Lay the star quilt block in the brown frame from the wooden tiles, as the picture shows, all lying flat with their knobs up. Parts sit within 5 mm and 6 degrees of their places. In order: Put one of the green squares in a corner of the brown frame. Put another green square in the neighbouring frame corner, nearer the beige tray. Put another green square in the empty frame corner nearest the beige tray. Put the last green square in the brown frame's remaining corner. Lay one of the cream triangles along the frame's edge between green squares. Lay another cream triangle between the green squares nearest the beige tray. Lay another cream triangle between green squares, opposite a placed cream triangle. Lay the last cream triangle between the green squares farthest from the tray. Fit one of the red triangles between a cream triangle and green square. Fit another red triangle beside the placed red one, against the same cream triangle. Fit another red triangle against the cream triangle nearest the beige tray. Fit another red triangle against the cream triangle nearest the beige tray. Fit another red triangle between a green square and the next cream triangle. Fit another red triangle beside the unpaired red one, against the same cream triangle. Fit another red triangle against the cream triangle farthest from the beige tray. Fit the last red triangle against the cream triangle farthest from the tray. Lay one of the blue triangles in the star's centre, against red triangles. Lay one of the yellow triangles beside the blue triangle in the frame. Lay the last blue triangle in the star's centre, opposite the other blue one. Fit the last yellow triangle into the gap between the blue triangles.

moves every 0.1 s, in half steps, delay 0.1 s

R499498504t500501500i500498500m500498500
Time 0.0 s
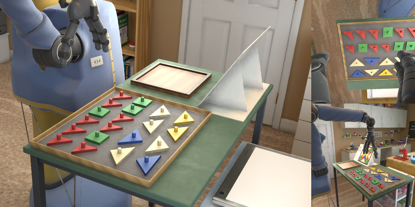C526 R452616579500600499553500585152t500408677i515590678m485590678e353539630

Rt500494496
Rt500510503i500482505m500482505
R500496503t500522508i500482505m500482505
Rt500522508i500482505m500482505
Rt500522506i500482503m500482503
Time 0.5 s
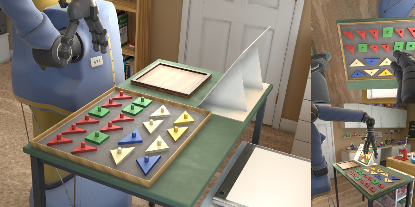C526 R452616579500600500553500585138t500416679i515577682m485577682e353539630

Rt500520504i500482502m500482502
Rt500517503i500482502m500482502
Rt500513501i500482501m500482501
Rt500509500i500482500m500482500
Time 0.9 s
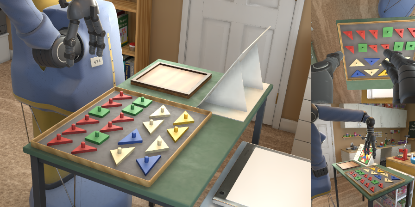C526 R452616579500600500553500585092t500442686i515556685m485556685e354539630

Rt500507499i500484499m500484499
Rt500508499i500488499m500488499
Rt500509498i500491498m500491498
Rt500509498i500493498m500493498
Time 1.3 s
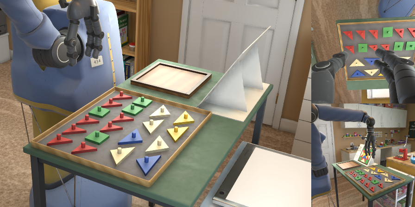C526 R452616579500600500553500585062t500452685i515537685m485537685e354539630

Rt500509498i500495498m500495498
Rt500509497i500495498m500495498
R497494506t500509497i500495498m500495498
Rt500508496i500495497m500495497e499498504
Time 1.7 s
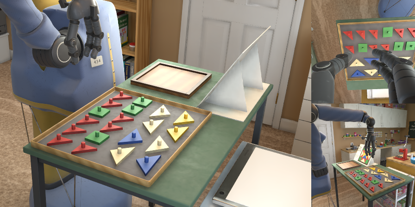C526 R452616579500600500553500585044t500463683i515530682m485530682e354539630

Rt500508496i500496497m500496497
Rt500507496i500496497m500496497
hold
hold
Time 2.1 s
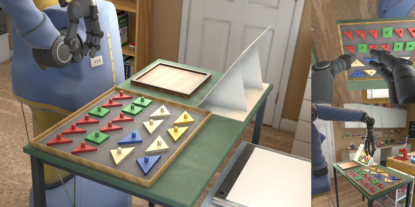C526 R452616579500600500553500585026t500475677i515523679m485523679e354539631

B496505505
B488514515
B479523525
B472531534
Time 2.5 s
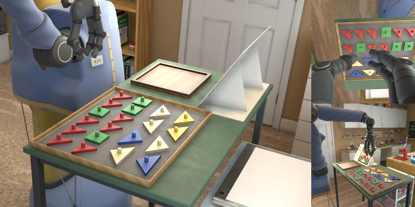C526 R455616583500600500551500586024t500476677i515523678m485523678e355539634

B466537541
B461541545
B458544549
B458545550
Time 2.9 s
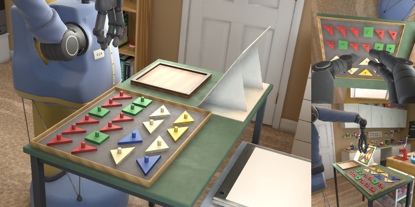C526 R470615610500600500540500591024t500476677i515523678m485523678e365539648

B460543547
B463540544
B469534537
B476527529
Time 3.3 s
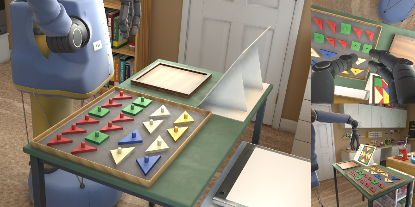C526 R484615645500600499527501596024t500476677i515523678m485523678e375539666

B484518520
B492508509
hold
hold
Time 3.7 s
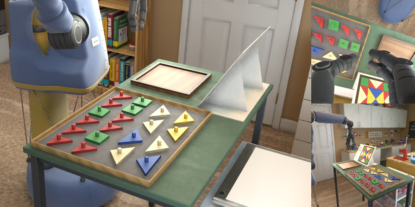C526 R488616660500600499520500598024t500476677i515523678m485523678e378539674

hold
R498494510
hold
hold
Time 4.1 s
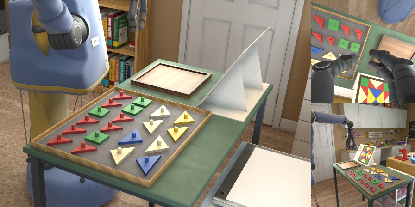C526 R489616660500600500520500598024t500476677i515523678m485523678e378539674

hold
E494498
E473489
E442476
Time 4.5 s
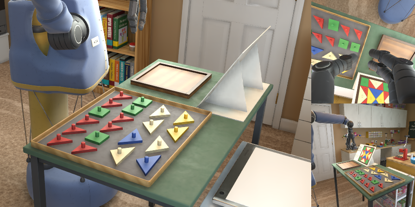C526 R488616659500600500521500598024t500476677i515523678m485523678e378539674

E413464
E400459
E407462
E435474
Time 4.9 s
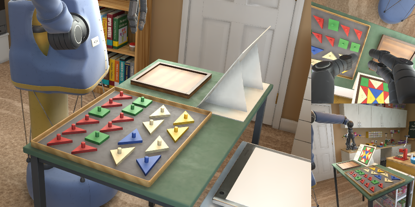C526 R488616659500600500521500598024t500476677i515523678m485523678e378539674

hold
hold
hold
hold
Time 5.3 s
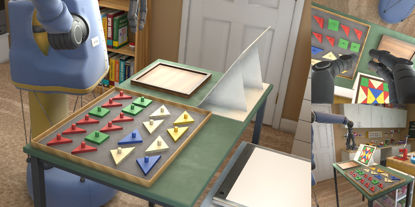C526 R488616659500600500521500598024t500476677i515523678m485523678e378539674

hold
hold
R504498493507496504500
R510506483513492505500e536494498
R520522470509486505500e540500487
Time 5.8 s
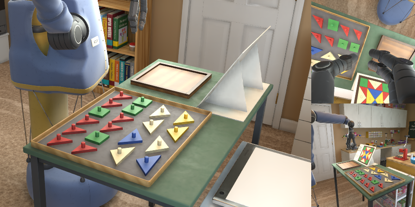C526 R490616658498600505517496598024t500476677i515523678m485523678e382538675

R525540462503482502500e537512469
R527570458500480500500
R524596461498482499500
R520612467498484499500
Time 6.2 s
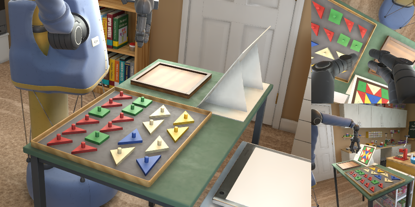C526 R495629649496600506505494600024t500476677i515523678m485523678e388540669

R514618476498488499500
R511618486499492497500
R505612491499494497500
R502596497
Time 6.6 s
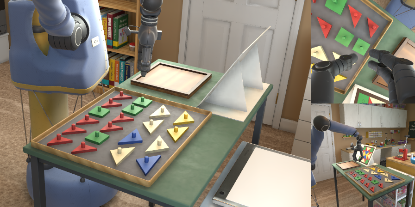C526 R499655644495600506497494600024t500476677i515523678m485523678e393552654

R499576502
R498548503
R498526503
R498510503
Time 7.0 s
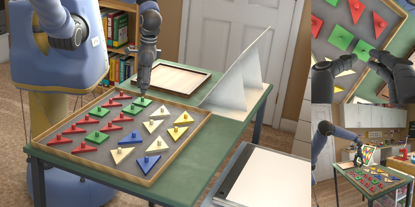C526 R499670643495600505496494600024t500476677i515523678m485523678e394560645

hold
R499496502500498500500
hold
hold
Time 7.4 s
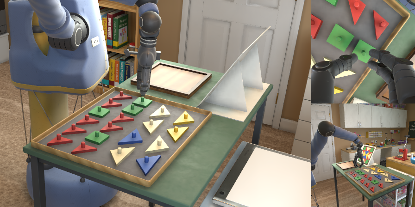C526 R499671643495600505495494600024t500476677i515523678m485523678e394561644

R506510506t500504500i500496500m500496500
R511522509t500505500i500495500m500495500
R508530507t500505500i500495500m500495500
R502532504t500505500i500495500m500495500
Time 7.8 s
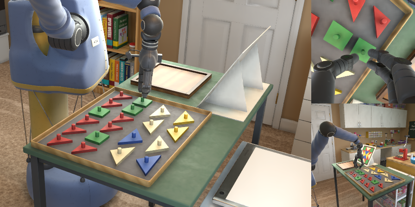C526 R501675644495600505495494600017t500480677i515519678m485519678e396562643

R498526503t500505500i500495500m500495500
R498516503t500505500i500495500m500495500
Rt500505500i500495500m500495500
Rt500501500i500499500m500495500
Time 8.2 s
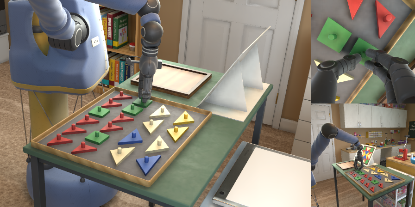C526 R501680644495600505495494600006t500485677i515515678m485514678e397565640

Rm500495500
R498498503i500500499m500495500
Rt500504499i500496499m500500499
hold
hold
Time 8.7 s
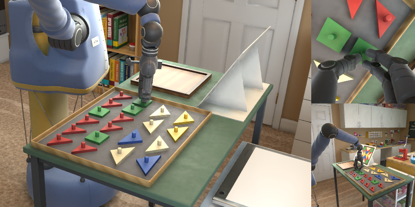C526 R501680644496600505495494600003t500485677i515515678m485508678e397565640

R499486502m500501500
R501472503
R505452510
R514436523
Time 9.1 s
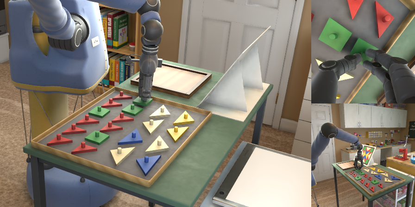C526 R501677644496600505495495600003t500486677i515515679m485510677e397564641

R537438550500502500500
R561452576
R577472593500502500500
R582488600500502500500
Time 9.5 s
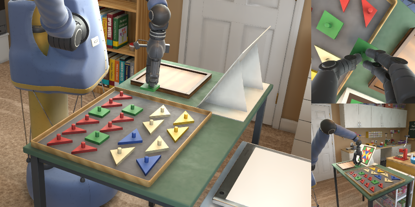C526 R510665654496600505496495600003t500486677i515514679m485510677e404556648

R582494605
R582496605501502498500
R582498605
R584498604503502499500
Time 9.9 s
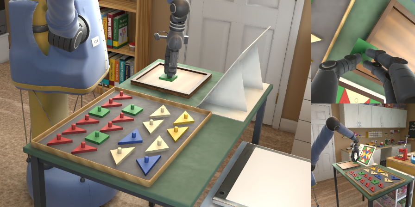C526 R528664676495600504497496600003t500486677i515514679m485510677e424551655

R584498604504504498500
R581500602e591512524
R574500595e594536503
R569504588501502498500e598558484
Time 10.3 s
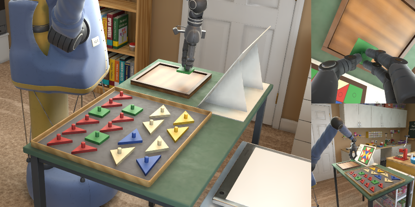C526 R546664699495600505499495600003t500486677i515514679m485510677e445549665

R557516572e591566477
R543530556e576562478
R523532535e549548480
R508526514
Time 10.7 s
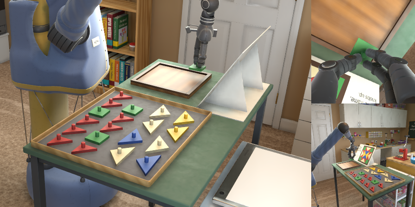C526 R560669715495600505500495600003t500486677i515515679m485510677e467563662

R498514503
hold
hold
R502504508
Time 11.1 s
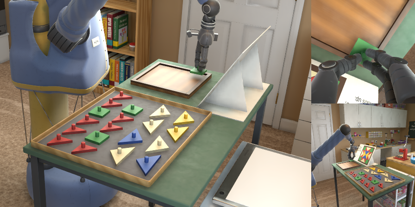C526 R560672716496600505500495600003t500486677i515515679m485510677e467564661

R503510511
R502510508
R500508504
R497510501
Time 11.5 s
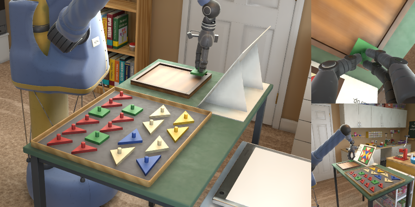C526 R561674717496600505500495600003t500486677i515515679m485510677e469565661

R499512502
R502510504
R507508504e515514495
R506506506
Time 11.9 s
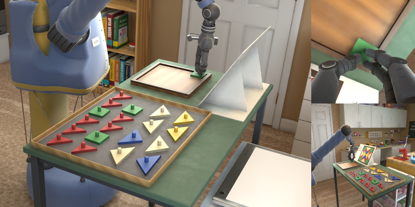C526 R561677717496600506500494600003t500486677i515515679m485510677e470566661

R502504504
R498502503
hold
hold
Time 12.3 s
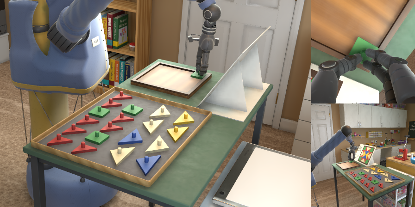C526 R562678718496600505500495600002t500487677i515514679m485510677e471567661

R499500502t500501500i500498499
R498496503t500499500i500499500
Rt500498500i500502500m500502500
Rt500497500i500503500m500503500
Rt500496500i500505500m500505500
Rt500492500i500507500m500509501
Rt500490500m500509501
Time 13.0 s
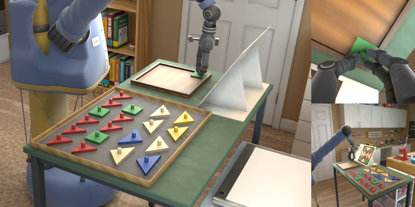C526 R562677718496600506500494600008t500484677i515517679m485512677e471567661

Rt500490499i500504499m500507500
Rm500504500
Rt500497500
Rt500502500
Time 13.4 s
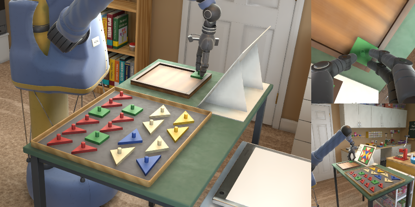C526 R562677718496600506500494600027t500473676i515523678m485522678e471567661

R499496502
R499488502t500503500m500501500
R499474502e498500499
R495456497500498500500
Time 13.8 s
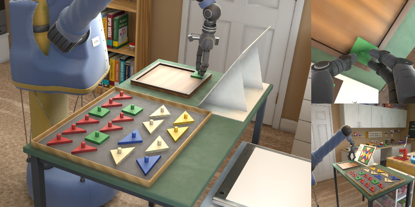C526 R562676718496600506500494600024t500475676i515523678m485522678e471567661

R487444487500496500500
R465446461500494500500
R445458432500490500500e434494463
R430476414500486500500e424506448
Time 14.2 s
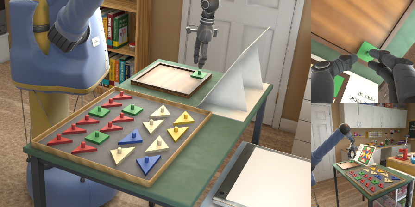C526 R557665711496600506496494600024t500476676i515523678m485523678e463563660

R425490406499486502500e421512446
R422498404499486502500e419516449
R423498407499484502500e418518451
R423496407499484502500e420520454
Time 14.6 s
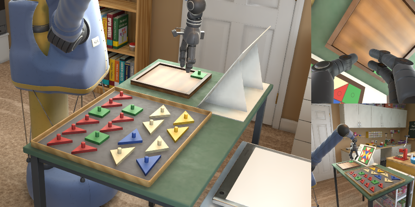C526 R541664690496600506485494599024t500476676i515523678m485523678e444565647

R424496405497486501500e421524457
R422498404497486501500e421528460
R422498404498484503500e421520472
R423498403498484503500e419504487
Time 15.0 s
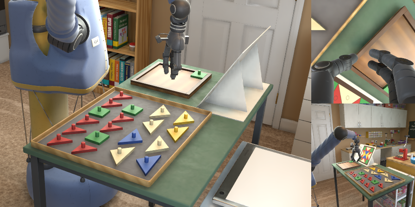C526 R522664665495600506472493596024t500476676i515523678m485523678e420572635

R422496404497486501500e417492499
R423494407497486501500e420488506
R424496408496486502500e428478515
R428502410496486502500e436458534
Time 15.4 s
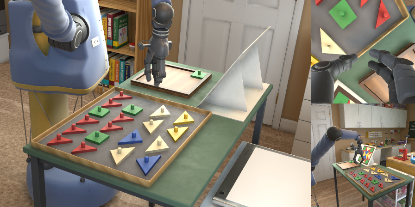C526 R507664647495600505463493593024t500476676i515523678m485523678e405571635

R432506415497488501500e444444550
R442514430497490501500e462446552
R456522448496492500500e481458543
R474522470e494480522
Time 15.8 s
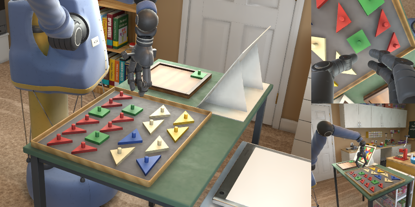C526 R494667630494600505455493589024t500476676i515523678m485523678e392561644

R487518487497498501500
R495510497
hold
hold
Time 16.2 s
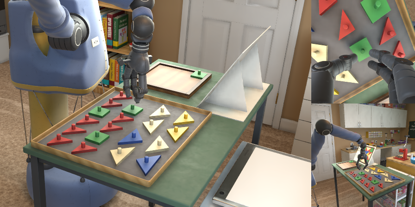C526 R492671627494600504454494588024t500476676i515523678m485523678e391559647

hold
hold
hold
R501508503t500504500i500495500m500495500
R501522503
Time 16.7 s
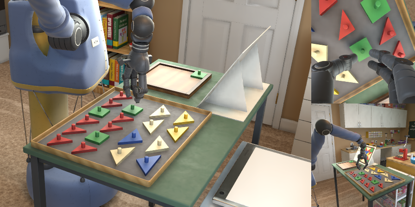C526 R492671627494600503454494588024t500476676i515523678m485523678e391559647

R501530503t500504500i500495500
R499532502t500504500i500495500m500495500
R498524503t500504500i500495500m500495500
R498514503t500504500i500495500m500495500
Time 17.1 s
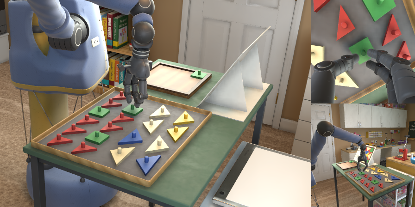C526 R493678627494600503454494588014t500480676i515517678m485518678e392562644

R498504503t500504500i500495500m500495500
Rt500504500i500495500m500495500
Rt500499500i500499500m500495500
Ri500500499m500495500
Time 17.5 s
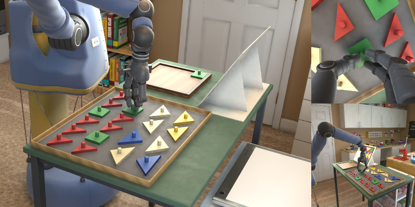C526 R492680627494600503454494588005t500484677i515513679m485512678e392563642

Rt500502499i500497498m500500499
Ri500497499
hold
hold
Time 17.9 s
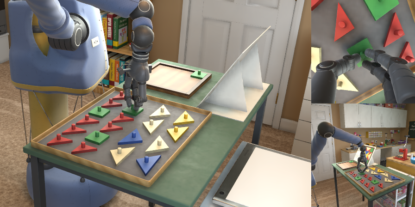C526 R492680627494600503454494588004t500484676i515513678m485509677e392563642

R499486502
R501474503
R505454508
R511440516
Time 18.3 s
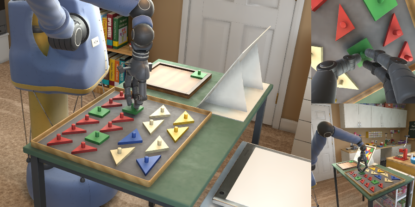C526 R493678627494600503453494588004t500484676i515513678m485510677e392562644

R533440538
R558448563
R575466580500498500500
R584482590
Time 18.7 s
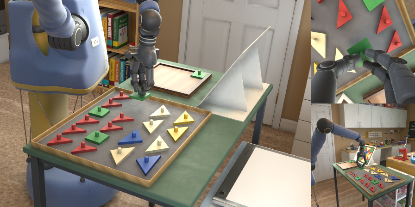C526 R500666635494600503454495588004t500484676i515513678m485510677e397555650

R584494593e580506494
R584498593501498498500e582516488
R584500593e583506501
R583498594503498499500e586502512
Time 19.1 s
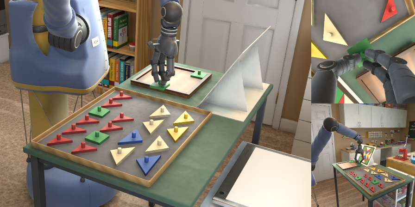C526 R521664657493600502452495588004t500484676i515513678m485510677e420553653

R581502590e588520497
R574512579e581526493
R554526558e564530487
R534536541501498498500e549546469
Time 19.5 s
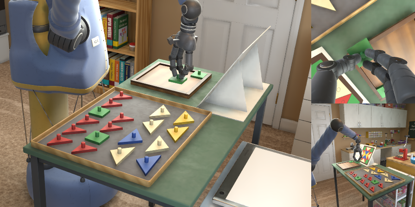C526 R538666675493600502452494587004t500484676i515513678m485510677e438556654

R515532521e528544465
R503522507
R498508503
hold
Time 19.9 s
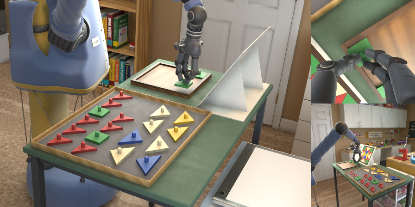C526 R542672679493600503451494587004t500484676i515513678m485510677e442561650

R499498502
hold
hold
hold
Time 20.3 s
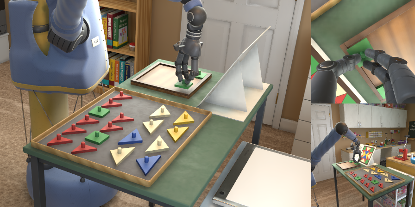C526 R542673679493600503451494587004t500484676i515513678m485510677e442561650

R497504505501502498500
R494510506500504500500
R495514504
R499514502
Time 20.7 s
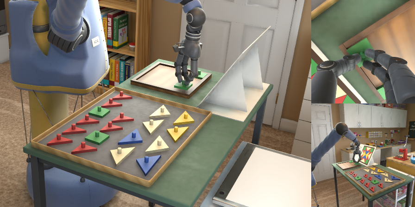C526 R541674679494600503452494588004t500484676i515513678m485510677e442562649

R501510498
R501506494
R500502496
R500502500
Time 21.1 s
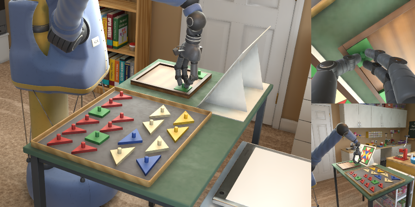C526 R542677678493600503452494588004t500484676i515513678m485510677e443563648

R499500502
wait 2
Rt500501500i500498500
Rt500499500i500499500
Rt500498500i500501500m500502500
Rt500497500i500503500m500503500
R499496502t500496500i500504500m500505500
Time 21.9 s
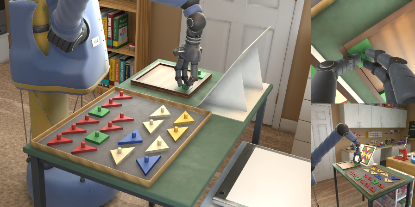C526 R542678678493600503452494588006t500483676i515514679m485511677e443564648

Rt500493500i500509499m500510500
hold
Rm500507501
Ri500502500
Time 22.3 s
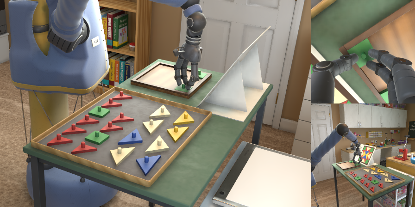C526 R542678677493600503452494588021t500477676i515522678m485520677e443564648

Rm500502501
R498490503
R498480503
R494462499
R485442491500502500500
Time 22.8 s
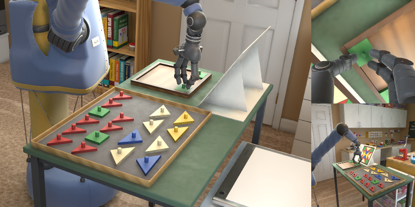C526 R542676678494600503452494588023t500476676i515523678m485522678e442563649

R460440474500506500500
R428452450498508499500e420504473
R403470433500508500500e402520458
R392488424499510502500e395530454
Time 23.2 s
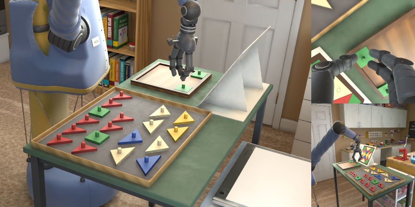C526 R533665671495600503455495589023t500476676i515523678m485522678e430560647

R390496423499512502500
R391498425499512502500
R395496430498510503500
R402496434498508503500e414512495
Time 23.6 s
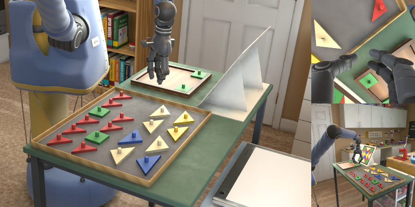C526 R509664653496600504463494593023t500476676i515523678m485522678e404569637

R408498436498508503500e417494513
R409496438498510503500e421478530
R408496436498510503500e423454554
R405496433496510502500e429430579
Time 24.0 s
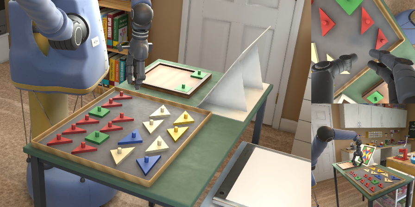C526 R489664639495600505469494595023t500476676i515523678m485522678e383570638

R399500430497510501500e438426589
R407508437497508501500e447462557
R426522449497506501500e457502514
R454530468497504501500
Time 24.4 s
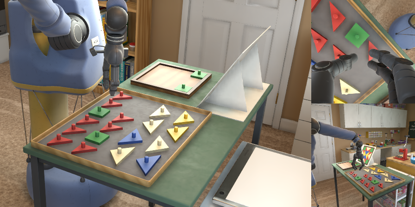C526 R469665624495600505476494597023t500476676i515523678m485522678e368557654

R478526487
R494514499499502502500
R498502503
hold
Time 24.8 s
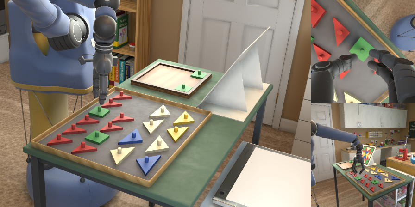C526 R462671619495600505478494597023t500476676i515523678m485522678e364560653

hold
R499500502m500499500
R502510501t500504500i500495500m500495500
R502522501
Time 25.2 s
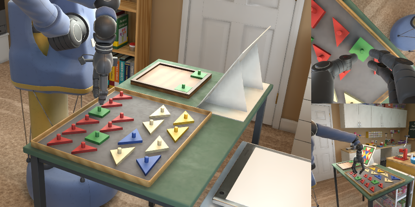C526 R462671619495600505478494597023t500476676i515523678m485522678e364560653

R502530501t500504500i500495500m500495500
R501534503t500504500i500495500m500495500
R498526503t500504500i500495500m500495500
R499514502t500504500i500495500m500495500
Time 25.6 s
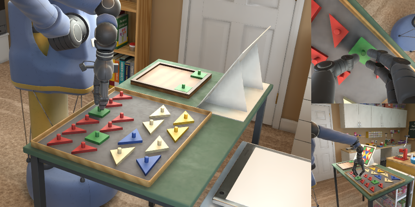C526 R463678619495600505478494597013t500481676i515517678m485516678e365563649

R499504502t500504500i500495500m500495500
Rt500504500i500495500m500495500
Rt500499500i500500499m500495500
Rt500501499i500498499m500499499
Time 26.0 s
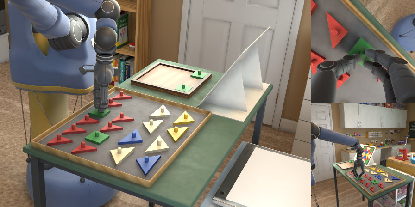C526 R463680619495600505478494597004t500485677i515513679m485511678e365565648

hold
Rt500503499i500496499m500500499
hold
hold
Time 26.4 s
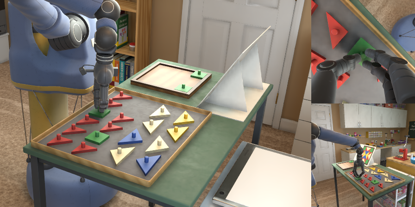C526 R463680619495600505478494597003t500485676i515513678m485509677e365565648

R498486503
R500472504
R504452509
R509438520
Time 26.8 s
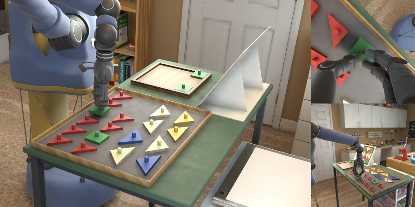C526 R463677619495600505478494597003t500485676i515513678m485509677e364563649

R523438551
R540448582500502500500e518476517
R551466601e525482508
R556482613502502501500e533492496
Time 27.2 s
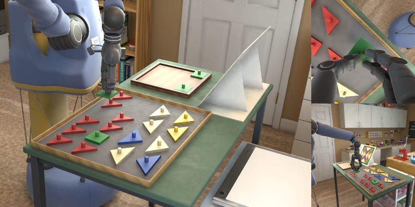C526 R469665632495600504479495598003t500485676i515513678m485508677e366557655

R557494616e538498490
R557498616503504499500e542498488
R557498618e546498486
R557498618e556520461
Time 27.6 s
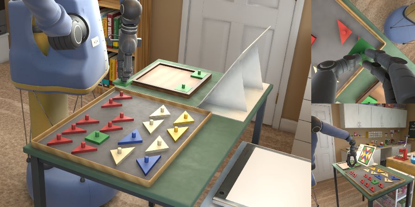C526 R482664657494600503481496598003t500485676i515513678m485508677e376554655

R557498618503502499500e565522462
R558500614503504499500e567502486
R554502612e568488503
R548508606504502498500e568494499
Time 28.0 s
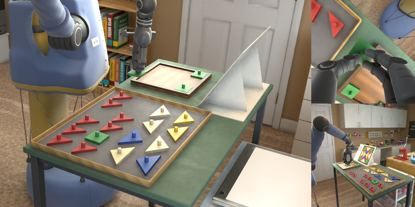C526 R496664685494600503483496598003t500485676i515513678m485508677e396551654

R538524581e563524468
R525536552504502498500e553542455
R509536524
R501524510
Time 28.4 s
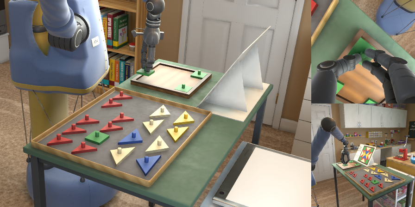C526 R502670697495600503484496599003t500485676i515513678m485508677e407554651

R500508504
hold
R499498502
hold
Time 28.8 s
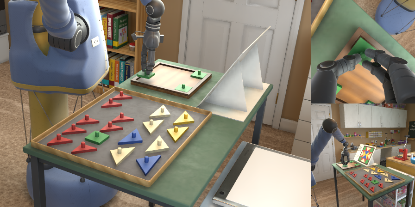C526 R502672697495600505484495599003t500485676i515513678m485508677e408556649

R499500502
R499506502
R497512501500498500500
R497516501
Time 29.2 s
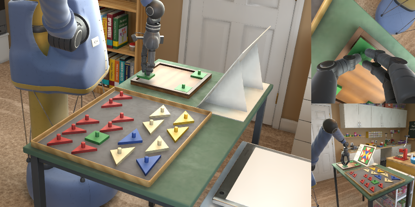C526 R502674697495600505484495599003t500485676i515513678m485508677e409556648

R496514502
R495510501
R490506501
R493504500
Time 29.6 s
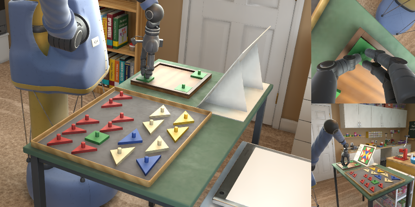C526 R502677697495600505483495598003t500485676i515513678m485508677e409558647

R497502501
hold
hold
hold
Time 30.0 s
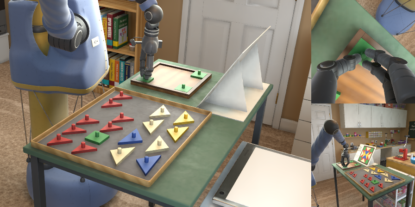C526 R501678697495600505483494598003t500485676i515513678m485508677e409558646

Rt500501500i500498500
Rt500501500i500499500
Rt500498500i500501500m500502500
Rt500497500i500503500m500503500
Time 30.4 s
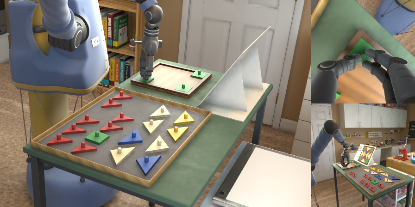C526 R501678697495600505483495598003t500485676i515514679m485508677e409558646

Rt500495500i500504499m500505500
R498496503t500492500i500508499m500511500
Rt500494500m500511501
hold
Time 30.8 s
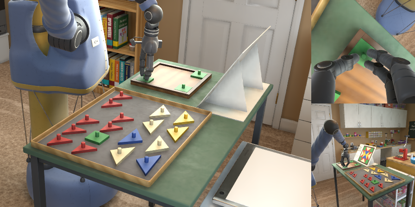C526 R501678697495600505483495598016t500478676i515519678m485516677e409558646

hold
Rm500502500
R499492502
R499482502
R498466499
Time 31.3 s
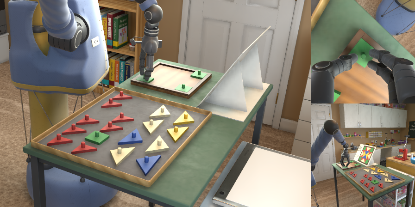C526 R501677697495600505483495598023t500476676i515522678m485522678e409558646

R495448492
R489444468500502500500
R478450431500506500500
R470466403500508500500
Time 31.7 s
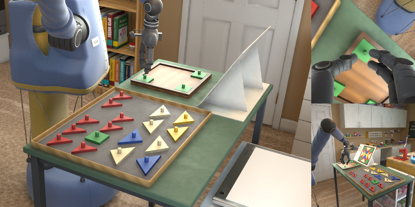C526 R500668693496600505484494599023t500476676i515523678m485522678e402556648

R467484387499508502500
R465496383496508502500e451506501
R464498381496508502500e452492513
R462496381496508500500e457498509
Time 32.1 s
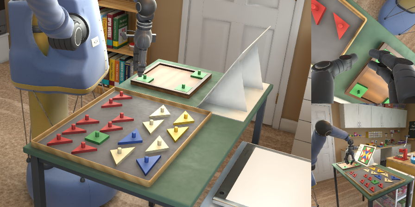C526 R492664666496600507491493599023t500476676i515523678m485522678e385560647

R463496382496508500500e466504503
R463498380496508502500e480480525
R463498380496508502500e490474529
R464496381495508501500e493490512
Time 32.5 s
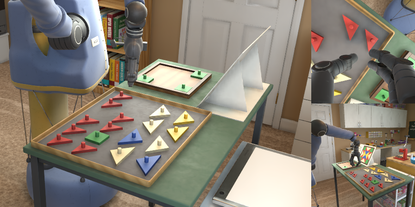C526 R485664639496600508497492600023t500476676i515523678m485522678e379558650

R463496380496508500500e497502498
R463498380496508500500
R463498380495508501500
R463496380495508501500
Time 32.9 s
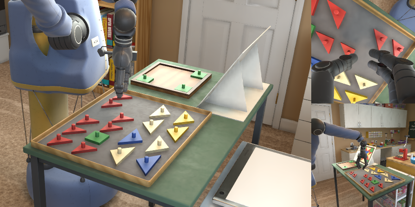C526 R477664612497600508503493600023t500476676i515523678m485522678e379558649

R463496380495508501500
R462500384495508501500
R465504391496508502500
R469514407497508501500
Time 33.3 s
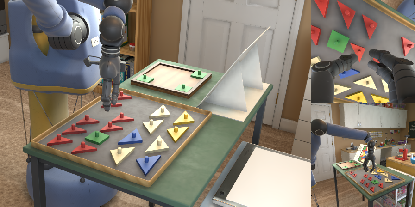C526 R471664589497600507508493599023t500476676i515523678m485522678e382559648

R478524428
R483528455495502501500
R492522479
R496512495497502501500
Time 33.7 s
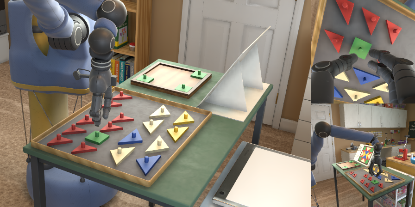C526 R466669573497600507512493599023t500476676i515523678m485522678e387563643

R497504501
hold
hold
R501496503
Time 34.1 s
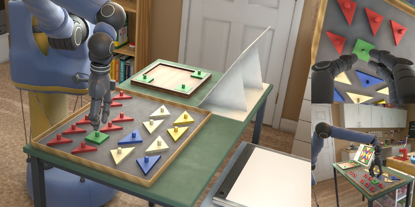C526 R466671572497600506513494599023t500476676i515523678m485522678e387564642

hold
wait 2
R501496503
hold
hold
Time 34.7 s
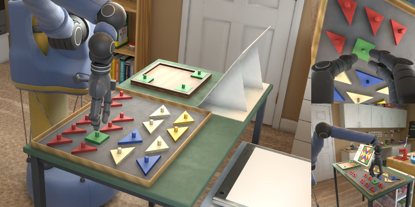C526 R466671572497600506513495599023t500476676i515523678m485522678e387564642

hold
R500508504t500505500i500495500m500496500
R501522505
R501532503m500496500
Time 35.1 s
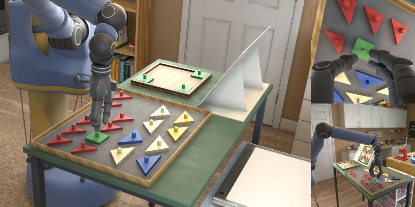C526 R466673572497600506513495599020t500478676i515521678m485521678e387565642

R499532502t500504500i500495500m500495500
R498526503t500504500i500495500
R498514503t500504500m500496500
R498502503t500504500i500495500m500495500
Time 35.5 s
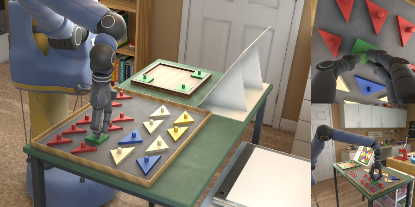C526 R467680572496600506513494599009t500484676i515515678m485516678e386568639

Rt500504500i500499500
Rt500499500m500495500
Rt500499500i500501500m500495500
Rm500495500
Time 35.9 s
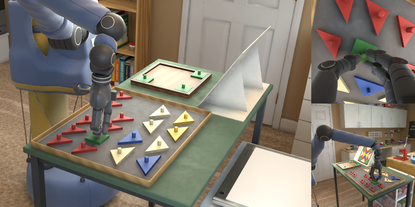C526 R467680572497600506513495599005t500485677i515515678m485511678e385569638

Rt500503499i500497499m500500499
Ri500497499
Rt500504499
hold
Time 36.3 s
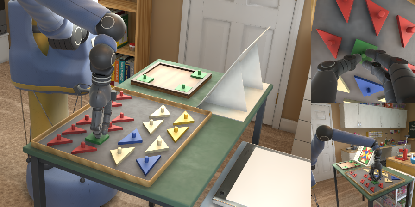C526 R467680572497600506513495599003t500485676i515514678m485509677e385569638

hold
hold
Rt500502499
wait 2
R499486502
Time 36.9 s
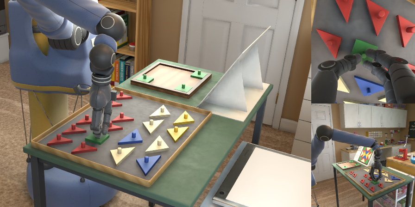C526 R467680572497600506513495599003t500486676i515514678m485510677e385569638

R500472504
R501452510
R506436522
R518438555e504468528
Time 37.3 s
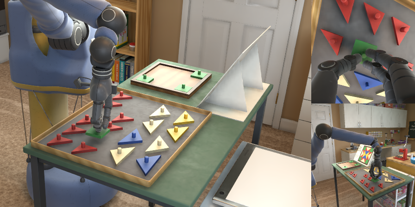C526 R467673573497600506513495599003t500486676i515514678m485510677e386566641

R529448587
R536466610
R538482619
R539494621
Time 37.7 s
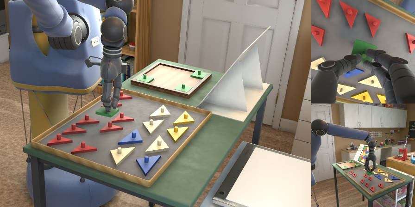C526 R474664593497600505513496599003t500486676i515514678m485510677e383559647

R541498622504498500500
R542500625
R542500625e503504495
R540500624e508504495
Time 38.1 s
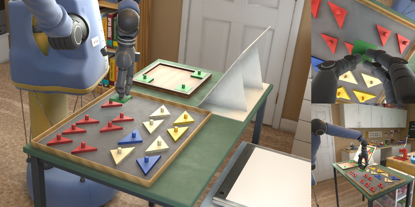C526 R483664619496600505512496599003t500486676i515514678m485510677e381558649

R542498625e514504492
R542498625e521504492
R540498624e527500493
R540500624e534498494
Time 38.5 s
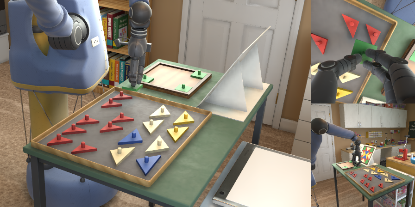C526 R492663646496600504512496599003t500486676i515514678m485510677e384557649

R542498625e540496499
R542498625e546498497
R540498624e556518477
R540500624e563518477
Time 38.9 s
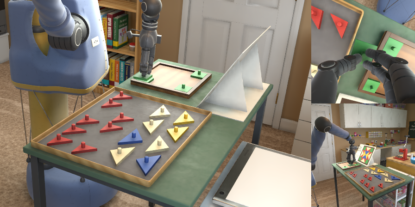C526 R501663673496600504512496599003t500486676i515514678m485510677e394554651

R541500622e566498500
R542498625504498500500e569484518
R541496627e570484523
R540498624
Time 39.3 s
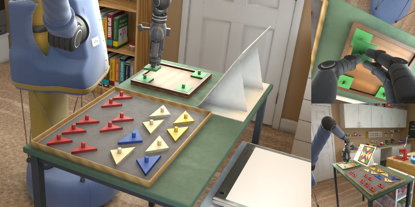C526 R510664700496600504511496599003t500486676i515514678m485510677e410551654

R539498621
R540502617504500498500
R536508608e575494526
R527524584e579524493
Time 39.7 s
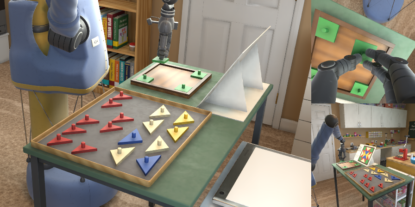C526 R519665729496600504511496599003t500486676i515514678m485510677e432544666

R517536557e577550465
R507536527e554554456
R501524510503500499500e530540465
R498510503e512522479
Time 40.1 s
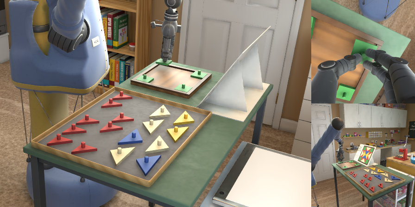C526 R522672736496600506511495599003t500486676i515514678m485510677e444553661

R498500503e503510490
hold
hold
hold
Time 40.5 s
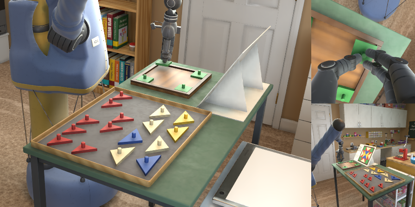C526 R522672736497600506511494599003t500486676i515514678m485510677e445553660

hold
hold
R497498501
hold
hold
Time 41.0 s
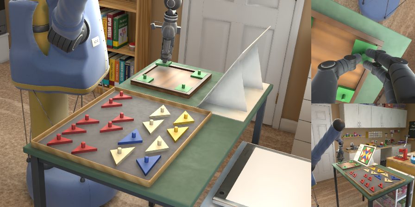C526 R522672736497600506511494599003t500486676i515514678m485510677e444553660

R498498503
hold
R498500503500504500500e505514487
R496502502500512500500e515530472
R496506502500514500500e520538467
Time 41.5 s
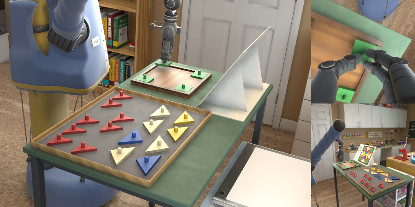C526 R521673736497600506514494599003t500486676i515514678m485510677e445554659

R496508502e520532475
R498510503e519528481
R498512503e519528481
R499512506e517524487
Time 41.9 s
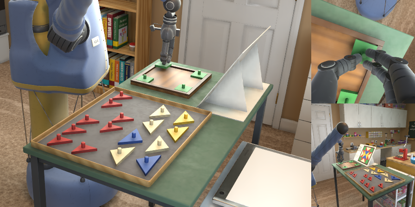C526 R521676736497600507518494598003t500486676i515514678m485510677e450562652

R497508510e513514494
R496506511
R496504507
R498502503t500502500i500497499
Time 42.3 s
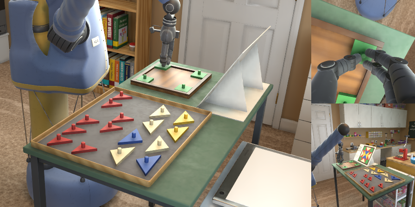C526 R521677737497600506518494598004t500485676i515513678m485510677e452563652

Ri500498499
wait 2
Rt500502499i500499500
R498498503t500501500i500500501
Rt500499500i500502500m500502500
Rt500497500i500503500m500503500
Rt500496499i500505499m500505500
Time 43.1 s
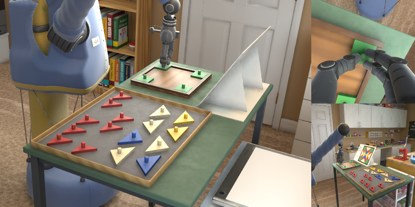C526 R521677737497600507518494598006t500483677i515514678m485511677e452563652

Rt500492499i500508500m500509500
Rm500509500
Rt500496500m500507501
Rm500504501
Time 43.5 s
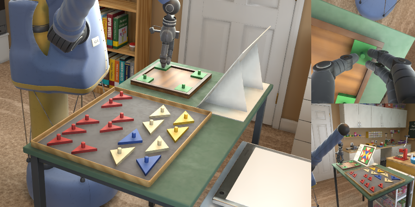C526 R521678737497600507518494598021t500476677i515521678m485519677e452564652

Ri500501500
R499490502
R499480502m500501500
R498464496
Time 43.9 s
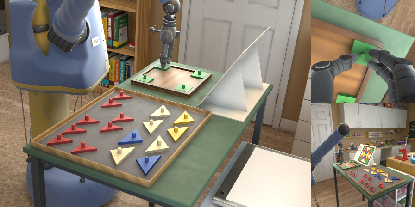C526 R521677737497600507518494598023t500476677i515522678m485522678e451563652

R497446486
R497440459500498500500e453496486
R494454417500496500500e438510467
R491472387500494500500e431522456
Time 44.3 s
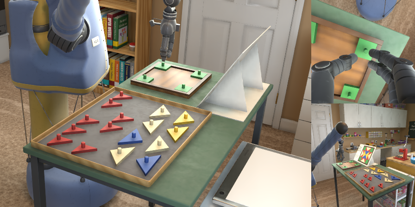C526 R520667732497600507518494598024t500476677i515522678m485522678e444561651

R489486374497494501500e437530453
R490496373497494501500e442534456
R490498373497494501500e446532461
R490498373496494500500e451530466
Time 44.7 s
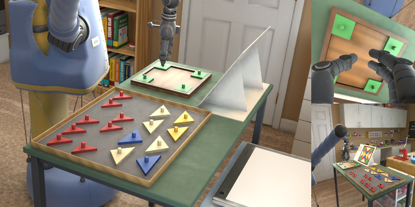C526 R519664705497600508513493599024t500476677i515522678m485522678e428568640

R490498380496494500500e449504488
R490498380496494500500e444466520
R488496376496494500500e443438548
R487494371496494500500e453438551
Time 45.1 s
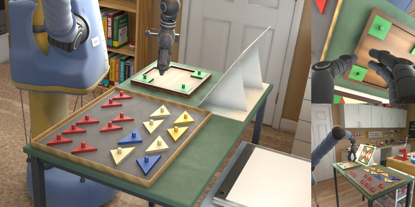C526 R517664677497600508508492599024t500476677i515522678m485522678e415568637

R487494366494494499500e470468526
R488496365496494500500
R488500365496494500500e496496502
R488498369496494500500e507478523
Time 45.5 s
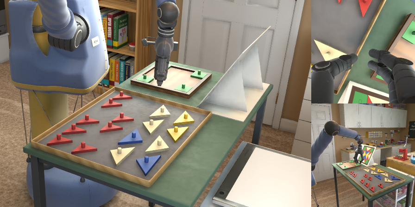C526 R515663648496600508504492600024t500476677i515522678m485522678e408561643

R487494371496494500500e516478524
R488494372494494499500
R489502374496494500500
R489512386496494500500
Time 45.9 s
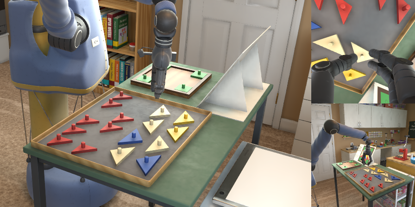C526 R512664619496600507499493600024t500476677i515522678m485522678e410558647

R491522410
R494528440496498500500
R497524470
R497516489
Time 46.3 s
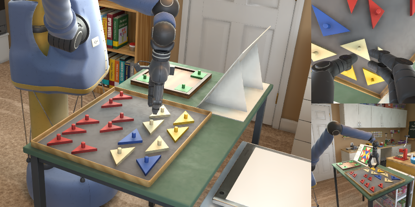C526 R511669599496600507496493600024t500476677i515522678m485522678e415561644

R498506499
hold
hold
hold
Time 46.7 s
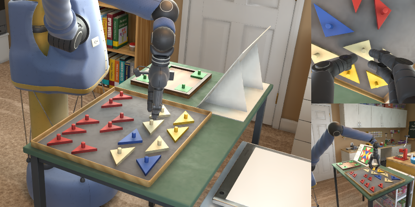C526 R511672597496600506496494600024t500476677i515522678m485522678e415562643

hold
R498508503t500505500i500495500m500496500
R496520507
R497530505t500505500m500496500
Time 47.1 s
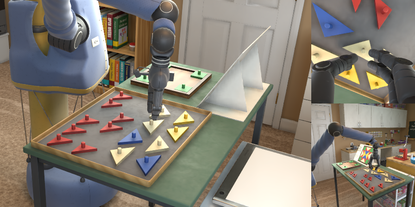C526 R511673598496600506496494600020t500478677i515520678m485521678e415563642

R498530503t500505500i500495500m500495500
R498524503t500505500i500495500
R498514503t500505500i500495500m500495500
Rt500505500i500495500m500495500
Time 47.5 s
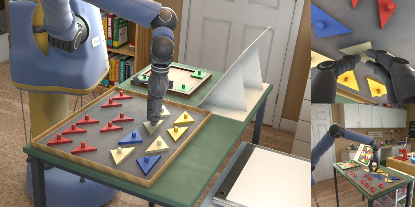C526 R511680598496600506496494600007t500484677i515514678m485515678e414566639

Rt500501500i500499500m500495500
Rm500495500
Rt500499499i500500499m500495500
Rt500502499i500498499m500500499
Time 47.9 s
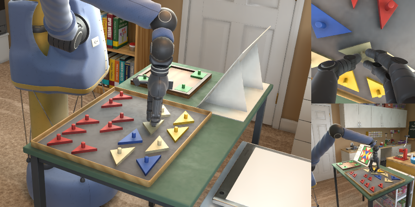C526 R511680598496600506496494600005t500485677i515514679m485510678e414566639

Rt500504499i500497499m500500499
hold
hold
Rt500502499
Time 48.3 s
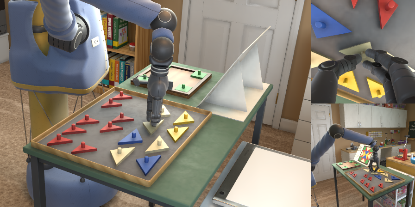C526 R511680598496600506496494600003t500486677i515514678m485510677e414566639

hold
R498496503
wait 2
R498484503
R500470504
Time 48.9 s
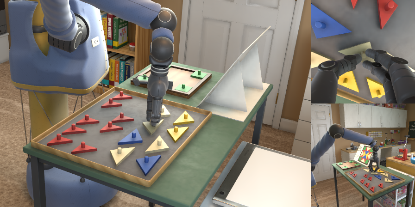C526 R511680598496600506496494600003t500486677i515514678m485510677e414566640

R503450511
R509436524
R524436557
R537448590
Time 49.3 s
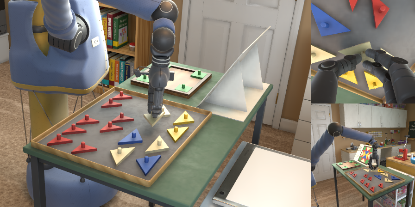C526 R512669602496600505496494600003t500486677i515514678m485510677e415560645

R547468612499502502500
R552486620
R553494622502502501500
R550496623
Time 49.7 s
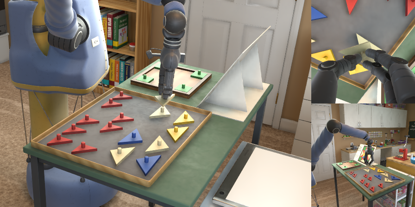C526 R521664623496600504497496600003t500486677i515514678m485510677e418556649

R552500624503502499500
R552500624
R553498625503502499500e549522488
R552498624e552524487
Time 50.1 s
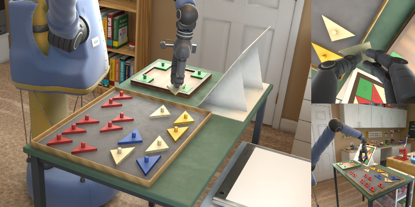C526 R533663650495600504498496600003t500486677i515514678m485510677e427554653

R553500622504502498500
R552498624503502499500e563514508
R551502621503502499500e571524503
R546510609503502499500e567518510
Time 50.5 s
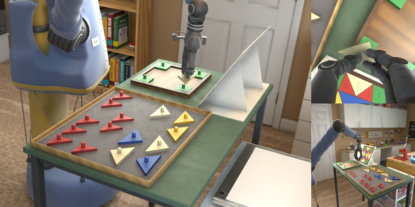C526 R544663677496600504500496600003t500486677i515514678m485510677e440556654

R535524586e554516507
R522536560e545532487
R510534529e530544469
R502526508e515540467
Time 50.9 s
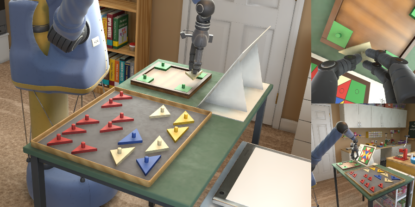C526 R553668696495600504501496600003t500486676i515514678m485510677e453560657

R498512503
R498502503
R498496503
hold
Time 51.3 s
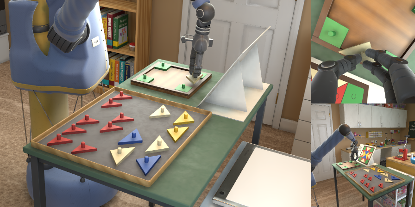C526 R553672697496600505501495600003t500486676i515514678m485510677e455564653

R497498501
R496506502500504500500
R495512504500506500500
R495516504
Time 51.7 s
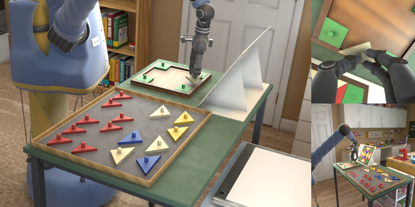C526 R553673697496600506502494600003t500486676i515514678m485510677e455565652

R498514503
R502510501
R503508499
R503504499
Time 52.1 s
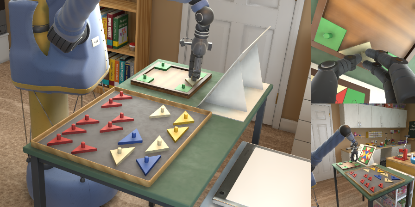C526 R553676697496600506503494600003t500486676i515514678m485510677e456566651

R500502500
hold
R498498503
hold
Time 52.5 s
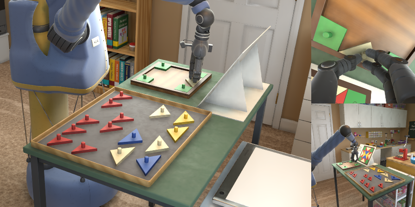C526 R553678696496600506503494600003t500486676i515514678m485510677e456567651

hold
Rt500501500
Ri500499500
R499496502t500499500i500501500m500501500
Rt500498500i500502500m500503500
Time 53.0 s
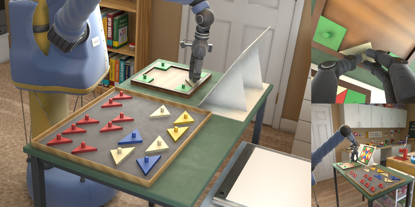C526 R553678696496600506503494600003t500486677i515515679m485510677e456567651

Rt500496500i500504500m500504500
Rt500495500i500505500m500505500
Rt500492500i500507500m500510501
Ri500505500
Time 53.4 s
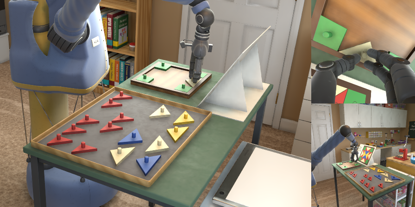C526 R553678696496600506503494600012t500482677i515519679m485514677e456567651

Rm500507501
Ri500501499
R498494503
R498486503
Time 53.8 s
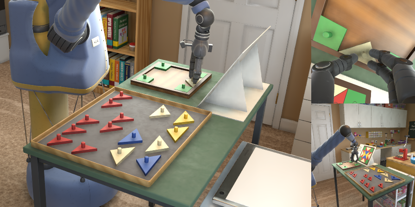C526 R553677696496600506503494600023t500476677i515523678m485522678e456567651

R499474502
R497454493
R489442479
R473446449500498500500e458492489
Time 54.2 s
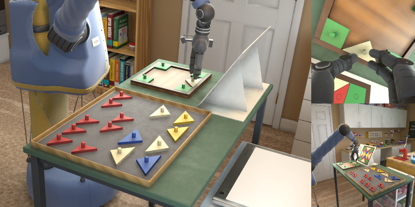C526 R552669694496600506503494600023t500476677i515523678m485522678e452563653

R460458415500496500500e444502473
R451476394500494500500e439508466
R446490388497494501500e436498478
R444496387497494501500e438488491
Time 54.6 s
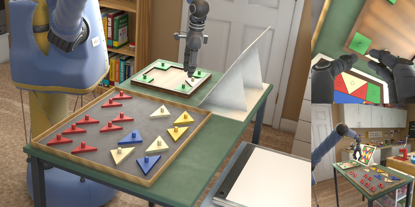C526 R544663675497600507500493600023t500476677i515523678m485522678e441564647

R444494387497494501500e441490493
R445496385497496501500e447482503
R444498383497496501500e454486503
R443494384497494501500e460500492
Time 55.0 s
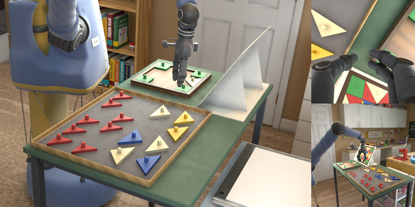C526 R532664650496600506496493600023t500476677i515523678m485522678e426561646

R445496385497494501500
R446498384497494501500e475490506
R443496384497494501500e483480518
R442492386495494501500
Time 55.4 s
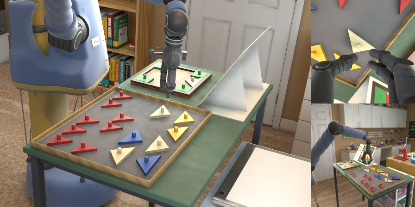C526 R520664624496600507491493599023t500476677i515523678m485522678e417560645

R443494384495494501500
R446498384497494501500
R445498385497494501500
R444496387497494501500
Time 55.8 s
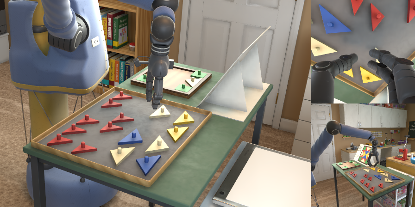C526 R507664595496600507486493599023t500476677i515523678m485522678e413560645

R443492384495494501500
R443494384495494501500
R445496385497494501500
R447500389497494501500
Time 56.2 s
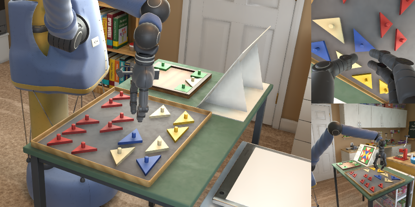C526 R497663572496600506482493598023t500476677i515523678m485522678e416561644

R451508399496494502500
R459518420
R471526443496498500500
R482524468496498500500
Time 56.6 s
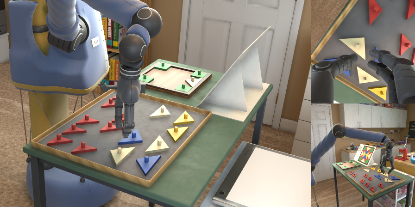C526 R488667552495600506479493598023t500476677i515523678m485522678e424566641

R490518489497498501500
R498508499
hold
hold
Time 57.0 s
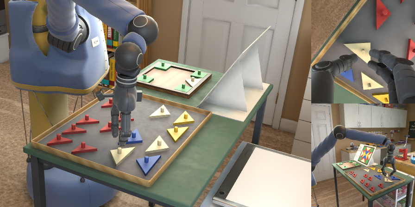C526 R486671548495600505478494597023t500476677i515523678m485522678e424569638

hold
R500510504t500505500i500496500m500495500
R502524508
R501534505t500505500i500496500m500495500
R500534504t500505500i500496500m500495500
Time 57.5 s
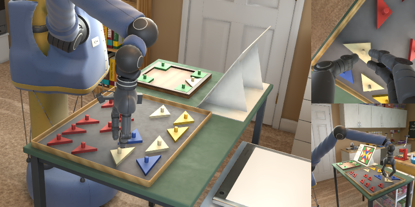C526 R486674549495600505478494597017t500480677i515521678m485519678e423570637

R500526504t500505500i500496500m500495500
R500514504t500505500i500496500m500495500
R500504504t500505500i500496500m500494500
Rt500505500i500496500m500494500
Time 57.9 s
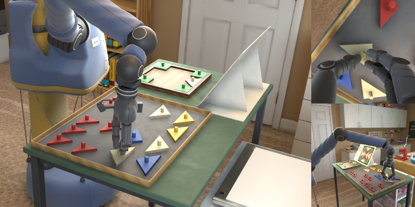C526 R487681549495600505478494597007t500485677i515516678m485514678e421573635

Rt500499500i500501500m500494500
Rt500502499i500498499m500499499
hold
Rt500504499i500496499m500500499
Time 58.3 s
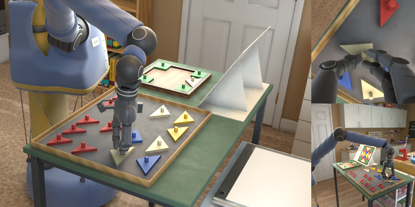C526 R487681549495600505478494597002t500487677i515516678m485508678e421573635

hold
hold
R499486502
R498474503t500502499
R499454509500502500500
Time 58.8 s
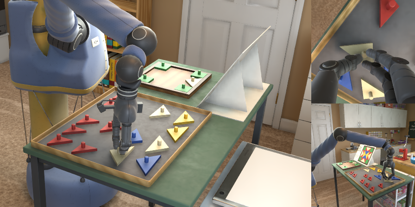C526 R487680549495600505478494597001t500488677i515516678m485508677e421572636

R502438520500506500500
R511436551500516500500
R520444584500528500500
R523460605500536500500e464474518
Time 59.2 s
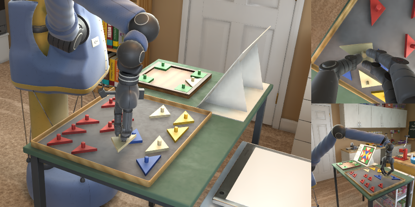C526 R488669554496600505484495599001t500488677i515516678m485508677e420567640

R524478615502538501500e459478515
R528492621502540501500e455494501
R531498623503542499500e458494503
R528500624503542499500e467492508
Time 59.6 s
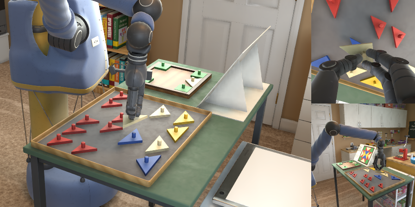C526 R494663579497600504512496599001t500488677i515516678m485508677e408561643

R528498624503540499500e471502499
R528500624503540499500e470516487
R528500624503542499500e476522481
R531500623504542500500e484522481
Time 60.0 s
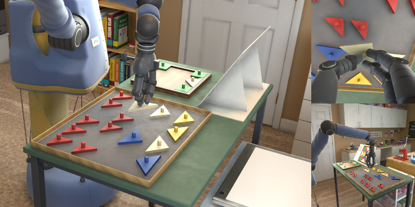C526 R500663605498600505542496591001t500488677i515516678m485508677e399560645

R530500625504542500500e492520481
R530500625503540499500
R530498625503540499500
R528498624503540499500
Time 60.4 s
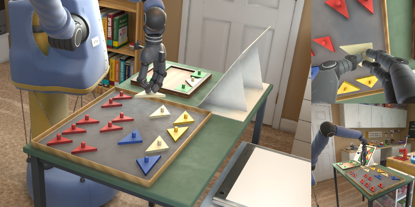C526 R507664632500600505568496573001t500488677i515516678m485508677e397563642

R530498625503542499500
R530498625503542499500
R528500624503540499500
R527504619504538498500
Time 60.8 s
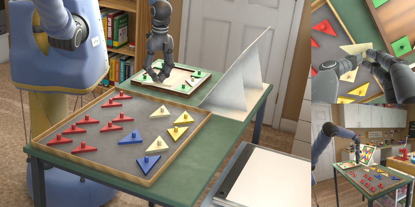C526 R513663659502600504588496548001t500488677i515516678m485508677e402562642

R524510608504534498500e540512491
R517524580504526500500e540520484
R511536551504518500500e533524480
R505534526
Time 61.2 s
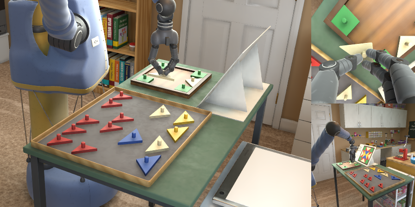C526 R518666681504600504597495525001t500488677i515516678m485508677e412562643

R501522510
R498510503501500498500
hold
hold
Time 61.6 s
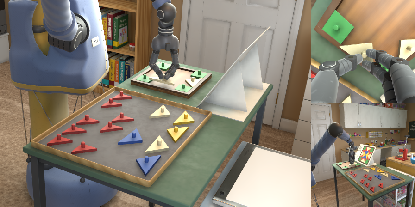C526 R519672684504600505598495521001t500488677i515516678m485508677e414564641

hold
R502506501500504500500
R502512501500508500500
R500516500500506500500
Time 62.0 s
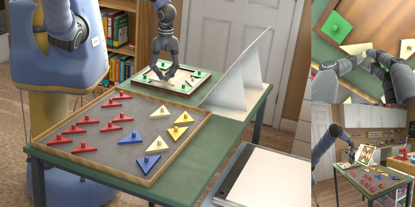C526 R520674684504600505598495519001t500488677i515516678m485508677e415565640

R499514502
R497510501
R496506500
R496504500
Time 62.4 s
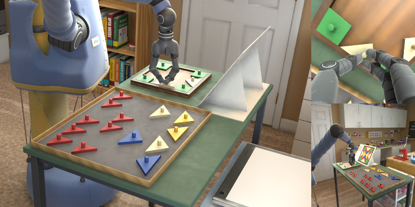C526 R520677684504600505598495517001t500488677i515516678m485508677e416566639

R496504500
hold
hold
R499496502
R498486503
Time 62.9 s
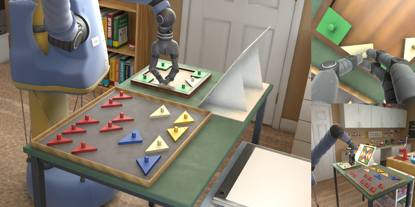C526 R520677683505600505598494517001t500488676i515516678m485508677e415567639

R498480508
R498480508
R499486506
hold
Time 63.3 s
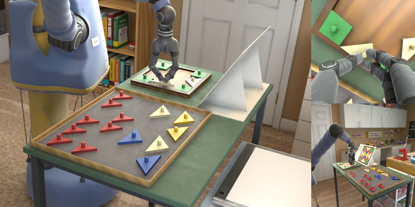C526 R519674684505600505598495517001t500488676i515516678m485508677e415565640

hold
hold
R496496502
R495498504
R496508502
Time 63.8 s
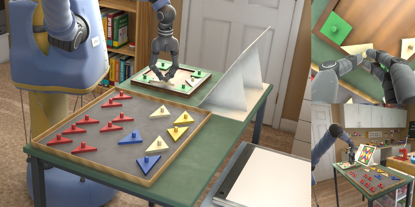C526 R519674684504600505598495517001t500488676i515516678m485508677e415565640

R497516501
R499514502
R499508502
R500504500
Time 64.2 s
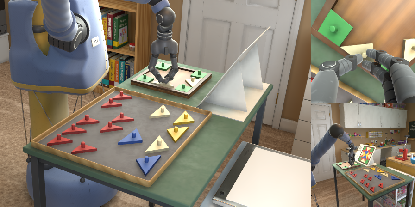C526 R519677684504600505598495517001t500488676i515516678m485508677e415566639

hold
R497500498
R495500497
hold
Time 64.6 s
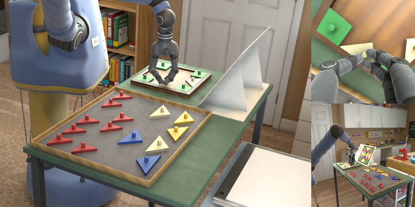C526 R519678684504600505598495517001t500488676i515516678m485508677e415567639

hold
Rt500501500i500497499
Ri500499500
R499496502t500499500i500501500m500501500
Rt500498500i500502500m500503500
Rt500496500i500503500m500504500
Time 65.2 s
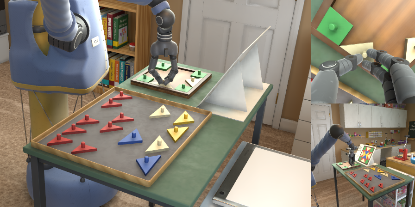C526 R519678683504600505598495517002t500487677i515517679m485508677e415567638

Rt500495500i500504500m500505500
Rt500490500i500508500m500512501
Ri500505500
Ri500501500
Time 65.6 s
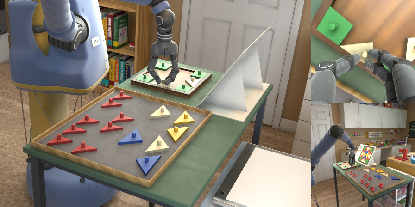C526 R519678683504600505598495517017t500480677i515523679m485516678e415567639

Rm500504500
R499496502
R499486502
R497474501
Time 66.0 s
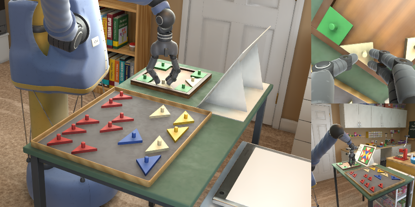C526 R519677683504600505598495517023t500476677i515523679m485522678e415567639

R497454493500498500500
R499440478500494500500
R500444442500488500500
R498460406500480500500
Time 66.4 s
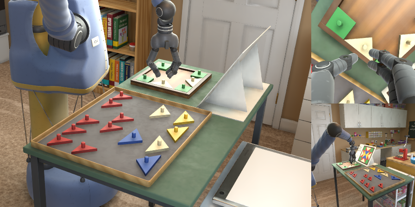C526 R519667679505600505598494521023t500476677i515522679m485522678e411564641

R497478384500474500500e477514488
R498490375498472499500e485508493
R496496374497472501500e493478519
R496496374496472500500e503470525
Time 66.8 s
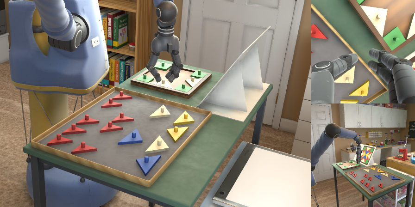C526 R519664653504600508592493539023t500476677i515522679m485522678e405565639

R496494374496472500500
R495496371496472500500
R497500370496472500500
R495498371496472500500
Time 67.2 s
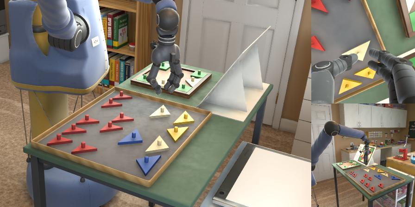C526 R518663625502600508581494558023t500476677i515522679m485522678e407561643

R496496374496472500500e549508497
R496496374497472501500
R497496372497470501500
R499496373496470500500
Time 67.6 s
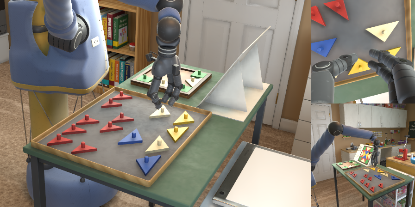C526 R518663592500600509564493576023t500476677i515522679m485522678e421561645

R496500379496472500500
R495508388496474500500
R497520412496480500500
R499530436496486500500
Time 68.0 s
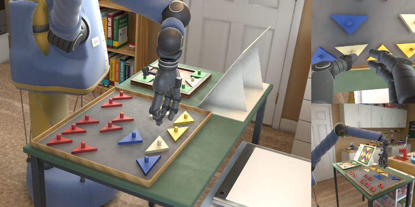C526 R518665570499600508550493586023t500476677i515522679m485522678e434564645

R497528466496492500500
R497520486
R498508499
hold
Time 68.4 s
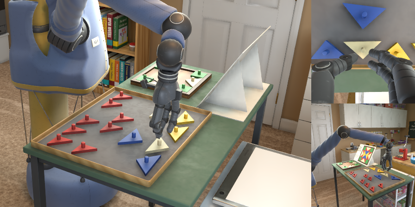C526 R517671563499600507546494589023t500476677i515522679m485522678e440568643

hold
hold
R498510503t500504500i500495499m500496500
R498524503t500505500i500494499m500495500
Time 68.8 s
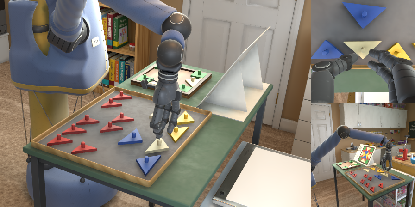C526 R518672563499600507546495589023t500476677i515522679m485522678e439568643

R498532503t500505500i500494500
R498530503t500505500i500495500m500495500
R498522503500498500500t500505500i500495500m500495500
R498514503t500505500i500495500m500495500
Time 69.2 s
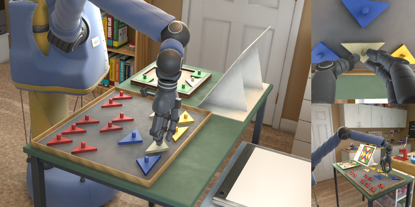C526 R518679563499600507546495589011t500483677i515516678m485517678e438571640

R498506503t500505500i500495500m500495500
Rt500499500i500500499m500495500
Rt500499500i500500499m500495500
Rm500495500
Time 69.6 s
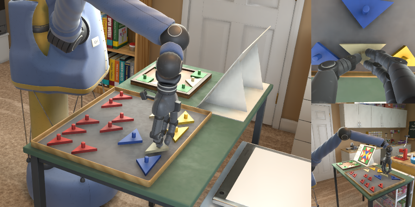C526 R517681563499600507545495589005t500485677i515514678m485511678e437572639

Rt500504499i500497500m500500499
hold
hold
hold
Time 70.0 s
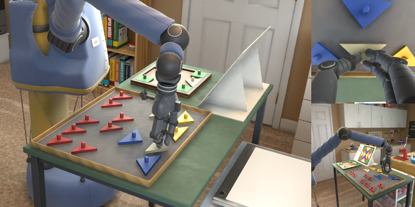C526 R517681563499600507545495589003t500486677i515514679m485509677e437572639

hold
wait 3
R498486503
R500472504
R499452509
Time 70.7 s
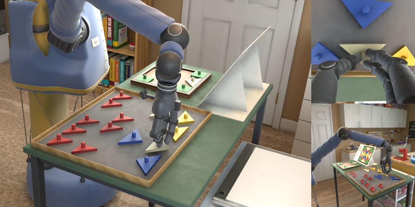C526 R517680563499600507545495589003t500486677i515514679m485510677e437572639

R498438520
R496436554500502500500
R494444587
R493462610
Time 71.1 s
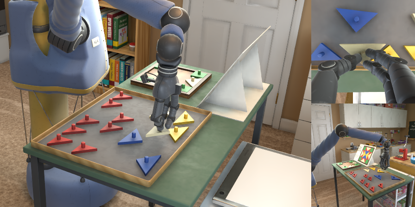C526 R517668571499600506546495589003t500486677i515514679m485510677e435565644

R493480621502502501500
R493492624
R494498627
R496500628504502500500
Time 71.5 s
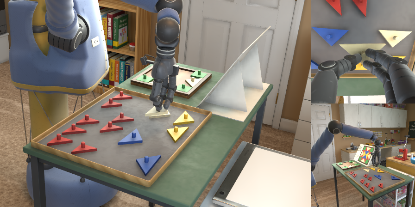C526 R516663597499600505547496588003t500486677i515514679m485510677e420558647

R496498628
R493498629
R495500630503502499500
R496500628e478500498
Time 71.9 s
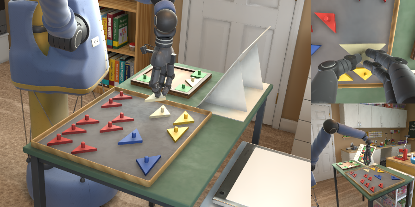C526 R514663625499600505548496588003t500486677i515514679m485510677e408557647

R494498627503502502500i500496498e487498502
R493498629503502502500e492502498
R495498630e493504496
R495498630e499502497
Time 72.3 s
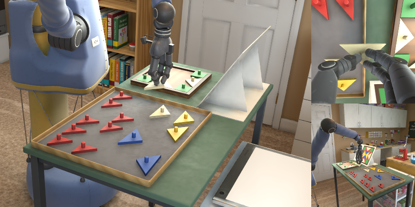C526 R513663652499600505549496587003t500486677i515514679m485510677e404556649

R495498630504502500500e505502499
R495498630e517520480
R495498630e525526473
R495500625e528510491
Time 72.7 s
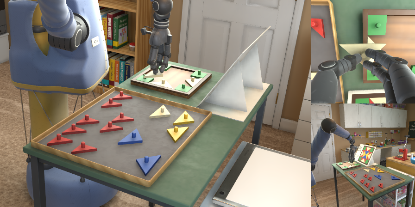C526 R512663681499600505550496587003t500486677i515514678m485510677e405556649

R494500627504502500500
R493502624e538496506
R495510614e552518487
R495526583503502502500e551530477
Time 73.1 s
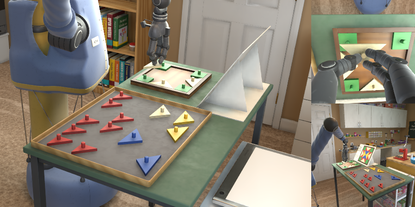C526 R511664707500600505551496586003t500486677i515514678m485510677e413554651

R497540552e539524481
R498534527e522518483
R497520512503500499500e510518483
R497510505e502516485
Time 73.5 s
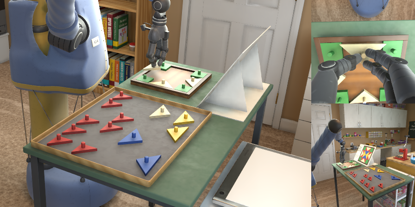C526 R510671716499600506551495586003t500486677i515514678m485510677e422556649

Re497510489
hold
hold
R500506500500498500500
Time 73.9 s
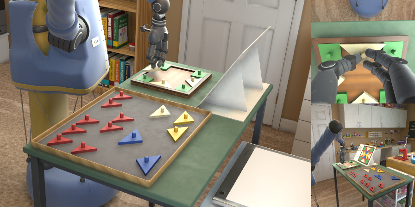C526 R510673717499600507551495586003t500486677i515514678m485510677e423558648

R498516499500496500500
R498518499
R499514502
R497510505
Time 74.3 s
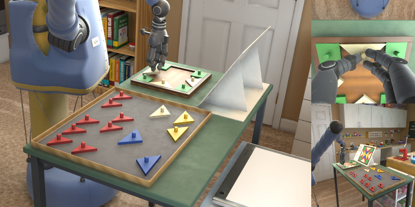C526 R510676716499600507550495587003t500486677i515514678m485510677e424559648

R495506504
R496504502
R496502502
R498500503
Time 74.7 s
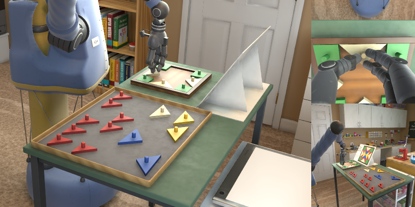C526 R510678716499600507550495587003t500486677i515514678m485510677e425560647

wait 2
Rt500501499i500497499
Rt500501500i500499500
R499498502t500499500i500501500m500501500
Rt500498500i500502500m500503500
Rt500496500i500504500m500504500
Rt500495500i500505500m500505500
Rt500490500i500508500m500509501
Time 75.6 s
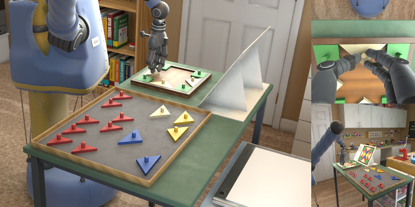C526 R510678716499600507550495587008t500484676i515517679m485513677e425560647

Rt500490500i500505500m500508501
Rt500491500m500507501
Rt500494500
R498496503t500497500
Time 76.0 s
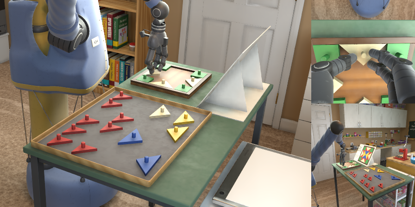C526 R510678716499600507550495587026t500473676i515522679m485521678e425560647

R498486503t500499500
R499472502t500503500
R500454493500498500500t500504500
R502440478500494500500t500504500
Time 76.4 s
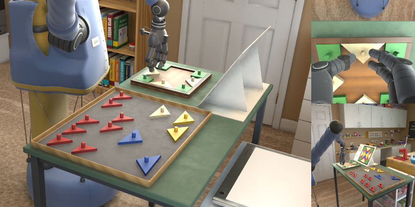C526 R510674716499600507550495587027t500473676i515522679m485522678e424559648

R507444441500488500500
R512458407500480500500e461510484
R513478384500476500500e468518479
R514492375498476499500e477514484
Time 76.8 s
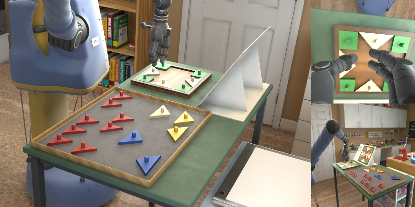C526 R512664700499600508539493592024t500476676i515522679m485523678e414558647

R515496374496474500500e484510488
R513496373496474500500e491506495
R513500373496474500500e497504498
R513498373496474500500
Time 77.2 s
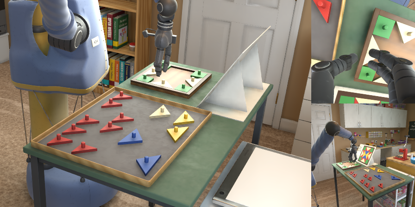C526 R515663672497600508520493598024t500476676i515522679m485523678e410561643

R513498373496474500500
R513498373496474500500
R511504376496474500500
R511510385496476500500
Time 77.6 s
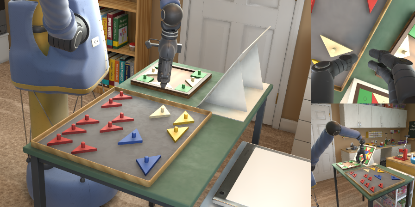C526 R519664640496600507498493600024t500476676i515522679m485523678e413561644

R509520407496482500500
R506528436496486500500
R501528463
R499520486
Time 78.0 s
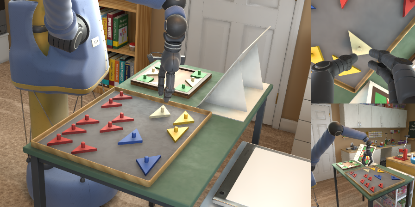C526 R521669625495600506487493599024t500476676i515522679m485523678e417562644

R499510497
R499502502498498499500
hold
hold
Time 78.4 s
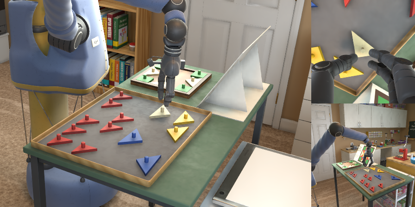C526 R521671624495600505486494599024t500476676i515522679m485523678e417563643

R497508501t500504500i500494499m500495499
R497520501m500494499
R497528501t500504501i500494500m500495500
R498530503t500504500i500495500m500496500
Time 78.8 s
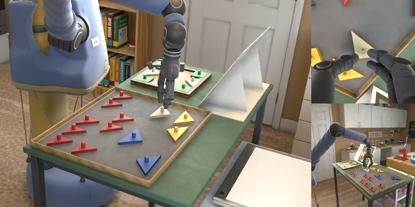C526 R520675624495600505486494599016t500479676i515518678m485518678e417564641

R498522503t500505500i500495500m500496500
R498514503t500506500i500494500m500495500
Rt500505500i500495500m500496500
Rt500499500i500499500m500496500
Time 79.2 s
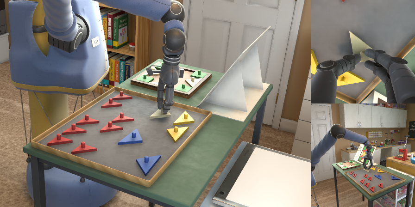C526 R520680624495600505486494599006t500484677i515513679m485514678e418567639

Rt500499499i500500499m500495500
hold
Rm500495500
Rt500503499i500497499m500500499
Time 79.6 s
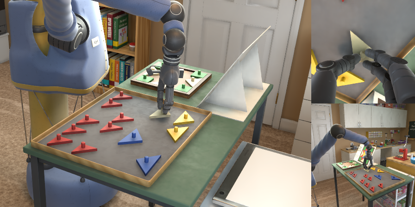C526 R520680624495600505486494599005t500483676i515513678m485509678e418567639

hold
hold
hold
hold
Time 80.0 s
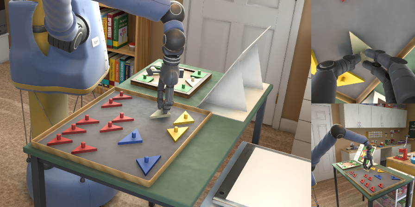C526 R520680624495600505486494599004t500484676i515513678m485509677e418567639

Rt500501500
hold
hold
R499486502
R498472503
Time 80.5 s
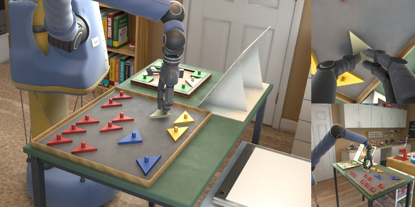C526 R520679624495600505486494599004t500484676i515513678m485509677e417567639

R500452512500504500500
R503436525500510500500
R512438558500524500500
R518450595499540502500
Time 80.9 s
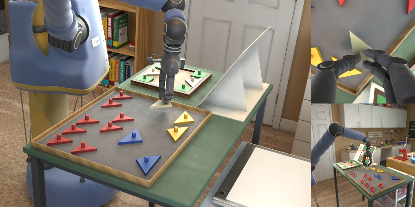C526 R521669628496600505493494600004t500484677i515513678m485509677e416563642

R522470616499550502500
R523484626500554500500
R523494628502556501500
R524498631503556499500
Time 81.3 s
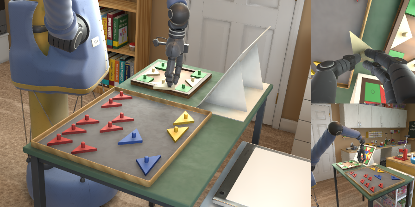C526 R527663656498600505536496593004t500484677i515513678m485509677e419561644

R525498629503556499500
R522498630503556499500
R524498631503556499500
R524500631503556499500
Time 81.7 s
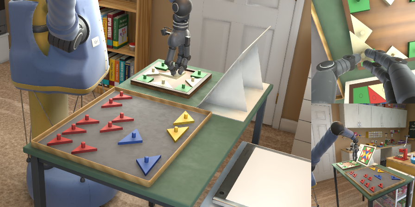C526 R531663681501600505568496573004t500484677i515513678m485509677e424561645

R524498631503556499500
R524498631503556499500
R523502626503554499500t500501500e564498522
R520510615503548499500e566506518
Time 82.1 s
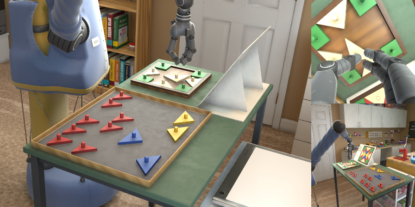C526 R538664712503600504594495534002t500485676i515511677m485509677e440557654

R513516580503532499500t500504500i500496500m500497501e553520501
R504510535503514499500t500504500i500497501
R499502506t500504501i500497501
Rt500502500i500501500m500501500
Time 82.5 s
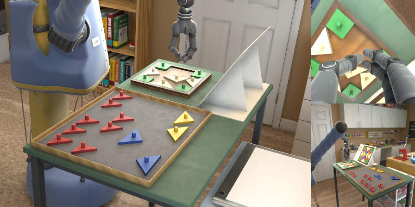C526 R540666722504600504598495519000t500488676i515508678m485507678e447558655

R498494503500500500500t500499500i500501500m500501500
R500486504t500495500i500505500m500505500e502508492
R499482497501496498500t500490500i500510500m500511500e497516482
R493488473501486498500t500488500i500513500m500514500e481518473
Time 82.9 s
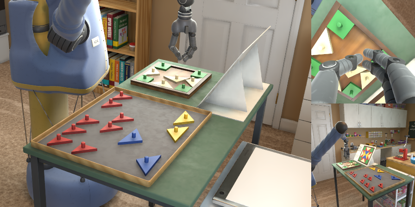C526 R540664722504600505598495520001t500487677i515510678m485510678e447559655

R487494448500476500500
R483496431500468500500
R484498425500464500500
R486500433500466500500
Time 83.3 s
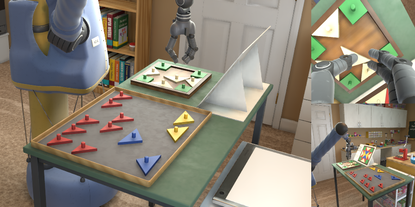C526 R537663709504600506592494539023t500476677i515522678m485522678e441562649

R489506449500474500500e478518478
R492508470498486499500e490516482
R495510485497494501500
hold
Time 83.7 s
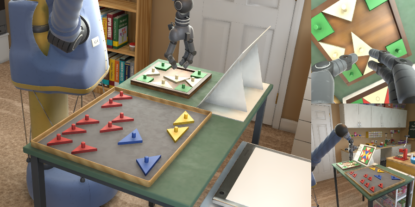C526 R535666699503600507584494554023t500476677i515522678m485522678e435565644

hold
hold
hold
hold
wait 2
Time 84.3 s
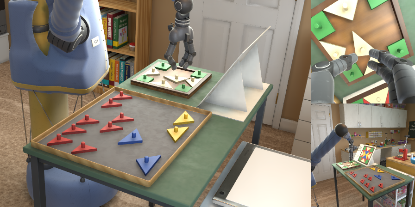C526 R535666699502600507584494554023t500476677i515522678m485522678e435565644

R499498502
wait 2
R496512502
R496528502
R496540502
R498542503
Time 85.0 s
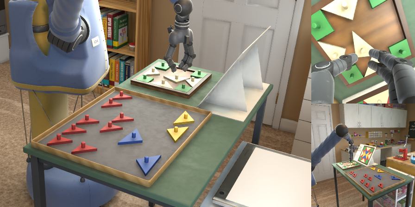C526 R535669699502600506584495554023t500476677i515522678m485522678e436566643

R498532503
R496518502
R496508502
hold
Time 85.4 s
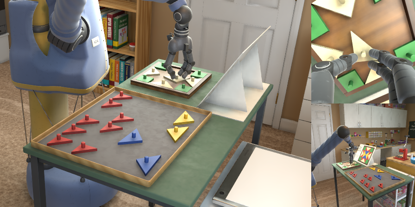C526 R535677699502600506584495554023t500476677i515522678m485522678e438569641

hold
hold
Rt500505500i500495500m500495500
hold
Rt500505500i500495500m500495500
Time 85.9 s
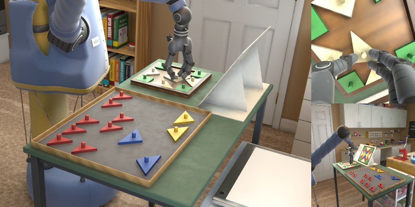C526 R535678699502600507584494554017t500479677i515519678m485519678e438569641

Rt500505500i500495500m500495500
Rt500505500i500495500m500495500
Rt500505500i500495500m500495500
Rt500505500i500494500m500495500
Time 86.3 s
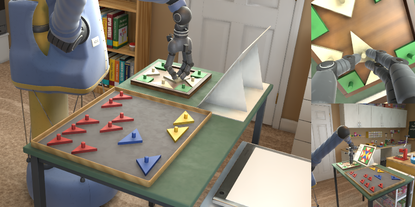C526 R535677699502600507584494554007t500484677i515515678m485515678e438569641

Rt500499500i500499500m500495500
Rt500499500m500495500
Rt500503499i500497499m500499500
Rt500505499i500496499
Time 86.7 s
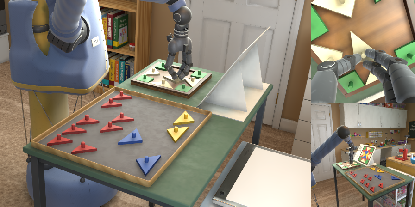C526 R535677699502600507584494554005t500484677i515514679m485509678e438569641

Rm500501499
Rt500503499
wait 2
R499488502
R500476504
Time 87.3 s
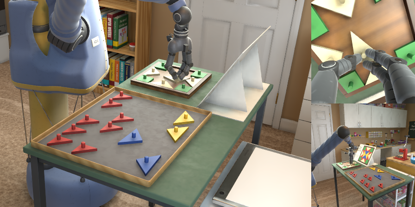C526 R535677699502600507584494554003t500486677i515514679m485510677e438569641

R499458509
R503444518500506500500e494486510
R510444550500522500500e513482522
R516456582498536499500e533474534
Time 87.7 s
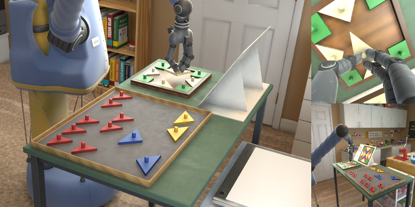C526 R535668702503600507586494550003t500486677i515514679m485510677e436566643

R519478600497542501500e551476540
R518502599500542500500
R513524575502532501500
R507536546502520501500e547528496
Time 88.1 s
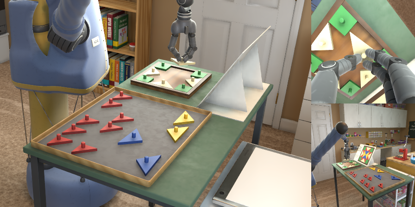C526 R539665722505600504597494522003t500486677i515514679m485510677e446560653

R503534523e535542477
R498524508e521538473
R498508503501500498500
R498500503
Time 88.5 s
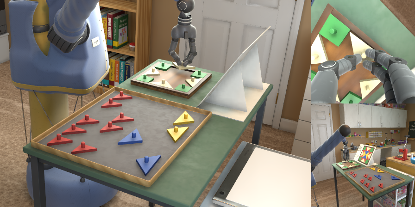C526 R540672726505600505599495515003t500486677i515514679m485510677e454566651

hold
hold
R498504503500502500500
R496512502500504500500
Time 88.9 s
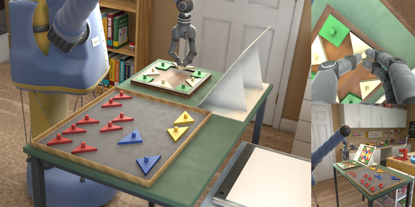C526 R540673726505600505599494515003t500486677i515514679m485510677e455567651

R496514502
R498514503
R499512506
R500508507
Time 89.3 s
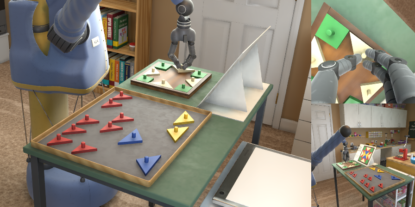C526 R540676727505600505599494514003t500486677i515514679m485510677e456568650

R500504504
R499502502
hold
hold
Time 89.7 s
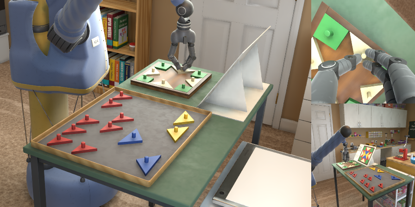C526 R540677727505600505599494514003t500486677i515514679m485510677e457568650

hold
Rt500501499i500498499
Rt500501500i500501500
Rt500499500i500502500m500502500
Rt500497500i500503500m500503500
Rt500496500i500504500m500505500
Rt500492500i500508500m500509501
Rt500492500m500509501
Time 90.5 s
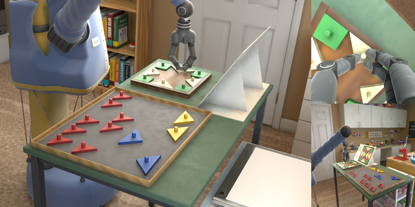C526 R540677727505600505599494514009t500483677i515516679m485512677e457568650

R499496502t500495499i500505499m500507500
Rm500504500
hold
R498492503
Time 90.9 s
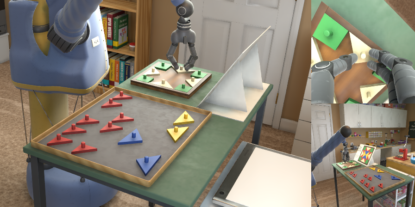C526 R540677727505600505599494514023t500476676i515523678m485521678e457568650

R498482503
R496466500m500501500
R492448493e477492496
R479444473500498500500
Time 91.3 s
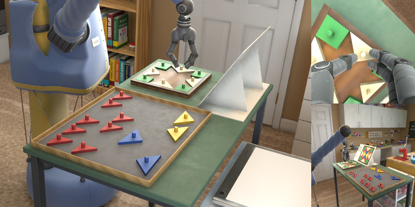C526 R540674727505600505599494514023t500476676i515523678m485522678e455567651

R454452444500496500500
R436466420500494500500
R426484409500492500500e406536439
R425494406499492502500e410548437
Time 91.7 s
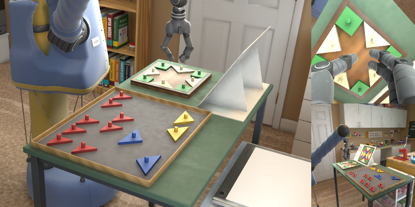C526 R531664715506600506598493516024t500476676i515523678m485523678e439567644

R425498404498492503500e408550443
R430498411497492501500e415550451
R439498426497494501500e429546460
R446496435496494502500e434528477
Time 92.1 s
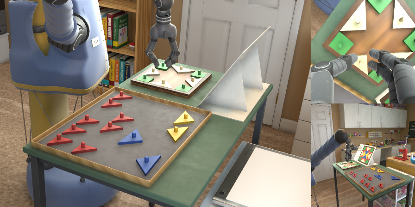C526 R513664692506600507597492523024t500476676i515523678m485523678e414581628

R449496437496494502500e430508493
R449496437e423498500
R451496438497496501500e422494505
R449498437499494502500e425496509
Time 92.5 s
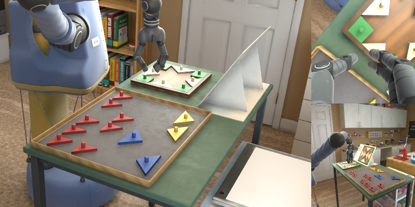C526 R504663679505600506596493526024t500476676i515523678m485523678e401583627

R447498436499494502500e425494513
R449496434497494501500e425494516
R447496433e426492519
R443496428497496501500e427492521
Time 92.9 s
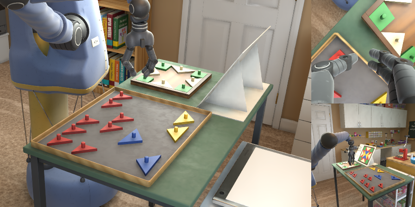C526 R493664664505600507595493531024t500476676i515523678m485523678e384582629

R440496425497494501500e426482530
R438502421497492501500e425460551
R433506418497494501500e428440569
R440514429496496500500e446436570
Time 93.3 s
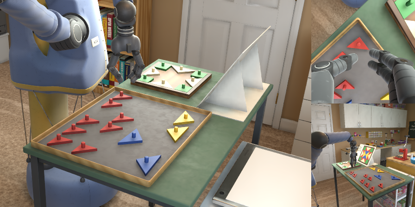C526 R480664648504600508593493536024t500476676i515523678m485523678e367578636

R455524447496496500500e468444560
R471526466e487468534
R486520485e493496508
R493510496
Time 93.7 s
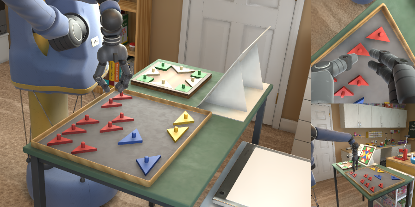C526 R471670636504600507592494539024t500476676i515523678m485523678e359567648

hold
R498496503
hold
Rt500501500i500497500m500498500
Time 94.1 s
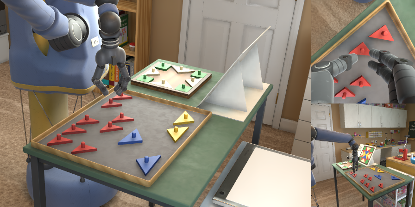C526 R470671635504600506592494539024t500476676i515523678m485523678e358568648

R499506502t500504500i500495500m500496500
R497518501i500495500m500496500
R495528501t500504500i500495500m500496500
R496532502t500504500i500495500m500496500
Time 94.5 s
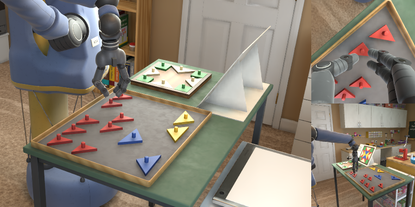C526 R470674635504600506592494539018t500479676i515519678m485520678e358569647

R498526503t500504500i500495500m500496500
R498516503t500504500i500495500m500496500
R498506503t500504500i500495500m500495500
Rt500504500i500495500
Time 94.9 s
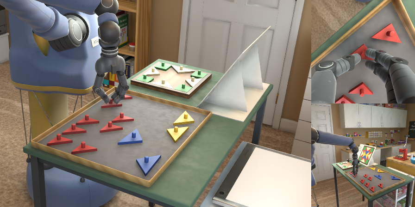C526 R470680635504600506592494539008t500483676i515514678m485515678e358572644

R499498502t500499500i500500499m500495500
Rt500498500i500500499m500495500
Rm500495500
Rt500503499i500497499m500500499
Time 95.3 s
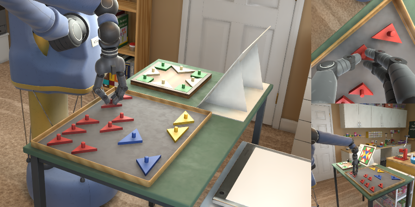C526 R470680635504600506592494539005t500483676i515513678m485510678e358572644

hold
Rm500502500
Rt500502500
R499488502
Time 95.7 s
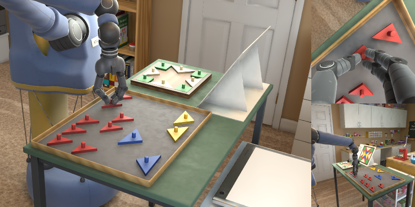C526 R470680635504600506592494539004t500484676i515513678m485509677e358572644

R501474503i500497499
R505454508
R514438515
R540436538
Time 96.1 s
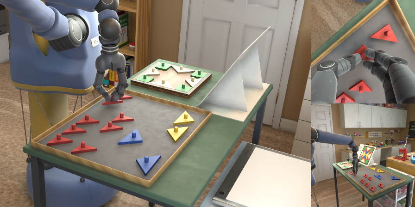C526 R470675635504600506592494538004t500484677i515513678m485510678e358570646

R570446563e560464508
R588466579e581466502
R597482586e590474493
R599494587e596480492
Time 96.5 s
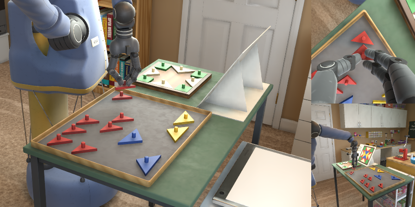C526 R484664647503600505592495539004t500484677i515513678m485510678e370561649

R598498589501502498500
R597498591
R599496592
R600496590
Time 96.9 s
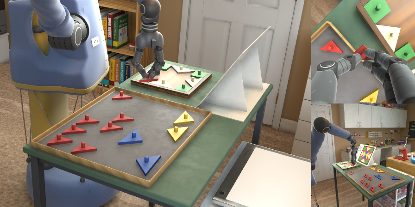C526 R506664666503600505592496538004t500484677i515513678m485510678e394554651

R598498589
R598498589
R598498589502502497500
R596500585e601490537
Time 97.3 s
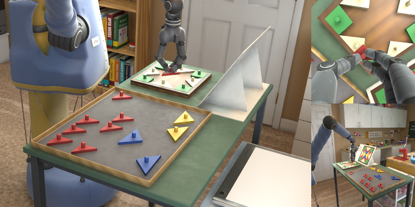C526 R528664686503600505593496538004t500484677i515513678m485510678e419548658

R591506582e601500535
R574520568e591528501
R551536547e577554465
R526538523e551556454
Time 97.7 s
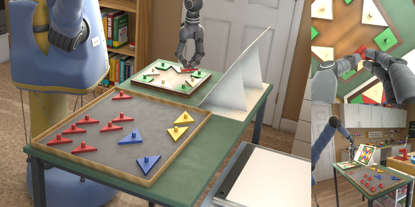C526 R549667705503600505593495537004t500484677i515513678m485510678e445551663

R508528507e527542463
R498512503501500498500e512526477
R497502505
hold
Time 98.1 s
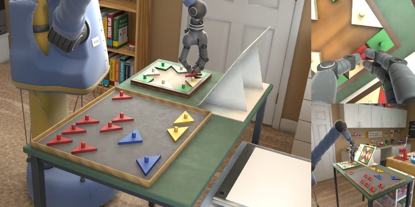C526 R551672706504600506593494537004t500484677i515513678m485510678e449556658

hold
hold
hold
hold
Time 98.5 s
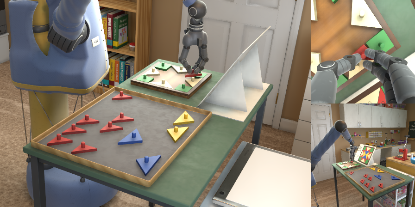C526 R551672706504600506593494537004t500484677i515513678m485510678e449556658

R497496501
hold
R499498502
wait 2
R497504505500506500500e509516489
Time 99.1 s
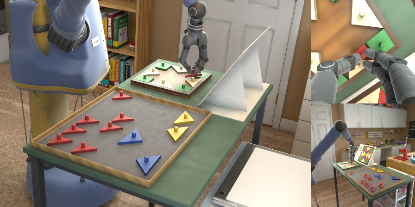C526 R551673706504600506593494537004t500484677i515513678m485510678e448556658

R498512508500510500500e513526478
R499516506e516530477
R499516502e515528479
R505512503e517526482
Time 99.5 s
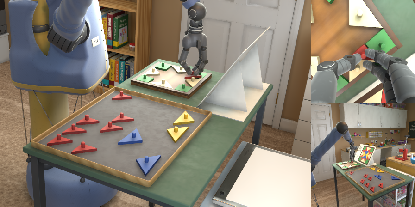C526 R551675707504600506594494533004t500484677i515513678m485510678e450560655

R510508503e521526485
R508504502e516526484
R502502501e512524484
Re506514490
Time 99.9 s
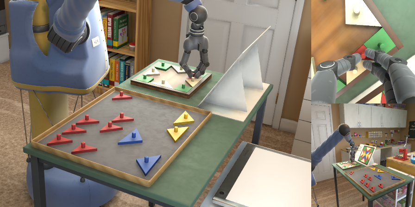C526 R553678707504600506594494533004t500484677i515512678m485510678e454565652

hold
hold
Rt500501500i500499500
Rt500501500i500499500e507516488
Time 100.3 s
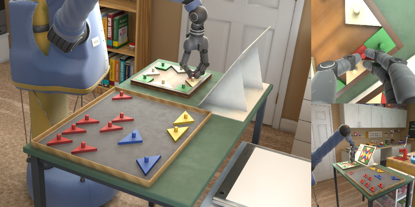C526 R553678707504600506594494533004t500484677i515512678m485510678e454566651

Rt500498500i500502500m500502500
R499498502t500497500i500503500m500503500
Rt500495500i500504500m500505500
Rt500491500i500508500m500511500
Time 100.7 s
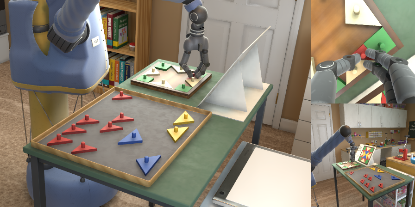C526 R553678707504600506594494533009t500482677i515515678m485512678e455568650

Rt500490500
Rt500491500
Rt500494500
Ri500501500
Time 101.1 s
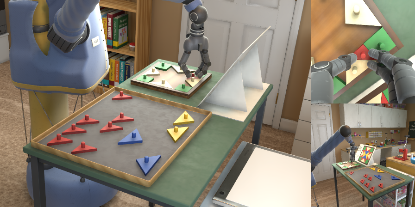C526 R553678707504600506594494533026t500473676i515522678m485522678e455568650

R498492503
R498480503t500499500e498502499
R495462497t500503500e488496500
R489444487t500505500e476488502
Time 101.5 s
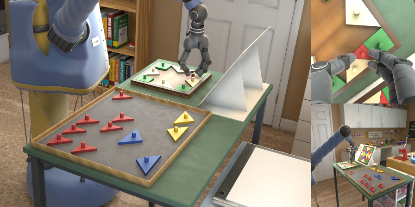C526 R553675706504600506594494533028t500471676i515522678m485522678e454567650

R473440463e455488489
R451452431500498500500e431500471
R433472406500496500500e417516455
R425486395499496502500e414528449
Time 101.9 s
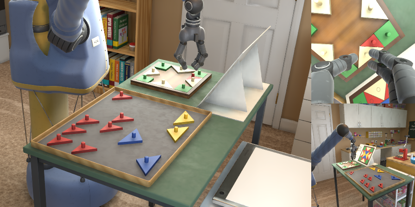C526 R545664695505600506594493533023t500476676i515522678m485522678e443565647

R426494393499496502500e415534451
R427498393497496501500e416536454
R425498392497496501500e418540458
R425496392496496502500e420542462
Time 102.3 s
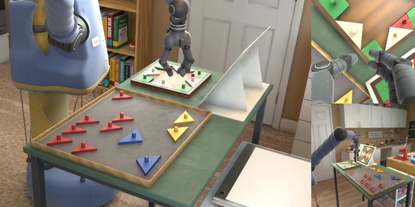C526 R527664667505600507593492537023t500476676i515522678m485522678e417575632

R426498395496496502500e425534474
R428498398496496502500e425512490
R428496399496496502500e425494504
R429494397496496502500e430488512
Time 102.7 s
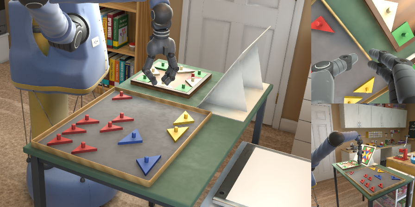C526 R513664647505600507592493539023t500476676i515522678m485522678e403580629

R427496396496496502500e432470527
R425496392497496501500e439438552
R421492390497496501500e451414573
R420490389e469412579
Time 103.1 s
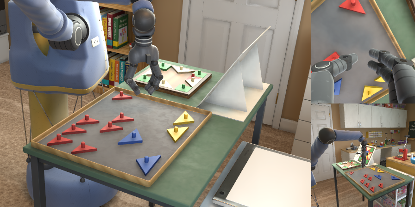C526 R495664620504600508590493543023t500476676i515522678m485522678e384569639

R421494390495498501500e479446550
R423500391496496500500e483484517
R430510400497496501500e487504499
R444520422
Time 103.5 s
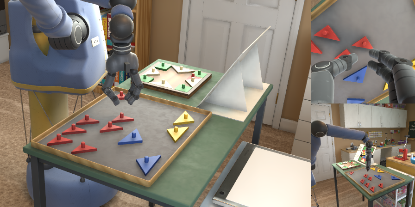C526 R481665599504600508589493545023t500476676i515522678m485522678e380562646

R461526449496498502500
R479526473
R489518491
R496506500
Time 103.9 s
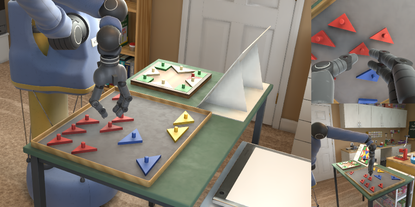C526 R474671589503600507588494546023t500476676i515522678m485522678e378565644

hold
hold
hold
R499510502t500501500i500498500m500499500
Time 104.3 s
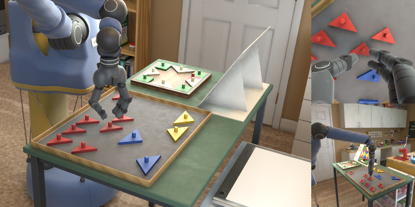C526 R474672589503600506589494546023t500476676i515522678m485522678e378565643

R499522502t500504500i500495500m500496500
R499530502i500495500
R499530502t500504500i500495500m500496500
R498522503t500504500i500495500m500496500
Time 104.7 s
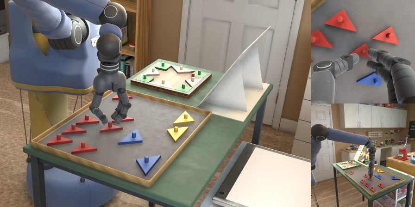C526 R474677588503600507589495546016t500479676i515518678m485519678e377568641

R498512503t500504500i500495500m500496500
R498504503t500504500i500495500m500496500
Rt500504500i500494499m500496500
R501498503t500501500i500499499m500496500
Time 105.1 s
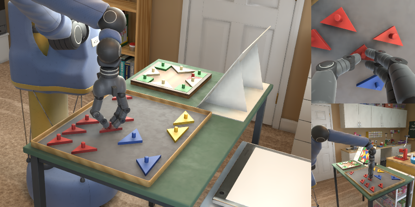C526 R474680589503600506589495546007t500484676i515513679m485515678e377570639

Rt500499500m500495500
Rm500495500
Rm500495500
Rt500502500i500499500m500500499
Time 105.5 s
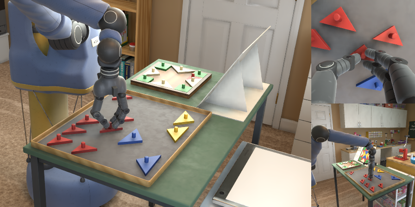C526 R474681589503600506589495546005t500483677i515513678m485509678e377570639

Rt500503499
Ri500498500
hold
R498496503
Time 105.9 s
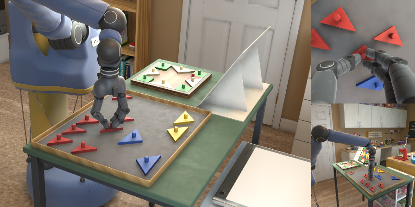C526 R474681589503600506589495546004t500484676i515513678m485510677e377570639

Rt500501500
R498496503
hold
hold
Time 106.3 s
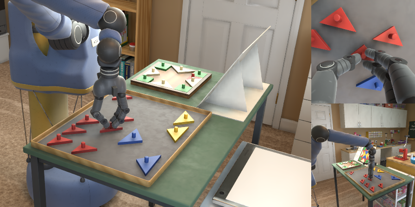C526 R474680589503600506589494546005t500484677i515513678m485510677e377570639

R499484502
R500470504
R504450512500496500500
R514434523500490500500
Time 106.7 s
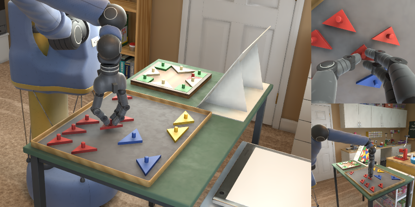C526 R475675590503600506588494547005t500484677i515513678m485510677e377567642

R535436554500478500500e526462530
R556448582500466500500e535462528
R568468601500458500500e542468520
R572484609501454498500e545476515
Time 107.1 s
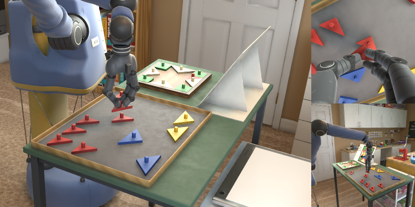C526 R486664606501600506574495567005t500484677i515513678m485510677e384557649

R575496612503454499500e547494500
R577498613503454499500e548512482
R576500611503454499500e552506487
R575500612503454499500e559506487
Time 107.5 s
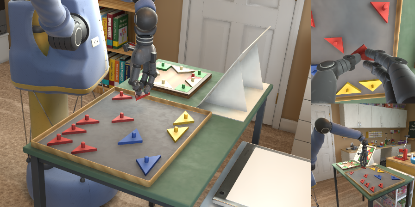C526 R502664630498600506547496588005t500484677i515513678m485510677e395555650

R576498615504452498500e565508485
R575498612504452498500e570504495
R575498612503454499500e579510493
R577498613503454499500e584510497
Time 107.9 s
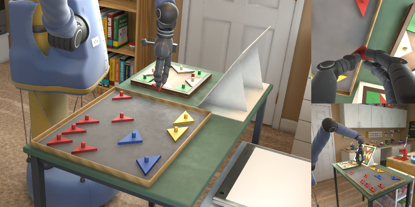C526 R517664651496600505517495598005t500484677i515513678m485510677e407554650

R575500612504454498500e587512499
R575498612504454498500e588502513
R569502607504456498500e588510513
R565506602501460498500e585516509
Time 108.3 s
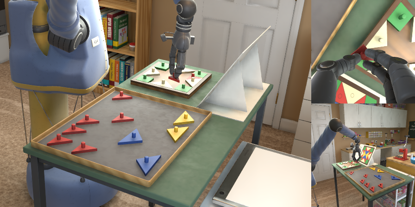C526 R533664675494600504482495598004t500484677i515513678m485510677e427554653

R552522580501468498500e577532492
R537534555504476498500e561540480
R519536527504488498500e534534478
R504526509e515522483
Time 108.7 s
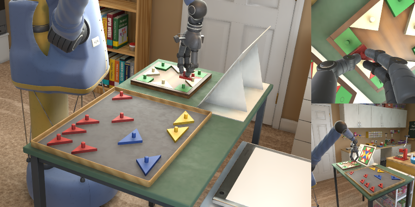C526 R543670691493600503461494592004t500484677i515513678m485510677e444558654

R497512505501500498500e504514486
hold
hold
hold
hold
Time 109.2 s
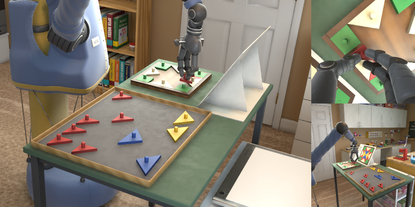C526 R544672691494600504460494592004t500484677i515513678m485510677e446561653

hold
R498498499
hold
hold
hold
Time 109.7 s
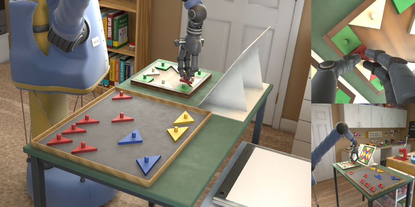C526 R544673691494600504460494592004t500484677i515513678m485510677e446561652

R498504503500502500500
R496510502
R497514501500502500500
R499514502
R501512498
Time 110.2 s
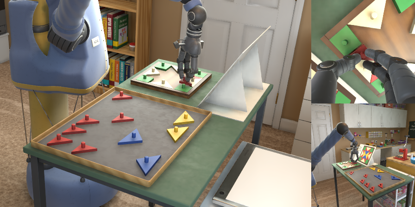C526 R543675691494600504462494592004t500484677i515513678m485510677e447562651

R504506493
R502502497
R499502502
hold
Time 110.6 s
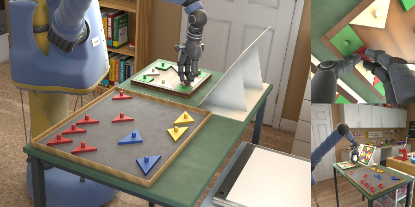C526 R544677689494600504462494592004t500484677i515513678m485510677e448563651

Ri500498499
Ri500498499
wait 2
Ri500499500
Rt500499500i500501500m500501500
Rt500497500i500503500m500503500
Rt500496500i500504500m500504500
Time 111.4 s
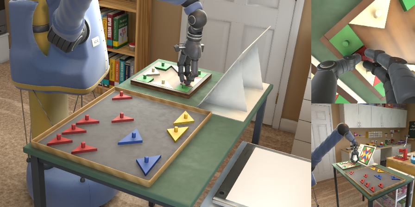C526 R544678689494600504462494592003t500485676i515512678m485510677e448563651

Rt500495500i500505500m500505500
R499496502t500492500i500508500m500509501
Rt500492500m500508501
Rt500496500m500507501
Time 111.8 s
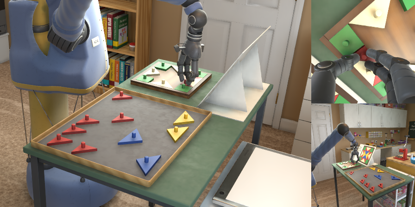C526 R544678689494600504462494592014t500479676i515517678m485516677e448563651

hold
Rt500501500
R498488503
R498474503
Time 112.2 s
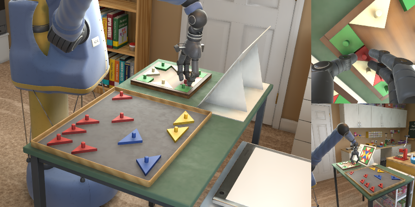C526 R544678689494600504462494592024t500475676i515522678m485522678e448563651

R494456499
R483444494
R452444478
R420454462e420502471
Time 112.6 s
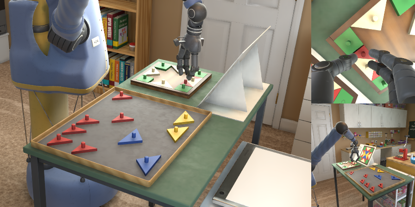C526 R541668688494600504462494592024t500476676i515522678m485522678e439559652

R400474449
R393490445
R391496444
R392498447
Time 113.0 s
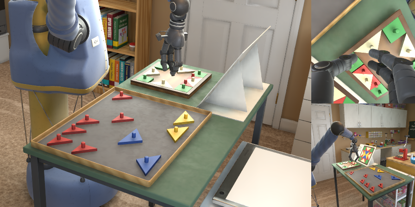C526 R522664678495600504462494592024t500476676i515522678m485522678e421562644

R402498453e411542461
R414498458e422542467
R418500458e423526484
R417502460e420510501
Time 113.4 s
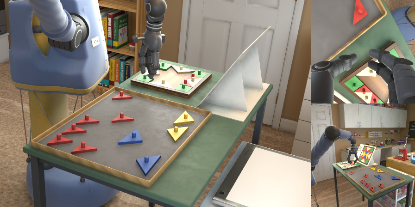C526 R499664665496600505462494592024t500476676i515522678m485522678e395572635

R418506462e418502509
R431516468e429490518
R446526473e444478527
R465526484499500502500e466478526
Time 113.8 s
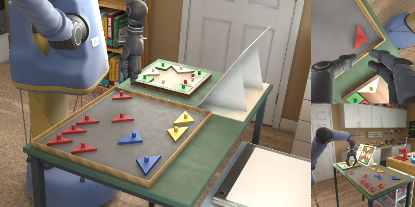C526 R484666658495600504461494592024t500476676i515522678m485522678e381572637

R483518494e484486516
R494508499e497496505
Re498502499
hold
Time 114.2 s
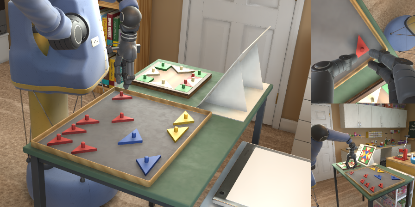C526 R480671655494600504461494592024t500476676i515522678m485522678e376568641

hold
R498498503
hold
hold
hold
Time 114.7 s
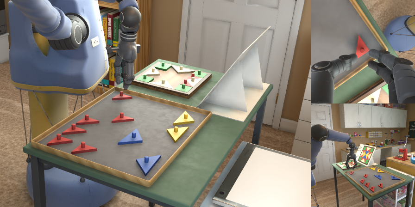C526 R480671655494600504461494592024t500476676i515522678m485522678e376568641

R498498503
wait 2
R499508502t500503500i500497500m500496500e502490508
R498520499t500504500i500495500m500495500e502480515
R497528501t500504500m500495500e502494504
R497532501t500504500i500495500m500495500
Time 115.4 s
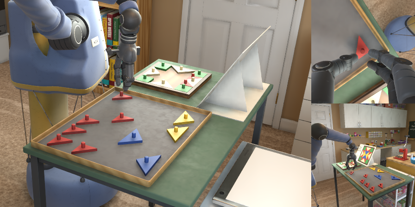C526 R480674655494600504461494592019t500478676i515520678m485520678e377566643

R499526502t500504500i500495500m500495500
R499514502t500504500i500495500m500495500
R498504503t500504500i500495500m500495500
Rt500504500i500495500m500495500
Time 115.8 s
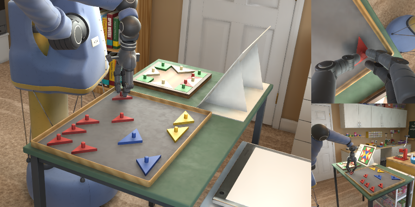C526 R480680655494600504461494592008t500483676i515514678m485514678e378568641

Rt500499500i500499500m500495500
Rt500501500m500499500
Rt500502499i500498499m500500499
Rt500503499i500497499m500500499
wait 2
R499486502
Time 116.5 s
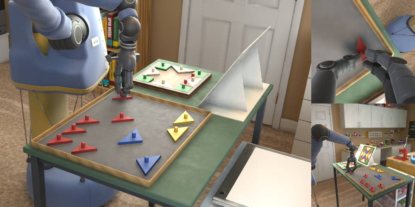C526 R480680655494600504461494592004t500484676i515513678m485509677e378568641

R501470503
R509450508500508500500
R521436515500520500500
R551440531499542502500
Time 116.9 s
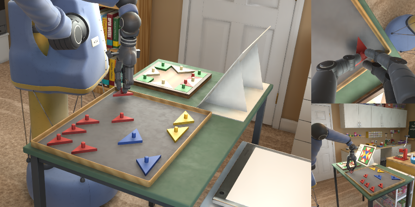C526 R481674655494600504464494593004t500484676i515513678m485509677e377565643

R577454546499566502500
R588472551500574500500
R587486550500574500500
R584494550500574500500
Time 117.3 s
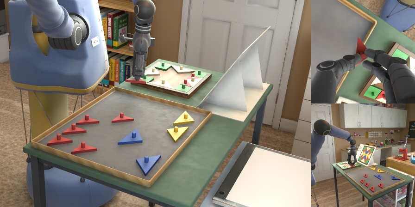C526 R496664664496600506506495600004t500484676i515513678m485509677e390559646

R585496553499574497500
R583498552499574497500
R585502553499574497500
R584506550501574498500
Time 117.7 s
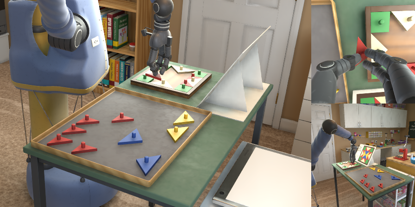C526 R515664675499600506559495581004t500484676i515513678m485509677e408558647

R570520542501562498500
R550534533499546497500
R528536519500526496500
R507526509502510497500
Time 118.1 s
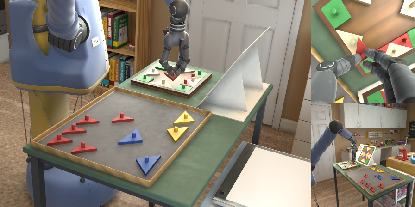C526 R530668684502600505589496545004t500484676i515513678m485509677e424558648

R496512502
R496502502
hold
hold
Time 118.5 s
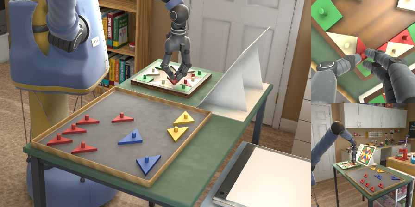C526 R531672685503600506591494541004t500484676i515513678m485509677e425561646

hold
hold
hold
R498496499
hold
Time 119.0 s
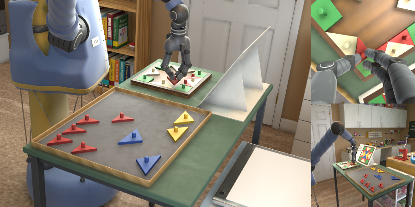C526 R532672685504600506591494542004t500484676i515513678m485509677e425561646

hold
hold
R499506506500502500500
R500514507500504500500
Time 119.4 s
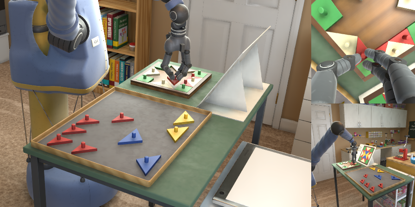C526 R532672684504600506591494541004t500484676i515513678m485509677e425561646

R500514504
R499512502
R498510496
R496508491
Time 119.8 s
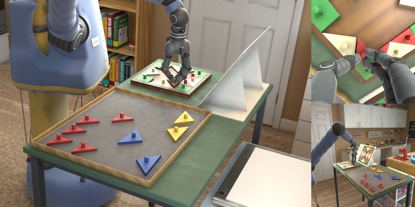C526 R532676684504600506592494540004t500484676i515513678m485509677e426562645

R497504493
R498502499
hold
hold
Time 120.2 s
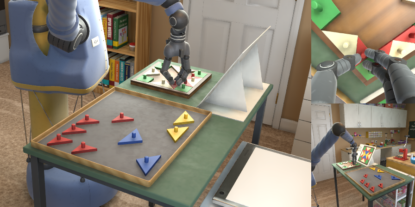C526 R531678683504600507591494540004t500484676i515513678m485509677e426563644

hold
Rt500501500i500499500
Rt500499500i500499500
Rt500498500i500502500m500502500
Rt500497500i500503500m500503500
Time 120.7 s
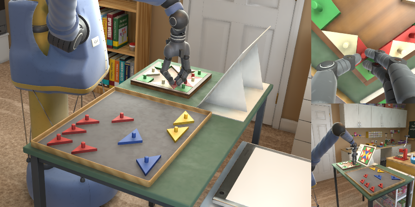C526 R531678683504600506592494540005t500483677i515513679m485510677e426563644

Rt500496500i500504500m500505500
Rt500492500i500509500m500511500
Rt500495500
Rm500508501
hold
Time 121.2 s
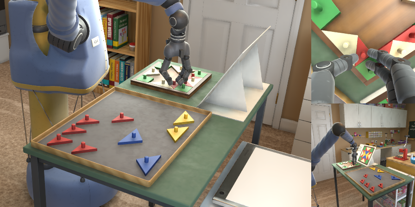C526 R531678683504600506592494540020t500477677i515521679m485519677e426563644

Ri500500499
R498490503
R498480503
R497466498
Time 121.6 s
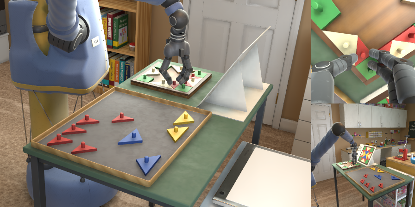C526 R531677683504600506592494540023t500476677i515522678m485522678e426563644

R492448490
R476442469
R457450439
R441466411
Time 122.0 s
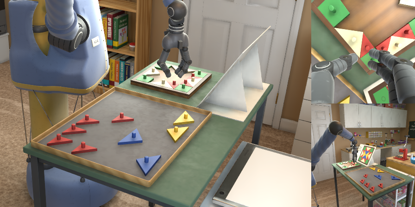C526 R528666678504600506591494540023t500476677i515522678m485522678e420560645

R432484399
R430496395
R430498395497502501500e430512493
R430496395e432492513
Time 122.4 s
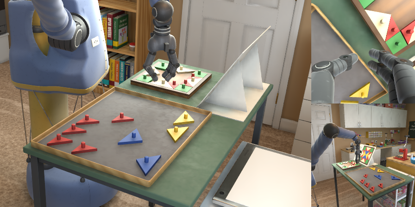C526 R512664652505600508592493539023t500476677i515522678m485522678e397566640

R427494396e439492512
R428496394e450480526
R429498392e457480525
R429498397e461496511
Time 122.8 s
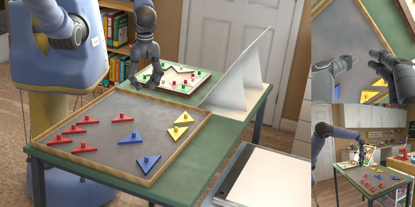C526 R498664631504600507592493539023t500476677i515522678m485522678e387564643

R431504401
R442514414496502502500
R456524437
R471528459
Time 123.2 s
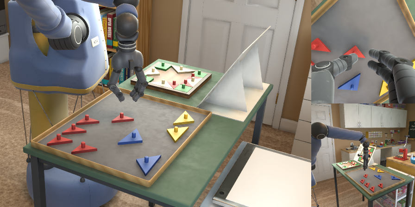C526 R485666611504600507592493539023t500476677i515522678m485522678e378565644

R484524481
R491514495497500501500
R497504501
hold
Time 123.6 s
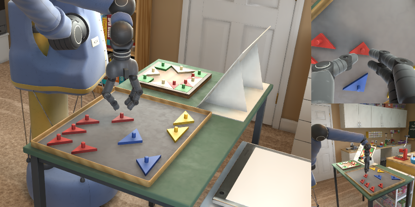C526 R482671606504600506592494539023t500476677i515522678m485522678e376567642

hold
R498508503t500504500i500497500m500495500
R497522505t500505500i500496500
R498530503t500505500m500494500
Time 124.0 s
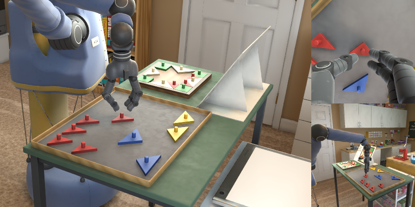C526 R482673606504600506592494539020t500478677i515521678m485520678e376568641

R499530502t500505500i500496500m500494500
R498524503t500505500i500496500m500494500
R500514504t500505500i500496500m500494500
Rt500505500i500496500m500494499
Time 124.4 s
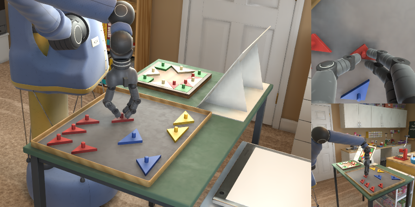C526 R482680607504600506592494539006t500485677i515516678m485513678e376572638

Rt500505500i500496500m500494500
Rt500501499i500499499m500499499
Ri500499499
hold
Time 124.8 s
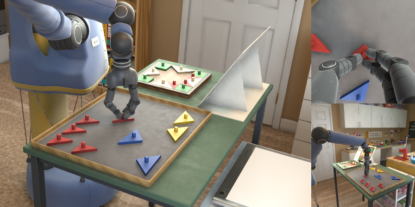C526 R483680607504600506592494539003t500487677i515516678m485508678e376572638

Rt500502499i500497499m500499500
hold
hold
Rt500502500i500498500
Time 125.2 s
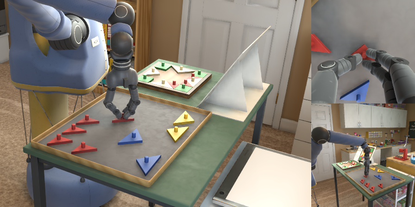C526 R483680607504600506592494539002t500486676i515515678m485508677e376572638

hold
R498496503
Ri500497499
hold
hold
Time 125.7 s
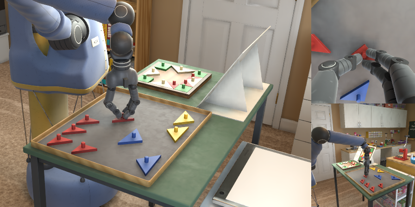C526 R482680607504600506592494539002t500487677i515516678m485508677e376572638

R499486502
R500472504
R502450513
R506436525e506468525
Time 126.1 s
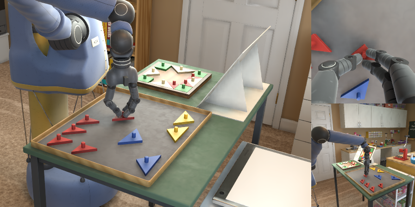C526 R483678607504600506592494539002t500487677i515515678m485508677e376571639

R519436558e511468525
R532448594e513476517
R542470614e516488508
R544486622e521494501
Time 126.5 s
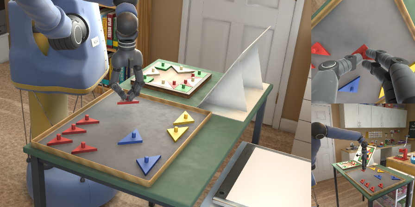C526 R488664622504600505592495539002t500487677i515515678m485508677e378563645

R543494626e525498497
R542496628e531496495
R542498628e538496495
R543498626e543494498
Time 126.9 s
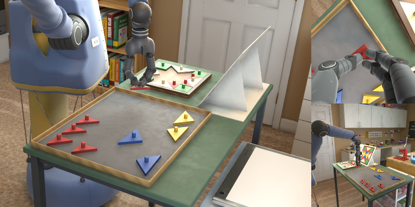C526 R496663646503600504592495539002t500487677i515515678m485508677e383561646

R545500627e550490502
R543498626e555488505
R540500620e558498497
R538506611e563518480
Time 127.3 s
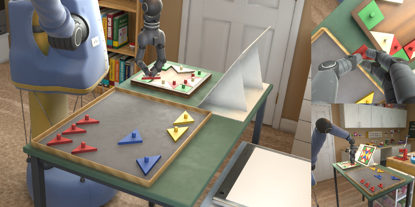C526 R506663673503600504592495539002t500487677i515515678m485508677e395555649

R529522587505500499500e559524475
R520536561e545518483
R507534535e528518484
R501524514e513520482
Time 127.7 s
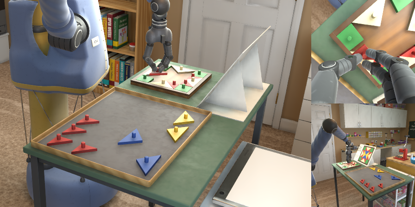C526 R513668692503600505592495538002t500487677i515515678m485508677e409556648

R499512502e503518483
R499504502e499512490
Re500508493
hold
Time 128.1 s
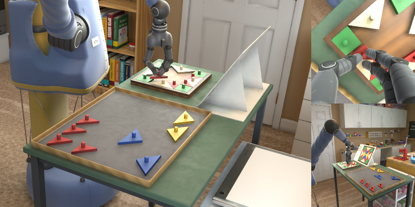C526 R513672694504600506592494538002t500487677i515515678m485508677e410558647

hold
R497504501500502500500
R496512500500504500500
R496516500
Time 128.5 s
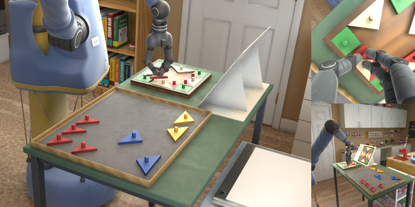C526 R513672694504600506592494538002t500487677i515515678m485508677e410558646

R497516501
R494512499
R489508496
R490504497
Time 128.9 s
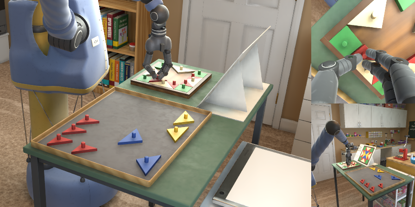C526 R512677693504600506593494537002t500487677i515515678m485508677e411560644

R495502501
hold
hold
R499498502
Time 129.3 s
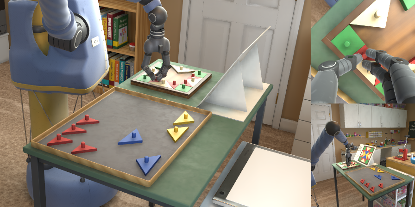C526 R511678693504600506593494537002t500487677i515515678m485508677e410561643

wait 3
Rt500501500i500499500
R499496502t500501500i500499500
Rt500499500i500501500m500502500
Rt500497500i500503500m500503500
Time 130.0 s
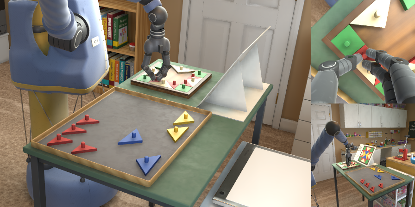C526 R511678692504600506593494537002t500487677i515516678m485508677e410561643

Rt500495500i500504500m500505500
Rt500492500i500508500m500510500
Rt500492500m500512501
Ri500503500
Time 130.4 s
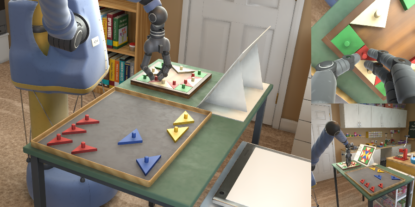C526 R511678692504600506593494537014t500480677i515521678m485515677e410561643

hold
hold
R498492503m500501500
R498482503
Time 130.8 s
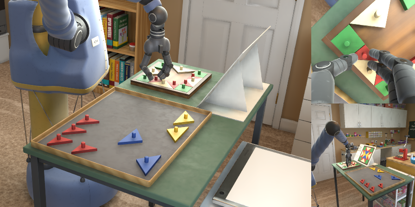C526 R511677692504600506593494537023t500476677i515523678m485522678e410561643

R497466498
R492446490
R479440469
R459450436499502502500
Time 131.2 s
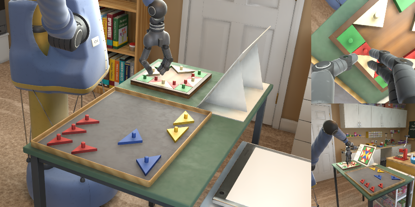C526 R510669690504600506593494537023t500476677i515523678m485522678e406559645

R444468411499504502500
R436484396500506500500
R434496393e419550472
R434498393496504502500e427532489
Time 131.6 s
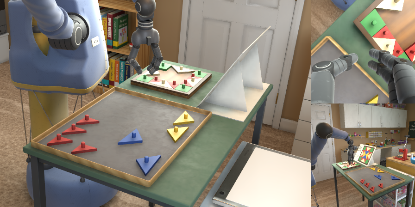C526 R498663670505600508594492534023t500476677i515523678m485522678e388565641

R434498395e430480535
R432496396496504502500e433456558
R429494392495506501500e439478540
R428496387e448502518
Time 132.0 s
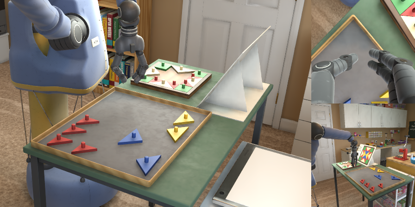C526 R484663646505600507595493532023t500476677i515523678m485522678e371565645

R431500386497504501500e456506511
R430498388497504501500
R429496392496504502500
R430496391496504502500
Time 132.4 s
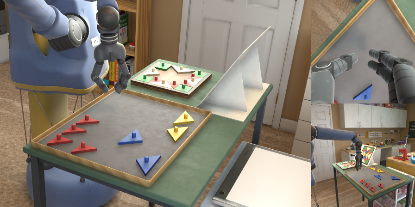C526 R469664621506600507595492529023t500476677i515523678m485522678e359567649

R431496389496504502500e500468531
R429496390495504501500e513460533
R428494391495504501500e512480514
R427496389495504501500e515496498
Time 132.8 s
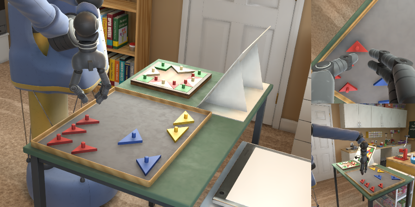C526 R454663597505600507596493526023t500476677i515523678m485522678e357562654

R430500391496504502500e522502487
R433504394496504502500e526506480
R442510407496504502500e523512477
R452522429e518518474
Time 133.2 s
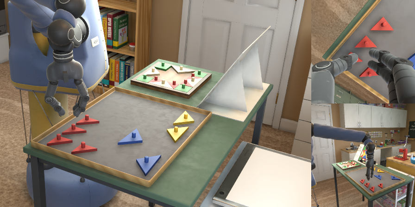C526 R440665573505600507597493523023t500476677i515523678m485522678e361562653

R466528452496502502500e510522476
R482524475e505520480
R492516493e502516485
R497506501e501510491
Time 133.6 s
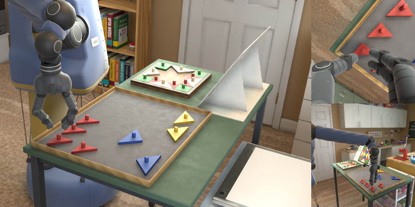C526 R434671563505600506597494522023t500476677i515523678m485522678e362565648

Re504506493
hold
hold
R502508501t500506500i500495500m500495500
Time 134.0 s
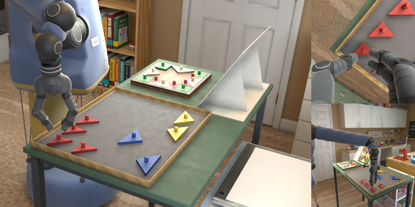C526 R434671563504600505597495522023t500476677i515523678m485522678e362565648

R503522502
R503530502t500506500i500495500m500495500
R502532501t500506500i500494500m500494500
R499524502t500506500i500495500m500495500
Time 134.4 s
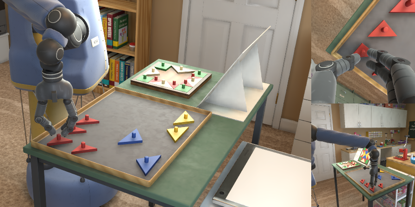C526 R435677563504600505597495522012t500482677i515518678m485518678e362568646

R498514503t500506500i500494500m500494500
Rt500506500i500494500m500494500
R498500503t500500499i500499500m500494500
Rt500502499i500497499m500499500
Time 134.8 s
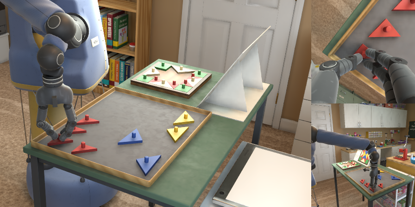C526 R435680563504600505597495522002t500487678i515515680m485510678e361570645

Rt500503498i500495498m500500499
Rt500504499
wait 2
R498486503
R500472504
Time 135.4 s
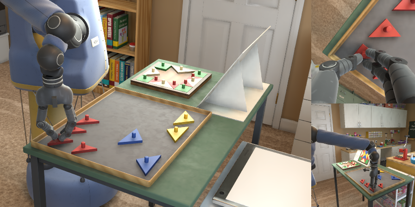C526 R435680563504600505597495522002t500487677i515515679m485510678e361570645

R504450509500496500500
R510434522500488500500
R526436553501468498500
R542448586501450498500e516452540
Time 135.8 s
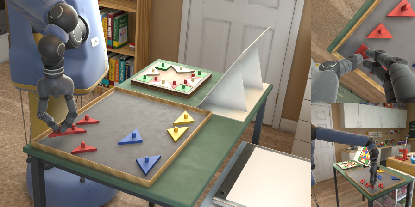C526 R437669567504600505595495530002t500487677i515515679m485510677e363562651

R552466604500438500500e514458539
R558482614502432501500e498488515
R560494618503428499500e493500503
R558500617504428498500e501494505
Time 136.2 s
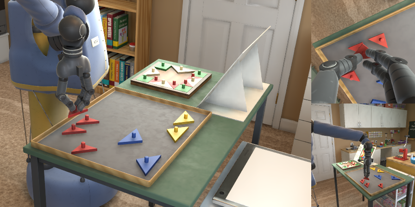C526 R449663590501600506570495571002t500487677i515515679m485510678e363556658

R560500618503428499500e502508489
R562496619503430499500e507508488
R560498618504430498500e521492501
R561498620504428500500e525500489
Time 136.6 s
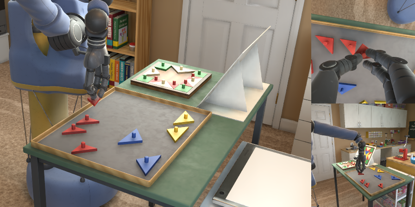C526 R462663615497600505523496597002t500487677i515515679m485510678e365554659

R560498622503428499500e527512474
R560500618504430498500e533502485
R559498619505428499500e543498486
R560498622504428500500e548512470
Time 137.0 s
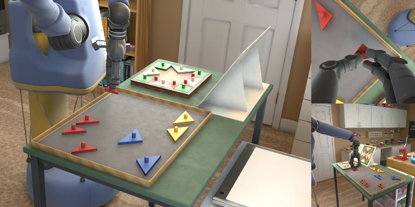C526 R473664638494600503476496597002t500487677i515515679m485510678e371553658

R561498620504428498500
R559498619504430498500e561500483
R558496621503430499500e570502481
R559498619505428499500e578508479
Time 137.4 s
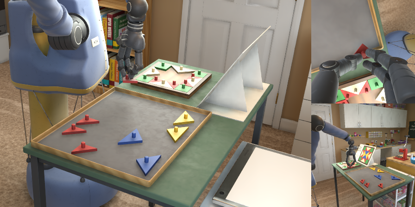C526 R486663664492600500429495570002t500487677i515515679m485510678e384551656

R558498617505430499500e581504486
R556498613505432499500e579488508
R554502612504434498500
R552506608504436498500
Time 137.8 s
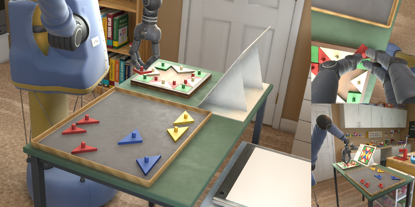C526 R499664689492600496403493524002t500487677i515515679m485510678e403548657

R540520585505450499500e573510495
R528534559505466499500e570544453
R514536527504482498500e549552445
R504524509e526540457
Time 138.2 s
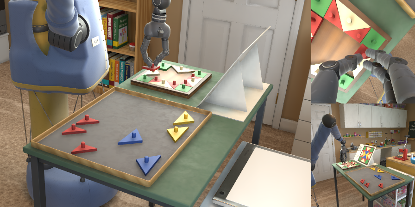C526 R508668707494600494401493485002t500487677i515515679m485510678e421547660

R499510506e509526473
hold
hold
R499498502
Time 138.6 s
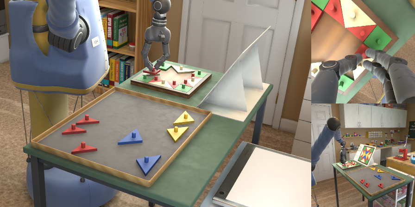C526 R508672708495600495402494483002t500487677i515515679m485510678e424552655

hold
hold
hold
R499498502
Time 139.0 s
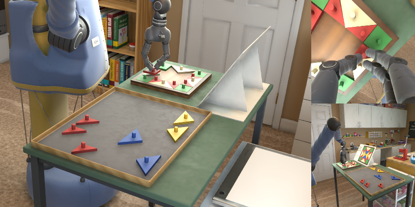C526 R509672708495600495402494483002t500487677i515515679m485510678e424552655

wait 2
R501506503500502500500e509514485
R502514504e519524476
R502516504500502500500e520528475
R499516502e515528474
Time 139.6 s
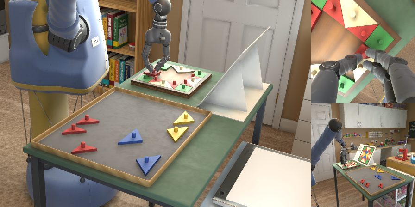C526 R509674708495600495401494484002t500487677i515515679m485510678e426554652

R492512502e505522480
R486508503
R489504503
R496502502
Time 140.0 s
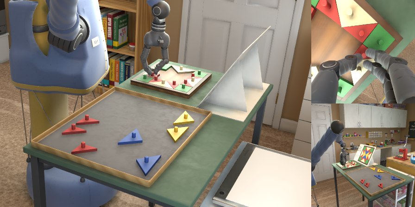C526 R508677708495600495401494485002t500487677i515515679m485510678e428558649

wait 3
R498498503t500501500i500497499
R498496503t500501500i500499500
R499496502t500499500i500502500m500502500
Rt500497500i500503500m500503500
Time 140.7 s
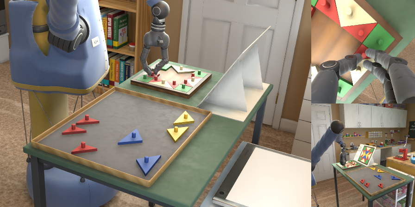C526 R507677708495600495401494485003t500487677i515515679m485510678e428558649

Rt500496499i500504499m500505500
Rt500491499i500507499m500508500
Rt500491499m500510500
Rt500493500
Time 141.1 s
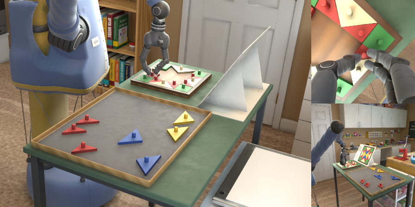C526 R508677708495600495401494485015t500481677i515520679m485516677e428558649

Rt500497500i500501500m500505501
hold
hold
R498496503
R498486503
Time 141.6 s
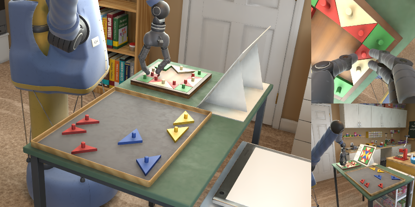C526 R508677708495600495401494485024t500476677i515523678m485523678e428558649

R497474501
R494456494
R490442482500502500500
R473446451500504500500e438510479
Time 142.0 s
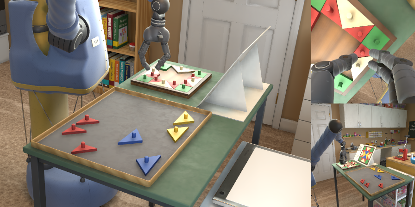C526 R506669706495600496401494485024t500476676i515523678m485523678e421556650

R455460419500506500500e420528462
R444478399499508502500e414542453
R443492393497508501500e418552453
R446498400497508501500e424550459
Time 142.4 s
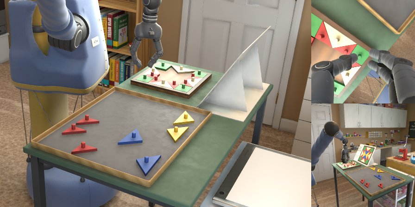C526 R497663688495600497401495490024t500476676i515523678m485523678e407562643

R447498405496508502500e425530481
R447498405496508502500e422506505
R445496404496508502500e419494519
R444496399495508501500e419478533
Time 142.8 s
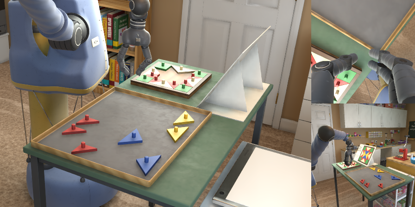C526 R486664666495600498400495496024t500476676i515523678m485523678e388570637

R443496396496508500500e423454559
R440496394496508500500e433432581
R438494390496510500500e445456560
R437494388496510500500e458476543
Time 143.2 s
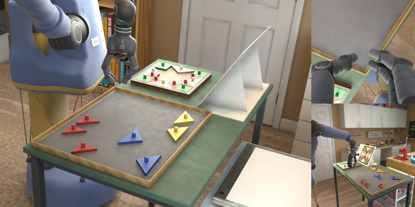C526 R474664643494600498400494502024t500476676i515523678m485523678e371561649

R436498385496508500500e474474540
R437498388495508501500e480484525
R442502395496508500500e484504504
R449512406496508500500e488512493
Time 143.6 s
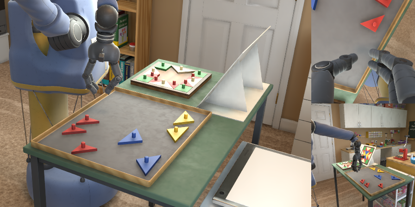C526 R459664615495600498401495509024t500476676i515523678m485523678e362557657

R457522428496506502500e495516485
R470528452496504502500
R484524476
R492516493
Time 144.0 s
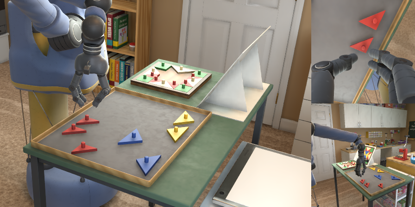C526 R453670603494600498401494512024t500476676i515523678m485523678e360561654

hold
hold
hold
hold
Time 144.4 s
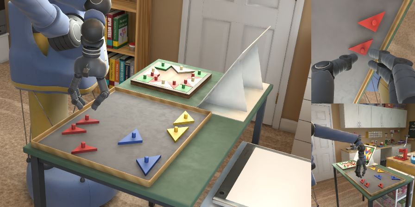C526 R453671603494600497401494512024t500476676i515523678m485523678e360561654

R500510500t500505500i500494500m500494500
R500522500
R500530500t500505500i500494500m500494500
R499530502t500505500i500494499m500494499
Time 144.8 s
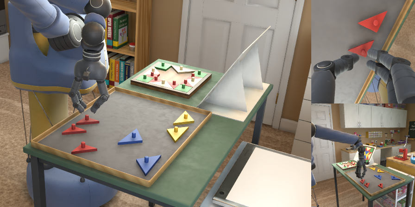C526 R453675602494600497401494512015t500480676i515518679m485518678e361562652

R498524503t500505500i500494500m500494500
R498514503t500505500i500494500m500495500
R498504503t500505500i500495500m500495500
Rt500499500i500500499m500494500
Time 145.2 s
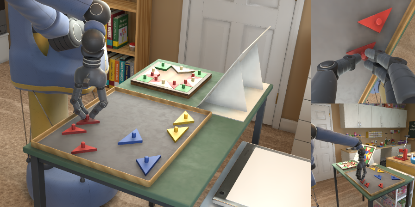C526 R453680602494600497401494512005t500485677i515513679m485512678e361565649

Rt500502499i500497498m500499499
R499498502
Rt500503499i500496499m500501499
hold
hold
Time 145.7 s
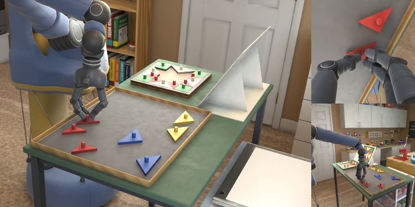C526 R453680602494600497401494512003t500485677i515513678m485510677e360565649

hold
R499486502
R499474502
R502454508500502500500
R508440519500506500500
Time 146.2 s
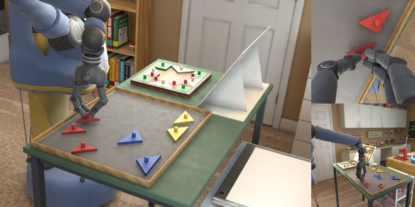C526 R453677602494600497401494513003t500485677i515513679m485510677e360564650

R523440547500516500500
R541448576500526500500
R553466595500534500500
R558482605502538501500
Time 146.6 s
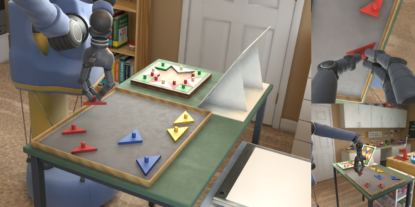C526 R460665614494600497404495527003t500485677i515513679m485510677e362559655

R561492609502540501500
R561498611503540499500e538502483
R561498611503540499500
R559498612503540499500
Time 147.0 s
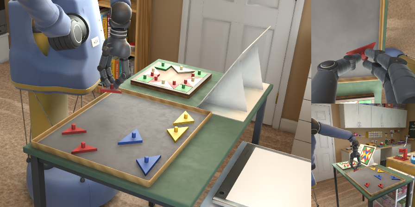C526 R473664638492600499417494555003t500485677i515513679m485510677e370557654

R559500612503540499500
R560498610503540499500
R561498611503540499500
R559498612503540499500
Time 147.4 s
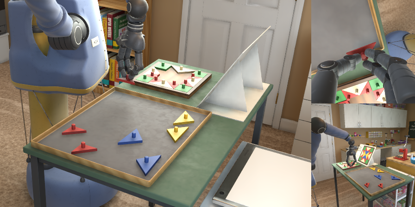C526 R486663662492600500437495578003t500485677i515513679m485510677e382555652

R559498612504542498500e562494498
R560498610504542498500
R560498610504540498500
R560500610501540498500
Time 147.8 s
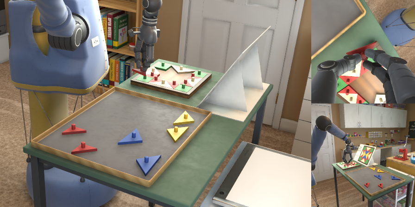C526 R499663686493600503464495593003t500485677i515513679m485510677e398551654

R560498610501540498500
R560498610504540498500
R556504606504538498500
R550512595504534498500
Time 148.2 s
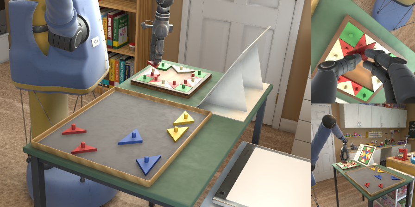C526 R512664710495600504493496600003t500485677i515513679m485510677e416547659

R538526572504526498500e573532479
R525536548504518498500e570558449
R510534522e549556450
R500524507e524540463
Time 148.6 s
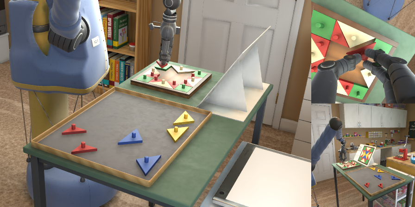C526 R520670723496600506511495599003t500485677i515513679m485510677e434551658

R497510505e511524478
Re503512490
hold
hold
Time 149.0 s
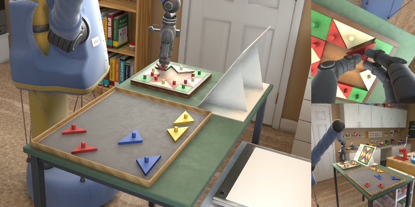C526 R520672724497600506511494599003t500485677i515513679m485510677e437556654

R496506502500498500500e507514488
R492514502500494500500e512524479
R493516503e514528476
R495514504e515526479
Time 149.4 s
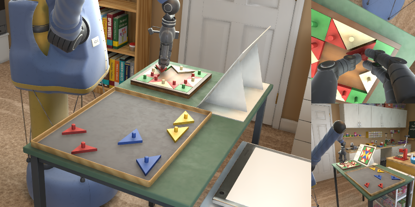C526 R519675724497600506508494599003t500485677i515513679m485510677e438558652

R493512508e512518488
R491508511e504510493
R492504509e503508495
R497502505e503508495
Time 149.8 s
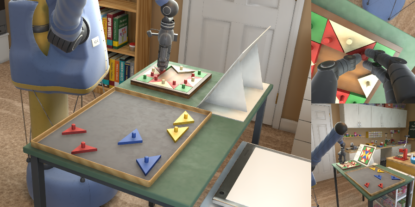C526 R518678725497600506508494600003t500485677i515513679m485510677e440561650

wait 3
Rt500501500i500499500
Rt500501500i500500501
Rt500498500i500502500m500502500
R498496503t500497500i500503500m500503500
Rt500496500i500504499m500505500
Rt500492500i500509500m500510501
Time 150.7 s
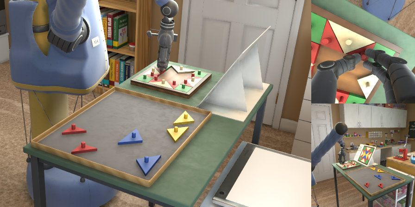C526 R518678725497600506508494599006t500483677i515514679m485511677e441562649

R499498502t500494500i500508500m500510501
Ri500506500
hold
hold
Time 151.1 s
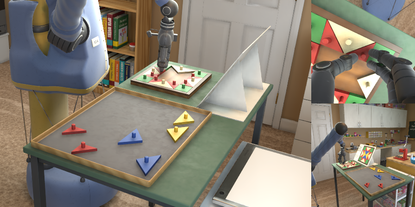C526 R518678725497600506508494599022t500476677i515522679m485521678e441562649

R499492502
R499480502
R495464497
R494444487
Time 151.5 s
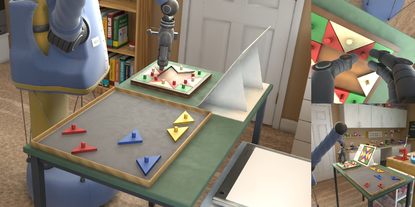C526 R518674725497600507508494599023t500476677i515523678m485522678e438560650

R484440460500504500500
R471452424500510500500e427516466
R462470396499512502500e420534450
R457486381497514501500e420544447
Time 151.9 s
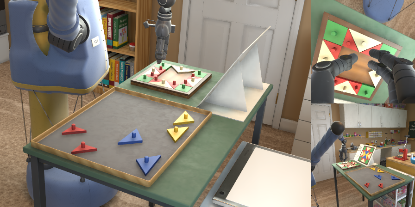C526 R513664712497600507513493599023t500476677i515523678m485522678e427561646

R456496378497514501500e420548450
R455498380497514501500e425550455
R455498384496512502500e430550461
R457498388495512501500e436538475
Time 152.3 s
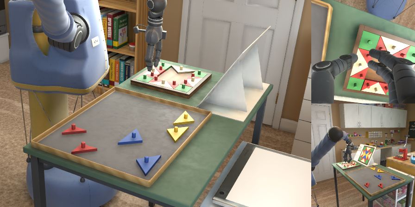C526 R504663685498600509523492597024t500476677i515523678m485522678e408572634

R460498392495512501500e432510497
R457496388495514501500e429490513
R457496385495514501500e430472528
R455496380496512502500e434444551
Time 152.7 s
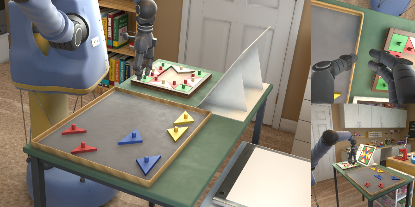C526 R495664660499600509532492594024t500476677i515523678m485522678e391577631

R454496374495514501500e444420574
R451494375496514500500e459426573
R450492374496514500500e472460544
R452496373496514500500e488468532
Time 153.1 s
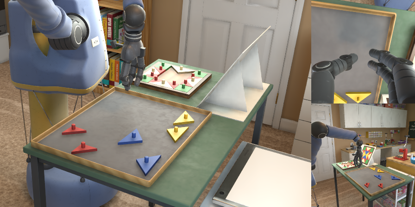C526 R486664633499600509541492591024t500476677i515523678m485522678e379563645

R452498373496514500500e500470528
R451494375495514501500
R453494376495514501500
R453496376495514501500
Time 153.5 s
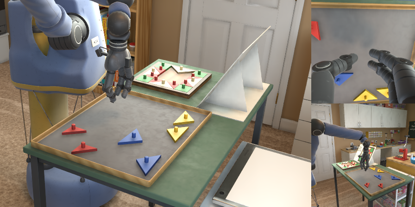C526 R476663605500600509551492586024t500476677i515523678m485522678e377559649

R451496375495514501500
R453494376495514501500
R455496377495514501500
R456502383495514501500
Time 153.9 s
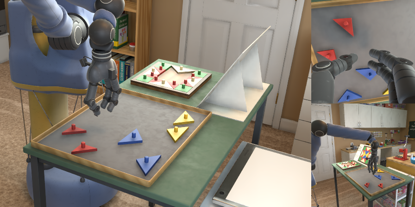C526 R467663578501600509560493580024t500476677i515523678m485522678e382560647

R457508393495512501500
R465518414497510501500
R476528439497506501500
R486526466
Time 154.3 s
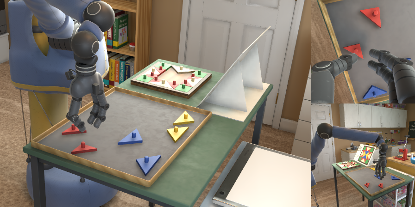C526 R459668556502600509566492574024t500476677i515523678m485522678e390565641

R493518489495502501500
R496506500
hold
R499496502500500500500
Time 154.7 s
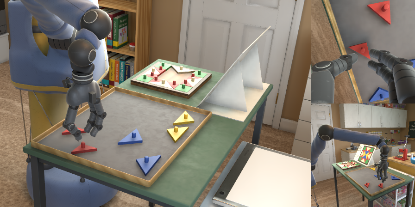C526 R458672553501600507567494574024t500476677i515523678m485522678e390568638

hold
hold
R498510503t500506500i500494500m500495500e507508492
R495522504e501516487
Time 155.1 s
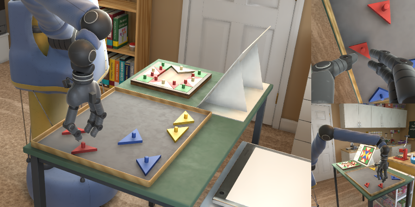C526 R458673553501600507567494574022t500477677i515522678m485522678e390568638

R496530502t500506500i500494500m500495500e497524482
R498532503t500506500i500494500m500494500
R498526503t500506500i500494500m500495500
R498514503t500506500i500494500m500494500
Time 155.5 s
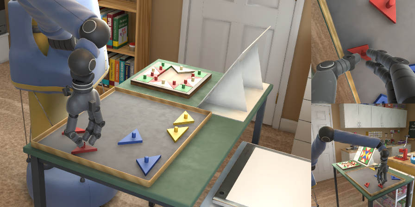C526 R457679553501600507567494574009t500484677i515516679m485516678e388571636

R500504504t500503500i500497500m500494500
Rt500500499i500499499m500494500
Rt500503499i500496499m500499500
Rt500504498i500495498m500500499
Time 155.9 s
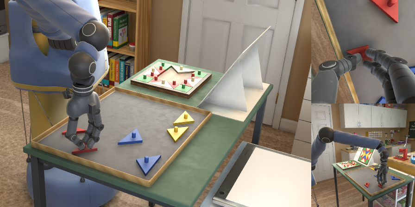C526 R457681553501600507567494574003t500486677i515515679m485509678e387572635

hold
Rt500504499
hold
hold
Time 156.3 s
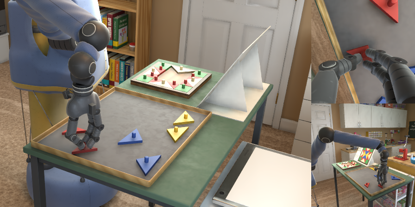C526 R457681553501600507567494574002t500487677i515514679m485510678e387572635

hold
hold
R498496503
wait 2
R498484503
R500470504
R503450511500498500500
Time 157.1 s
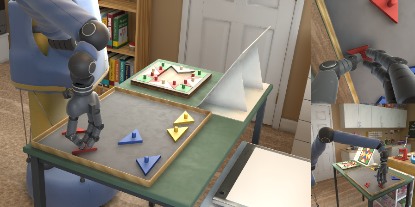C526 R457680553501600507567494574002t500487677i515514679m485510678e387572636

R507436523500494500500
R521434555500486500500
R534446588500480500500
R543464607500474500500
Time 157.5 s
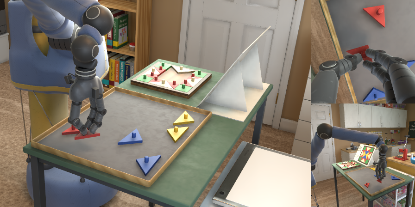C526 R460668559501600507563494578002t500487677i515514679m485510678e388564642

R547482617502472501500
R549494620503470499500
R551498621503470499500
R551498621503470499500e499488513
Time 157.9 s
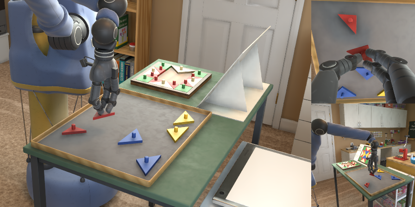C526 R471663587499600506543496590002t500487677i515514679m485510678e383557650

R550500623503470499500e504488512
R550498623504470500500
R550498623505470499500
R552500624504470498500e505522475
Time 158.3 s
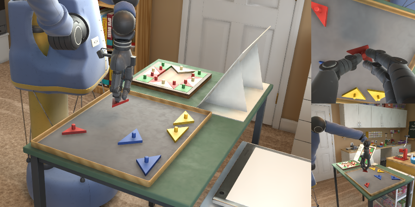C526 R482663614496600505521496598002t500487677i515514679m485510678e384553654

R550500623503470499500e513524470
R551500621503470499500e529504490
R552498624503470499500
R551498626504470500500e542512481
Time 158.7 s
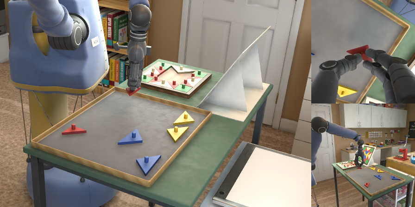C526 R492663637496600504501496600002t500487677i515514679m485510678e387554652

R550498623505470499500e546518474
R550500619504470498500e553504490
R550498623503470499500e565510485
R551498626503470499500e572510489
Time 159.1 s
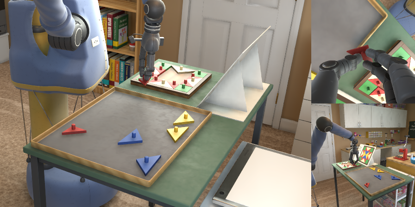C526 R504663667494600503475496597002t500487677i515514679m485510678e403553651

R550500623505470499500
R550498623505470499500
R550496623503470499500
R550498623503470499500
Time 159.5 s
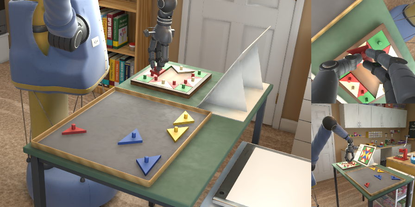C526 R514663690493600502456495590002t500487677i515514679m485510678e415549656

R550500623504470498500
R548502615505472499500e579498528
R541508606505474499500e591524501
R534524583504480498500e588542478
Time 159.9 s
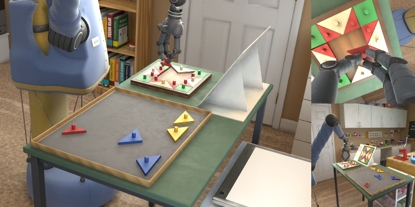C526 R525664717493600500437495577002t500487677i515514679m485510678e434544668

R524536557503486499500e575546473
R509534531e550544471
R502524513503498499500e527536470
R498512503e512524477
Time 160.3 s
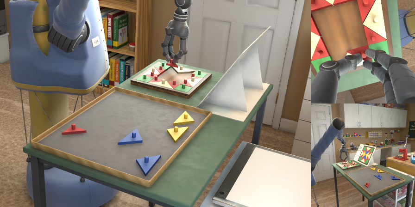C526 R530670729492600500429494570002t500487677i515514679m485510678e450551665

hold
hold
hold
hold
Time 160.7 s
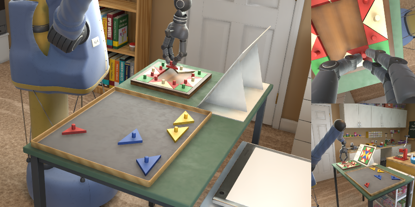C526 R530672730493600501428494569002t500487677i515514679m485510678e451554663

hold
R499498502
hold
R499498502
hold
R499498502
hold
R499502502
R501510503500504500500e513520482
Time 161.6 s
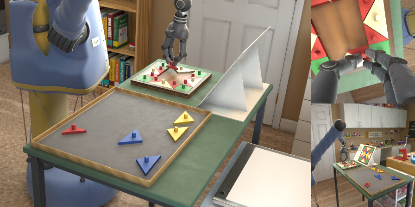C526 R530672729493600501428494570002t500487677i515514679m485510678e451554663

R501514503500506500500e520530475
R500516500e519530476
R500514504e519526481
R497508512e521524485
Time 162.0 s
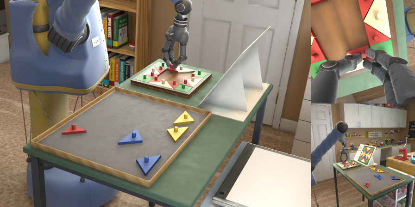C526 R531676729493600502430494571002t500487677i515514679m485510678e455558659

R498506515e520524486
R498504511e516524484
R498502503e511522486
hold
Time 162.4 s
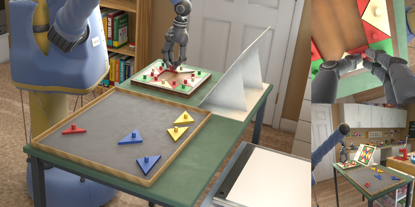C526 R531678731493600502430494571002t500487677i515514679m485510678e459563657

hold
hold
Rt500502499i500497499
Rt500501500i500499500
Rt500499500i500501500m500502500
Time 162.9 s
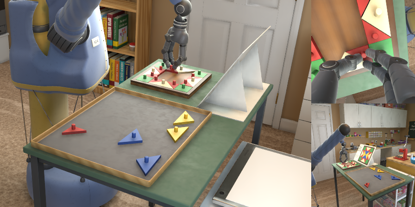C526 R531678731493600502430494571002t500487677i515515679m485510678e459564656

Rt500497500i500503500m500503500
Rt500495500i500504500m500505500
Rt500491500i500507499m500508500
Rt500488500i500507499m500510500
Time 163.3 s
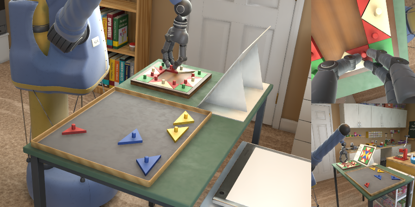C526 R531678731493600502430494571008t500485677i515518679m485513677e459564656

Rt500488500i500504499
Rt500490500
R499498502m500502501
R499492502
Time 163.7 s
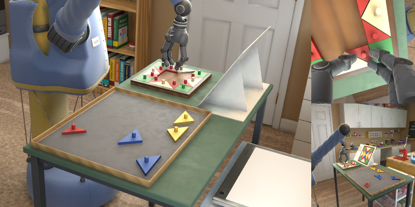C526 R531678731493600502430494571026t500473676i515523678m485522678e459564656

R499482502t500498500
R496464500t500503500
R490446489500498500500t500505500
R478440466500494500500e451488485
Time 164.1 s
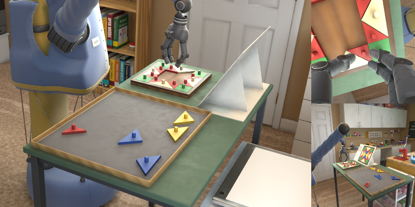C526 R530672730493600502430494571028t500472676i515523678m485522678e457562656

R458450433500490500500e427502463
R442468407500486500500e410514448
R434484393500484500500t500501500e405526441
R432494392497482501500e409534441
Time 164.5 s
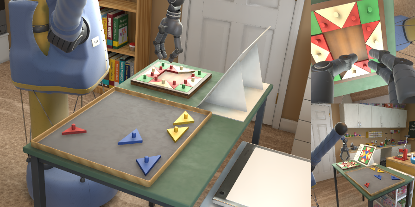C526 R520663713494600502424494565024t500475676i515523678m485522678e440562649

R433498390497482501500e409540446
R434498395497484501500e409534457
R438498402496484502500e408514478
R442496409496486502500e412496496
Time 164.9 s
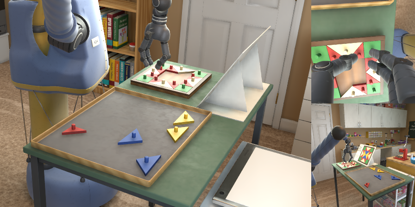C526 R506664689494600502416494555024t500476676i515523678m485522678e418570636

R445496413497486501500e411490505
R443496412497486501500e412490510
R442496407497486501500e416490515
R440496401496486500500e416488520
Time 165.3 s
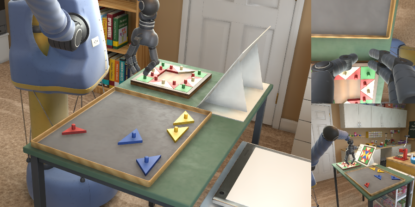C526 R494664669493600501411494545024t500476676i515523678m485522678e398570636

R437496399496486500500e418480528
R434496395497484501500e423454554
R432496392497484501500e434428584
R429494390496484500500e442444573
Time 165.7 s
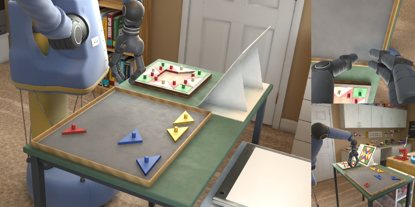C526 R480664646493600501406493534024t500476676i515523678m485522678e379565643

R428492387494484499500e450482537
R427496384496484500500
R427498384496482500500
R429496385496482500500
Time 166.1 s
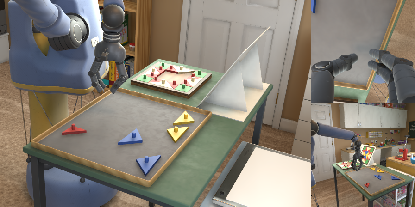C526 R465664621494600500403494522024t500476676i515523678m485522678e366559653

R430494388495484501500
R432498392495484501500
R436508401496484502500
R446520419496488502500
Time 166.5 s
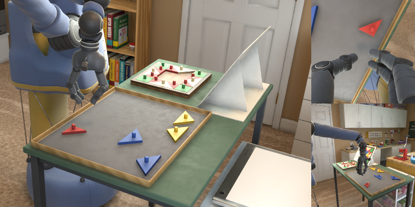C526 R449665594494600498400495508024t500476676i515523678m485522678e361560654

R462528442495492501500
R477526468
R490518489497498501500
R496508500
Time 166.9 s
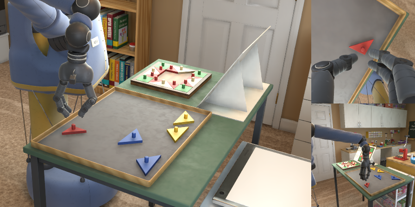C526 R444671585494600497400494504024t500476676i515523678m485522678e360563652

hold
hold
R499496502
hold
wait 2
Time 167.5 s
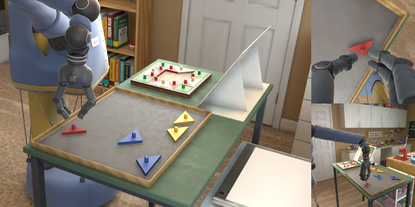C526 R444672585494600497400494504024t500476676i515523678m485522678e360563652

R498494503
hold
hold
R499500502i500499500m500498500
R500510500t500504501i500495500m500494500
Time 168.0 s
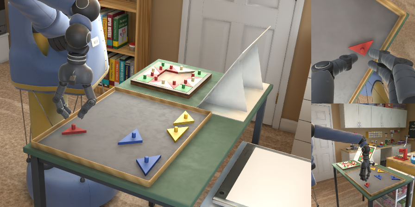C526 R444671585494600496400494504023t500476676i515523678m485522678e360563652

R502520501
R501528503t500505500i500495500m500494500
R499532502t500506500i500494500m500494500
R499524502t500506500i500495500m500494500
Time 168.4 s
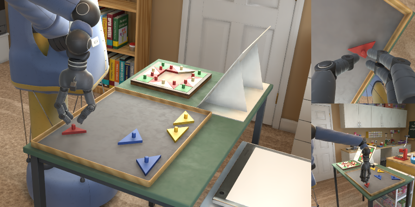C526 R444678585494600497400494504012t500482677i515517678m485515679e360566649

R498514503t500506500i500494500m500494500
R498504503t500506500i500494500m500494500
Rt500502499i500498499m500498499
Rt500502499
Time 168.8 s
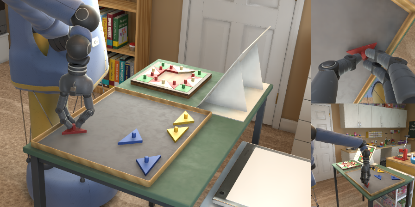C526 R444680585494600496400494504003t500486678i515514679m485509679e359567648

hold
hold
Ri500497499
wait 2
R499486502
R501470503
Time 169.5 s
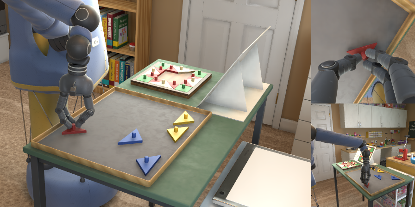C526 R444680585494600497400494504003t500486677i515514678m485510678e359567648

R505448510500506500500
R516434524500514500500
R537436550500532500500e530458527
R560448578500552500500e541458525
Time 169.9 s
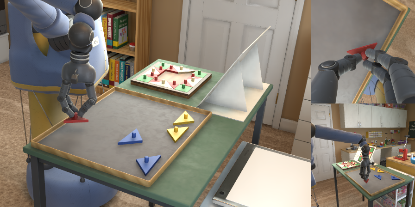C526 R449668590494600497402494517003t500486677i515514678m485510678e363560654

R573468595500562500500e535484500
R576486599500566500500
R577496597503568499500
R574500598503566499500
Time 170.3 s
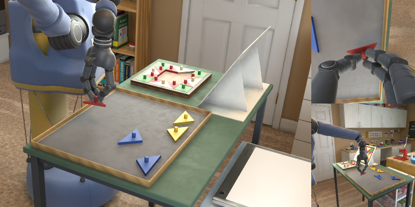C526 R463663609493600499418495557003t500486677i515514678m485510678e368557654

R576500599503566499500
R576498599503566499500
R572498597503564499500
R571498596501564498500e545514476
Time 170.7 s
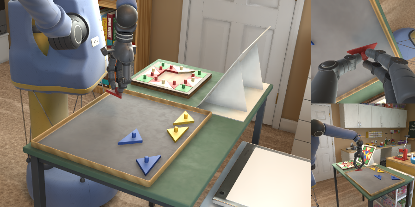C526 R479663630493600503456495589003t500486677i515514678m485510678e376560648

R570500593501562498500e547512479
R570498593503562499500
R570498593503562499500
R572500594501562498500
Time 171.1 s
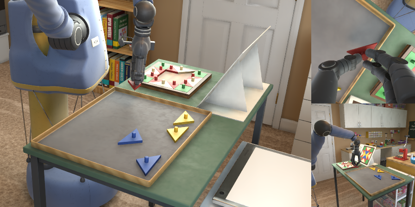C526 R495663650495600505502495600003t500486677i515514678m485510678e388561645

R572500594501562498500
R568498592502562497500
R567498591502560497500e561518483
R567498591502560497500
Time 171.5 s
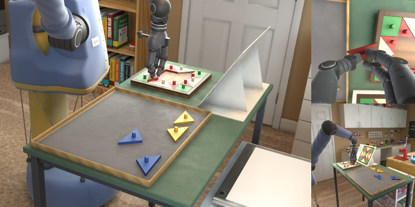C526 R511663670498600506548496588003t500486677i515514678m485510678e402560645

R570498593501562498500
R572498597501564498500
R573498600502566497500
R572498597502566497500
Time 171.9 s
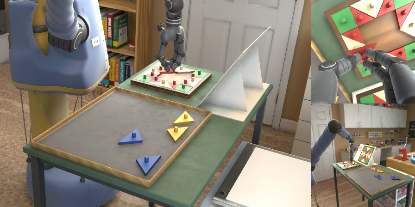C526 R527663691502600505583496556003t500486677i515514678m485510678e420558648

R572500597501566498500
R574506598501566498500
R561520581502552497500e588528504
R541534557502536497500e577558472
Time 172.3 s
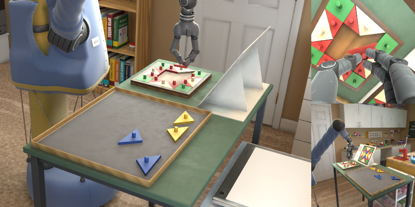C526 R543665712504600503599496510003t500486677i515514678m485510678e441554657

R520536528502520497500e555560463
R505528510e528544468
R500514504501502498500e511528478
hold
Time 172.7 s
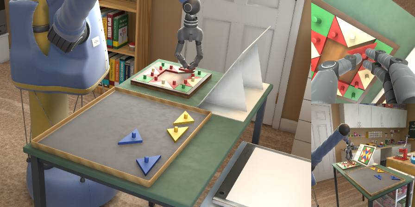C526 R547672717506600503600495497003t500486677i515514678m485510678e453564653

hold
hold
R495502504500498500500
R492506505500496500500
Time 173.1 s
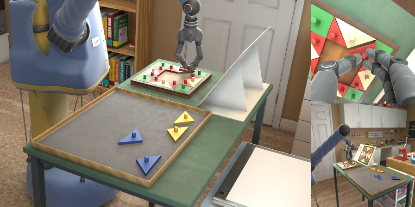C526 R547672717506600504600494497003t500486677i515514678m485510678e454565652

R493512503
R496516502
R499512502
R499506502
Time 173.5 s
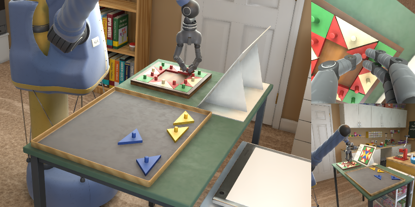C526 R546676717506600504600494499003t500486677i515514678m485510678e454566651

R498502503
R499502506
R503500511e511514493
R508500514e519518492
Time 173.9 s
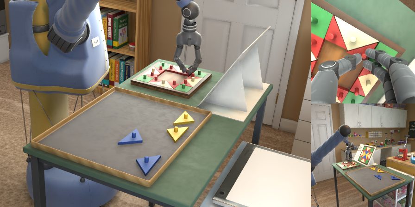C526 R546677718506600504600494499003t500486677i515514678m485510678e455567651

Re513512494
R501498505
Rt500502499m500499500
hold
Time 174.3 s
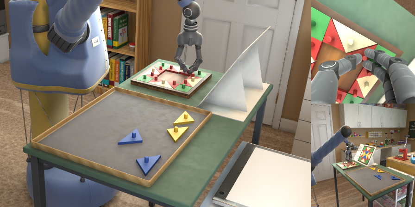C526 R547677719506600504600494499002t500486677i515512678m485510678e457568651

hold
Rt500499499i500502500m500503500
R499496502t500494500i500507501m500509501
Rt500490500i500510500m500513500
Rt500491500i500509500
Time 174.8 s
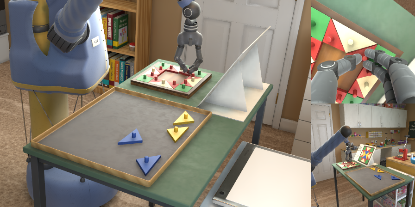C526 R547677719506600504600494499005t500485676i515514678m485512678e457568651

hold
Rt500498500
hold
hold
R499488502
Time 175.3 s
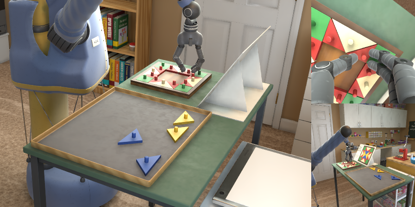C526 R547677719506600504600494499023t500476676i515522678m485522678e457568651

R499474502
R496456495500498500500
R493442480
R486446445500498500500e454498479
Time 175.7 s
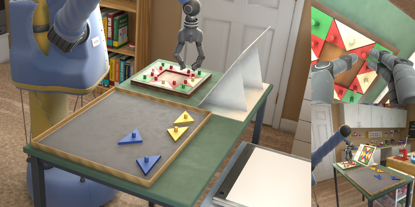C526 R547672718506600504600494499023t500476676i515523678m485522678e455566651

R478462412500496500500e441514462
R475480390500494500500e436522455
R473490381500494500500e439526454
R471498380497494501500e442530456
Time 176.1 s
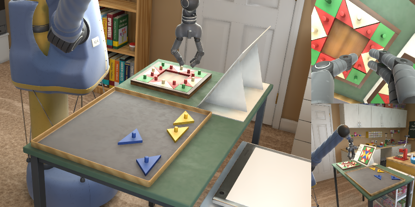C526 R543663697506600505600494503023t500476676i515523678m485522678e438569641

R470498382497494501500
R470498382497494501500e441506481
R472498383497494501500e439468512
R470494382496494500500e442450531
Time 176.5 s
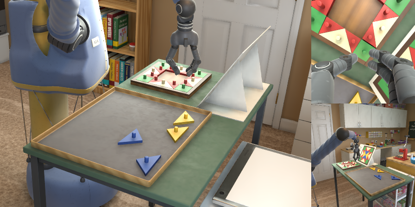C526 R537664674506600506600494507023t500476676i515523678m485522678e428572636

R470492379496496500500e453472516
R469496377496496500500e464492502
R470500375497494501500e473486510
R469496377497494501500e482488510
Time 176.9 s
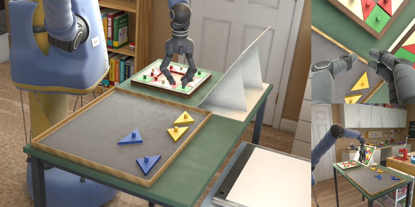C526 R530664644506600506599494512023t500476676i515523678m485522678e414565640

R470494379496494500500e488498500
R471494378496494500500e497506493
R469496377496494500500e506506494
R468498378496494500500
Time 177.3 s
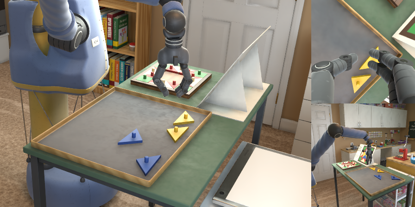C526 R525663620506600507598493516023t500476676i515523678m485522678e412565640

R470496379495494501500
R471494378496494502500
R471494378497494501500
R471494378496494500500
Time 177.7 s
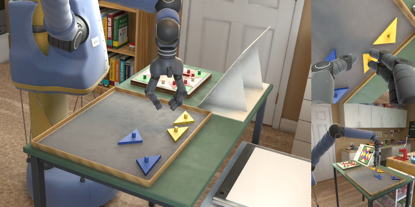C526 R519664592505600507598494521023t500476676i515523678m485522678e415566640

R470494379496494500500
R470494379496494502500
R470494379496494502500
R473498386496494500500
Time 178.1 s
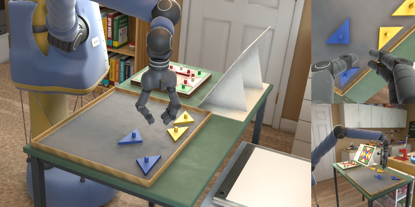C526 R513664565505600507596494526023t500476676i515523678m485522678e427569639

R475506394496494500500
R479518415
R487526441495496501500
R490526466
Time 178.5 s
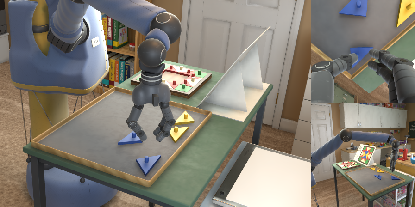C526 R508667542505600507596493529023t500476676i515523678m485522678e442577637

R494518487
R497508498
R499500502
R501498503500500500500
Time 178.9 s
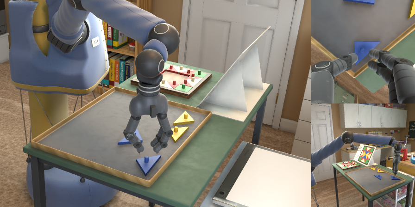C526 R506672536504600506595494530023t500476676i515523678m485522678e444581635

hold
hold
hold
hold
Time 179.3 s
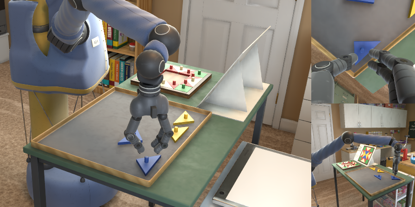C526 R507672536504600506595494530023t500476676i515523678m485522678e444582634

R497496505
R495496504
hold
hold
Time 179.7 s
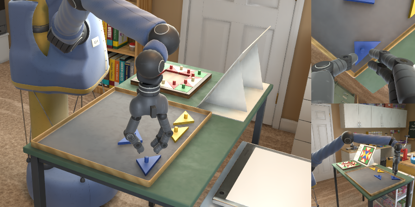C526 R506672536504600506595494530023t500476676i515523678m485522678e444581634

hold
R500508504t500505500i500496500m500496500
R497522505
R497534505i500496500
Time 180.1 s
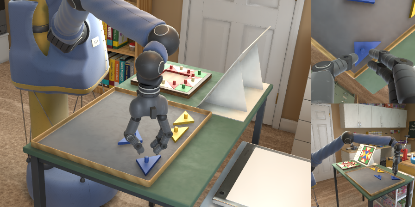C526 R506674537504600506595494530020t500478676i515521678m485521678e443582634

R498534503t500505500i500495500m500496500
R498526503m500496500
R498514503t500505500i500496500m500496500
R498504503t500505500i500495500m500496500
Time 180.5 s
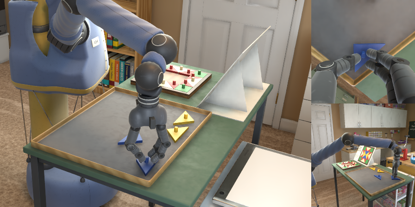C526 R506681537504600506595494530009t500484676i515516678m485516678e440584631

Rt500505500m500496500
Rt500499500i500501500m500496500
Ri500501500m500496501
Rm500496500
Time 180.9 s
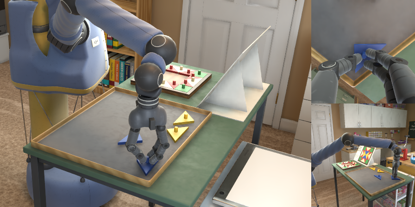C526 R506681537504600506595494530005t500486677i515515679m485512678e440585631

Rm500495500
Rt500503499i500497499m500499499
hold
hold
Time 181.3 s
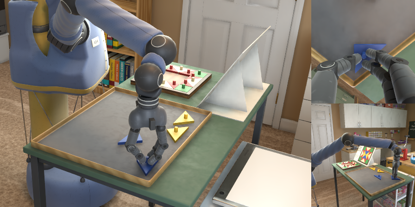C526 R506681537504600506595494530003t500486676i515515678m485508677e440585631

hold
hold
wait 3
R498486503
R500472504
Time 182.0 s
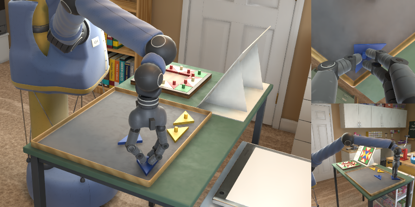C526 R506681537504600506595494530003t500486676i515515678m485509677e440584631

R501452510
R501436522
R506436552
R512444584500502500500
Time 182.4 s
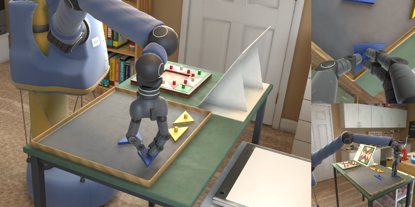C526 R507673538504600505595494530003t500486676i515515678m485509677e441580634

R518460606
R520478619
R521494624503502499500
R524498624
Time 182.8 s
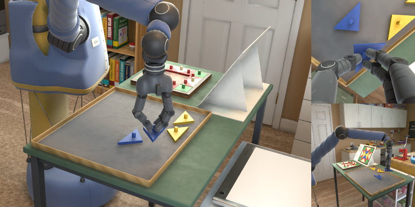C526 R511663564505600504595494530003t500486676i515515678m485509677e422568639

R524500624504502500500
R524500627
R523500628e478482513
R522498627502502501500e487478518
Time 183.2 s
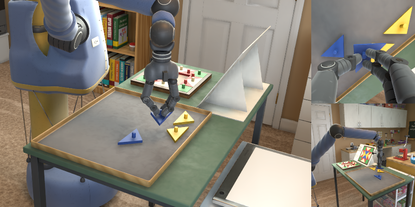C526 R516663587505600504596494529003t500486676i515515678m485509677e414566639

R523496628e489492507
R524500624e492502498
R523500626505502499500e497502498
R523500626
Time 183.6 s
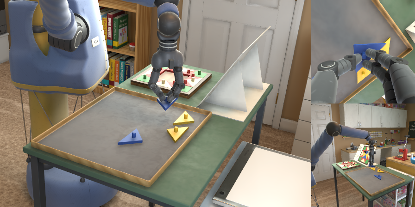C526 R521663615504600503596495528003t500486676i515515678m485509677e410562643

R523498626
R524498627e519508492
R526500628502502501500e526510492
R524500627
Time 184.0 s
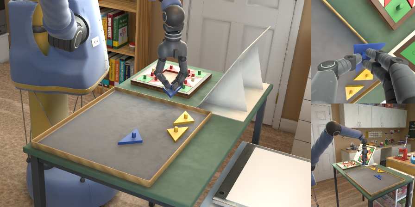C526 R527663645505600504596495527003t500486676i515515678m485509677e413561644

R522498627
R522498627
R523498626504502500500
R524500627e548502505
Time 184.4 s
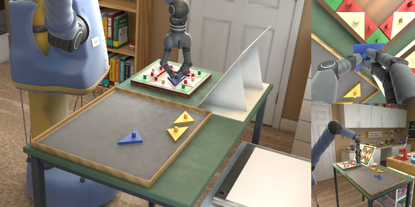C526 R531663669504600503596495526003t500486676i515515678m485509677e419558647

R523504621e552512499
R520512610e559528487
R515526584e553532481
R509538552
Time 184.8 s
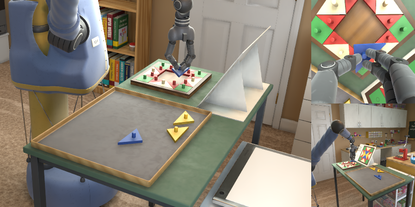C526 R536665695504600504597495525003t500486676i515515678m485509677e431559649

R502534527
R500522512
hold
R499502502
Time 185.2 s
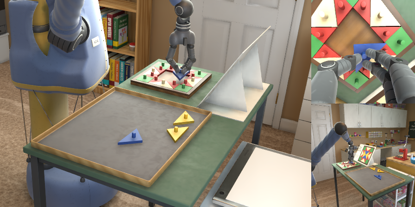C526 R537672702504600505597495525003t500486676i515515678m485509677e437562648

R499498502
hold
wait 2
R501498503
R502498501
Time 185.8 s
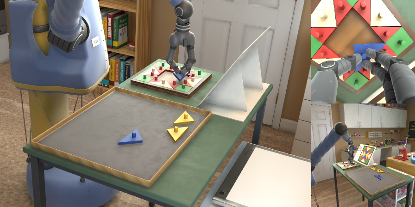C526 R537672702504600505597494525003t500486676i515515678m485509677e437562647

hold
hold
hold
R498504503500502500500
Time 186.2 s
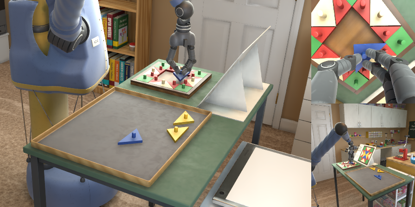C526 R538672701504600505597494525003t500486676i515515678m485509677e438562647

R495512504500504500500
R496514502
R499514502
R501512503
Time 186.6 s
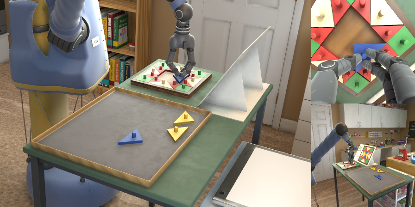C526 R537675701504600505597495523003t500486676i515515678m485509677e438563647

R503508502
R503504502
R501502503
hold
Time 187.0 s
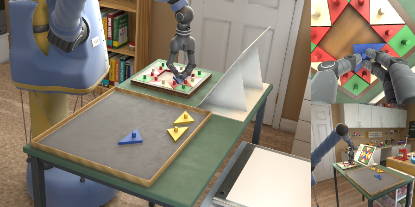C526 R538678701504600506597495523003t500486676i515514678m485509677e440564646

hold
hold
Rt500501500i500499500
Rt500501500i500499500
R499496502t500498500i500502500m500502500
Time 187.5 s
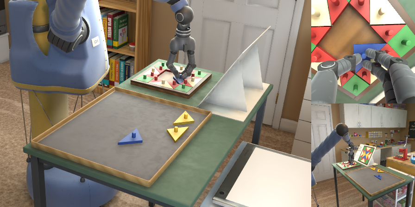C526 R538678701504600506597494523003t500485677i515514678m485509677e440564646

Rt500497500i500503500m500503500
Rt500496500i500505500m500505500
Rt500492500i500508500m500511500
Ri500506500
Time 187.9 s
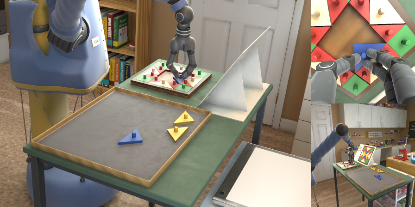C526 R538678701504600506597494523010t500482677i515518678m485513677e440564646

Rm500508501
Ri500501500
hold
R498492503m500501500
R498482503
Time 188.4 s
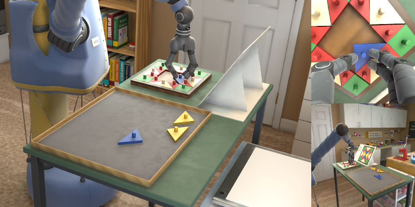C526 R538678701504600506597494523023t500476677i515523678m485522678e440564646

R498464499
R499446490
R501442463
R500452426e466504487
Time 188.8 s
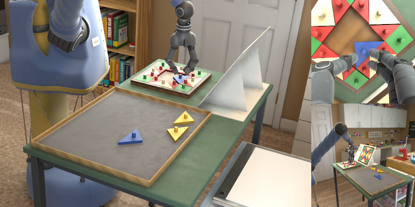C526 R538671700505600506597494523023t500476677i515523678m485522678e436562648

R502468396498502499500
R502486380
R501494377
R501496377
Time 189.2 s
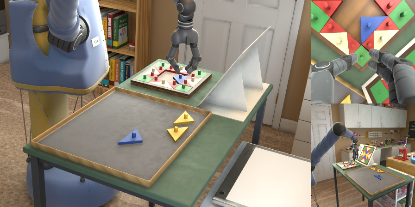C526 R539664679505600506597494523023t500476677i515523678m485522678e428563644

R501496374
R501498374
R501498374e500518484
R501498374e507518488
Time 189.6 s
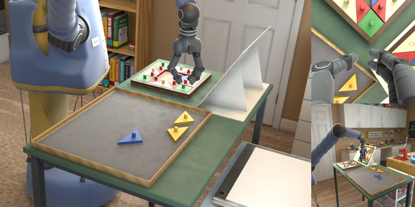C526 R539663651505600507597494523023t500476677i515523678m485522678e425566641

R500502376e513512494
R500504383496502500500e519490511
R500510400e522488513
R498520426e522508499
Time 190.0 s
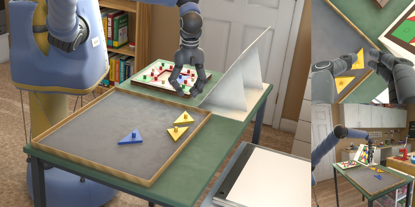C526 R540665624505600507597494522023t500476677i515523678m485522678e427567641

R498528450
R499526474
R499514495
R498502503
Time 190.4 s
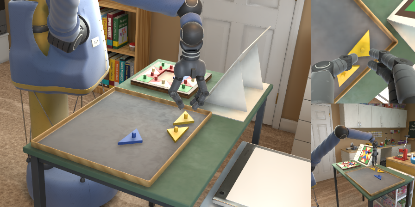C526 R540671611505600506597494522023t500476677i515523678m485522678e429569640

hold
hold
hold
R499510502t500505500i500495500m500495500
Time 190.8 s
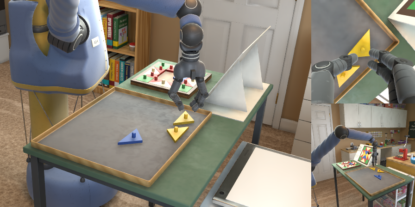C526 R540671611505600505597494522023t500476677i515523678m485522678e429569639

R498522503
R498532503t500505500i500495500m500495500
R498532503t500505500i500495500m500495500
R498526503t500505500i500495500m500495500
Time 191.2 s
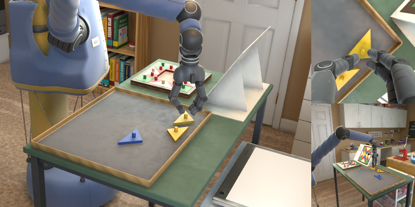C526 R540676611505600505597494522014t500481677i515518678m485518678e429571638

R498514503t500505500i500495500m500495500
R498504503t500505500i500494500m500495500
Rt500499500i500499500m500495500
Rt500499500m500495500
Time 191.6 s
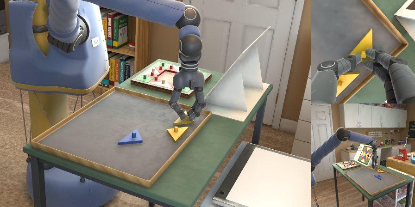C526 R540680612505600505597494522005t500485677i515514679m485512678e429573636

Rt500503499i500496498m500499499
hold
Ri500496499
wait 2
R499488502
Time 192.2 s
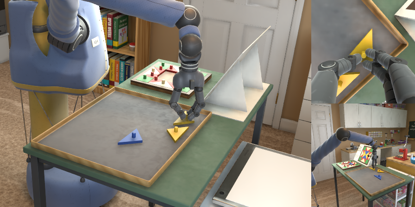C526 R540680612505600505597494522003t500486677i515514679m485510677e429573636

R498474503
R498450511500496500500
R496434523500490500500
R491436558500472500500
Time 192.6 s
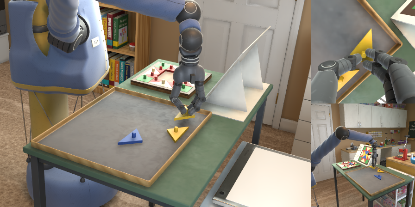C526 R540673613505600505597494524003t500486677i515514679m485510677e429571638

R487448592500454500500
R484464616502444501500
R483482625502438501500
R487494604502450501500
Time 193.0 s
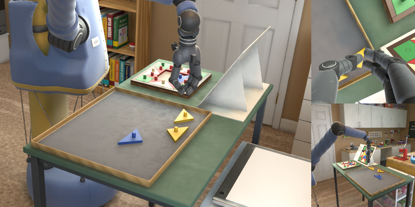C526 R536664637503600506579494562000t500488676i515510678m485510677e424560646

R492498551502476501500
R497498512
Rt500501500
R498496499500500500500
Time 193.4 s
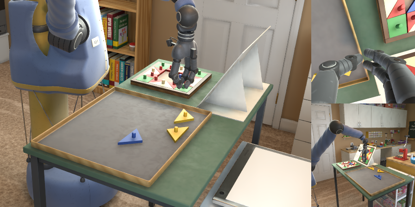C526 R535664643501600506572495570000t500488676i515510678m485510677e423558648

R500496493500502500500t500496500i500503500m500504501
R502496480500506500500t500490500i500509500m500509501
R506498462500510500500t500488500i500512500m500512500
R510498445500512500500m500509500
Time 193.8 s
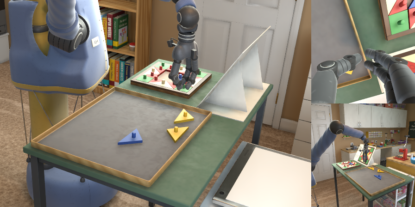C526 R536664640501600506574495567009t500483676i515515678m485515678e424559648

R513498428500516500500
R514502422500518500500
R512510433498516499500
R508516451498512499500
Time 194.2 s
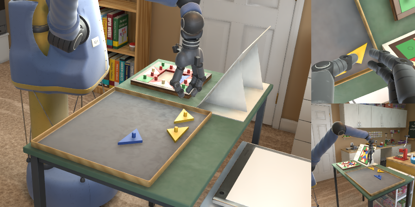C526 R539665624502600508581494558023t500477676i515522678m485522678e429561646

R504516474
R500514493498504499500
R497506501
hold
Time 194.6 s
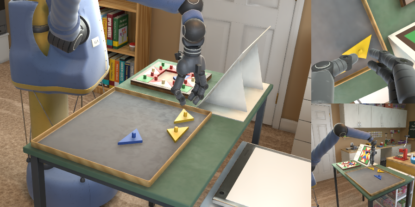C526 R540669618503600507584494554023t500477676i515523678m485522678e431564644

hold
hold
R498512496
R497528489
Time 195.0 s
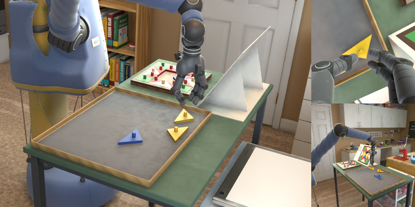C526 R540669618503600507584494554023t500477676i515523678m485522678e430564644

R498540492
R498540499
R497530501
R496518502
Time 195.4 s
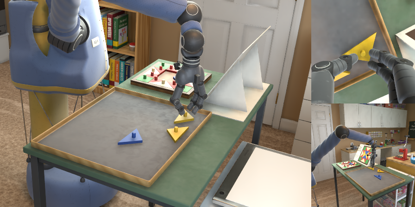C526 R540678616503600507584494554023t500477676i515523678m485522678e431569640

R498506503
hold
hold
Rt500503500i500496500m500496500
Rt500504500
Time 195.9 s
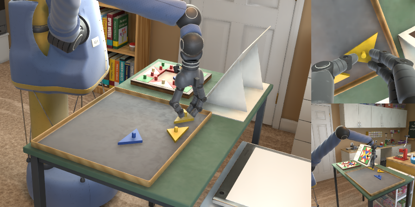C526 R540680616503600507584494554022t500477676i515522678m485521678e431570639

Ri500496500m500496500
Rt500504500i500495500m500495500
Rt500504500
Rt500504500i500495500m500495500
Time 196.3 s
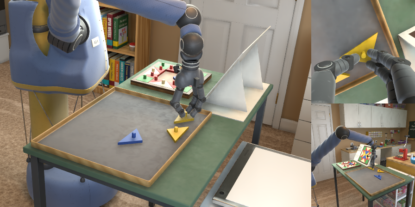C526 R540680616503600507584494554013t500481676i515517678m485517678e431570639

Rt500504500i500495500m500495500
Rt500504500i500495500m500495500
Rt500501500i500501500m500495500
Rt500499500i500501500m500495500
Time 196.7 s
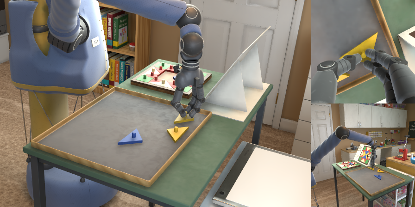C526 R540680616503600507584494554004t500485677i515514679m485511678e431570639

Rt500502500i500497499m500499500
Rt500502499
hold
Rt500502499i500496499
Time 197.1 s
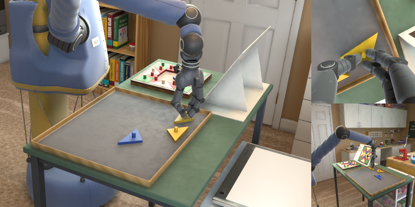C526 R540680616503600507584494554003t500485677i515514678m485509678e431570639

hold
Ri500497499
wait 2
R499486502
R498474503
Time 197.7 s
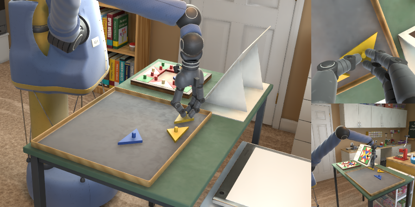C526 R540680616503600507584494554003t500485676i515513678m485509678e431570639

R497454510500496500500
R497438521499490502500
R491438553499476502500
R487446588500458500500
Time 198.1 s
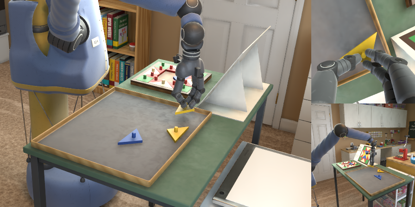C526 R540670619502600506581494559003t500485676i515513678m485509678e430565643

R483466611500446500500e483482513
R483482622502442501500e489494503
R483494622503440502500e494488510
R482496627503438502500e498486515
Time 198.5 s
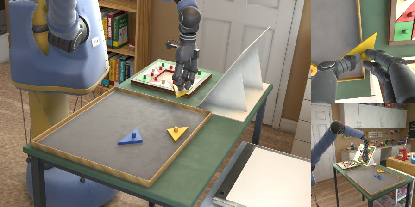C526 R536664643500600506550495586003t500485676i515513678m485509678e426559647

R481498629502438501500e503502499
R481498629502438501500e507502500
R481498626503440502500e513490513
R481500629503440502500e522502502
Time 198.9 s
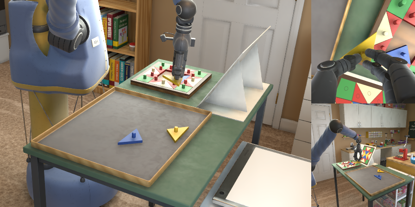C526 R532664671497600504505496600003t500485676i515513678m485509678e426556650

R482502624504442500500e526506499
R484510609504446500500e527502505
R486524585504460500500e533522487
R491538558503474502500e535538472
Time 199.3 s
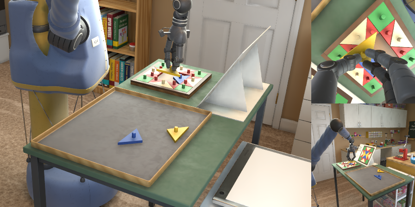C526 R528665695495600502464496593003t500485676i515513678m485509678e430554653

R496536526e524532475
R497524510503496499500
R497508505
R498500503
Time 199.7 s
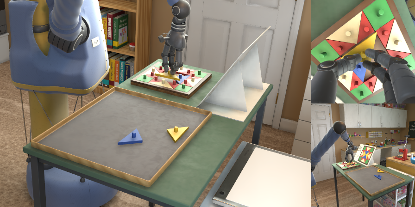C526 R527672700494600503456495590003t500485676i515513678m485509678e436560650

hold
hold
R500504500500502500500
R500512500500504500500
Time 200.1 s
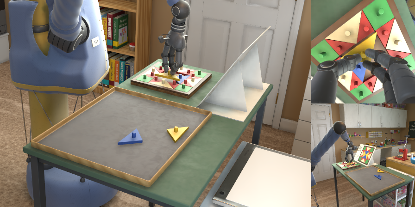C526 R527673700494600504456494590003t500485676i515513678m485509678e436560649

R499516502500504500500
R496514502
R496510500
R498508496
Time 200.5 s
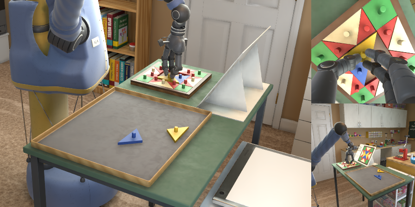C526 R527677700494600504458494591003t500485676i515513678m485509678e437562648

R499506497
hold
hold
hold
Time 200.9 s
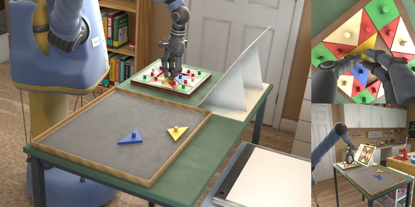C526 R527678699494600504458494591003t500486676i515514678m485509678e437562648

Rt500501500i500498500
Rt500501500i500499500
Rt500498500i500502500m500502500
Rt500497500i500503500m500503500
Rt500495500i500504500m500505500
Rt500492500i500507500m500511500
Ri500506499m500511500
Rm500508500
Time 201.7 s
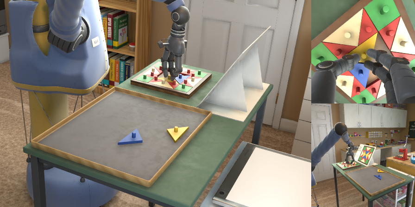C526 R527678699494600504458494591013t500481676i515518679m485514678e437562648

Rt500497500
Rt500499500
R498492503
R498482503
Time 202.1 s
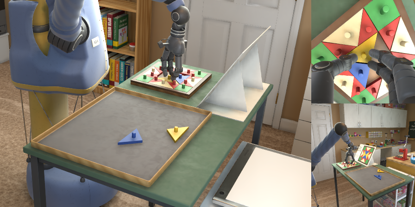C526 R527678699494600504458494591024t500476676i515522678m485522678e437562648

R498466499
R496448491
R491442469500502500500
R482450433500506500500e454502484
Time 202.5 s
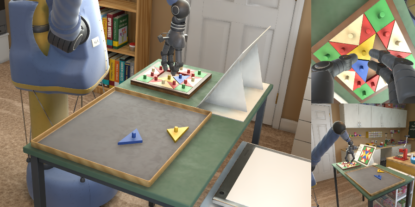C526 R527669697494600504458494591024t500476676i515523678m485522678e434560649

R474466403500508500500e446516473
R472484388499508502500e445506483
R470494382497508501500e447492499
R468494383497508501500e450494498
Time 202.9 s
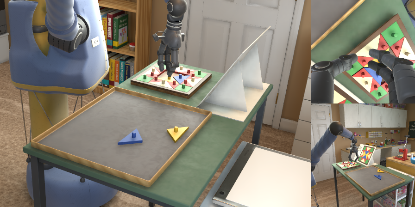C526 R522664675494600506464493593024t500476676i515523678m485522678e421561645

R466494382497508501500e457486509
R467498380496508500500e464488509
R467496380496508500500e472502497
R467498380497508501500e481512489
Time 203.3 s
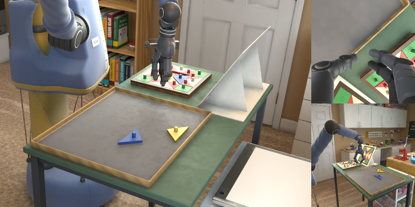C526 R515664649495600506469493595024t500476676i515523678m485522678e410559646

R469498381497508501500e491494507
R469496381495508501500e499482518
R468492383495508501500e502492508
R466496382496508500500e508504495
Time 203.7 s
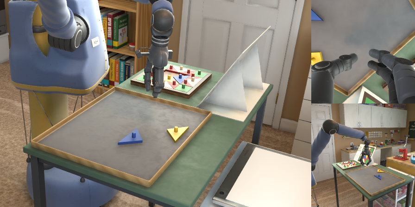C526 R508664622495600506475493597024t500476676i515523678m485522678e406558647

R466498377496508500500e513510489
R468496378496508500500
R468500385495508501500
R470506391496508502500
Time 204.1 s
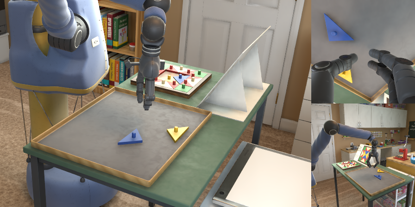C526 R502664595496600507481493598024t500476676i515523678m485522678e408559645

R476516408497506501500
R481526430496506500500
R485528456
R491524480
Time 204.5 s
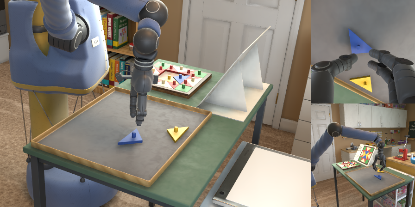C526 R497670576496600506486493599024t500476676i515523678m485522678e413564641

R498514496497500501500
hold
hold
hold
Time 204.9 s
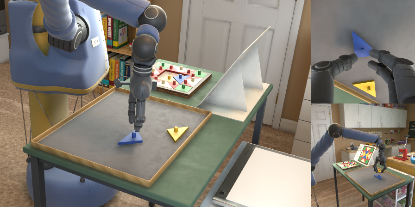C526 R497672575495600505486494599024t500476676i515523678m485522678e413565640

hold
R499510502t500504500i500495500m500495500
R499522502
R497530501t500504500m500495500
R497530501t500504500i500495500m500495500
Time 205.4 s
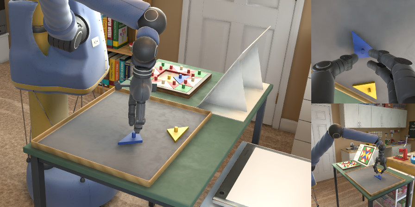C526 R497675575495600505486494599018t500478676i515520678m485519678e413567639

R499522502t500504500i500495500m500495500
R499512502t500504500i500495500m500495500
R498504503t500504500i500495500m500495500
Rt500504500i500495500m500495500
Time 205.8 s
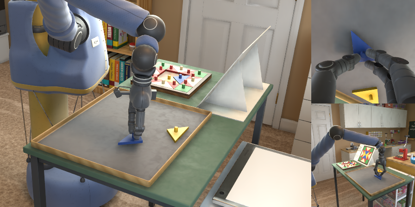C526 R497681574495600505486494599008t500483676i515514678m485514678e412570636

Rt500499500i500499500m500495500
Rt500501499i500498499m500499499
Rt500502499
Rt500503499m500501499
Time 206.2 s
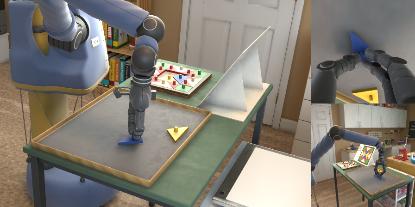C526 R497681574495600505486494599004t500484676i515513678m485509678e412570636

Ri500498499
hold
Ri500497499
R499486502
R500474504
R501454510
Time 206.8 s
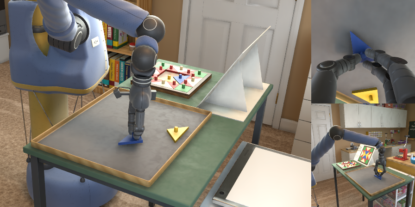C526 R497680574495600505486494599004t500484676i515513678m485510677e412569636

R503438518
R510434550
R515446584
R520462607
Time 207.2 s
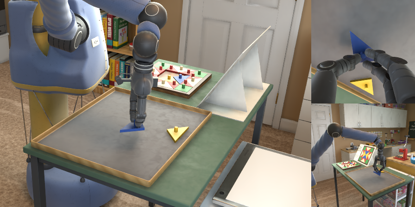C526 R498669580496600505486494599004t500484676i515513678m485510677e411563641

R524478619
R524490624
R524498624504498500500
R524500624
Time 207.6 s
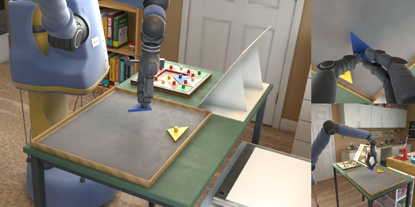C526 R503663605495600504486496599004t500484676i515513678m485510677e405559646

R524500627
R524498627
R524498627
R524498627503498499500
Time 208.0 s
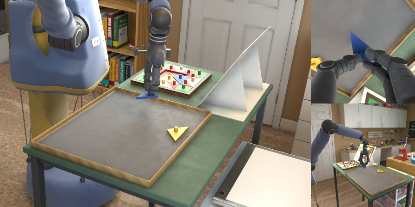C526 R508664631495600504485495599004t500484676i515513678m485510677e404558647

R524498627
R524498624
R524498624
R525498625504498500500
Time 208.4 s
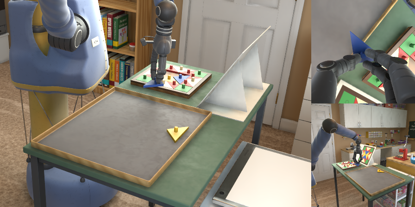C526 R513664659495600504484496599004t500485676i515513678m485510677e408556649

R525500629e548506498
R524498627e553516490
R524500624503500499500e557514494
R522504618503498499500e564522490
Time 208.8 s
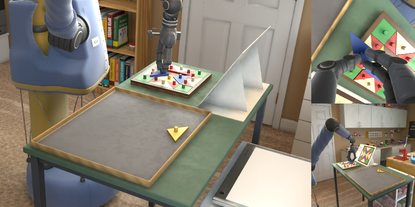C526 R519663686495600504484495599004t500485676i515513678m485510677e418554651

R521510608e565522492
R514526581e552518494
R508536554e546530481
R502532527e533542468
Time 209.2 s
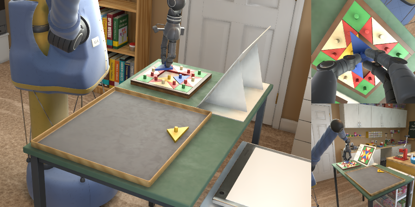C526 R523667708495600503483496598004t500485676i515513678m485510677e432556653

R499524509e520540467
R498512503e508526479
Re503512490
hold
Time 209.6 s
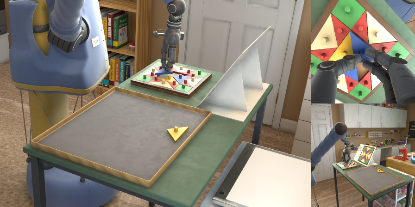C526 R524672711495600505483494598004t500485676i515513678m485510677e437562648

hold
R499506502
R498512503
R496516502
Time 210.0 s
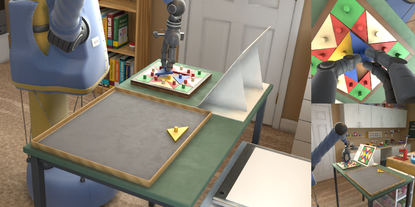C526 R524673711495600505483494598004t500485676i515513678m485510677e438562648

R496514502
R495510504
R492508505
R493506503
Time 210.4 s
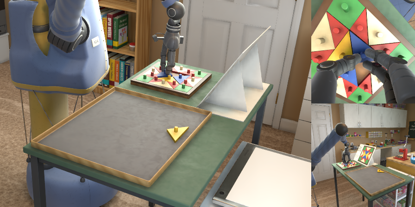C526 R524677711495600505483494598004t500485676i515513678m485510677e439564647

hold
R499500502
hold
R498498503
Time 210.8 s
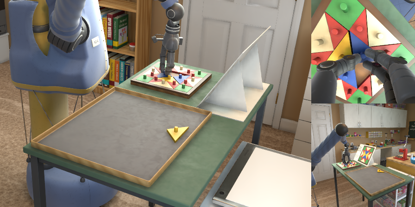C526 R523678711495600505483494598004t500485676i515513678m485510677e439564646

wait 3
Rt500501500i500499500
Rt500499500i500499500
Rt500498500i500502500m500502500
Rt500497500i500503500m500503500
R499496502t500496500i500505500m500505500
Rt500492500i500509500m500510501
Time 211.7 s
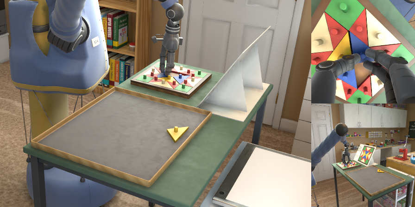C526 R523678711495600505483494598008t500482676i515515678m485512677e439564646

Rt500494500m500509501
Rt500497500m500507501
Ri500502500m500504500
hold
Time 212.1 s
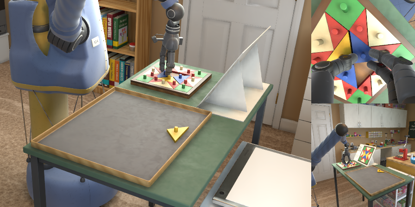C526 R523678711495600505483494598023t500476676i515523678m485521678e439564646

R498492503
R498480503
R499462497
R499444486500502500500
R502442457e467494497
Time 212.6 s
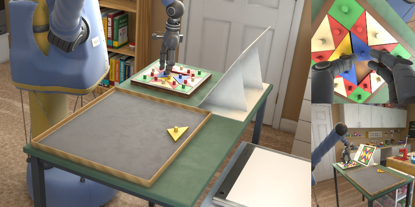C526 R523674711496600505483494598023t500476676i515523678m485522678e437562647

R507452418500504500500e463504487
R507470390499506502500e463512480
R507486376497506501500e461496495
R507496371497506501500e466490503
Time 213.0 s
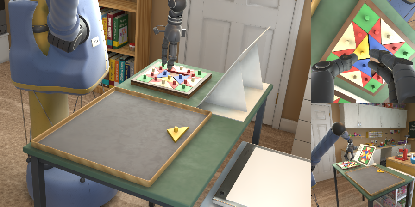C526 R524664694495600506486493599023t500476676i515523678m485522678e428563645

R506494373496506500500
R507496371496506500500e485490505
R508498367496508500500e492482514
R508496370496508500500
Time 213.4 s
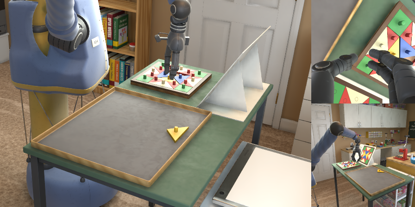C526 R526663666495600507491492599023t500476676i515523678m485522678e421561645

R508498370496506500500
R506498369496506500500
R506498369496506500500
R508496370496506500500
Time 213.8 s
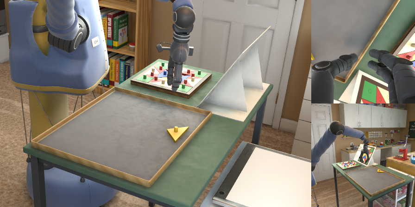C526 R528663636495600508496492600023t500476676i515523678m485522678e423561645

R507496371496506500500
R507498371494506499500
R507504376496506500500
R505514394496504500500
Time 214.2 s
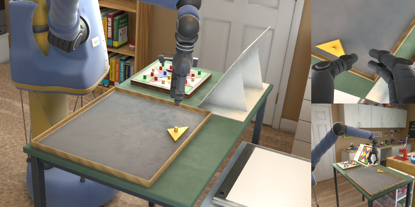C526 R531664607496600508501492600023t500476676i515523678m485522678e431563646

R504526419496504500500
R503528448
R500524477
R499514495
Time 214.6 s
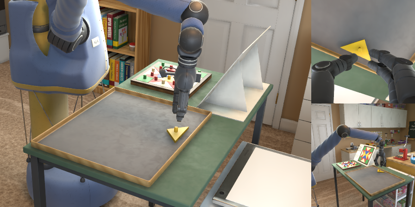C526 R532669588496600508504493600023t500476676i515523678m485522678e440567644

hold
R499498502
hold
hold
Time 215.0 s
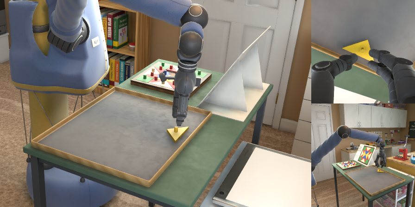C526 R532671587496600506504494600023t500476676i515523678m485522678e440569643

R498510503t500505500i500494500m500496500
R498522503
R498530503t500505500m500496500
R496532502t500505500i500494500m500496500
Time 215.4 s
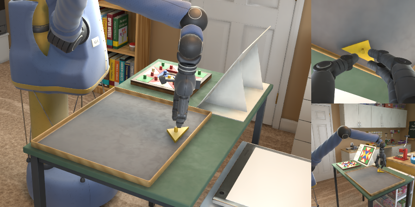C526 R532675587496600506504494600016t500480676i515518678m485519678e440571641

R496524502t500505500i500494500m500496500
R498512503t500505500i500494500m500496500
R500504504t500505500i500494499m500496500
Rt500499500i500499499m500496500
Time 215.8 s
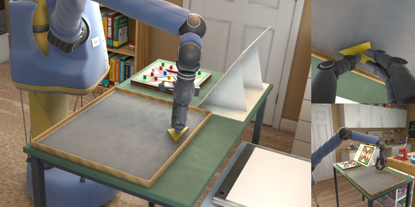C526 R532680587496600506504494600007t500485677i515513679m485516678e439573639

Rm500496500
Rm500495500
hold
Rm500495500
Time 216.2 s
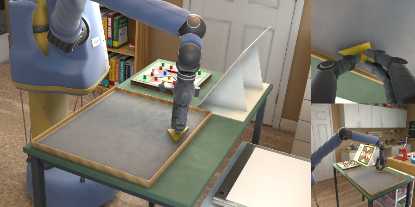C526 R532681588496600506504494600006t500483677i515513678m485511678e439573639

Rt500503499i500498499m500500499
hold
hold
hold
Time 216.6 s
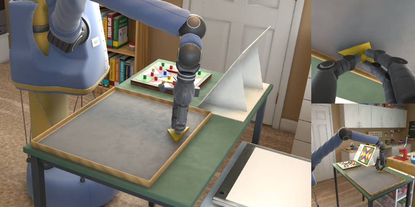C526 R532681588496600506504494600004t500484677i515513678m485509677e439573639

hold
hold
hold
hold
R499486502
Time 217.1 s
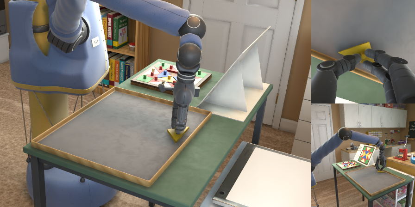C526 R532681588496600506504494600004t500484677i515513678m485510677e439573639

R498472503
R498452511500498500500
R498436522500494500500
R499434556500482500500
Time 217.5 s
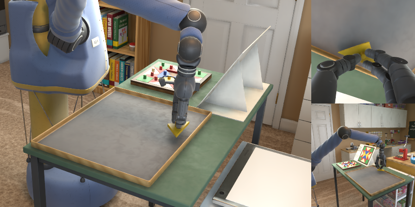C526 R532674589496600506503494600004t500484677i515513678m485510677e439570641

R501446592500470500500e485464528
R502464613500462500500e479468523
R500480624502458501500e480472521
R503492628502456501500
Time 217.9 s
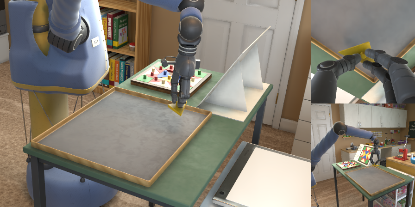C526 R532664609495600504478495598004t500484677i515513678m485510677e434561648

R502498629502456501500
R502498629502456501500
R502498632504456500500e496496502
R502498632504456500500e499508490
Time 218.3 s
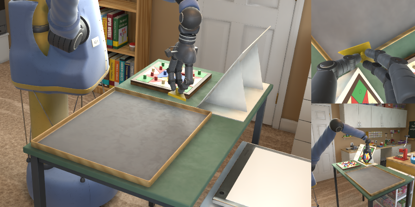C526 R533663641493600501444495582004t500484677i515513678m485510677e429554653

R502500629503456499500e506502501
R502498629502456501500e512492514
R501496634503456502500e523506500
R502498632504456500500e527508498
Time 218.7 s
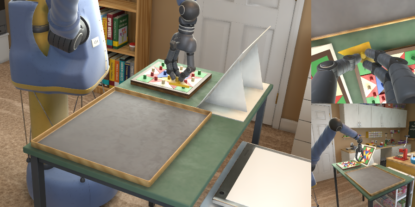C526 R533663665493600499422495562004t500484677i515513678m485510677e430553656

R502500629504456500500e530500509
R503498632504456500500e540508503
R502498632504456500500e544506508
R502504625504458500500e548506513
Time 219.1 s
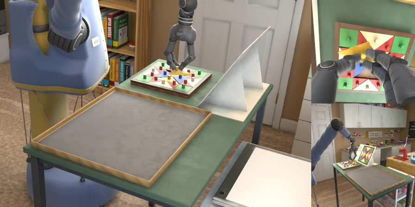C526 R533663693493600497406495533004t500484677i515513678m485510677e436552658

R501510615503462499500e554518504
R500526586503472499500e550524498
R501538557504482500500e541522494
R501534529504490500500e530526485
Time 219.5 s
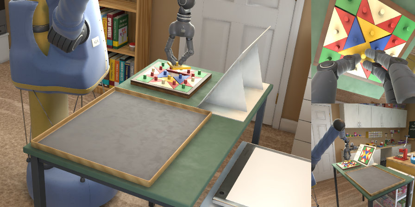C526 R534669716494600495400494507004t500484677i515513678m485510677e449554661

R498522511e519530476
R496510502e510522480
Re504512489
hold
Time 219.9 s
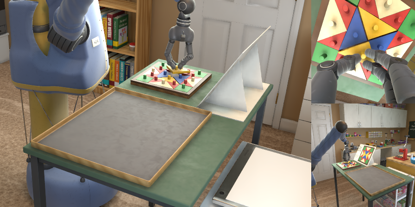C526 R534672717494600497400494505004t500484676i515513678m485510677e451557659

hold
R499506502
R499514502
R498516503
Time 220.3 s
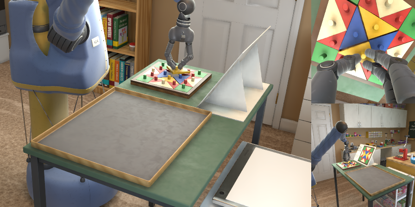C526 R534674717494600497400494505004t500484676i515513678m485510677e452558658

R498514503
R498512503
R498508503
R501504503
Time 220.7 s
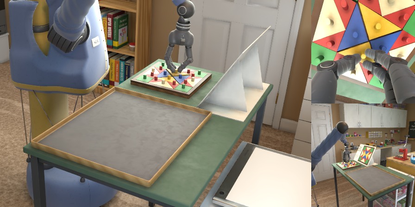C526 R534677717494600497400494505004t500484676i515513678m485510677e453559658

R501502503
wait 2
Rt500501500
Ri500499500
Rt500499500i500501500m500501500
Rt500498500i500502500m500503500
Rt500496500i500504500m500504500
Rt500495500i500505500m500505500
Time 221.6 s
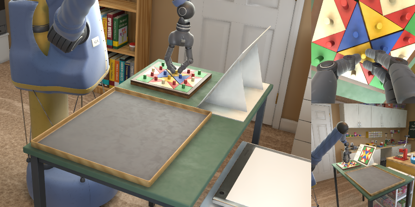C526 R534678717494600497400494505005t500484676i515514678m485510677e454560657

Rt500491500i500507500m500509501
Rt500490500i500506500m500509501
R499496502t500491501
Rt500493501
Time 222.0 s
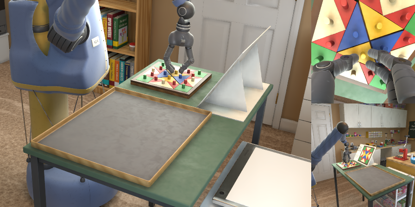C526 R534678717494600497400494505022t500476676i515521678m485520678e454560657

R498496503t500497501
R498486503t500499500m500501500
R499472502t500501500
R497450501t500504500
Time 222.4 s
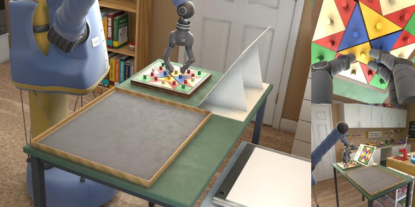C526 R534676717494600497400494505028t500472677i515522678m485522678e452558658

R496430495t500504500e473480510
R490408478e455474508
R482396456e439470508
R472398434e429474502
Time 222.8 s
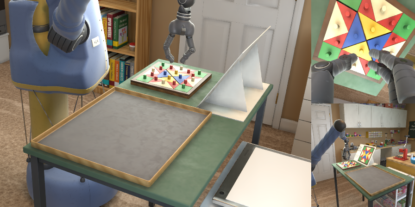C526 R533662714494600497400494505024t500475677i515522678m485522678e446554660

R466410417e426482495
R460426404e427490489
R455440396e430492493
R454454391e428484503
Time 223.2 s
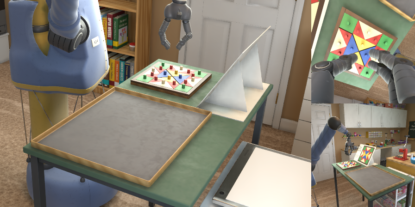C526 R525641694495600498400495505024t500476677i515523678m485522678e423550657

R454466393e427464533
R460478411e437454551
R468486429e455470536
R479492450496500500500e476490513
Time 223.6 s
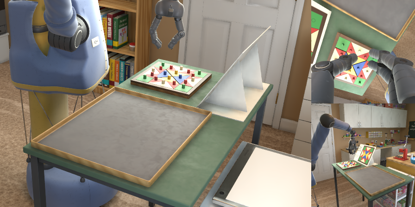C526 R517636674494600498400494505024t500476677i515523678m485522678e411544663

R486498468e488500500
R492498486e497502498
R496498500
hold
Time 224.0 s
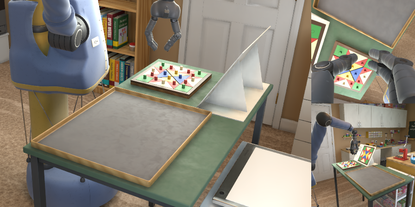C526 R513635666494600497400494505024t500476677i515523678m485522678e407543664

hold
hold
hold
hold
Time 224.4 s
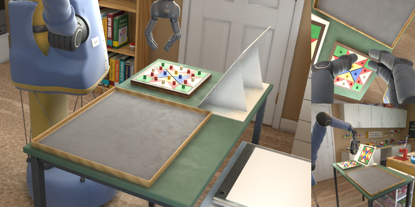C526 R513635666494600496400494505024t500476677i515523678m485522678e407543665

hold
hold
hold
hold
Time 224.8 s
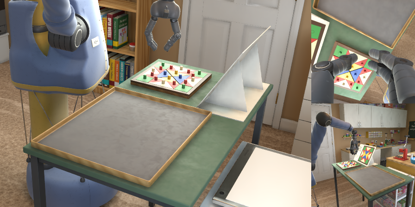C526 R513635666494600496400494505024t500476677i515523678m485522678e407543665

hold
hold
hold
hold
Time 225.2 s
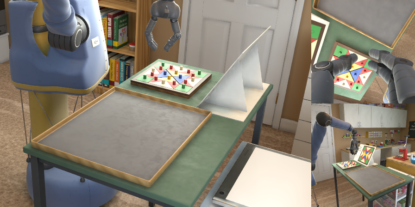C526 R513635666494600496400494505024t500476677i515523678m485522678e407543665

done
